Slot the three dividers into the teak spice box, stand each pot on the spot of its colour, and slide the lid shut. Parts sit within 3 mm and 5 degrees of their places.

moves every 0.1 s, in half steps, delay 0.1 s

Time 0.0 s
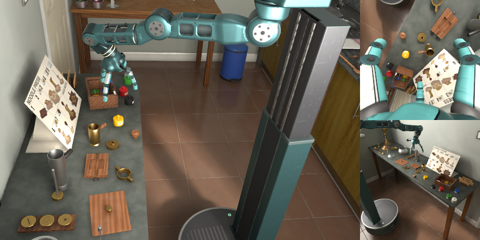C536 R447693558500600500403500477148t500416653i573542653m427542653e491615540

hold
R499508502500498500500t500506500i495497500m505497500
R498522507499492502500t500512500i490494500m510494500
R500544515497484505500i490494500m510494500
R502564520496478507500t500509500i491495500m509495500e513554509
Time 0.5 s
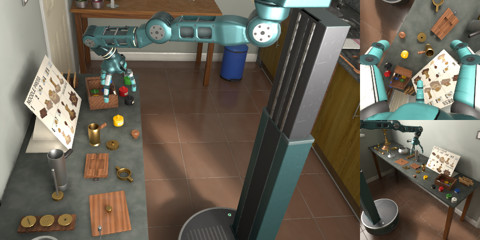C536 R447698560498600499404498471131t500426653i564537653m436537653e492619540

R505578525496472507500t500506500i491495500m509495500e528588509
R510582528496468507500t500505500i491495500m509495500e529584508
R519582528495468506500t500505500i491495500m509495500e533576507
R524578524497466505500t500507500i491495500m509495500e537576504
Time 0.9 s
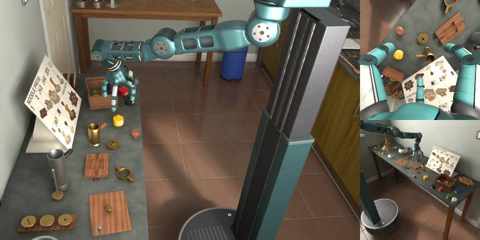C536 R450715566494600494414492450111t500433653i554531653m446531653e498637542

R530574524499466504500t500508500i490495500m510495500
R536570523501466502500t500508500i490494500m510494500
R542568521502466499500t500508500i490494500m510494500
R544564520502468499500t500508500i490494500m510494500
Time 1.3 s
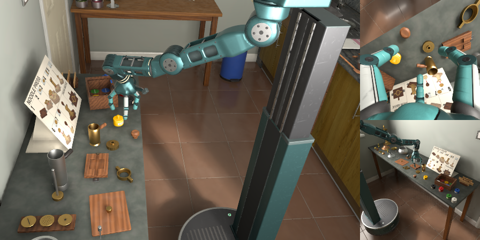C536 R457731571495600492430491429087t500443653i543525653m457525653e508652542

R547560519502468499500t500508500i490494500m510494500
R551556518504466499500t500508500i489494500m511494500
R551548516505470496500t500511500i489494500m511494500
R545536512505476496500t500512500i489493500m511493500
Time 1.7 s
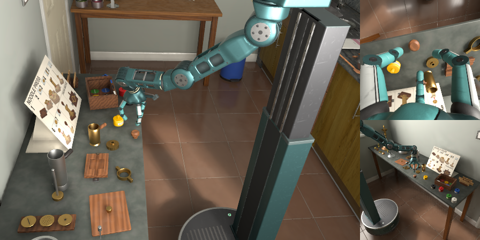C536 R468743575499600493449493414062t500453653i531518653m469518653e519665541

R534526509503482497500t500512500i489493500m511493500
R523518506501488498500t500513499i488493499m512493499
R511508503501494498500t500513499i494497499m506497499
R504502501t500513500i495497500m505497500
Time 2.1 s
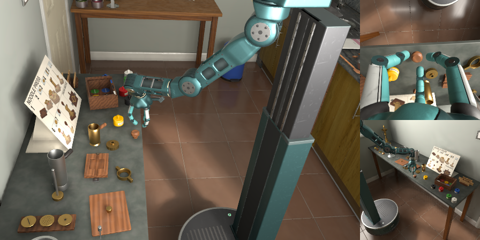C536 R474747576501600495458496409032t500469652i518510652m482510652e524670540

Rt500512500i498499500m502499500
Rt500501499i495497498m505497498
R500500500t500500499i499499500m501499500
Rt500501499i498499499m502499499 B501500498
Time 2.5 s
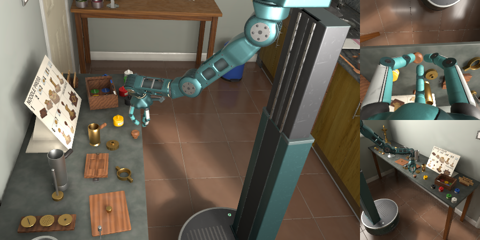C536 R474747576502600495458496409022t500477652i515508652m485508652e524670540

Rt500510498i491495496m509495496 B503500494
Rt500517494i482490489m518490489 B505500487
Rt500518492i479488486m521488486 B508500480
Rt500496503i508505504m492505504 B511500473
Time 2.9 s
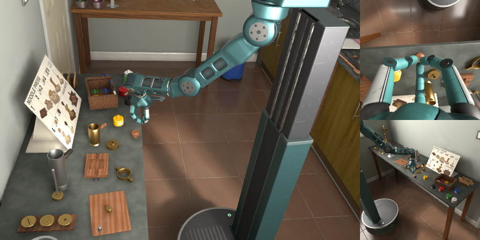C536 R474747580501600495455496411000t500491647i506503647m494503647e523670542

B514500467
Ri510506505m490506505 B516499461
R501500502 B518499455
Ri502501501m498501501 B520499451
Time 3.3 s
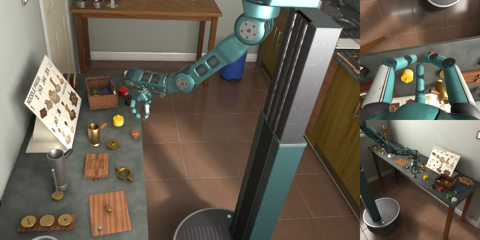C536 R475747592501600495445496417019t500482652i515509652m485509652e519670548

B522499447
B524499442
B527498436
B529498432
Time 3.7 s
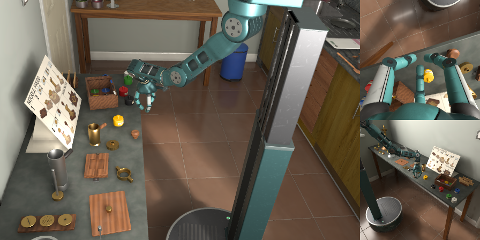C536 R478747611500600495431496428020t500482653i516509653m484509653e514670560

R501502502 B530498429
B530498427
B532498423
B533497420
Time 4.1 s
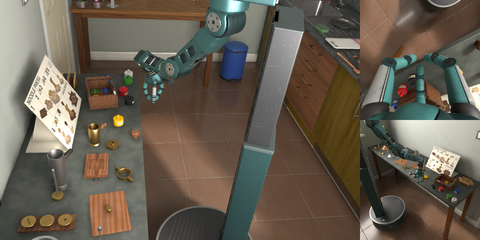C536 R487747633499600495416496445020t500482653i516509653m484509653e510670575

B534497419
B534497419
B534497419
B535497417
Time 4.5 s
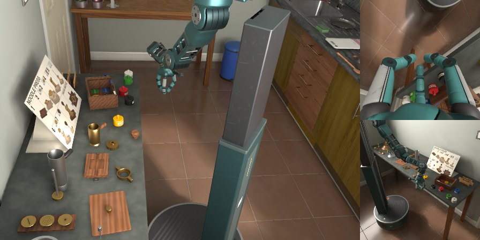C536 R503748655497600495405496468020t500482653i516509653m484509653e511670593

B535497417
B534497418
B533497420
B533497422
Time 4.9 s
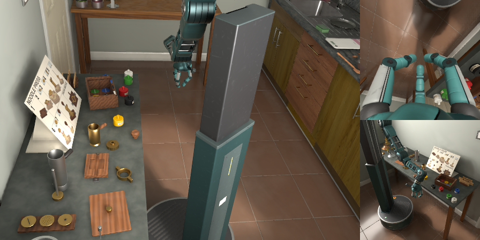C536 R524748672496600496400496493020t500482653i516509653m484509653e516670610

B532497423
B531497427
B530497430
B528497434
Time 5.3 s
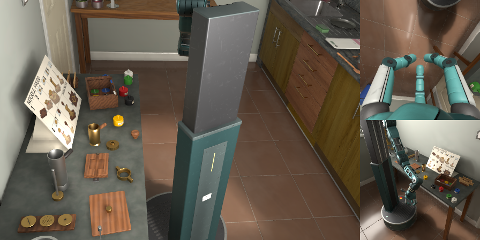C536 R546747682495600497401496517020t500482653i516509653m484509653e524670624

R500500500 B526498438
B524498443
B522498447
B521498450
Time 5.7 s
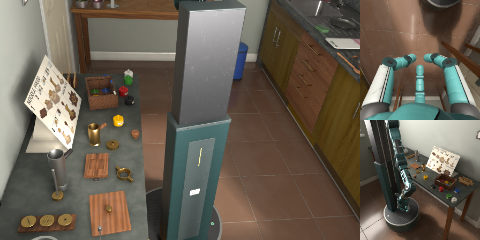C536 R565748686495600498406496534020t500482653i516509653m484509653e532670633

B519498456
B516498463
R498500501 B513498468
B510499474
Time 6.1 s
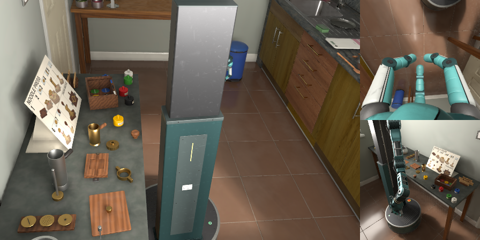C536 R578748688495600498411496546020t500482653i516509653m484509653e539670639

B508499480
R499498498 B506499486
R498498501 B503499491
R498500501 B501499497
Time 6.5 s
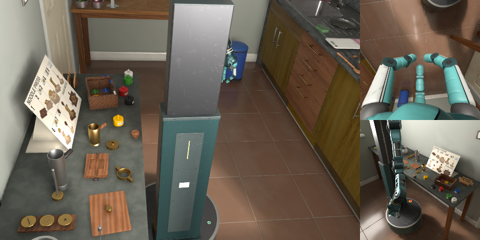C536 R582747688495600499413496549020t500482653i516509653m484509653e541670641

B502499503
B504499511
B506499520
B509499528
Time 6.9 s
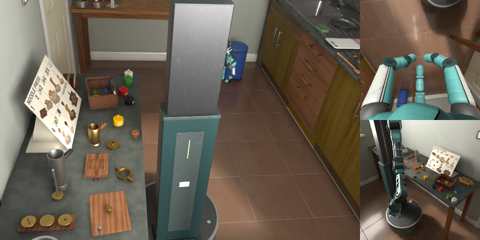C536 R579747691495600499412496547020t500482653i516509653m484509653e539670643

R497500503 B512499536
B514499544
B516500552
B518500559
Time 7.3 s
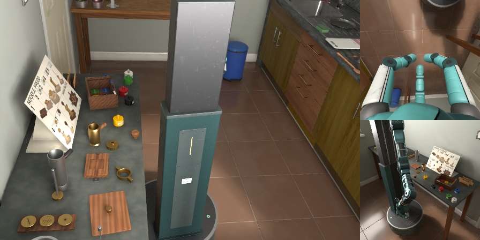C536 R564747703495600498407496537020t500482653i516509653m484509653e530670650

R498500501 B520500565
B522501571
R499500502500498500500 B523501578
B524502582
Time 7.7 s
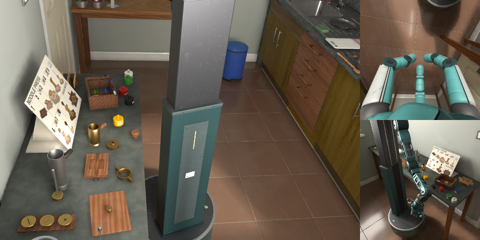C536 R538747717495600497402496519020t500482653i516509653m484509653e514670660

R498500499 B526502586
B527502588
B528503590
B529503593
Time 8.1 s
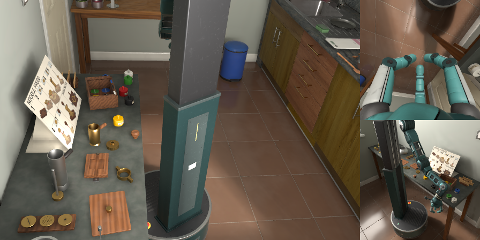C536 R501747729496600496400496495020t500482653i516509653m484509653e491670667

B529503593
B529503592
B530504592
B530504590
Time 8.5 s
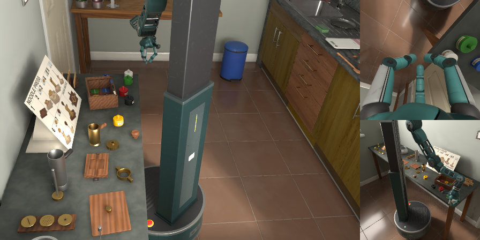C536 R458748731497600495405496470020t500482653i516509653m484509653e465670668

B529504587
B528504583
B527504580
B526503575
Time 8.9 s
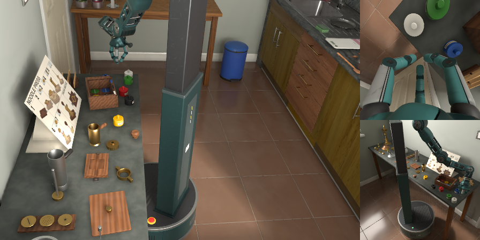C536 R417748722499600495416496446020t500482653i516509653m484509653e439670663

B525503570
B524503566
B522503561
B520503555
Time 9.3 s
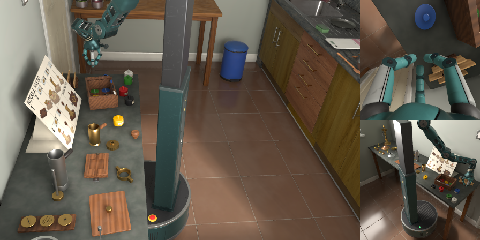C536 R386748707500600495429496430020t500482653i516509653m484509653e420670654

B518502550
R502498501 B516502544
B513502539
B511502533
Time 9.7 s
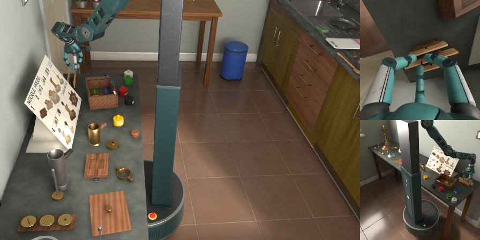C536 R366747693501600495440496420020t500482653i516509653m484509653e408670646

R502500501 B509502527
B507502520
B505502514
R502500501 B503502508
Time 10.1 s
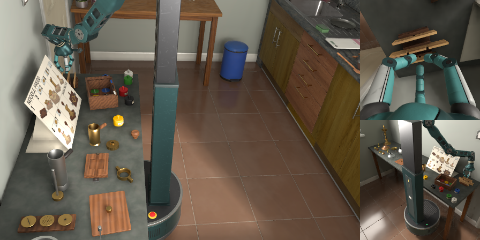C536 R358748686501600495445496417020t500482653i516509653m484509653e402670642

R502500501500502500500
hold
hold
hold
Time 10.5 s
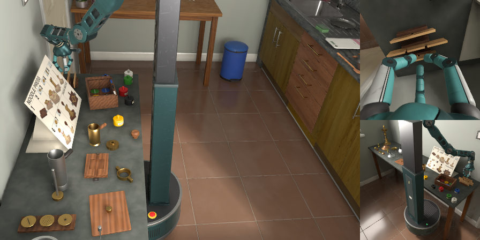C536 R358748686501600495444496417020t500482653i516509653m484509653e402670642

hold
R504506501502494499500 B500500500
R511512503504488501500
R514512504502486501500
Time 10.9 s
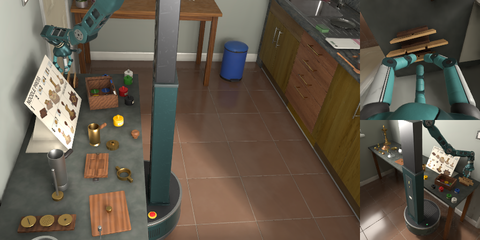C536 R359749686501600496448497414020t500482653i516509653m484509653e404672641

R510508505502490501500
R505504503502494501500
hold
hold
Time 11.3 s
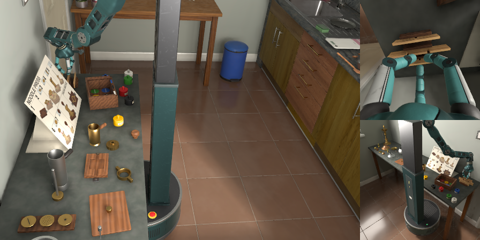C536 R361750687500600497453498412020t500482653i516509653m484509653e406673640

hold
R500500500
B503500507
B507500516
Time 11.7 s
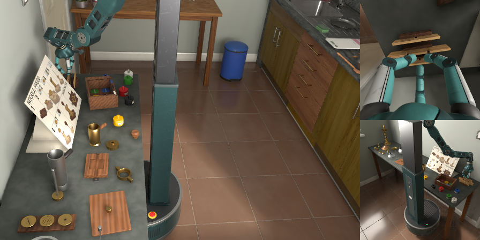C536 R360750686500600497454498411020t500482653i516509653m484509653e406673639

B508500517
hold
hold
hold
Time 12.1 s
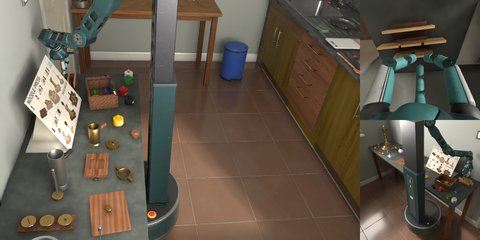C536 R355750682501600498456498410020t500482653i516509653m484509653e403673637

hold
hold
hold
R498502499 B500500500
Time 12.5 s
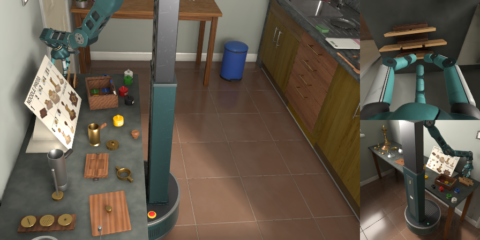C536 R356750683500600497456498410020t500482653i516509653m484509653e403673637

R505508503502496499500
R514516506502492499500
R521524506502488501500
R521528508502486501500
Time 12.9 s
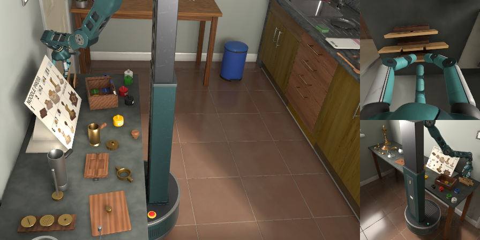C536 R358753684501600499461499408020t500482653i516509653m484509653e405675637

R516524506502490501500
R509514503502494501500
R505506503
R502502501
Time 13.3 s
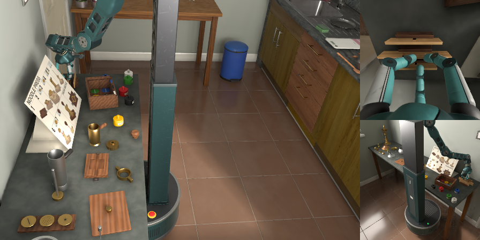C536 R361757685500600500466500406020t500482653i516509653m484509653e408677636

hold
hold
hold
hold
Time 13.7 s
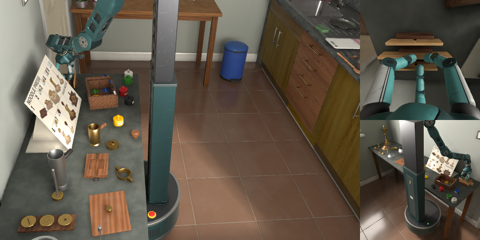C536 R361757685500600500466500406020t500482653i516509653m484509653e408677636

hold
R500486500
R501472502
R503474512496500499500
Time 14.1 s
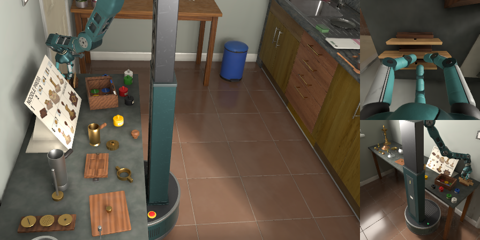C536 R361754685500600500466500406020t500482653i516509653m484509653e409677635

R508484521491500497500
R505500517
R502514508496500499500
R501512502
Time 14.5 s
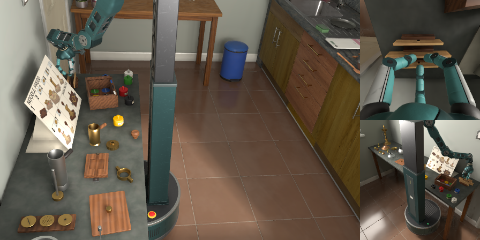C536 R362754688501600495466496406020t500482653i516509653m484509653e408675639

hold
hold
hold
hold
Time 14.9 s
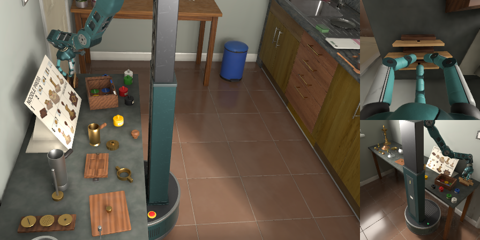C536 R362754688501600495466496406020t500482653i516509653m484509653e407675639

hold
hold
R500510500
R500518500
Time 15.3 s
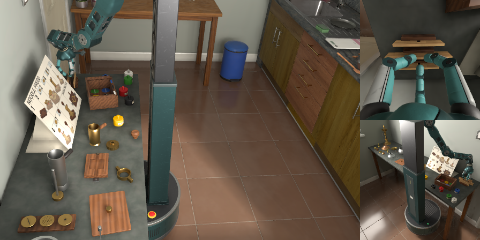C536 R362755688501600495466495406020t500482653i516509653m484509653e407675639

R500518500
R500516500
R498512501
R498510501
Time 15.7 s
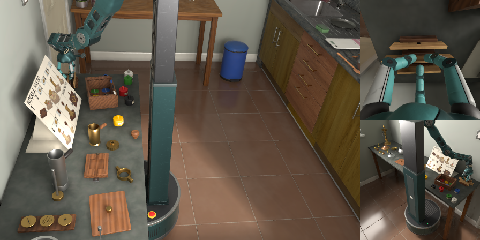C536 R362758688501600495466495406020t500482653i516509653m484509653e405674641

R500508500
R502508499
R502508501
R502506501t500503500i497499500m503499500
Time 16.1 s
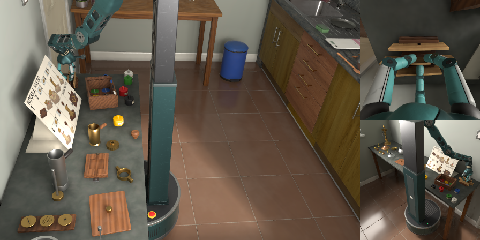C536 R362760688501600495466496406020t500482653i516509653m484509653e404673641

R500504500t500505500i496497500m504497500
R498504499t500505500
Rt500505500i495497500m505497500
Rt500504498i495497497m505497497
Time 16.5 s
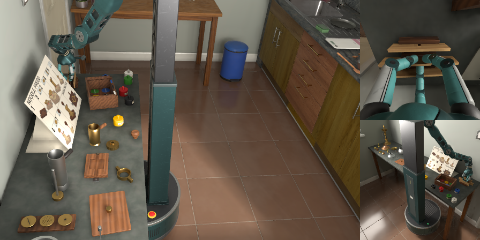C536 R362761688501600495466496406011t500487653i512507653m488507653e404672642

Rt500512494i485491491m515491491
Rt500518489i478487484m523487483
Rt500515491i481489486m521488485
Ri484491489m521488486
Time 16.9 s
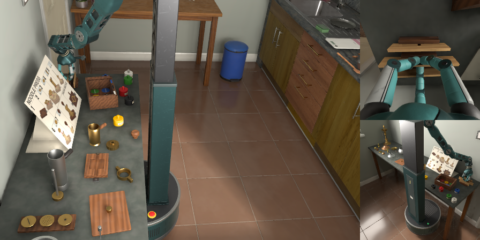C536 R362761688501600495466496406003t500492650i507504650m489507652e404672642

R500496500t500511493
R500482500
R502462499i484491489
R514442492
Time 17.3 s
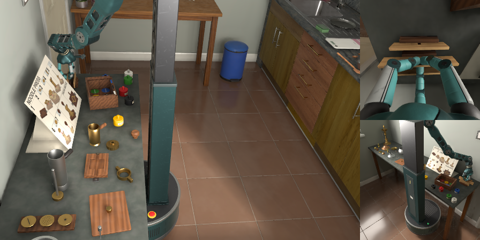C536 R362757688501600495466496406003t500492650i507504650m489507652e406674640

R526430484500496500500
R548434471500494500500
R569444459500492500500
R585462450500490500500
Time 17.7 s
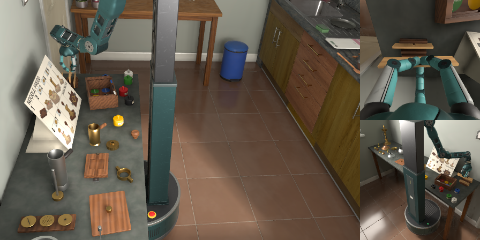C536 R372743682501600496470496405003t500492650i507504650m489507652e420683631

R590478446500490500500
R592490445499490498500
R592498445499492498500
R590502446499494498500
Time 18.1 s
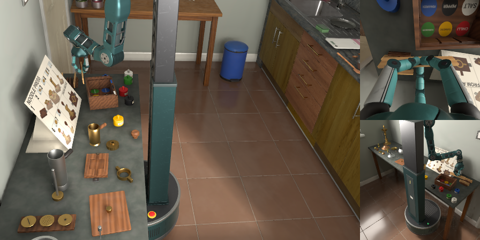C536 R392740671501600496477496403003t500492650i507504650m489507652e440688617

R591504448499496498500
R582504453
R569506459
R550508471
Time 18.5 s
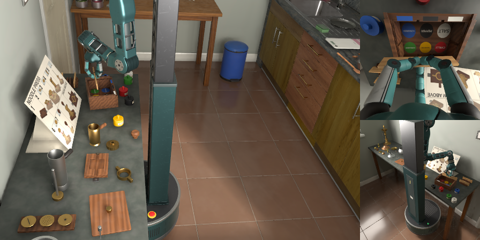C536 R410741660502600496479496402003t500492650i507504650m489507652e457687605

R532510480
R516506491
R505502496
hold
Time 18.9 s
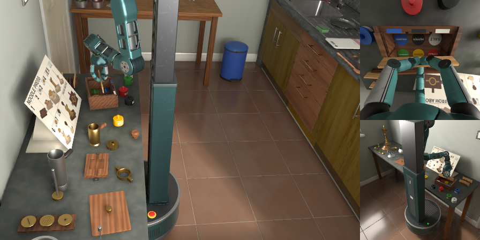C536 R414742657502600496478496402003t500492650i507504650m489507652e461686601

hold
hold
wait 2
R501506502493500506500
R501512504487500512500
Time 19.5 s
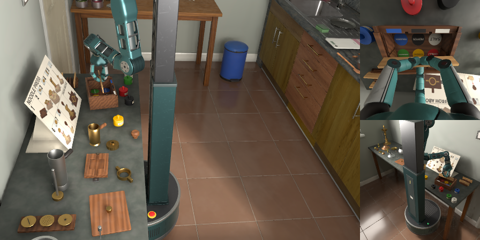C536 R414742657500600494479494403003t500492650i507504650m489507652e460686601

R502512501490500509500
R500510500
R500510500
R499508502
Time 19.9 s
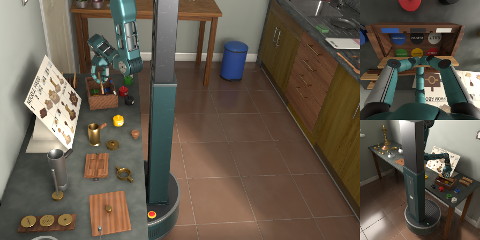C536 R414745658496599489479489403003t500492650i507504650m489507652e459686600

R497506503
R498508501
R500510500
R501512498
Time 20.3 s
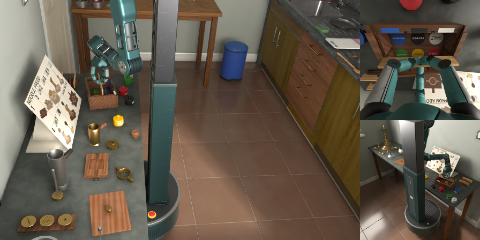C536 R414747658496599489479489403003t500492650i507504650m489507652e459686600

R502508499
R504506501
R502508501
R500508500
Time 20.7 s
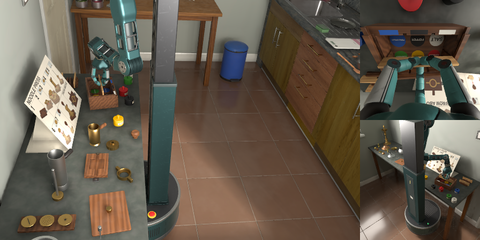C536 R415749658496599489479489403002t500492650i507504650m489507652e459686600

R498506501
R496506501
R498506499502500501500
R501508498505500503500
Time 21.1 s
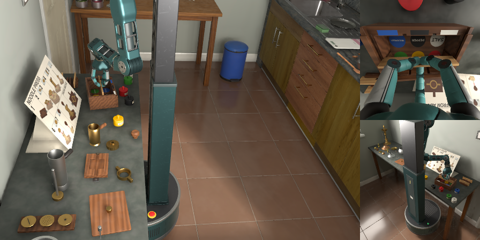C536 R414750658496599490479490403003t500492650i507504650m489507652e459686600

hold
hold
hold
hold
hold
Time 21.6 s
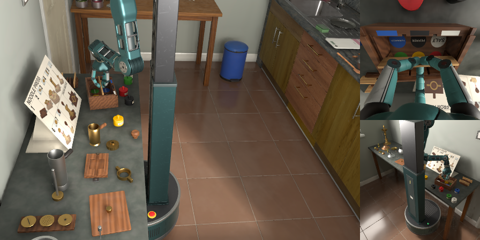C536 R414751658495600492479491403002t500492650i507504650m489507652e460686599

R501510498502500499500
R501520498
R502528499
R500532500
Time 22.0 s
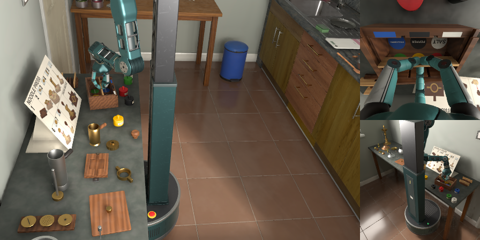C536 R414755658495600492479492403002t500492650i506504650m489507652e460686599

R499532498
R499528498501500502500
R502522499
R502516499
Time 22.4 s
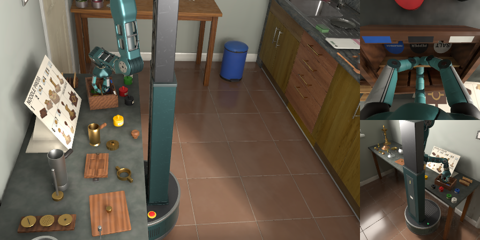C536 R414761658495600492479491403002t500492650i506504650m488507652e459686600

Rt500506496i490494493m515491490
Rt500495500i502501499m503498497
Rt500487502i511506502m494503500
Rt500486503i513507503m493504501
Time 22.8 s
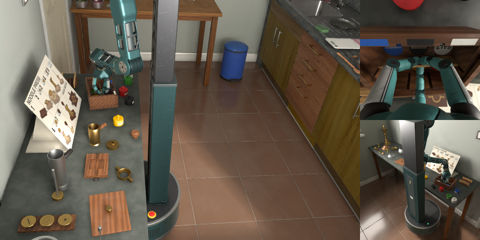C536 R415762657495600493479492403008t500488650i509505649m487507651e459686600

R500500500t500488503i513508503m493504501
Rt500496502i506503502m496502501
hold
Rt500501500i499499500
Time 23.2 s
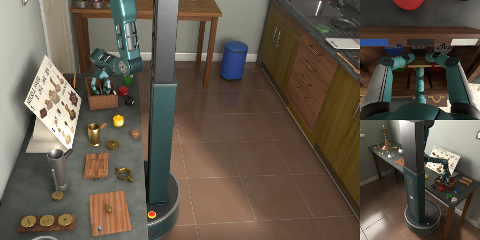C536 R415762657495600493479492403028t500478653i519511653m481511653e459686600

Rm501500500
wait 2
R500484500
R498464501
R488446508502492499500
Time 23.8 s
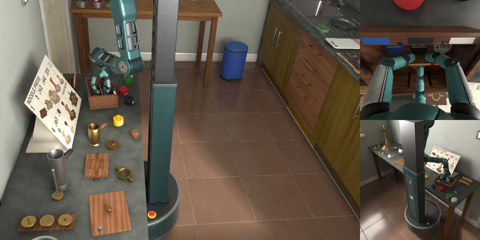C536 R414758658495600493479492403027t500478653i519511652m482511652e460686599

R474436516503484497500t500503500i498499500m502499500
R460446527505474496500t500503499i496498499m504498499
R450466536505468496500t500509496i489494495m511494495
R445482539507466496500t500501500i499499500m501499500
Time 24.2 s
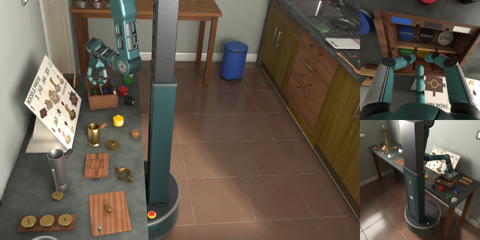C536 R407747663498600496497496400018t500482651i515509651m485508651e456687604

R442492538507466496500t500505498i494497497m506497497
R444496537508468498500t500497502i504502502m496503502
R442498538508468498500i503502502m497502502
R442500538508466498500
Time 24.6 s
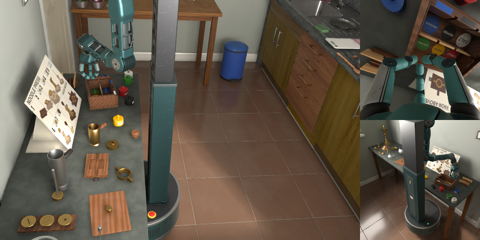C536 R394746672501600501522501402016t500483652i514508651m486508651e448689611

R441500540510466499500
R442500542511468501500
R442502542509468502500
R439508541509468502500
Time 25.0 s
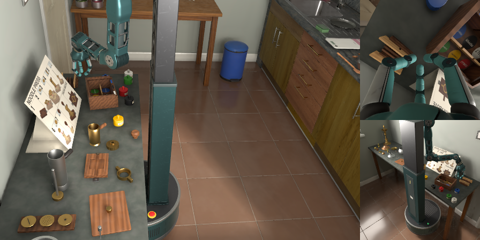C536 R381746681501600509546507412020t500482652i516509652m485509652e439688618

R442516538509468502500
R453524533507474502500
R464530525507482502500
R479530514505488503500
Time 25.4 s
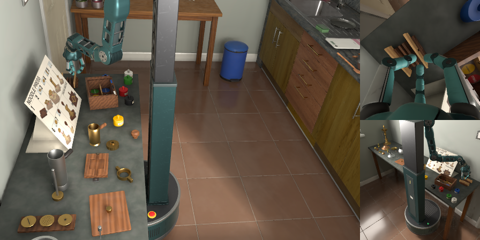C536 R370751689498599514562512423020t500482652i516509652m485509653e432687625

R491524505
R498512501
R500504500500500500500
hold
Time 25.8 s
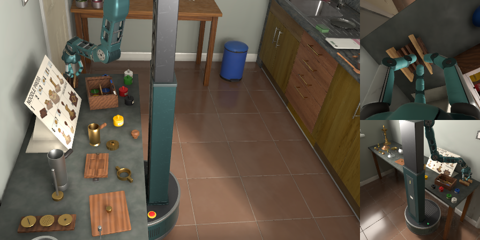C536 R369754689497599515564513425020t500482652i516509652m485509653e431686626

hold
hold
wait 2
R501508498
R501518498
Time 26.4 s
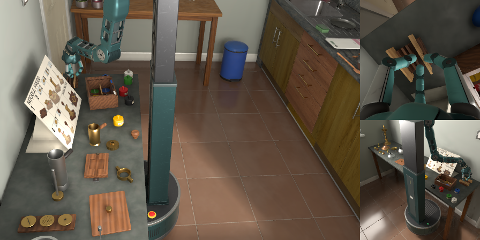C536 R369755689497599515564513424020t500482652i516509652m485509653e431686626

R500524500
R500526500
R500522500
R500514500
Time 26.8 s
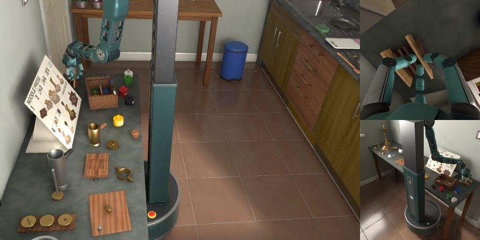C536 R369760689497599515564513424020t500482652i516509652m485509653e430686626

R500506500
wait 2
Rt500502500i498499500m502499500
Rt500505500i496498500m504497500
Ri496497500
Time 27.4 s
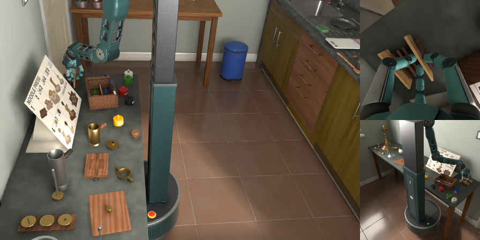C536 R369761689497599515564513424017t500484652i515508653m486508653e430686627

Rt500505500i495497500m505497500
Rt500501500i499499500m501499500
Rt500508496i489494494m511494494
Rt500515491i480488486m520489486
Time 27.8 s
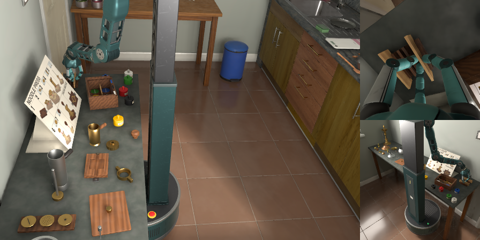C536 R369761689497599515564513424009t500488652i512507653m490506652e430686627

Rt500517490i478487484m522487484
Rt500513493m518490487
Rt500512493i478487485m518490487
Rt500512493
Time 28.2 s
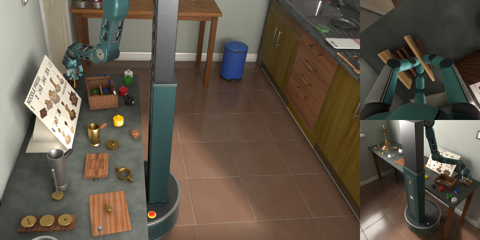C536 R369761689497599515564513424002t500492649i511507652m493504650e430686627

R500498500
R500484500
R502464499
R509442495500508500500
R519428488500518500500
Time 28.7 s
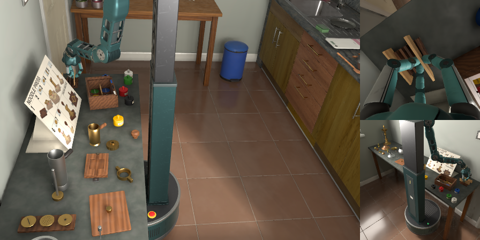C536 R370754689497599515562513423002t500493649i511507652m493504650e432687625

R528438483500528500500
R534456480499534498500
R536470479499534498500
R536478479500534500500
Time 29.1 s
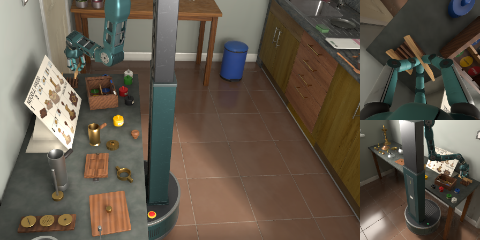C536 R377743685501599515543513411002t500493649i511507652m493504650e436688620

R534488480500536500500
R534490480499536498500
R536494479499534498500
R536496479500534500500
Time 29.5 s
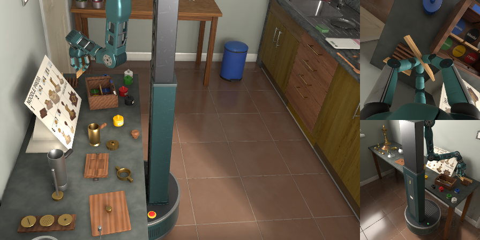C536 R385740680505599514518513402002t500493649i511507652m493504650e440688617

R534498482500534500500
R534500482499534498500
R534500480499536498500
R534500480499536498500
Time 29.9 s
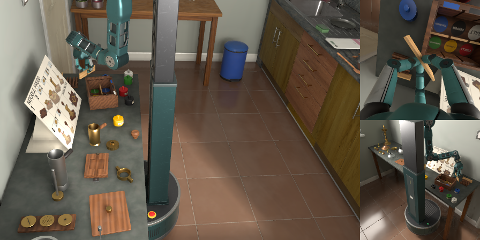C536 R392740676508599513491513401002t500493649i511507652m493504650e442688616

R534500482500534500500
R534502480498534501500
R534502480498534499500
R532500482499534498500
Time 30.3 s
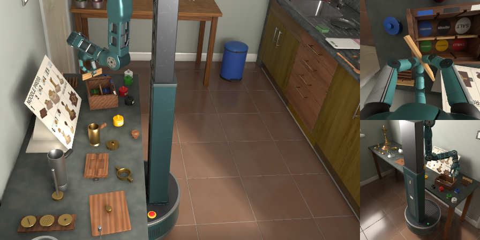C536 R400740671511599509465513407002t500493649i511507652m493504650e444689615

R532502482500536500500
R532504482500536500500
R530504483499532498500
R526504484499530498500
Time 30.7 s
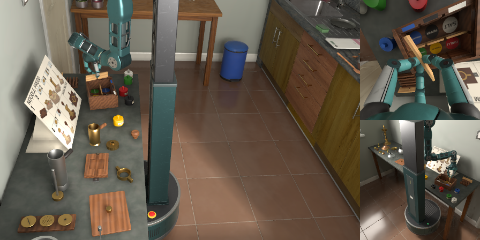C536 R407741667513599506442513419002t500493649i511507652m493504650e445689614

R521506487499522498500
R514508492500514500500
hold
R500500500498502501500
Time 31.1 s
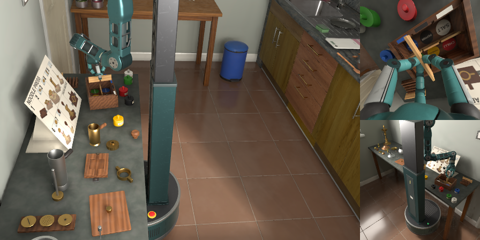C536 R411742665514599505433513427002t500493649i511507652m493504650e446689613

hold
R500500500
hold
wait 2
R498508501496502493500
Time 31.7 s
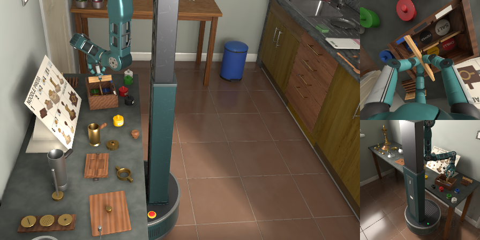C536 R410742665514599504433512427002t500493649i511507652m493504650e445689613

R495516504494504487500
R495520504495504491500
R498520501
R500516500
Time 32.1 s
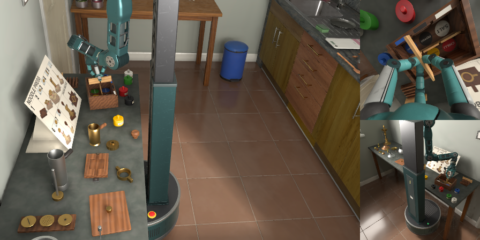C536 R410746666520598500432514428002t500493649i511507652m493504650e441688616

R500512500
R501508498
R501506496
R499506496
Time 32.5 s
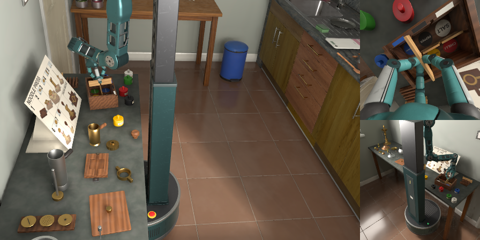C536 R410748665520598500432514428002t500493649i511507652m493504650e441688616

R498508499
R499508502
R499506502
R501506502499500504500
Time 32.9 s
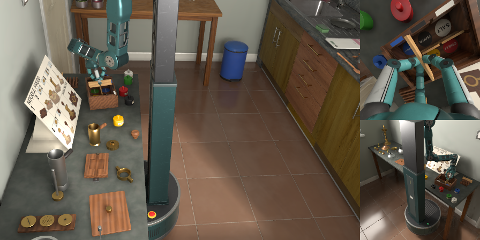C536 R410750665520598500432514428002t500493649i511507652m494504650e441688616

R502508501498500507500t500511494i479488486m517490488
R502506499500500506500
hold
hold
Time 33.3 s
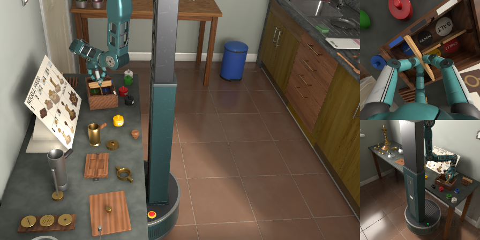C536 R410751665516599500431511428002t500493650i512507652m494504650e442688615

Rt500510494m516491489
hold
Ri480488487
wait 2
R502506501499500502500
R502512501497500503500
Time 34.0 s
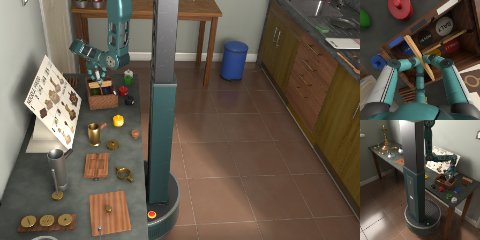C536 R410751666515599500431510428002t500493650i512507652m494504650e443688615

R502518499499500502500
R500520500
R500516500m515491489
R500510500t500509495i481489488m515492490
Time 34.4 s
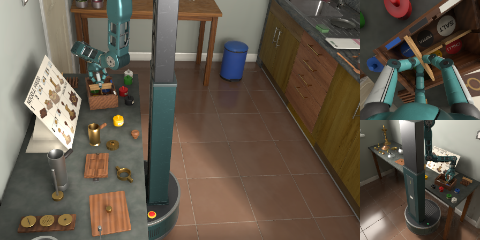C536 R410755666514599499431509428002t500493650i512507652m494504650e443688615

Rt500504497i486492491m509495493
R500502500t500494501i498499497m497502499
Rt500487503i506503500m489506502
Rt500486503i507504501m488507503
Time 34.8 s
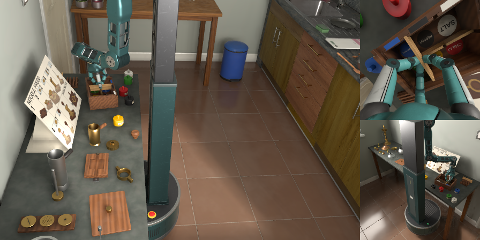C536 R410756666514599499431509428009t500488650i513508651m491505650e443688616

Rt500489502i507504501m487507503
Rt500496501i504502501m494503502
Ri501501500m499501500
Rt500501500
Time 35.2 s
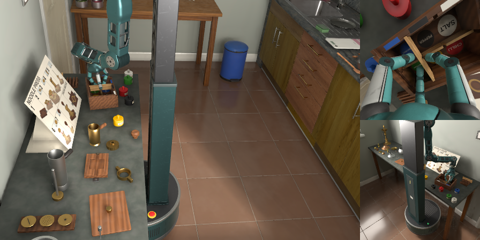C536 R410756666514599499431509428027t500478653i519511652m481511652e443688616

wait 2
R500486500
R501472498
R501472498501500502500
R503478495500498506500
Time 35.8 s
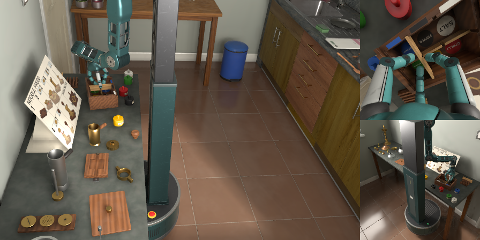C536 R410752665514599499431509428027t500478653i519511652m481511652e444689615

R507490488501496516500
R511502480501496525500
R510510485501498518500
R504516493
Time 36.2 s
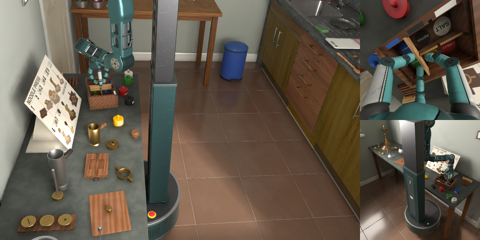C536 R412751662501600500432501427027t500478653i519511652m481511652e451688609

R500520500
R498520501
R498520501
R500520500m500500501
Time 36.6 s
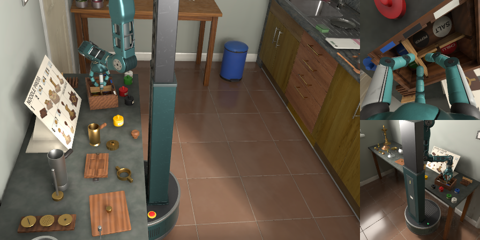C536 R412755662500600500432500427027t500478652i519511652m482511652e451688609

R500518500
R500518500
hold
Ri500500501
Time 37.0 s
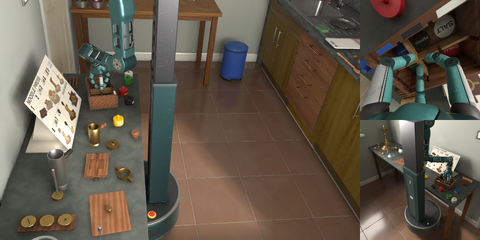C536 R412757662500600501432500427024t500480652i518510651m483510652e451688609

hold
Ri501501502m497502502
hold
Rt500497502m496502502
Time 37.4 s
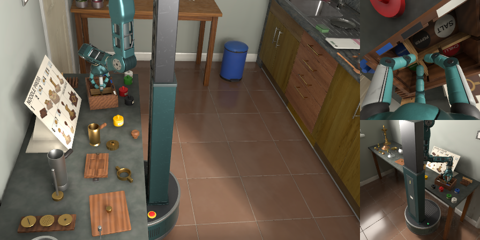C536 R411757662500600501432500427022t500480652i516509651m484509652e451688609

Ri503502502
R501498498i504502502m495503502
R501476498t500496502i505503502
R491456505500492500500i503502501
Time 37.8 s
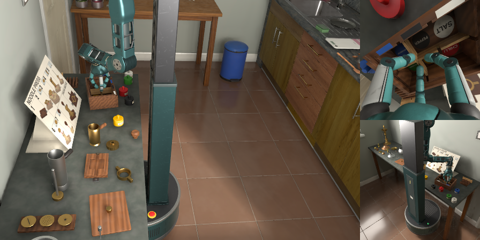C536 R412755662500600500432500427029t500478653i519511653m480512653e451688609

R476450509500480500500t500502500i499499500m502499500
R464460513500470500500t500504498i496498498m504498498
R457474517499466498500t500509496i490494495m510494495
R452486521500464500500t500504498i496498498m504498498
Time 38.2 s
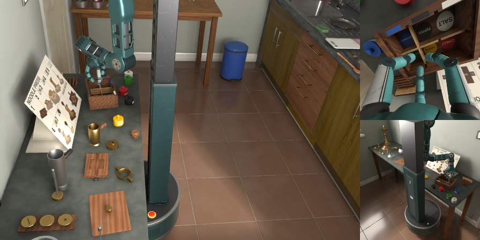C536 R405746665500600500448500414021t500481652i516509652m483510652e449688611

R452492521500466500500t500506498i493496497m507496497
R453494518500466500500t500508497i491495496m510494496
R451494519500464500500t500509496i489494494m512493494
R451496519500464500500t500495502i506503503m495503503
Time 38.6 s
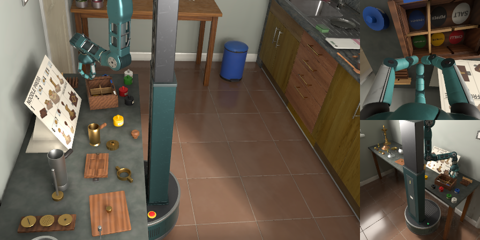C536 R394745669501600500473500404001t500490648i507504647m493504648e443689615

R450496521501464502500t500491504i509505505
R450498521501466502500t500492504
R450500521500466500500
R447500520500464500500
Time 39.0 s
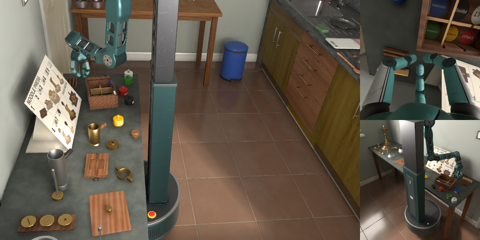C536 R383745674501600500500500400019t500482652i515509652m485509652e437688619

R446500520499464502500
R446502522499466502500
R446504522500466500500
R446504522500464500500
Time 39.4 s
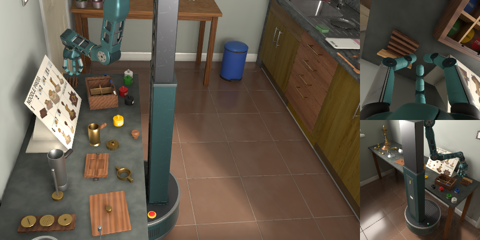C536 R371745678501600500527500404020t500482653i516509652m484509652e429686624

R446506520501464502500
R444510523501466502500
R444514523501466502500
R450518521501468502500
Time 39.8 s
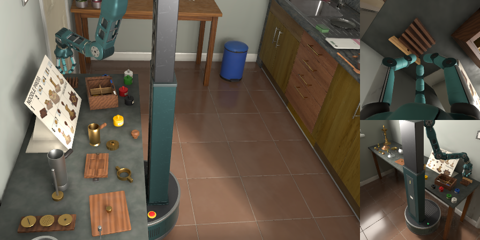C536 R358747683501600500552500414020t500482653i516509652m484509652e421683631

R457526517501472502500
R470528511501482502500
R483524505500490500500
R494516502
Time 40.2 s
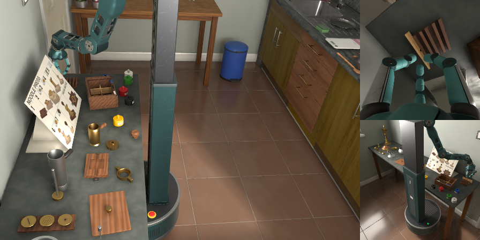C536 R351753686501600500564500423020t500482653i516509652m484509652e415680635

hold
hold
R500500500
hold
hold
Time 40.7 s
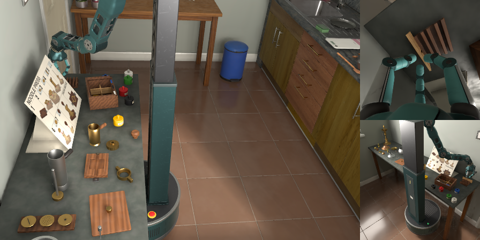C536 R351754686500600500564500423020t500482653i516509652m484509652e414680635

hold
R500510500
R498520501
R499524502500498500500
R499524502
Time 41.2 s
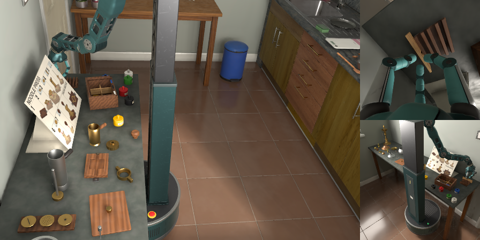C536 R351757686500600500564500423020t500482653i516509652m484509652e413679637

R500522500
R500516500
hold
hold
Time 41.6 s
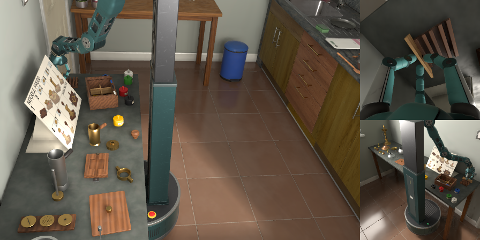C536 R351761687500600500565500424020t500482653i516509652m484509652e412678638

hold
Rt500505500i496498500m504498500
hold
Rt500505500i496498500
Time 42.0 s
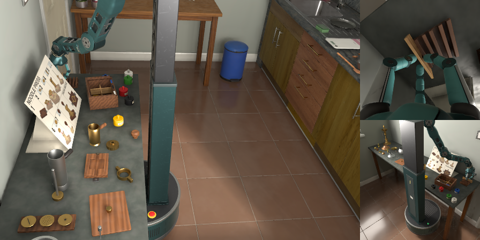C536 R351761687500600500565500424014t500485653i514508652m487508652e412678637

Rt500505500i496498500m504498500
Rt500504498i495497498m504498498
Rt500511494i485491491m514492492
Rt500517489i477487483m522488484
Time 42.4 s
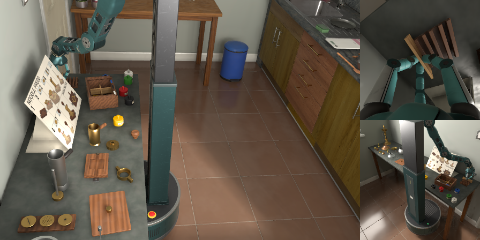C536 R351761687500600500565500424007t500489652i511507652m490506651e412678637

Rt500515491i479488484m518490487
R499500498t500513493i477487484m516491489
Rt500513493i478487485m517490488
Rt500514492i476486484m518489487
hold
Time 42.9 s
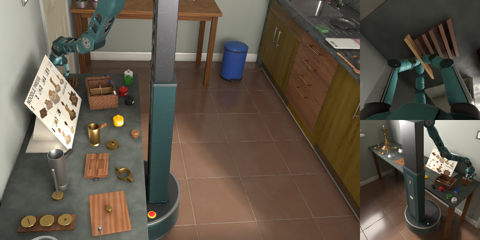C536 R351761686500600500565500424002t500493650i511507652m493504649e412678637

Ri477487484
R500490500t500513492i478487485m516490488
R500474500
R509454495501506502500t500512493i479488486m516491489
R524432489500514500500
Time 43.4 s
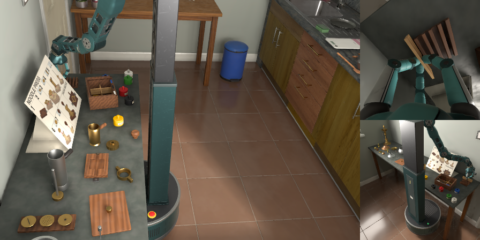C536 R351757686500600500564500423002t500493650i512507652m494504649e415680635

R537430478500522500500m515491489
R550444471500530500500
R559464468499534498500m515491490
R559476468499536498500
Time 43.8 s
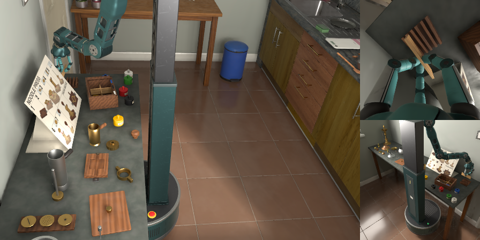C536 R360744681499600501549501413002t500493650i512507652m494504649e425685627

R557484468498536501500
R559488468498536501500
R559492466499534498500
R557496466499534498500t500511494i480488487m514492490
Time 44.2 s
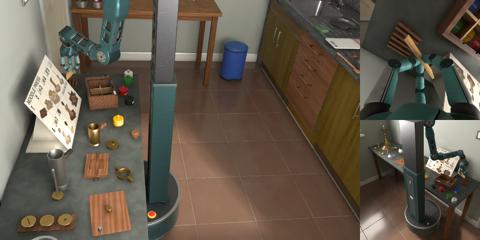C536 R373740674499600500524500403002t500493650i512507652m494504650e434688620

R557498468499536498500
R556500471499536498500
R555500469499534498500
R554502470499534498500
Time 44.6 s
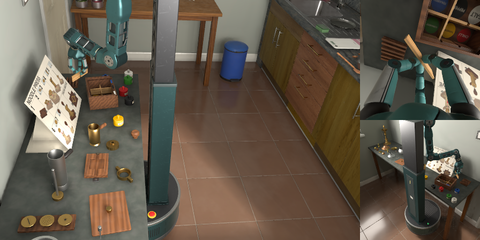C536 R386740667500600500497500400002t500493650i512507652m494504650e443689615

R554502471500536500500
R554500470500536500500t500510494i481489488m513492491
R552500470499534498500
R550502473499534498500
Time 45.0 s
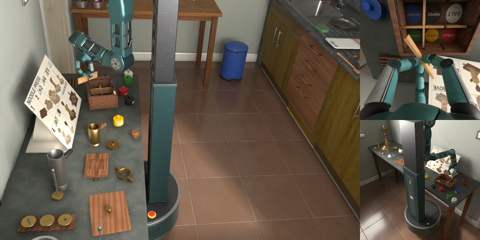C536 R398740661499600501470500405002t500493650i512507652m494504650e451688610

R550504473498536499500
R548502473500534500500
R545502474500532500500
R541504477499530498500
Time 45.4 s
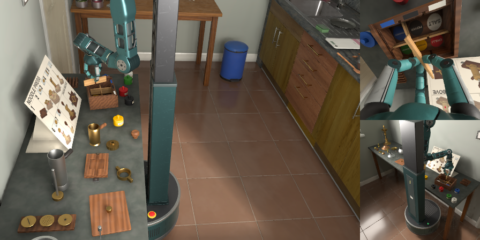C536 R409740655499600501446500416002t500493650i512507652m494504650e457687607

R532506482499526498500
R521508487500518500500
R510506493498510501500
R504502499
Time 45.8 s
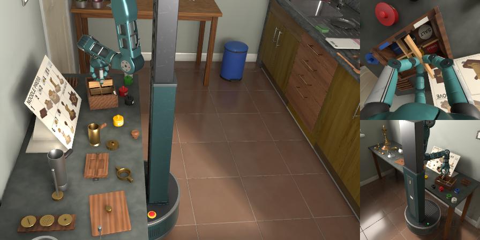C536 R415742651500600501433500426002t500493650i512507652m494504650e460687605

hold
R500500500
hold
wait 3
R499508502498500494500
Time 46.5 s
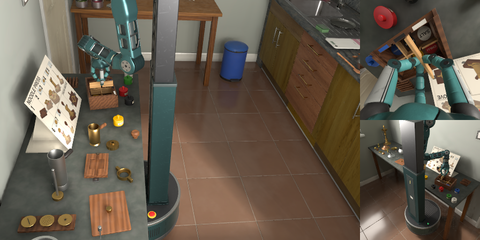C536 R415742651500600500432500426002t500493650i512507652m494504650e460687605

R497516503495502489500
R497518503495502491500
R499520502
R500518500
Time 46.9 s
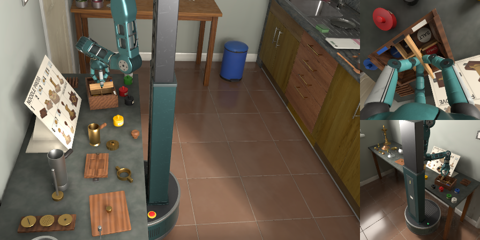C536 R415745652506600497432502427002t500493650i512507652m494504650e457688607

R499512498
R501508498
R501506496
R499508496
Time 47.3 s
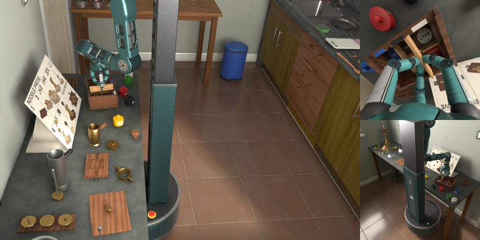C536 R415748651506600497432502427002t500493650i512507652m494504650e457688607

R498508499
R497506503
R497506503
R501508502499500504500
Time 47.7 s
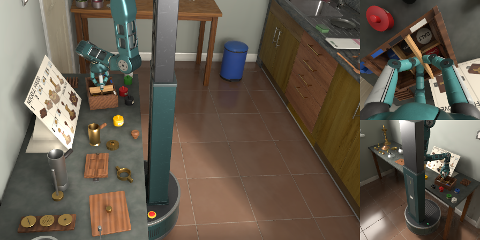C536 R415749651506600497432502427002t500493650i512507652m494504650e456688607

R502508499498500507500
R502506499497500505500
hold
hold
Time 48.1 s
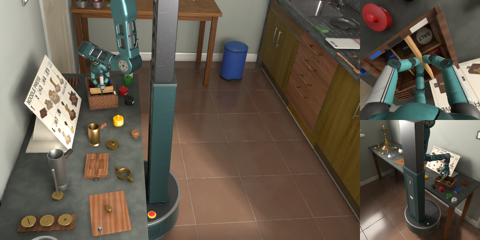C536 R415751651502600496432498427002t500493650i512507652m494504650e457687606

hold
hold
R500508500
R501516502
R501520502
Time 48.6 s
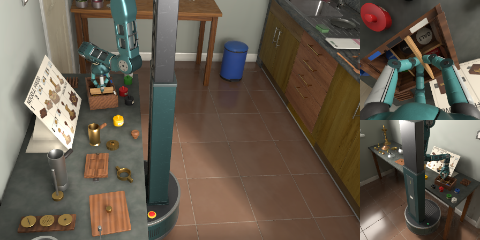C536 R415752651502600496432498427002t500493650i512507652m494504650e457687606

R500522500
R500518500501500502500
R500512500
Rt500505497i487492492m507496495
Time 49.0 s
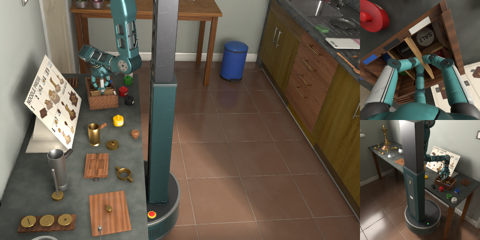C536 R415756652501600496432498427002t500493650i512507652m494504650e457687606

R500504500t500494500i498499497m497502500
R500502500t500487502i506503500m489506502
Rt500486502i507504500m488507503
Rt500489502i507504501m487507503
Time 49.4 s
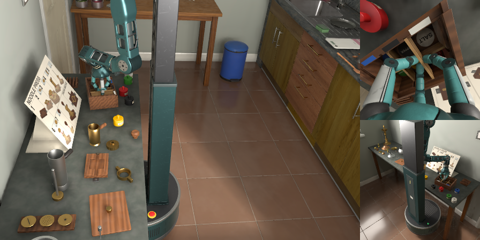C536 R415757652501600496432498427018t500482652i516509651m486508651e457687606

Rt500496501i504502501m494503502
Rt500500501i501500501m499501501
Rt500501500
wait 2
R500486500
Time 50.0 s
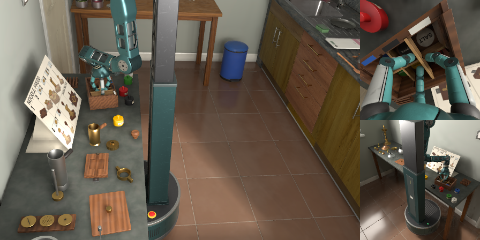C536 R415757651501600496432498427027t500479652i519511653m481511653e457687606

R500474500
R501476498
R502482493502500499500
R502488485504500501500
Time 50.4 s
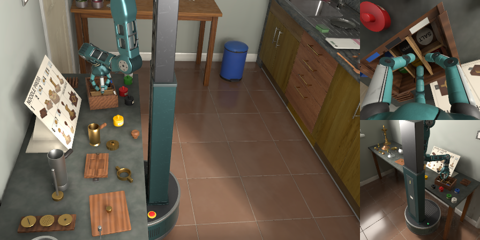C536 R415752651501600496432498427027t500479652i519511653m481511653e458687606

R504498478507498502500
R506512484505498503500
R503522495
R500528500
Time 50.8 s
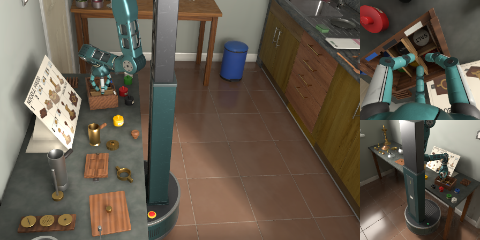C536 R416753648500600500432500426027t500479652i519511653m481511653e462686605

R498528501
R500524500
R500520500
Rm499500500
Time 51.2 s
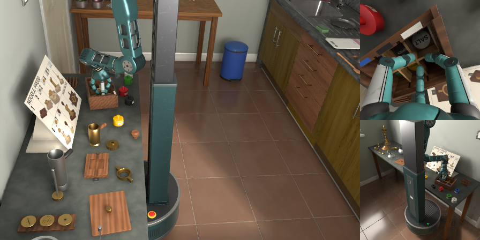C536 R416757648500600500432500427025t500479652i518510652m482510652e461687605

R501516498t500500501
hold
Rt500499501i501500501
Rt500502499i496498499m504498499
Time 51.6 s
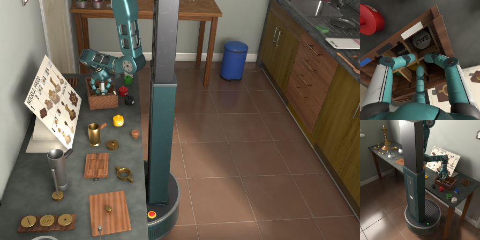C536 R416757648500600501432500427024t500479652i517510651m482510652e461687605

Rt500504498i494496497m507496497
Ri495497498m506496498
R499506498t500502500
R499482498t500499502i501501501m499501501
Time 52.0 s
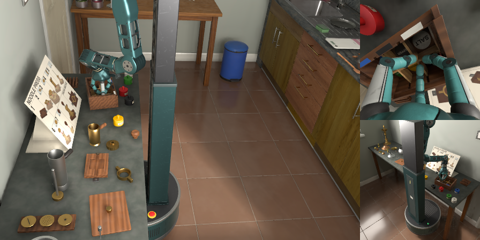C536 R416758648500600501432501427013t500483649i512507649m488507649e461687605

R504460507500502500500t500496502i506503502m495503502
R517454530503512503500t500495502i507504503m493504503
R531464555504518505500i506504502
R541482575506520507500
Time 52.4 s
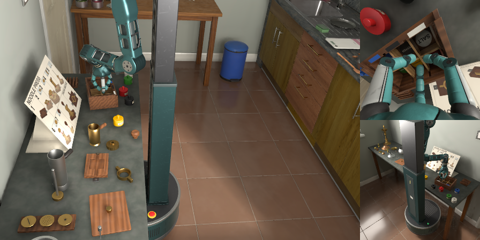C536 R418750653499600501428500431023t500479652i517510651m483510652e460687602

R546494584508520506500
R547500588510516505500
R547500588510510505500
R547500588510506505500
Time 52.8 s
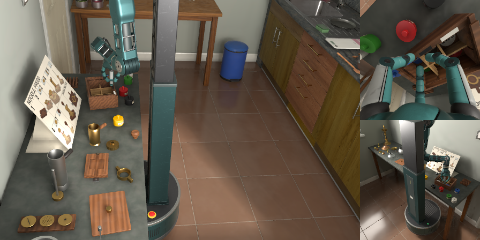C536 R428749671494600507420499440027t500478652i519511652m481511652e452687602

R547500588510502505500
R546504586509498503500
R543506581509498503500
R538506570509496503500
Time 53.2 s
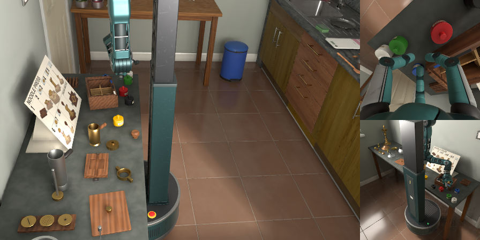C536 R438749690490599513419499441027t500478652i519511652m481511652e446688610

R529508556507496502500
R519510536504498501500
R510508520502498501500
R504506507
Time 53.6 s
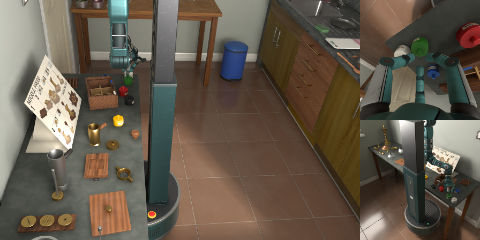C536 R444751701487598516420500439027t500478652i519511652m481511652e445689616

R501502502502500499500
hold
hold
hold
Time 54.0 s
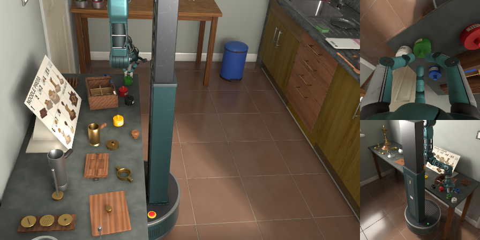C536 R444752702487598517421500439027t500478652i519511652m481511652e445689616

R499510498
R499520498
R498526499
R498526501t500503500i498499500m502499500
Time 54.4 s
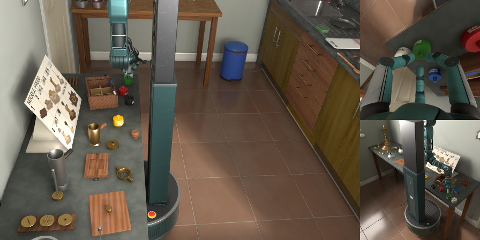C536 R444755701487598517421500439027t500478652i519511652m481511652e445689616

R500520500t500508500i494496500m507496500
R500514500t500505500i497498500m503498500
R500508500t500506497i492495496m509495496
Rt500502500i499499500m502499500
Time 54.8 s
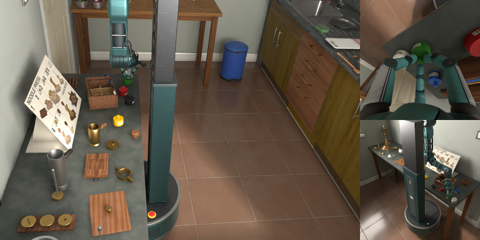C536 R444759701487598517421500439016t500484652i515508652m486508652e445688617

Rt500503501i497499501m503498501
Rt500500501i499500500m501499499
Rt500508495i488493493m512493492
Rt500516489i479488485m521488484
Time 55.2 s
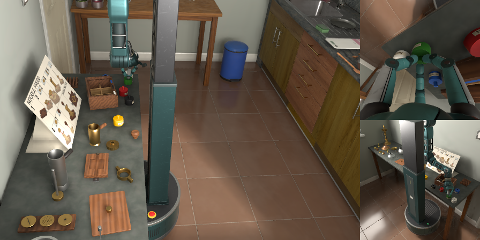C536 R444759701487598517421500439011t500486652i512507651m489506651e445688617

R500498500t500518488i477487483m522487483
R500484500t500517490i478487484m521488485
R499464498
R491440492
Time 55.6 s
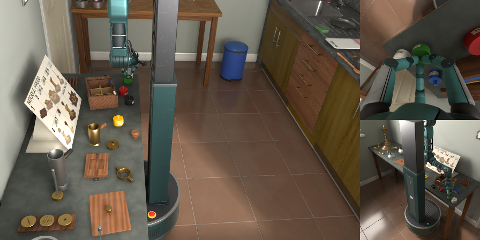C536 R444755701487598517421500439008t500488650i511507650m490506650e445689616

R481422485498502501500
R462422472498506501500
R444434458498506499500
R431456450498506499500
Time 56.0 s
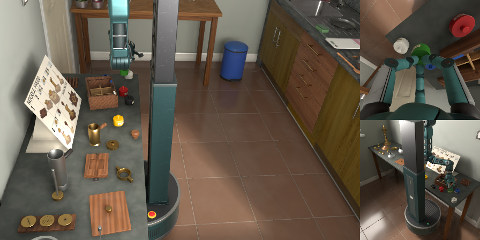C536 R436739695488598517419500442008t500488650i511507650m490506650e446689612

R425474443498506499500
R422486440498506499500
R420496440
R418502441496500501500
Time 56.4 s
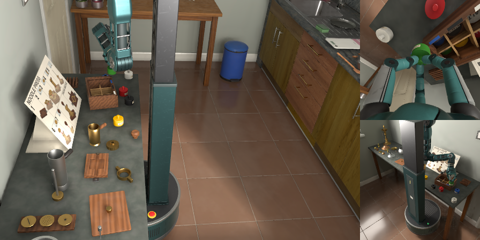C536 R419735682490598517416501445008t500488650i511507650m490506650e448688610

R421504444496500501500
R433506451i478487484m520488486
R444506460
R460508472498498499500
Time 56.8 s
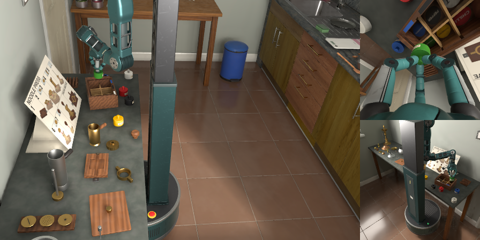C536 R405736671490598516416501445008t500488650i511507650m490506650e447689612

R476508482
R489506493
R498502499499500502500
hold
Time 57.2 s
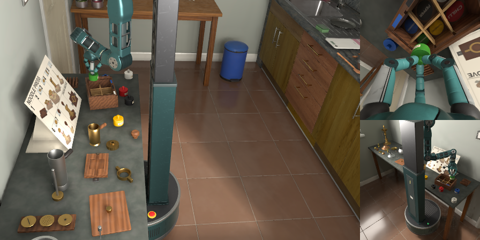C536 R401737669491598515417500445008t500488650i511507650m490506650e446689613

Ri478486484m519488487
hold
Ri478486484m519488487
Ri479486484m519488487
Ri479486484m519488487
Ri479486484m519488487
Ri479486484m519488487
R500500500499500498500i478486484m519488487
R498506499497500490500i478486483m519488487
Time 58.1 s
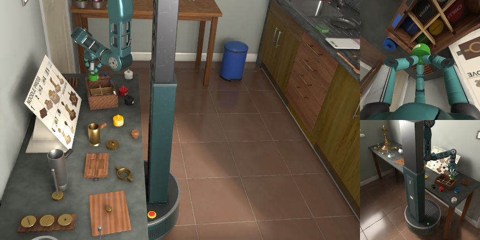C536 R402737669490598514417500444008t500488650i511506650m490506650e446689613

R494514500498500486500t500517490i479486483m519488487
R496528501499500490500i479486483m519488487
R498540501i479486484
R500546500i479486484
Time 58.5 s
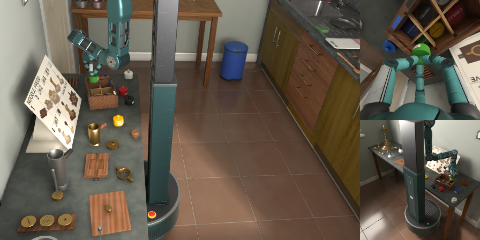C536 R401742669498599513417506445008t500488650i511506650m490506650e443688615

R502546499i479486484m519488488
R502544499i479486484m519488488
R499538498i479486484
R500528500i479486484m519488487
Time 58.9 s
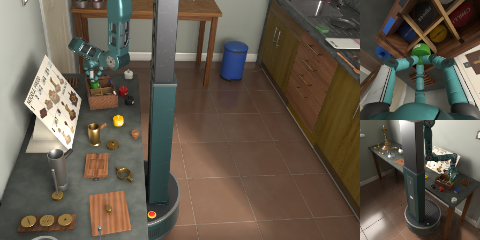C536 R401752669498599513417506445008t500488650i511506650m490506650e442688615

R500520500i479486484m519488487
R500512500i479485484m519488487
R500506500t500513493i484489489m514491491
R500502500t500504498i494496497m505497498
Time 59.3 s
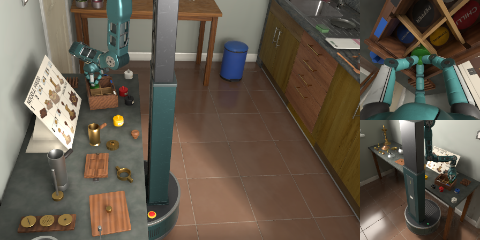C536 R401756669498599513417505445008t500488650i511506650m490506650e442688616

Rt500499500i501500500m499500500
Rt500499500
Rt500499499i501501499m499501499
Rt500498499i501501499m498501499
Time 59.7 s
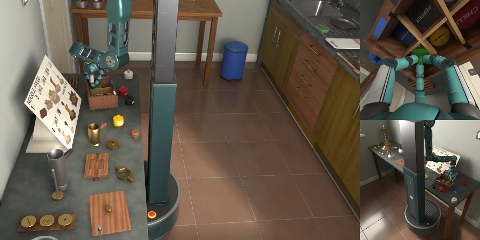C536 R401756669498599513417505445012t500485651i513508651m489506651e442688616

hold
Rt500499500
hold
Ri499500500m499501501
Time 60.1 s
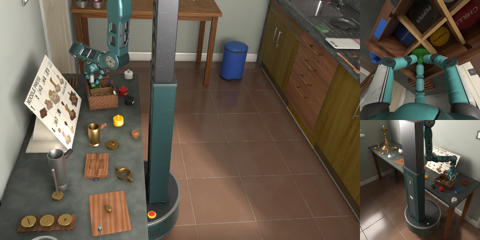C536 R401756669498599513417505445015t500484650i514508650m488507650e442688616

hold
hold
R500482500t500499500i501501500m498501501
R506464498
R535462485495506497500t500497501i503502501m496502501
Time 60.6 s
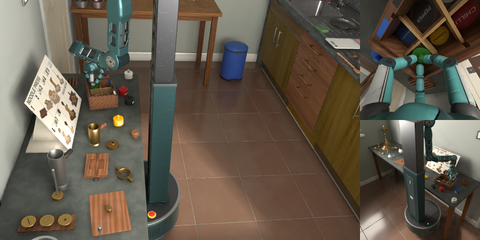C536 R402752669498599513417505445016t500483650i514508650m486508651e443689615

R569470473488512495500t500496502i504502502m496502501
R588482466486516496500t500496502i504502502m496502501
R596492463486520496500t500497501
R596498463486526496500i502501501m498501501
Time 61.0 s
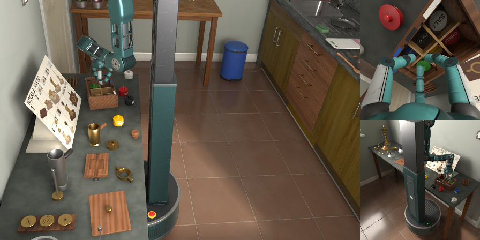C536 R419747662501600504411503454025t500479652i518510652m482510652e452688608

R592500464486532496500
R582502467486534496500
R573504472487534498500
R566504476489534499500
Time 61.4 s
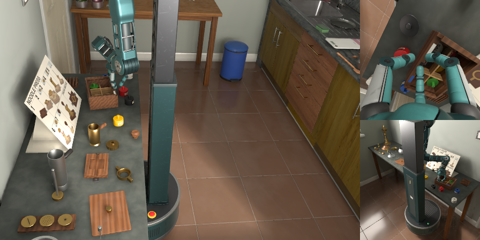C536 R438748654502600493403501478027t500478652i519511652m481511653e455687599

R558506479491534498500
R553510480491532498500
R543512483494530500500
R530514489496522499500
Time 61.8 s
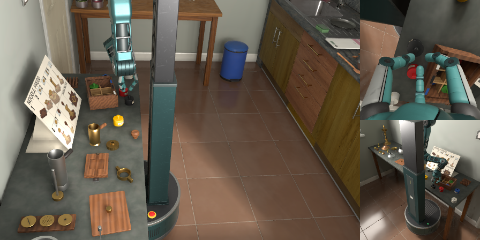C536 R450750650499599486400500502027t500478652i519511652m481511653e451686595

R517514493498512499500
R508510498
hold
hold
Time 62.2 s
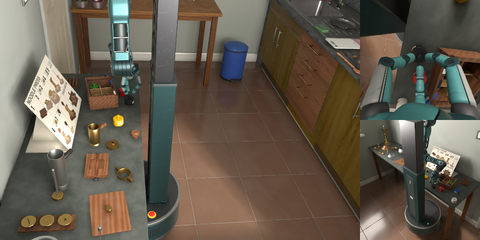C536 R452752649499599485400500508027t500478652i519511652m481511653e450686595

hold
hold
R498510501
R496520501
R498524501
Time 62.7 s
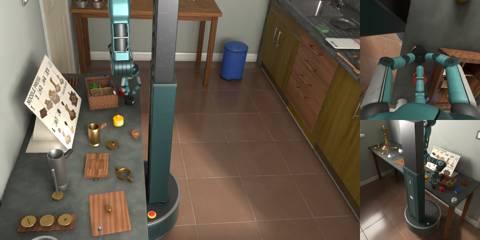C536 R452754649499599485400500508027t500478652i519511652m481511653e450687595

R500524500t500502501i498499501m503498500
R500520500t500508501i493496501m508496500
R500514500t500503500i498499499m503498499
R500508500t500510496i487493494m513493494
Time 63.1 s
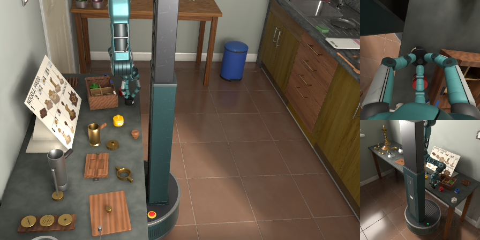C536 R452758649499599485400500508017t500483653i515509653m486508653e449687596

Rt500504500i496498500m504498500
Rt500506498i494496498m506497498
Rt500512494i485492491m514492491
Rt500520488i476486481m523486482
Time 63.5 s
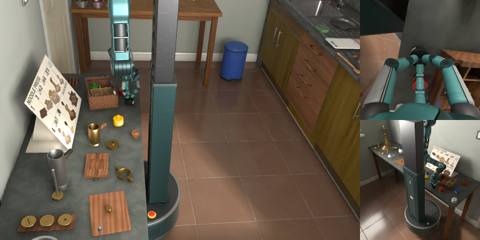C536 R452759649499599485400500508009t500487652i512507652m489506651e449687596

Rt500518489i477487483m522487483
R500498500t500518489i477487483m522487483
R500482500t500519489
R498462501500498500500
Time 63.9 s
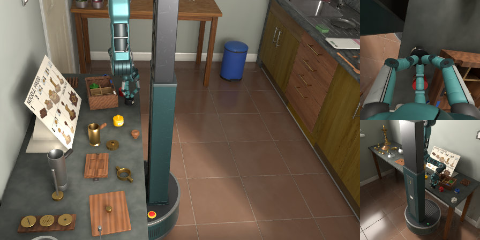C536 R452757649499599485400500508008t500487651i511506651m490506650e450687596

R492442502500490500500
R485428505500480500500
R477436507500470500500
R474454510500466500500
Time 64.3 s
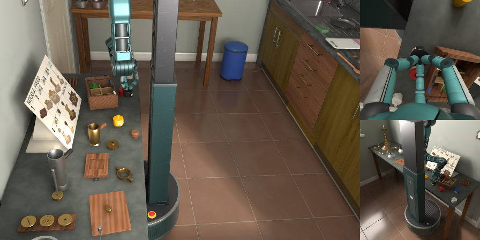C536 R448743650501599486400500493008t500488651i511506651m490506650e452686595

R472470510500464500500
R470478511501464502500
R469484509501466502500
R469488509500466500500
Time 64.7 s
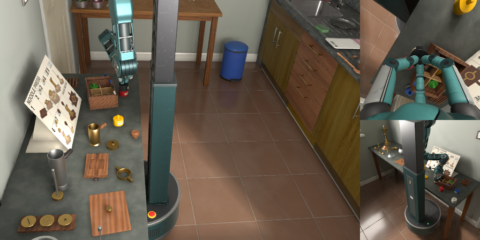C536 R442738652505599487406500467008t500488651i511506651m490506650e455686597

R470492511500464500500
R470496511501464502500
R467498510501464502500
R467500510501464502500
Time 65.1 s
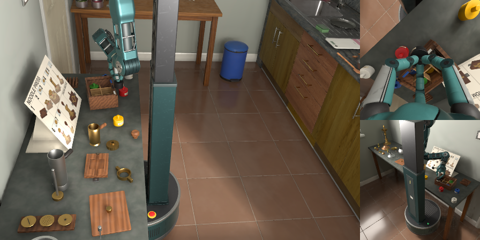C536 R435737654508599489418500442008t500488651i511506651m490506650e457687599

R467500510501464502500
R465500510501466502500
R464500513501466502500
R464500513501464502500
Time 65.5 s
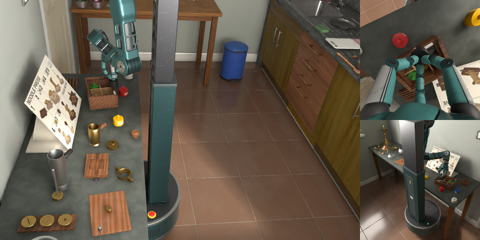C536 R428737657510599492437500423008t500488651i511506651m490506650e457687602

R464500511501466502500
R467500510501470502500
R475500507501478502500
R485500505500486500500
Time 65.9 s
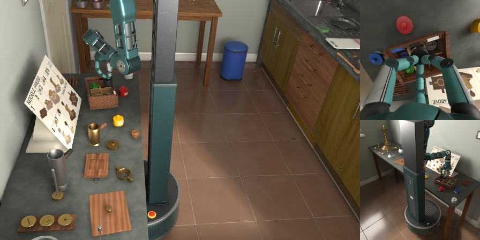C536 R421737659511599494456500410008t500488651i511506651m490506650e456687604

R493500504500492500500
hold
R500498500
hold
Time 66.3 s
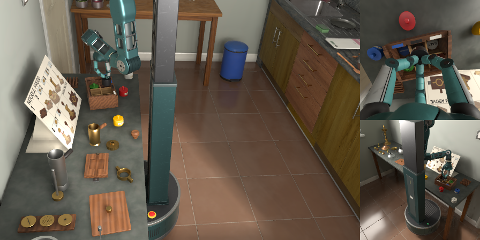C536 R420737660511599494459500409008t500488651i511506651m490506650e456687604

hold
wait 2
R499510498506500500500
R499520496509500502500
R501532498507500502500
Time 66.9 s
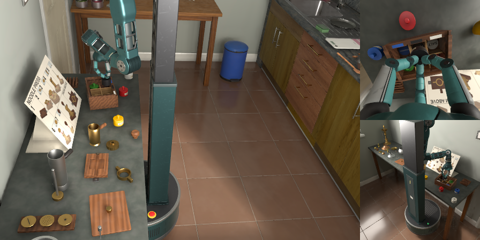C536 R420738659511599497459502409008t500488651i511506651m490506650e458687604

R501542498
R500546500
R498546501i476487483
R498544501
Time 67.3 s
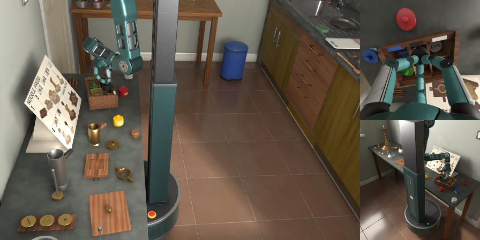C536 R420748659510599499459503409008t500488651i511506651m490506650e459687603

R500538500
R500528500
R500518500
R502512499
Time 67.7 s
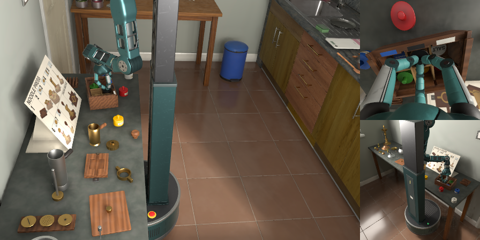C536 R420755659510599499459503409008t500488651i511506651m490506650e458687604

R500508500t500514492i482490488m517490489
Rt500505498i493496497m506497497
Rt500499500i501500500m499500500
Rt500499500
R500502500t500498500i501501500m499501500
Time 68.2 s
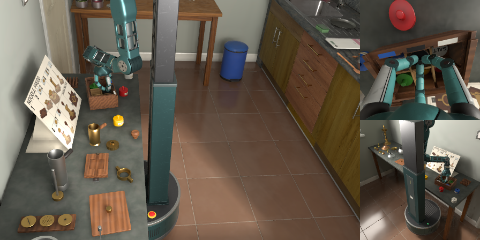C536 R420756659510600499459504409012t500485652i512507651m489507651e458687604

Rt500498500i502501500m498501500
Rt500497500i503502500m497502500
hold
Rt500498500m497502500
Rt500498500i502501501m497502501
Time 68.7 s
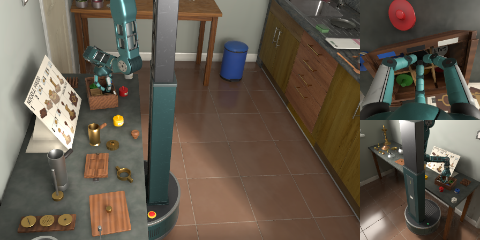C536 R420757659510599499459503409018t500482652i515509651m486508651e458687604

Rt500498500i502501501m497502501
Ri502501501
Rt500498501m498501501
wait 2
R500484500t500498500i502501500m498501500
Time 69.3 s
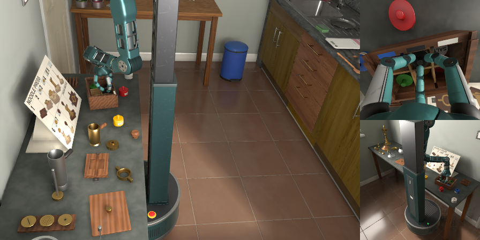C536 R420757659510599499459503409024t500479653i517510652m483510652e458687604

R501466504m497501501
R497452520502498499500t500499500m498501500
R492446542504494501500
R486458567507490502500
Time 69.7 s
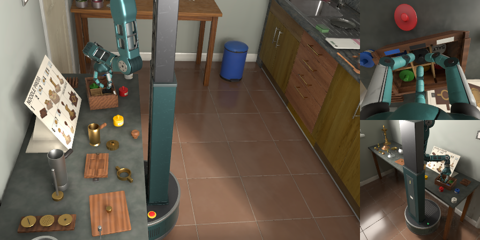C536 R419748662510600501460504409028t500478653i519511652m481511652e456687604

R483478584509488502500
R481492591509486502500
R480498594509482503500
R483506589510482505500
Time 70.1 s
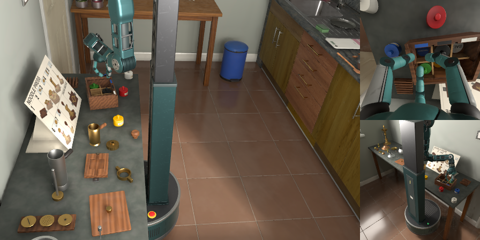C536 R415744681508599507469509405028t500478653i519511652m480511652e447688611

R485514582510484505500
R488522566509486503500
R491528547507488502500
R495528525
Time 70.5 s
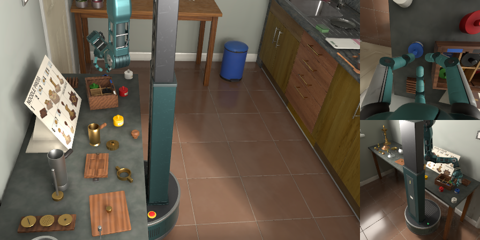C536 R412748698503599514480514403028t500478653i519511652m480511652e442688618

R497522509
R501512502
R500504500
hold
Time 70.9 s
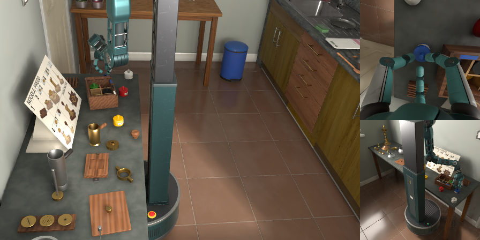C536 R412752700503599515482515403028t500478653i519511652m480511652e442688619

hold
hold
R499510498
R499520498500498500500
R500524500
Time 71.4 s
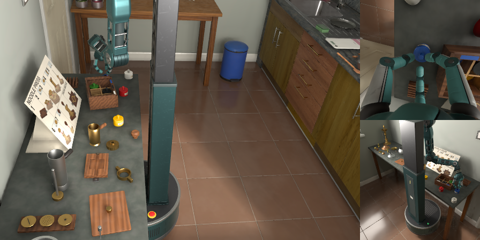C536 R412753700503599515482515403028t500478653i519511652m480511652e442688619

R502524499t500503500i498499500m502499500
R500520500t500509500i493496500m507496500
R500516500t500507500i495497500m506497500
Rt500506497i492495496m508495496
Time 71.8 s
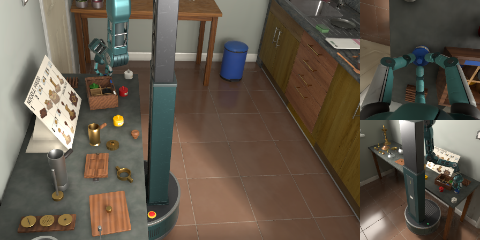C536 R412758700503599515482515403020t500483653i516509652m483510652e441688620

Rt500502500i499499500m501499500
Rt500503501i497498501m503498501
R500500500t500504498i496498498m504497498
Rt500512493i485491490m515491490
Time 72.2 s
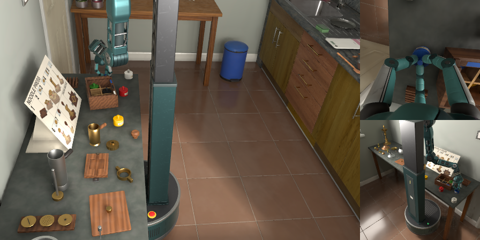C536 R412759700503599515482515403012t500487653i513507652m487508653e441688620

Rt500518488i478487483m523487483
R500498500t500517490m521488485
R500484500t500517490i478487484m522487484
R500466500
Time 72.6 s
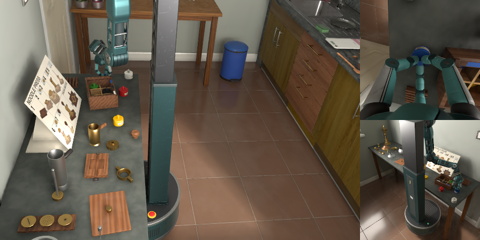C536 R412758700503599515482515403008t500489651i511506650m489506651e441688620

R499442498
R501424496500502500500
R501414489500504500500
R503414480498508501500
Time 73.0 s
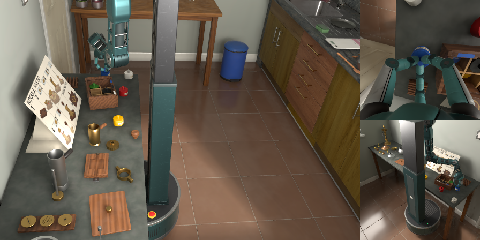C536 R412744699503599515481515403008t500489651i511506650m489506650e443688617

R506438457498516501500
R511468432498524501500
R512490421496528501500
R510500422496528501500
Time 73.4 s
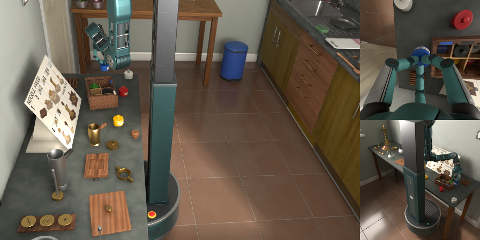C536 R413733688504599514468514406008t500489651i511506650m489506650e447689611

R510510435496524501500
R508514450498518499500
R504518470498510499500
R502518485498504501500
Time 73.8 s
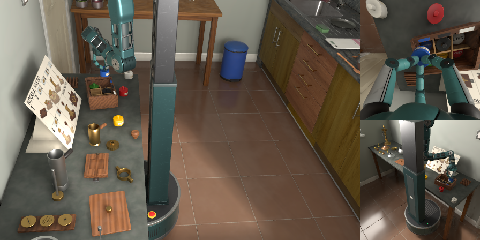C536 R415735675506599512453513412008t500489651i511506650m489506650e452688608

R500510494498502501500
hold
hold
hold
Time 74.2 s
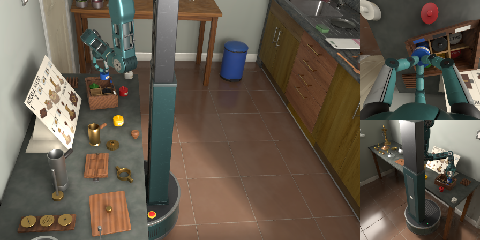C536 R416737673506599510452512413008t500489651i511506650m489506650e452688607

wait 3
R501512502
R499524502
R498534501
R498540501
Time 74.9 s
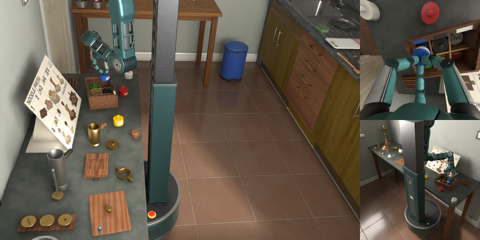C536 R415740674506599510452512413008t500489651i511506650m489506650e452688607

R500546500
R500548500
R500544500
R500538500
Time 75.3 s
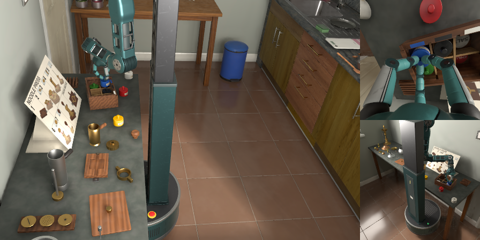C536 R415751674506599510452512413008t500489651i511506650m489506650e451688608

R500528500
R500520500
R500512500
R500506500t500512493i483490488m518490488
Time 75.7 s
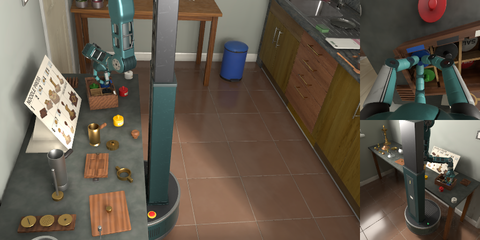C536 R415757674506599510452512413008t500489651i511506650m489506650e451688608

Rt500504498i494496497m506496497
R502502499t500499500i501500500m499500500
Rt500499500m499501500
Rt500498500i501501500m499501500
Rt500498500i502501500m498501500
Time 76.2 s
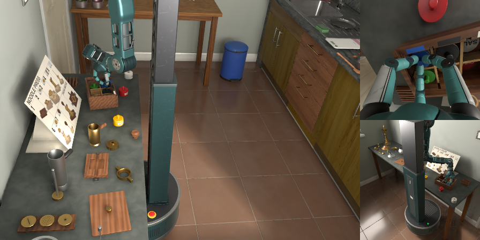C536 R415757674506599510452512413012t500486651i512507651m487508651e451688608

Rt500497500i503501500m498501500
Rt500498500m498501500
hold
hold
hold
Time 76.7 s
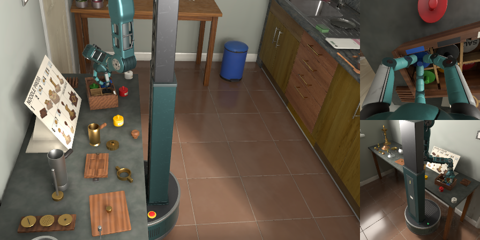C536 R415757674506599510452512413017t500484651i515509651m485509651e451688608

Ri499500500
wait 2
R500484500t500497501i502501501m497501501
R500464500t500496501i504502501m496502501
R499440498t500495501
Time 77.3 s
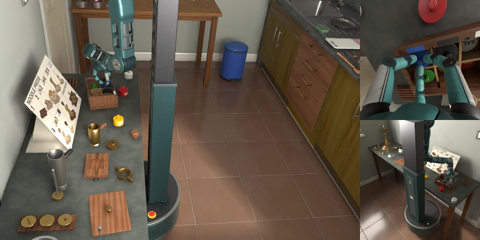C536 R415753674506599510452512413021t500482652i516509651m483510651e451688608

R498420499i503502501m498501501
R494410495499498502500i502501501
R490408488497496503500
R482418476495492504500t500499500
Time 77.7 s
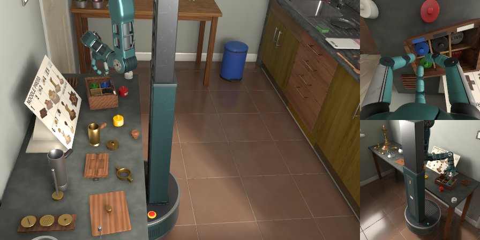C536 R414734672504599510453510412027t500478652i519511652m481511652e452688607

R471434467493490506500
R468462462492488509500
R470488463490486509500
R477500473492490507500
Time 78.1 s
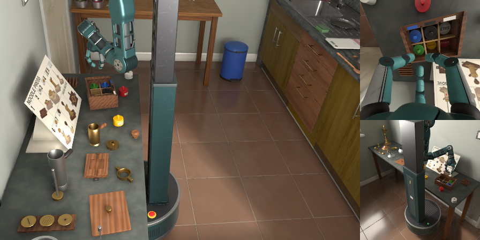C536 R408725664498600504461503408027t500478652i519511652m481511652e453688608

R485502484495494506500
R491500492497496503500
hold
R500500500
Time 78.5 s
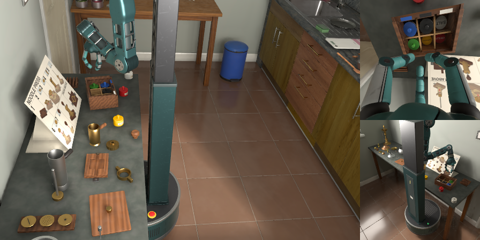C536 R406725662495600502464500407027t500478652i519511652m481511652e453688608

hold
hold
B494500498
B483500495
B471500492
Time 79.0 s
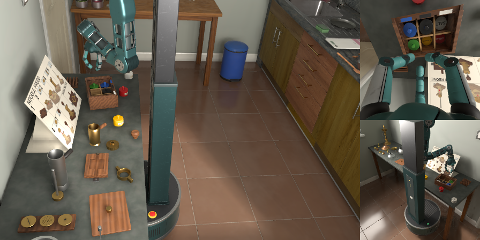C536 R408726662496600502464500407027t500478652i519511652m481511652e456688608

B461500489
R511498501 B451501485
B443501483
B439501483
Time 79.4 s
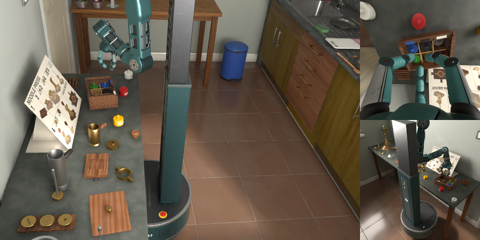C536 R432725667496600502460500408027t500478652i519511652m481511652e476688611

B437501483
B436501482
B437501483
B442501483
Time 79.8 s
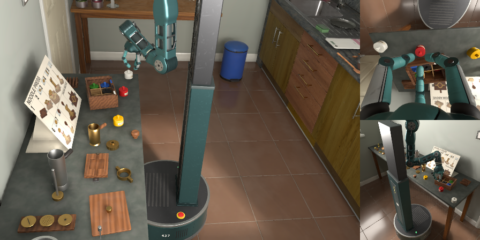C536 R463725671495600502455500411027t500478652i519511652m481511652e504688612

B448501485
B456501488
B465501491
B476500494
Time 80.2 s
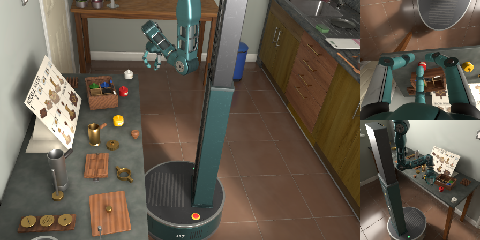C536 R486725673495600502451500413027t500478652i519511652m481511652e524688613

B488500498
B498500502
B504500511
B506500524
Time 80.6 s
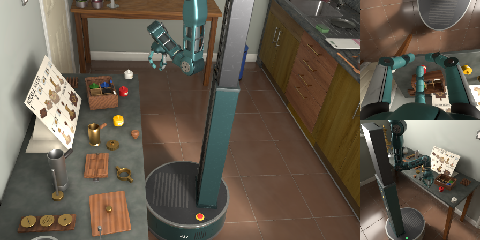C536 R487725673495600502452500412027t500478652i519511652m481511652e527688613

B508500536
B510501546
B512501554
B514501562
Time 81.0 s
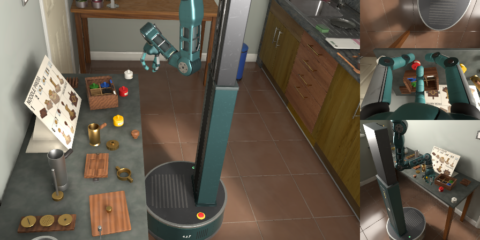C536 R476725665495600502464500407027t500478652i519511652m481511652e523688611

R496500499 B516501568
B517501573
B517501575
R501500498 B517501576
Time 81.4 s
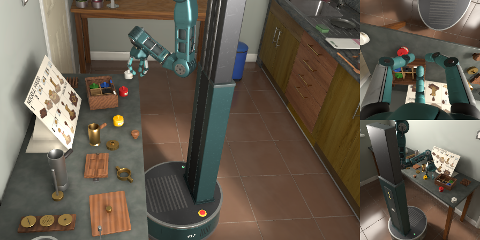C536 R459725649495600500486500401027t500478652i519511652m481511652e518688607

B517501575
B517501572
B516501568
B514501562
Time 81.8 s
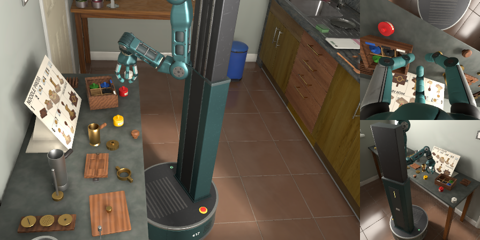C536 R448725630495600499508500400027t500478652i519511652m481511652e514688602

B512501553
B510501544
B508501534
B505501522
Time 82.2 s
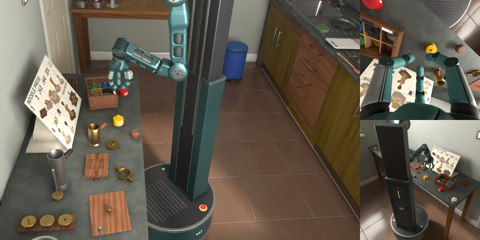C536 R442725616495600499522500402027t500478652i519511652m481511652e512688598

R501500502 B502501510
R501500504
hold
hold
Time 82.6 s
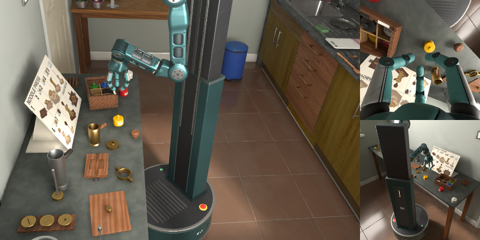C536 R442725615495600499524500403027t500478652i519511652m481511652e512688597

hold
hold
R500502500 B500500500
R500510500e500510500
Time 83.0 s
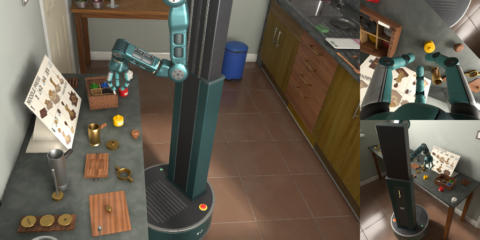C536 R442726615495600499524500403027t500478652i519511652m481511652e512688597

R500526500e500526500
R500540500e500538500
R500548500e502542499
R500550500e502542499
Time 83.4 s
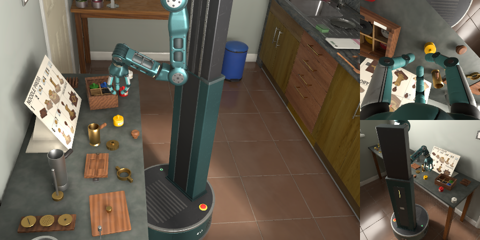C536 R442734615495600499524500403027t500478652i519511652m481511652e512695597

R500544500e502542499
R500542500e500542500
R500540500e500542500
R500540500e500542500
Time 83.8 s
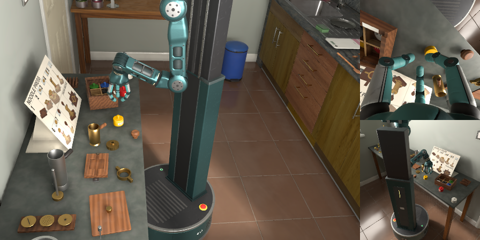C536 R442744615495600499524500403027t500478652i519511652m481511652e512704597

R500540500e500542500
R500538500e498542501
R500528500e496542499
R500512500e496524501
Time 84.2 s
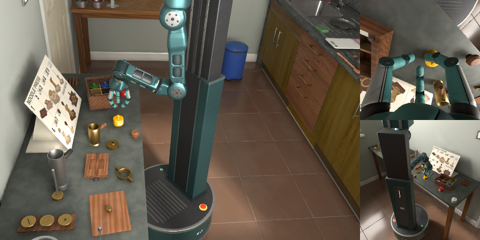C536 R442752615495600499524500403027t500478652i519511652m481511652e512714597

hold
hold
hold
R500502500
R499502498
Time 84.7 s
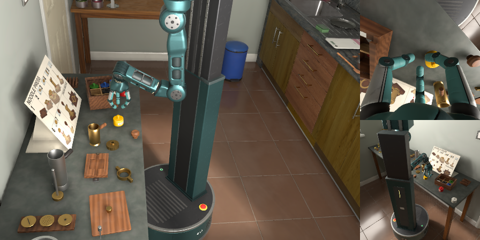C536 R442752615495600499524500403027t500478652i519511652m481511652e512714597

R502502487498498501500
R504500472496494499500
R506500458496490499500
R507500448494488500500
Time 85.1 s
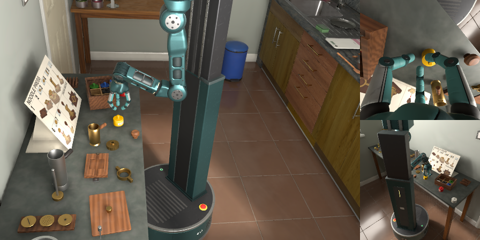C536 R443752610496600496528498404027t500478652i519511652m481511652e513714598

R505502455494490500500
R504502470496492499500
R502500485
hold
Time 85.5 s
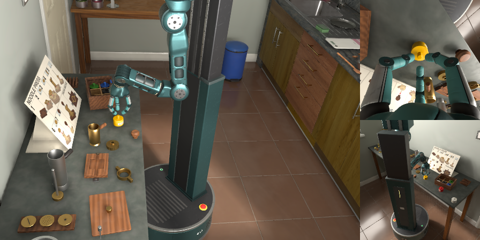C536 R444752602496600493533495406027t500478652i519511652m481511652e514714600

hold
hold
hold
R498510501
R496520499
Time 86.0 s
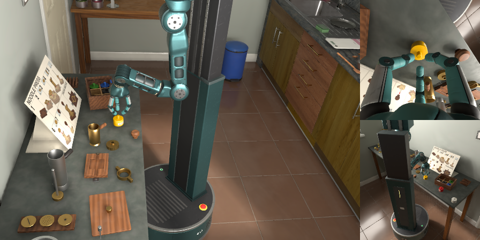C536 R444753602496600493533495406027t500478652i519511652m481511652e514714600

R498526499
R498526499t500502500i498499500m502499500
R500520500t500508500i493496500m507496500
R500514500t500505500i497498499m503498499
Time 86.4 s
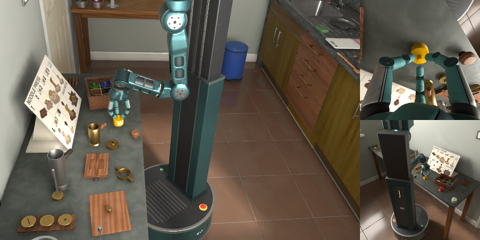C536 R443758602496600493533495406023t500480652i517510653m483510653e515714600

R500508500t500506498i491495496m509495496
Rt500501500i498499500m502499500
Rt500503501i498499501m502499501
Rt500501500i499499500m501500500
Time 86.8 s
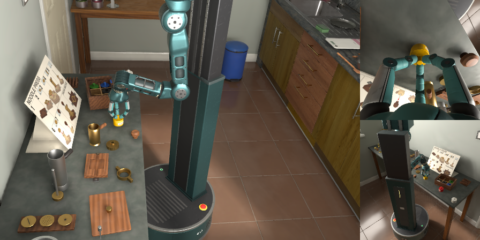C536 R443759602496600493533495406013t500484652i513507652m487507652e515714600

Rt500509495i488493493m512493493
Rt500516490i479488485m521488485
R500498500t500519489i477487483m523487483
R500484500t500517490m521488484
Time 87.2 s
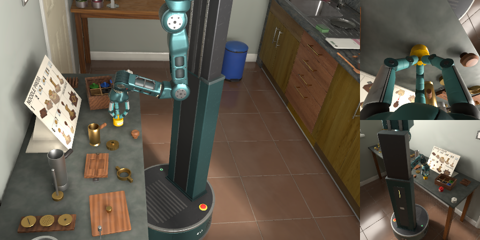C536 R443759602496600493533495406008t500487651i510506650m490506650e515714600

R499464502
R493440512
R482422524500498500500
R469424543499496498500
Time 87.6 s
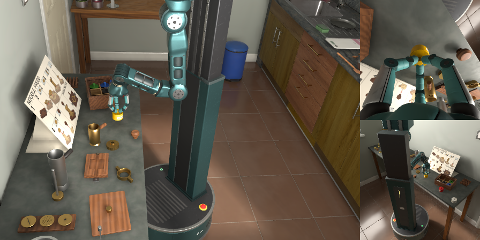C536 R441747605496600493534495406008t500487650i510506650m490506650e510715598

R457436559499496498500
R448456572502492499500
R446472577502488499500
R443484582502486499500
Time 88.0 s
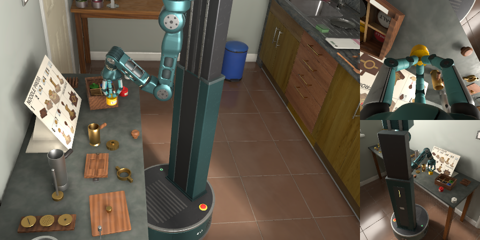C536 R431736619497600493539494408008t500487650i510506650m490506650e493715599

R443492582502484499500
R443496582502482501500
R441500582501480502500
R442502580501478502500
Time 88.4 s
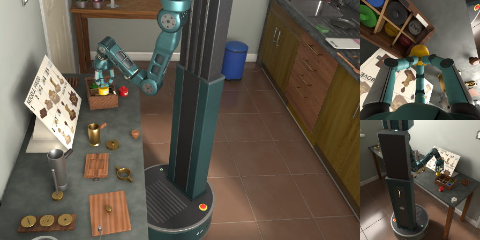C536 R418735638499600492551494414008t500487650i510506650m490506650e480712606

R446504577502478501500
R454504564502480501500
R464506548502484501500
R474508533501488502500
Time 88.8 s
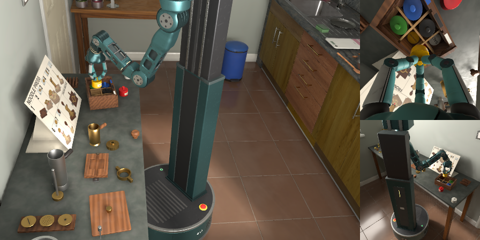C536 R408736652500600493564495423008t500487650i510506650m490506650e471707614

R485506519501492502500
R495504510
R499502502
hold
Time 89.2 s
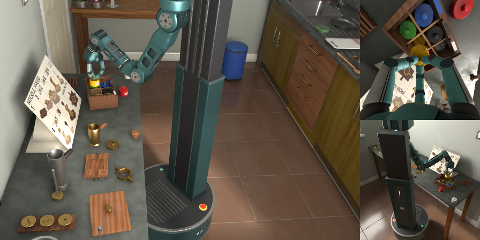C536 R406737655499600493567495425008t500487650i510506650m490506650e470706616

Rt500517490i479487484m520488486
hold
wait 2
R501506498505500496500
R501516496511500495500
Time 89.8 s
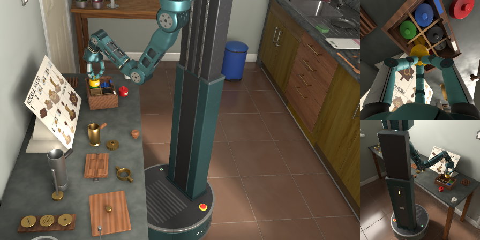C536 R406738655500600495566496425008t500487650i510506650m490506650e470707616

R501530496i479486484m520488486
R499540498
R500546500
R500548500i479486484m520488486
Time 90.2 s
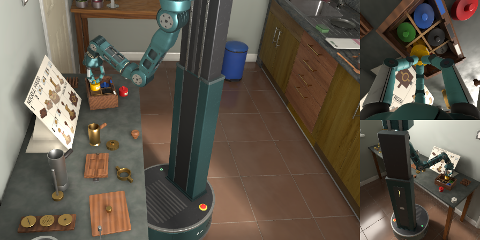C536 R406746654502600498566497425008t500487650i510506650m490506650e472708613

R500544500i479486484
R500538500i479486484
R502528499i479486484
R502520499i479486484
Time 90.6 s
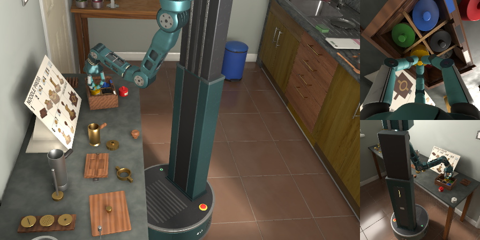C536 R406754654502600498566497425008t500487650i510506650m490506650e474709612

R500512500i479486484
R500506500t500513492i484489488m515491490
R500502500t500505498i494496497m505497497
Rt500499500i501500500m499500500
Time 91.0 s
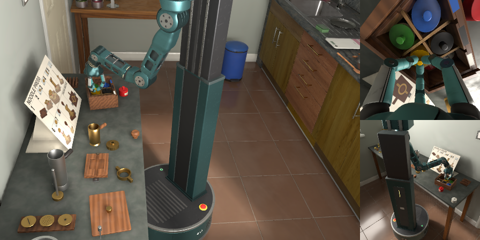C536 R406756655502600498566498425009t500487650i511506650m490506650e474709612

Rt500499500
Rt500498500i501501500m499501500
Rt500498500i502501500m499501500
hold
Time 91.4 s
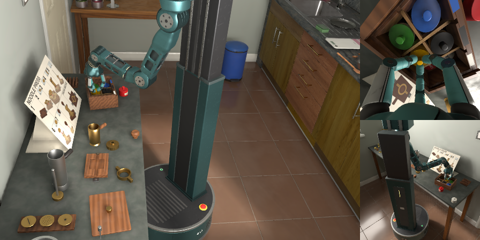C536 R406756655502600498566498425013t500484651i513507651m488507651e474709612

hold
Rt500498500i502501500m497502500
Rt500497501i503502501m496502501
Ri503502501
Rt500498501i503502501m497502502
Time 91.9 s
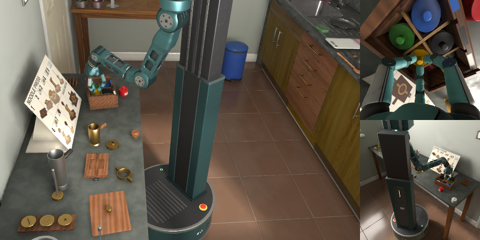C536 R406756655502600498566498425019t500481651i515509651m485509651e474709612

hold
R500498500t500497501i503502501m497502501
R500482500
R505466503500502500500t500498500
R532462516496508501500
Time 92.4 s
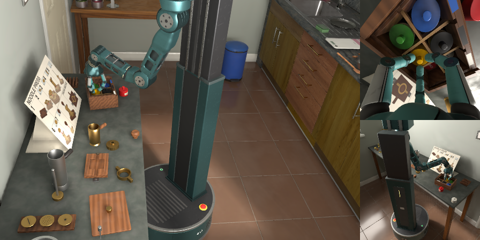C536 R406754655501600498566498425027t500478653i519511653m481511653e474709612

R562468527490516501500
R584480536486524502500
R594492541485528505500
R594500541485528505500
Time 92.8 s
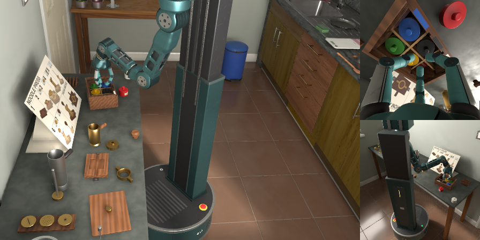C536 R420748661499600491555493417028t500478652i519511653m481511653e482711614

R589504538487528504500
R572510531490524503500
R557514525492520502500
R536514516496512501500
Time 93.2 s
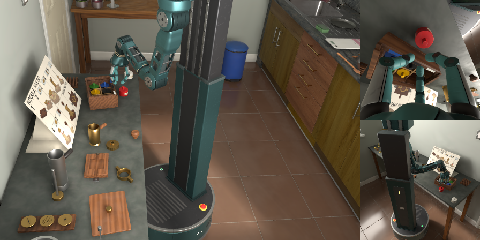C536 R437749668492598482538486409028t500478652i519511653m481511653e489712614

R521516508498506501500
hold
hold
R498500501
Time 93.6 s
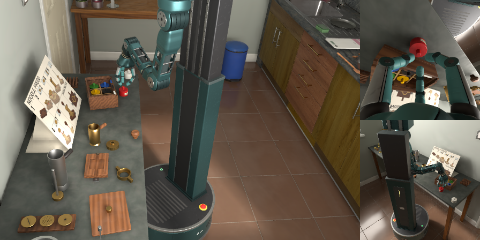C536 R442752670491598481534485407028t500478652i519511653m481511653e490713614

hold
R500500500
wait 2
R501510502
R501520502
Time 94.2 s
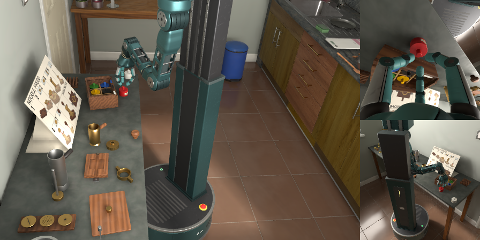C536 R441752670491598481535485407028t500478652i519511653m481511653e490713614

R500526500
R500526500500502500500t500502500i497498500m503498500
R500520500t500508500i492496500m508496500
R500514500t500503500i497498499m503498499
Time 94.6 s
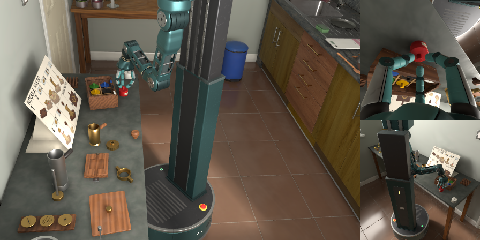C536 R441757670491598481534485407026t500479652i518511653m482510653e491713613

R500508500t500509496i488493494m512493494
Rt500503500i497498500m503498500
Rt500503501i498499501
Rt500502499i497498498m503498498
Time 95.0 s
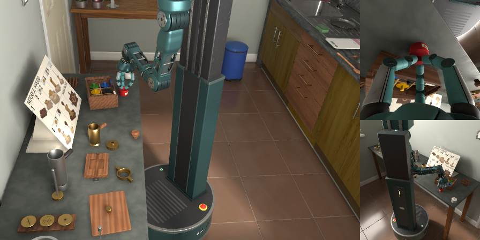C536 R441759670491598481534485407012t500485652i512507652m488507651e491713613

Rt500510494i485491490m515491490
Rt500518489i477487482m524486482
R500498500t500518489i477487483
R500482500
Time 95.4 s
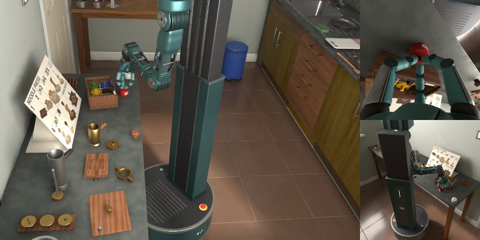C536 R441759670491598481534485407008t500487651i510506650m490506650e491713613

R498460499m521488484
R494432495500498500500
R488414489
R469414474499494498500
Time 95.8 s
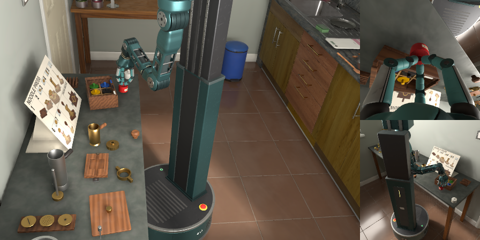C536 R441748670491598481534485407008t500487650i510506650m490506650e489712615

R452428458501492498500
R437458443502490499500
R428484432502486499500
R425498429502486499500
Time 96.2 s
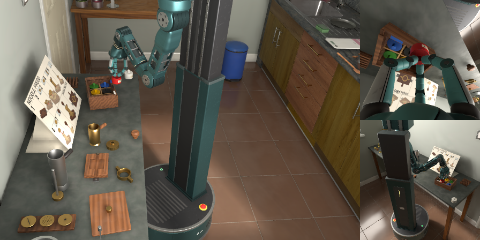C536 R429735659493598482540486410008t500487650i510506650m490506650e481711615

R425502430502488499500
R436504440500490500500
R448504451500492500500
R465508467
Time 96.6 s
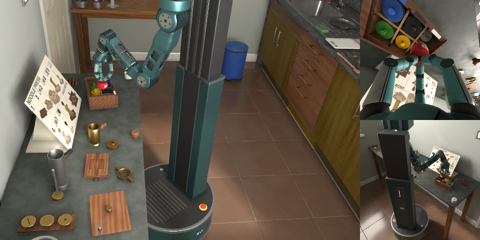C536 R414736645495598483548487413008t500487650i510506650m490506650e475709612

R477508480500498500500
R489504491
hold
hold
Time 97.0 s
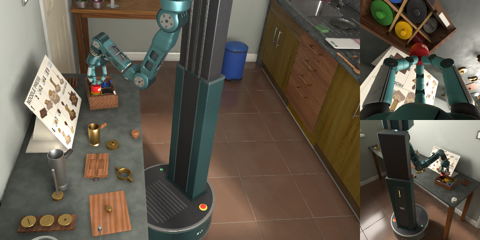C536 R410737641496598483549487414008t500487650i510506650m490506650e474709611

hold
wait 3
R501508498506500500500
R503518495511500501500
R503530495
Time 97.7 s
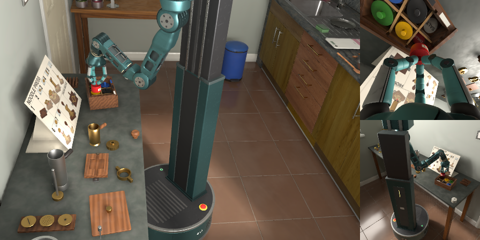C536 R410738641496599486549490414008t500487650i510506650m490506650e476710609

R501542498
R500548500
R500548500
R500544500
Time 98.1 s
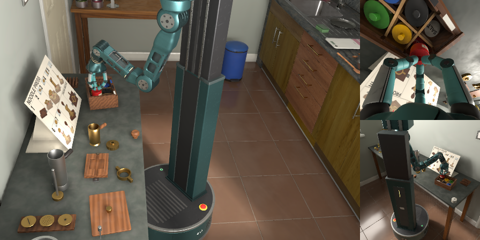C536 R411747641496599488549491414008t500487650i510506650m490506650e479711608

R500538500
R500528500
R500520500
R500512500
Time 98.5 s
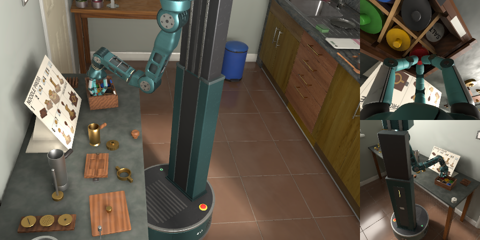C536 R410755641496599488549491414008t500487650i510506650m490506650e481712607

R500506500t500513493i483490488m517491489
Rt500504498i494496497m506497497
Rt500499500i501500500m499500500
R500500500t500499500
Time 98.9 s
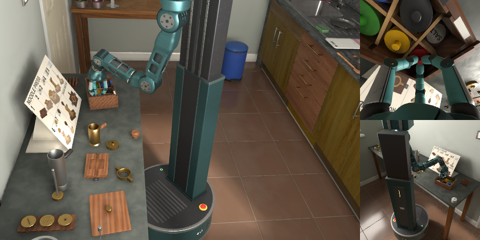C536 R410756641495599488549492413009t500486651i511506650m490506650e481712607

Rt500499500i501501500m499501500
Rt500498500i501501500m499501500
hold
Rm499500499
Rt500501500i502501500m498501500
Rt500499501i503502501m497502501
Rt500497501i504502501m496502502
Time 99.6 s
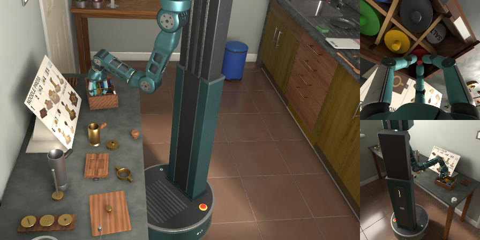C536 R410756641495599488549492413015t500483651i514508651m487507650e481712607

Rt500497501m496502502
Rm496502502
R499496498t500498500i502501500m494503501
R499482498
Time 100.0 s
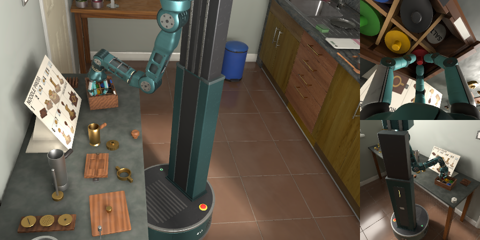C536 R410756641495599488549491413021t500481652i517510652m485509652e481712607

R503468503m494503501
R513460530501504498500
R524462560502508493500m499500500
R532474580502512491500t500499501i501501501m501499500
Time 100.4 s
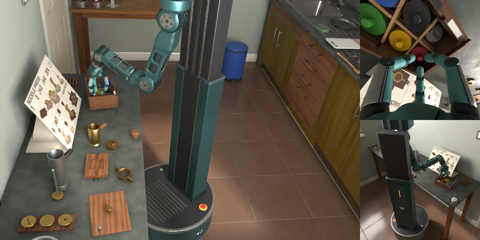C536 R412749645496599488547492412027t500479652i518510652m479512653e479711610

R537484591502514491500
R538492593502512491500
R539494595502512491500
R539496595502512491500
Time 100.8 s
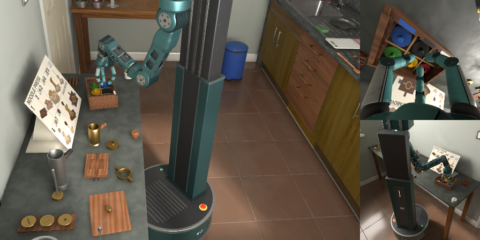C536 R420746665502599489538489408028t500478653i519511653m481511652e476708619

R538498593503510491500
R538500593503510489500
R539502595501510489500
R539502595502508491500
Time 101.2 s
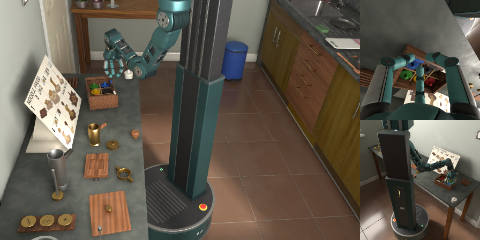C536 R429746686508599489530487405028t500478653i519511653m481511652e473703631

R538504593502506491500
R537506591502506491500
R536508587502504491500
R530512574502502493500
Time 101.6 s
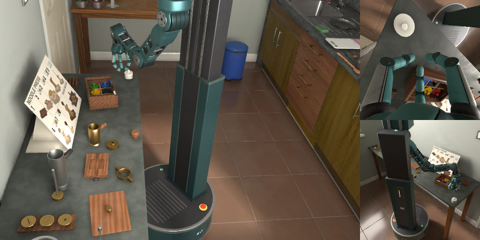C536 R438747706515598488524485404028t500478653i519511653m481511652e471694644

R525516562503502495500
R516518539
R508516521
R502510508502500499500
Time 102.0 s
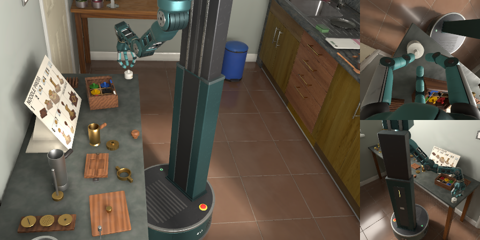C536 R442751718518598489522485404028t500478653i519511653m481511652e470688651

hold
R499500498
hold
hold
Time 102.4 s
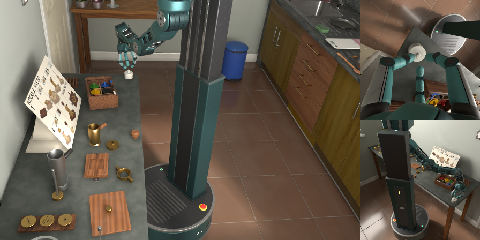C536 R442752719518598489522485404028t500478653i519511653m481511652e470688651

hold
R501510498
R503520497
R501526498498500499500
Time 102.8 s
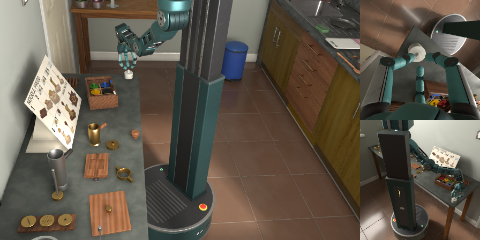C536 R443754718518598489522485404028t500478653i519511653m481511652e470688651

R500524500t500504500i497499500m502499500
R500520500500500500500t500506500i493496500m507496500
R500516500t500506500i491495500m509495500
Rt500506500i495497500m505497500
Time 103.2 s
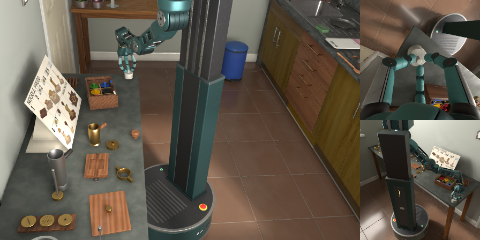C536 R443759718519598488522484404017t500483653i514508653m486508653e469687652

R500500500t500505500i496497500m505497500
Rt500506497i494496496m506496496
Rt500510494i486492491m514492491
Rt500512493i484491489m516491489
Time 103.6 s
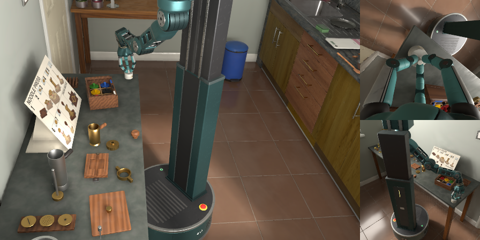C536 R443759718519598488522484404010t500486652i511506652m489507652e469687652

Rt500511494i486492491m514492491
R500496500t500515492i482490488m518490488
R499480498t500516491i481489487m519489487
R498460494m520489486
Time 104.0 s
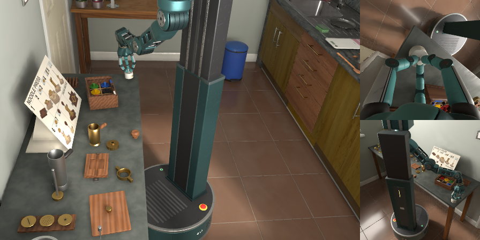C536 R443757718519598489522484404008t500487652i510506651m489506651e470687652

R494438479500504500500t500517491i480489487m521488486
R489424457500506500500i480489486
R484430432501508502500t500517490m521488485
R478448411501510502500
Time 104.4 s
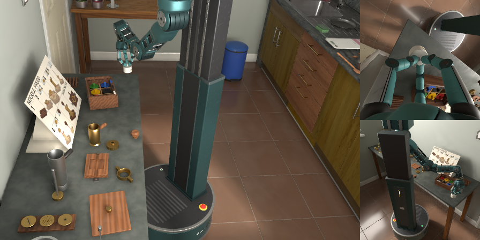C536 R440742709517598489518486403008t500487652i510506651m489506651e470694644

R475466401500510500500
R474480397499510498500
R473490395498508501500t500518490i479488486m522487485
R473494393498506501500
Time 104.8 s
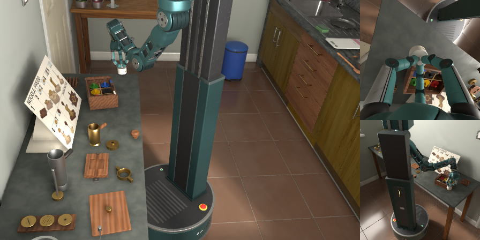C536 R435737687515598489512487402008t500487652i510506651m489506651e470701631

R473498393500506500500
R473500393
R473500395498502501500
R474500399499502502500
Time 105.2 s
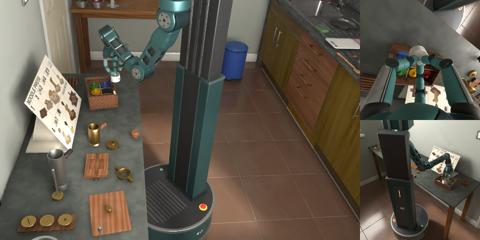C536 R429737664514598489509487401008t500487652i510506651m489506651e471706619

R478500411
R482500426500498500500
R487500448
R490500467
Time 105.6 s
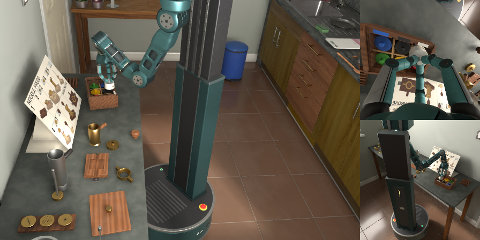C536 R425737647514599490510488401008t500487652i510506651m489506651e472708611

R495500485
hold
hold
hold
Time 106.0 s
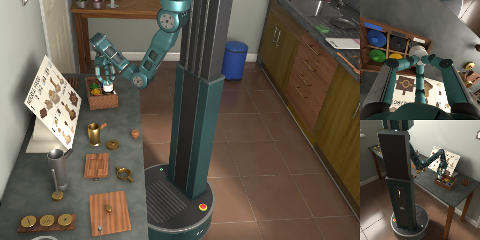C536 R424737645514598489510488401008t500487652i510506651m489506651e472708611

Rt500517490i480489486m521488485
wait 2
R499508498502500501500
R499518496507500502500
R501530496t500518490i479489486m522487485
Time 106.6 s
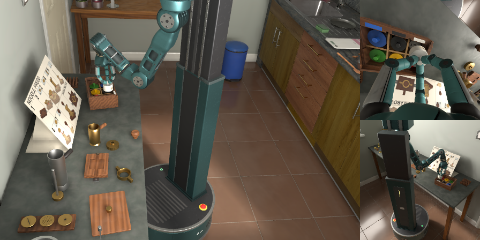C536 R424738645513599490510489401008t500487651i510506651m489506651e473709610

R501540498
R500546500
R500548500
R500546500
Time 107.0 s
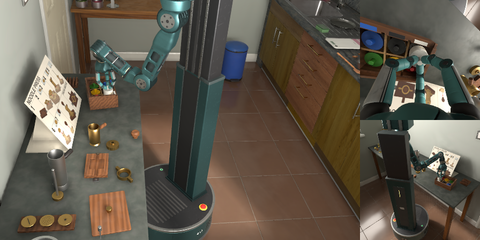C536 R424747645513599492510491401008t500487652i510506651m489506651e476710608

R500540500
R500528500
R500518500
R500510500i480489487
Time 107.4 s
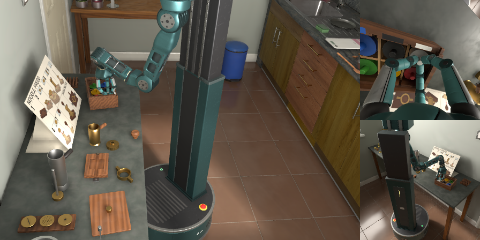C536 R424755645513599492510491401008t500487652i510506651m489506651e478711608

R500508500t500514493i484492491m517490490
Rt500505498i494497497m506497497
Rt500499500i501500500m499500500
Rt500499500
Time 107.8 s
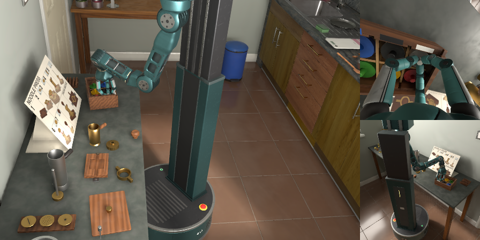C536 R424756645513599492510491401009t500486652i511506652m489506652e478711607

Rt500498499i501501499m499501499
Rt500498499i502501499m498501499
Rt500496500i505503500m496502500
Rt500496501i505503501m495503501
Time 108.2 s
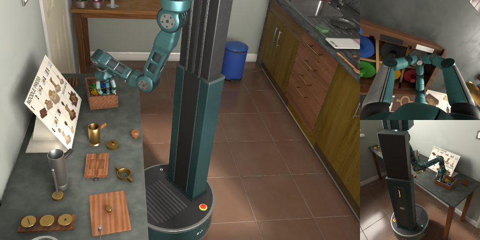C536 R424756645513599492510491401016t500483652i513508651m486508651e478711607

Rm496502501
Ri504502501
R502500499t500499500i504502501
Ri505503502
hold
Ri505503502
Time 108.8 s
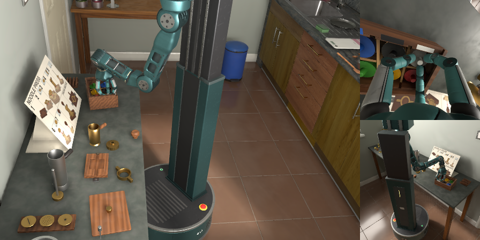C536 R424756645513599492510491401023t500480652i517510652m483510652e478711608

hold
R501496498t500497500i507504501m497502500
R501480498t500496500i509505501m496502500
R502462493500498500500i509505501
R505442474502490499500i505503500
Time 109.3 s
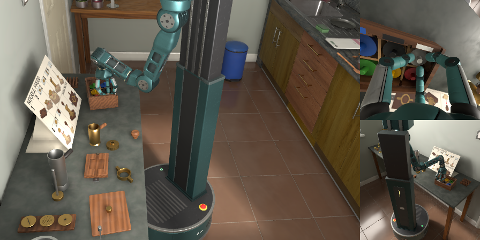C536 R424752645513599492511491401033t500476652i524514653m480512652e478711608

R508432450502482501500i498499499
R512446428501474502500
R516464414500466500500
R517478409500462500500i498499500
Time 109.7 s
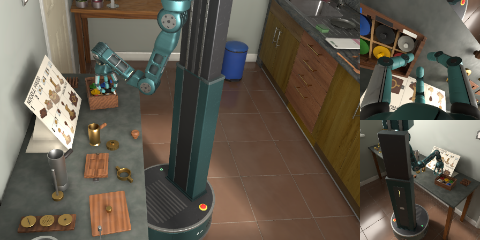C536 R427740630513599496529493405033t500476652i522513652m479512652e482712602

R514486414499462502500
R513490419498462501500
R514494421498464501500
R513496423499464502500
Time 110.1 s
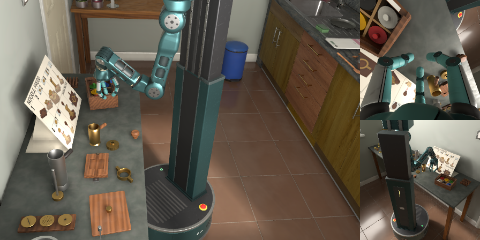C536 R430738612512599500555493417033t500476652i521512652m479512652e489714598

R511498426499462502500
R512498428498462501500
R512498428498464501500
R511500430498464501500
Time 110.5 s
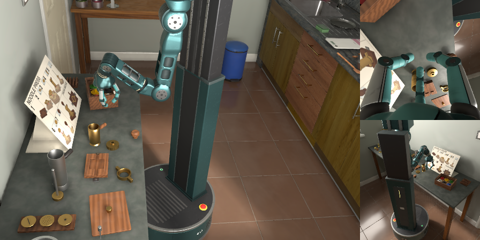C536 R433737596510599503577494436033t500476652i521512652m479512652e494715596

R511502432498464501500
R513500431496462501500
R512498430496462501500
R511500432499464502500
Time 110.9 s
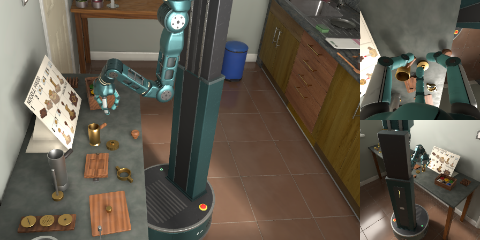C536 R435737580508600505592494461033t500476652i521512652m479512652e496715595

R511500430499464502500
R512500428498464501500
R512500428498464501500
R512500428496462501500
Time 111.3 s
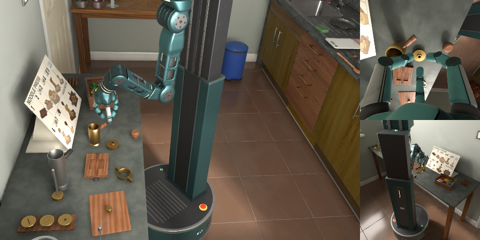C536 R438737565505600507599496488033t500476652i521512652m479512652e496715593

R513500423496462501500
R514500421498464501500
R513500419498464501500
R514500414496464499500
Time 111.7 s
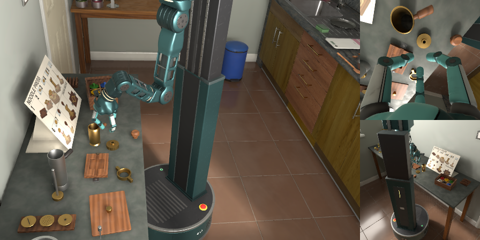C536 R441737547503600507599496516033t500476652i521512652m479512652e494714588

R515500410496464499500
R516500406496462501500
R517498403496462501500
R516498399496464499500
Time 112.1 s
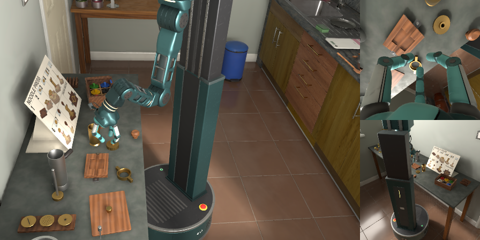C536 R444737527501600506590497544032t500476652i521512652m479512652e491712579

R517500395496466499500
R518502392496468501500
R519504394496468501500
R517506395496470499500
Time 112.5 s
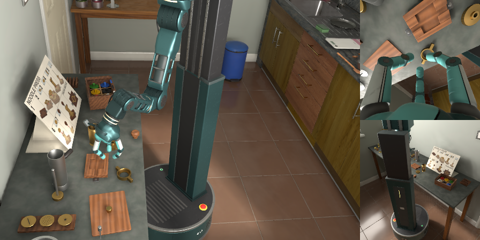C536 R449738503499600504576498565032t500476652i521512652m479512652e488708566

R517510395496472499500
R515518397496472499500
R516528399496474499500
R515540404496478499500
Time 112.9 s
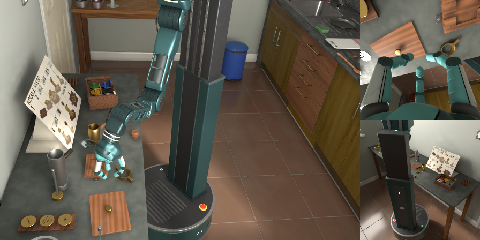C536 R452742480500600502560499580032t500476652i521512652m479512652e486700553

R512552415496482499500
R508560437496486499500
R505562461496490501500
R501550481498496501500
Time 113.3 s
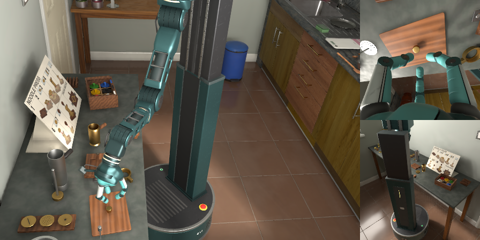C536 R455754466500600501551499586032t500476652i521512652m479512652e485693543

R498534494
R498516501
R498504501498500501500
hold
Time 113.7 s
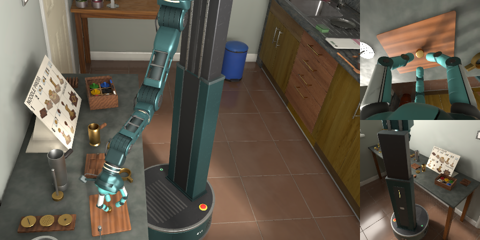C536 R455758465500600500550500586032t500476652i521512652m479512652e484692542

hold
hold
R494504502
R490508501
R492512500
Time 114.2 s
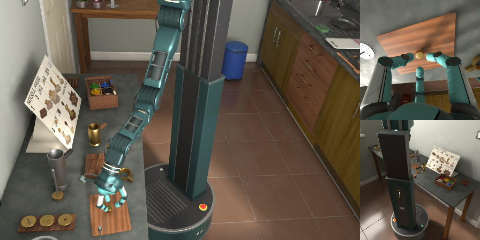C536 R454759465500600500550500586032t500476652i521512652m479512652e484692542

R496516499
R498522501
R500524500t500503500i498499500m502499500
R500520500t500508500i493496500m507496500
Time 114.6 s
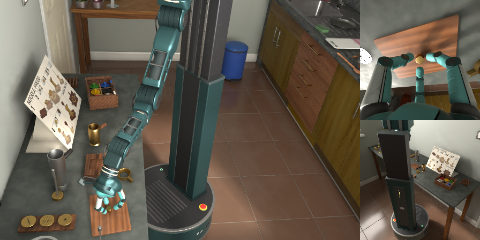C536 R453764465500600500550500586032t500476652i521512652m479512652e483690541

R500514500t500502499i497498499m503499499
R500508500t500509496i488493494m512493494
Rt500503500i497498500m502499500
Rt500502501m499501501
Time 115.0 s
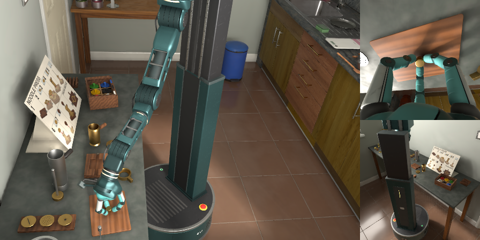C536 R453766465500600500550500586018t500483651i515508651m485509650e483690540

Rt500503499i494497498m505497498
Rt500512493i483490489m517490489
R501502502t500513492i482490488m518490489
Rt500511494i484491490m515491491
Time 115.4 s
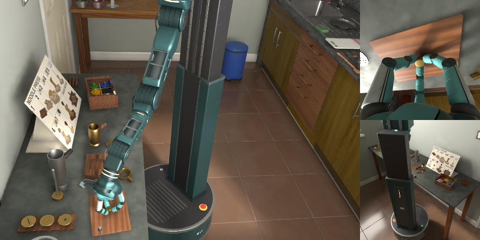C536 R453766465500600500550500586016t500484651i513508651m486508650e483690540

R500496500t500512494i484491490
R500480500m516491491
R500458500i483490489
R499430504500502500500t500513493m517490490
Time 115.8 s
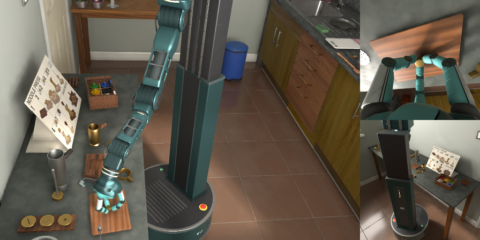C536 R453761465500600500550500586016t500484651i513508651m486508650e483691542

R499408511500506500500t500514492i481489487m518490489
R500402527500514500500t500516491i479488485m520488487
R499408546502522499500t500517490i478487484m521488486
R498434570502530499500
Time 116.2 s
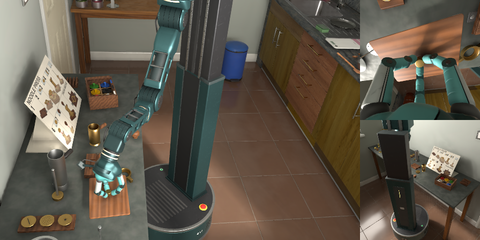C536 R453741471500600499559501581015t500484650i513508650m486508650e485696547

R498462590502536499500
R498484605502536499500
R497494609502536499500
R498500611502534499500
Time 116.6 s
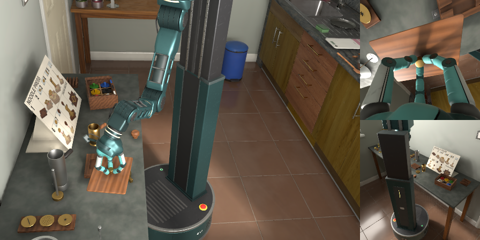C536 R453736492500600499578501563015t500484650i513508650m486508650e488705560

R497502609502534499500
R497502609502534499500
R499502609502534499500
R498502611502534499500
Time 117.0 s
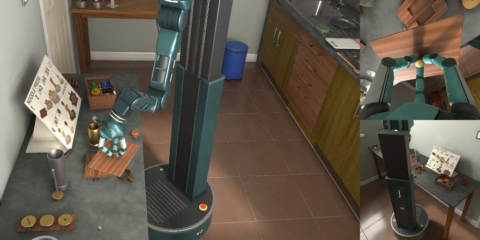C536 R452736516500600499591500541015t500484650i513508650m486508650e492712576

R497500609502534499500
R496500607502536499500
R498502605502538499500
R499502601502538501500
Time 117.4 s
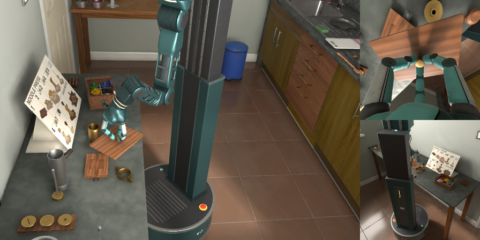C536 R452736539500600499599500516015t500484650i513508650m486508650e498715590

R497500595502538501500
R497500588502538499500
R498502584502538499500
R498502578502538499500i478486484m520488488
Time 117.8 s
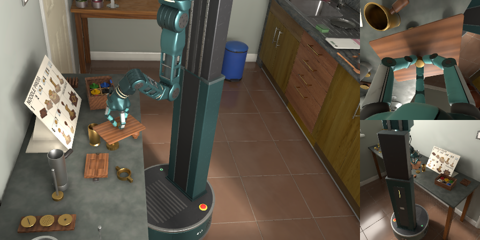C536 R451736559500600499599500487015t500484650i513508650m486508650e504715600

R499500573502538499500
R500500569502536499500
R499500567502536501500
R498500565502538501500
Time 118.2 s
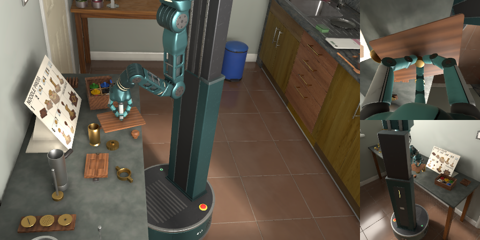C536 R451736575500600499591500459015t500484650i513508650m486508650e509714604

R498498563500538500500
R499500561500538500500
R499500559502536499500
R498500557502536499500
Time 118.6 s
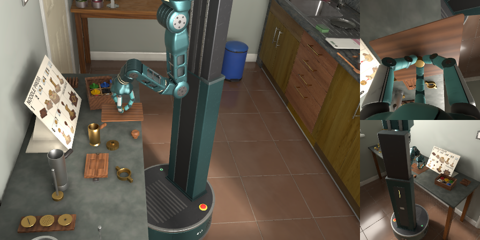C536 R451736589500600499576499435015t500484650i513508650m486508650e513714603

R500500556502538499500
R501500558502538499500
R499500559502536499500i478486483
R498498557502536501500
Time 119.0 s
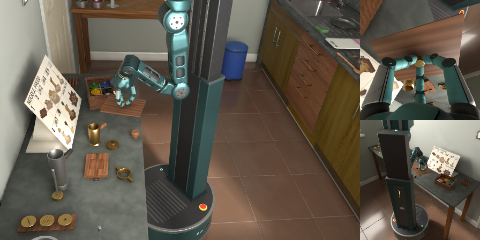C536 R451736601501600499554499416015t500484650i513508650m486508650e514714601

R498498557502538501500
R499500561500538500500
R500500563500536500500
R500500563502536499500
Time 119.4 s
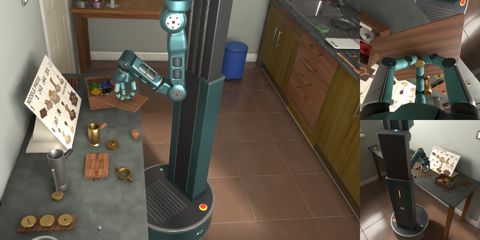C536 R450736615500600499528499404015t500484650i513507650m486508650e511715598

R498498565502536499500
R498500570502536499500
R499500573502536499500
R498500578502536499500i478486483
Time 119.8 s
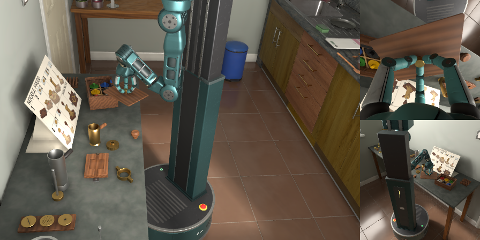C536 R450736630500600499501499400015t500484650i513507650m486508650e503715597

R499502582502536499500i478486483
R497506588502536499500i478486483
R497510595502536499500i478486483
R497516597502534499500i478486483
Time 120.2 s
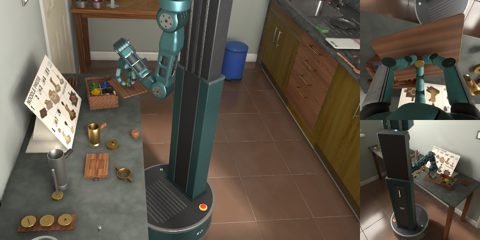C536 R450738650500600499473499404015t500484650i513507650m486508650e493714603

R499524594502530499500i478486483m520488488
R498534578502524499500t500517490i478486483
R498540557502516501500i478486483m520488488
R499536532502510501500i478486483
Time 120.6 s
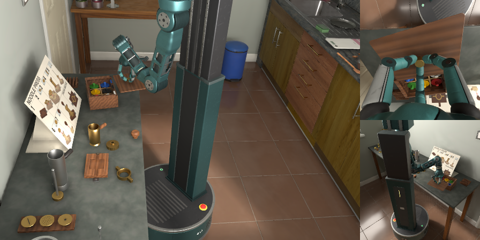C536 R449745667500600499456499410015t500484650i513507650m486508651e487713611

R500528513i478486483
R499514502i478485483
R499504498i478485483
Ri478485483
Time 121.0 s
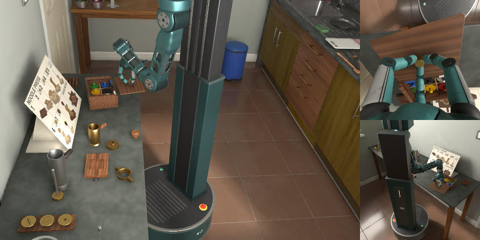C536 R449749669500600500454500411015t500484650i513507650m486508651e487713611

Ri478485483
Ri478485483
Ri478485483m519488488
Ri478485483m519488488
Ri478485483m519488488
Ri478485483m519488488
Ri478485483m519488488
Ri478485483m519488488
R498500499501500504500i478485483m519488488
R493500496504500505500i478485483m519488488
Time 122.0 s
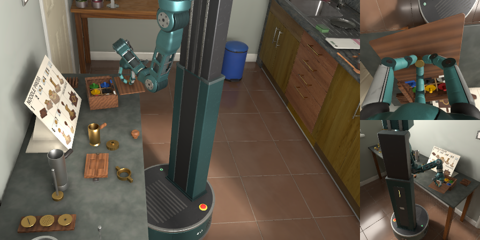C536 R449749668499600500454500411015t500484650i513507650m486508651e488713611

R488500495i478485483m519488488
R486502496i478485483m519488488
R486504496i478485483m519488488
R489504497i478485483m519488488
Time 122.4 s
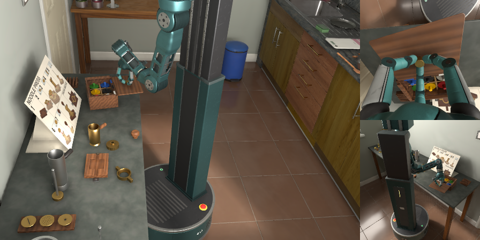C536 R446750667498600502454501411015t500484650i513507650m486508651e487713610

R491502497i478485483m519488488
R493502496i478485483m519488488
R491500497i478485483m519488488
R486500496i478485483m519488488
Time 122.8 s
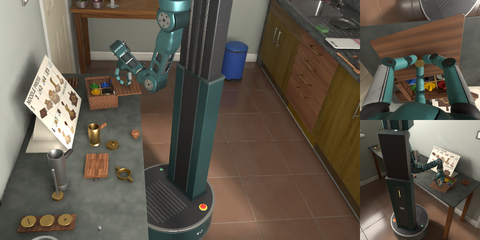C536 R444750667498600502454500411015t500484650i513507650m486508651e486713610

R484500494i478485483m519488488
R482498495501500502500i478485483m519488488
R488498495i478485483m519487488
Ri478485483m519487488
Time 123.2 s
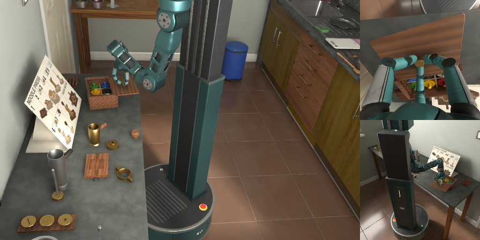C536 R441750666497600502454500411015t500484650i513507650m486508651e485712611

R500500500i478485483m519487488
Ri478485483m519487488
Ri478485483m519487488
Ri478485483m519487488
Ri478485483m519487488
Ri478485483m519487488
Ri478485483m519487488
R489500497i478484483m519487488
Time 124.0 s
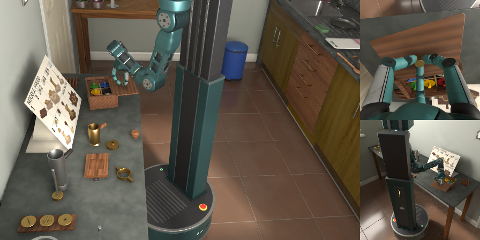C536 R441750666497600502454500411015t500484650i513507650m486508651e485712611

R477500492t500515492i481486485m516489491
R465498487502498499500t500511494i485488489m511492494
R458498485t500508496i489490492m507494497
R454500485t500507497i491491494m505495498
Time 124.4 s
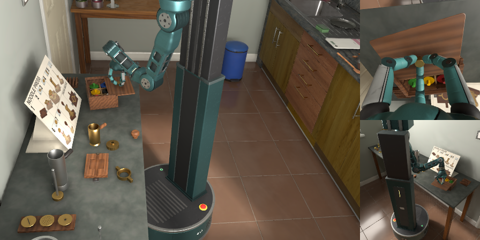C536 R434750664497600503455501411016t500483650i513508650m486508651e481711612

R449500484t500506498i493492495m504496498
R449500484t500505498i494493495m503497498
R449500484t500504498i496495497m502497499
R454500485498500501500t500503499i497496498m501498499
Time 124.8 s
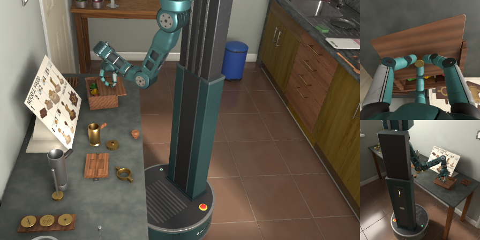C536 R423750660497600503455501411017t500483651i514508650m485509651e473709613

R461500487t500502499i499497499m500499500
R468500491i499497499m500499500
R475500493t500501499i500499500m499499500
R481500493i500498500m500499500
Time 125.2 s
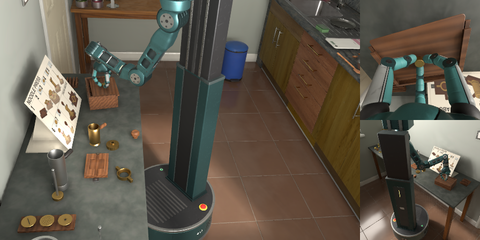C536 R416750658497600502455501411019t500482651i514508650m484509652e468706614

R486500496t500503499i498498499m501499499
R491500498t500504499i497497499m502498499
Ri496496498m503497499
Rt500503499i497497499m502499499
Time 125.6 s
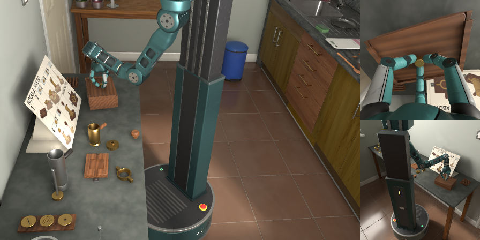C536 R414750657497600502455500411018t500482651i514508651m485509651e466706614

R498500499i497497499m502499499
Ri497497499
Ri497497498
Rt500502499i498497498
Rt500501500i499499500m501500500
Rt500499500i501500500m499500500
Rt500499500i501501500m499501500
Rt500498500i502501500m498501500
Rt500498500i502501500m497502500
Ri502501500
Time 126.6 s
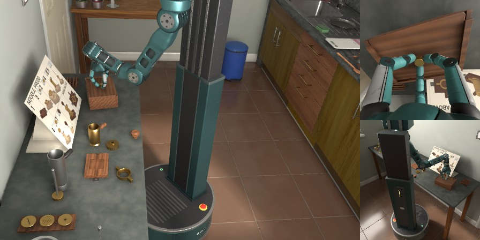C536 R413750657497600502455500411022t500479652i516509651m484509651e466706614

hold
R502498499t500498500i504502501m497502501
R502488499t500494500i507504501m494503501
R500476500t500494501
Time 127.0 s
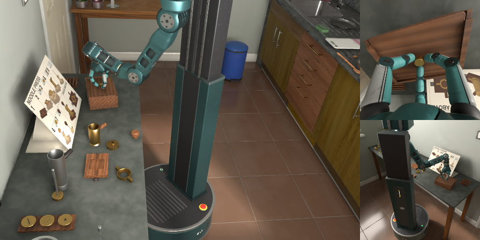C536 R414749657497600502455500411028t500477652i518511651m481511652e466706614

R500456500
R500440500m498501500
R500432500
R500436500
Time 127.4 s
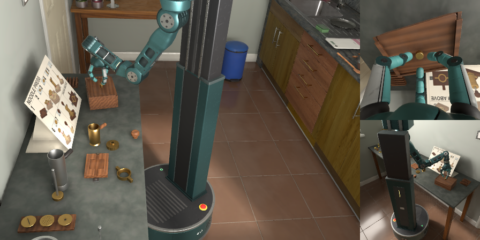C536 R414739657497600502455500411039t500472653i524514652m476514652e463704615

R501458502
R499482502
R500496500
hold
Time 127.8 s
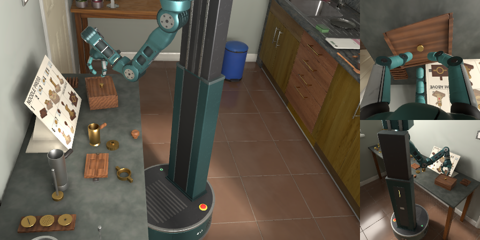C536 R413731657497600502455500411039t500472653i524514652m476514652e461702616

R500500500
hold
hold
hold
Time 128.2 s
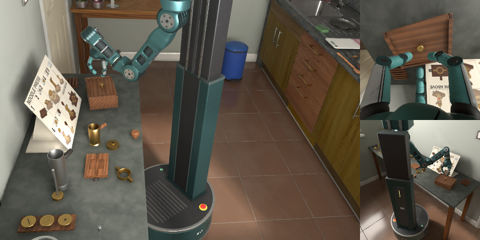C536 R414731657497600502455500411039t500472653i524514652m476514652e461702616

hold
hold
hold
hold
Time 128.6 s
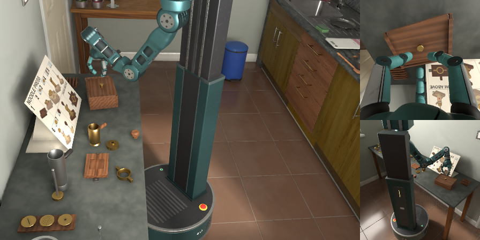C536 R413731657497600502455500411039t500472653i524514652m476514652e461702616

done
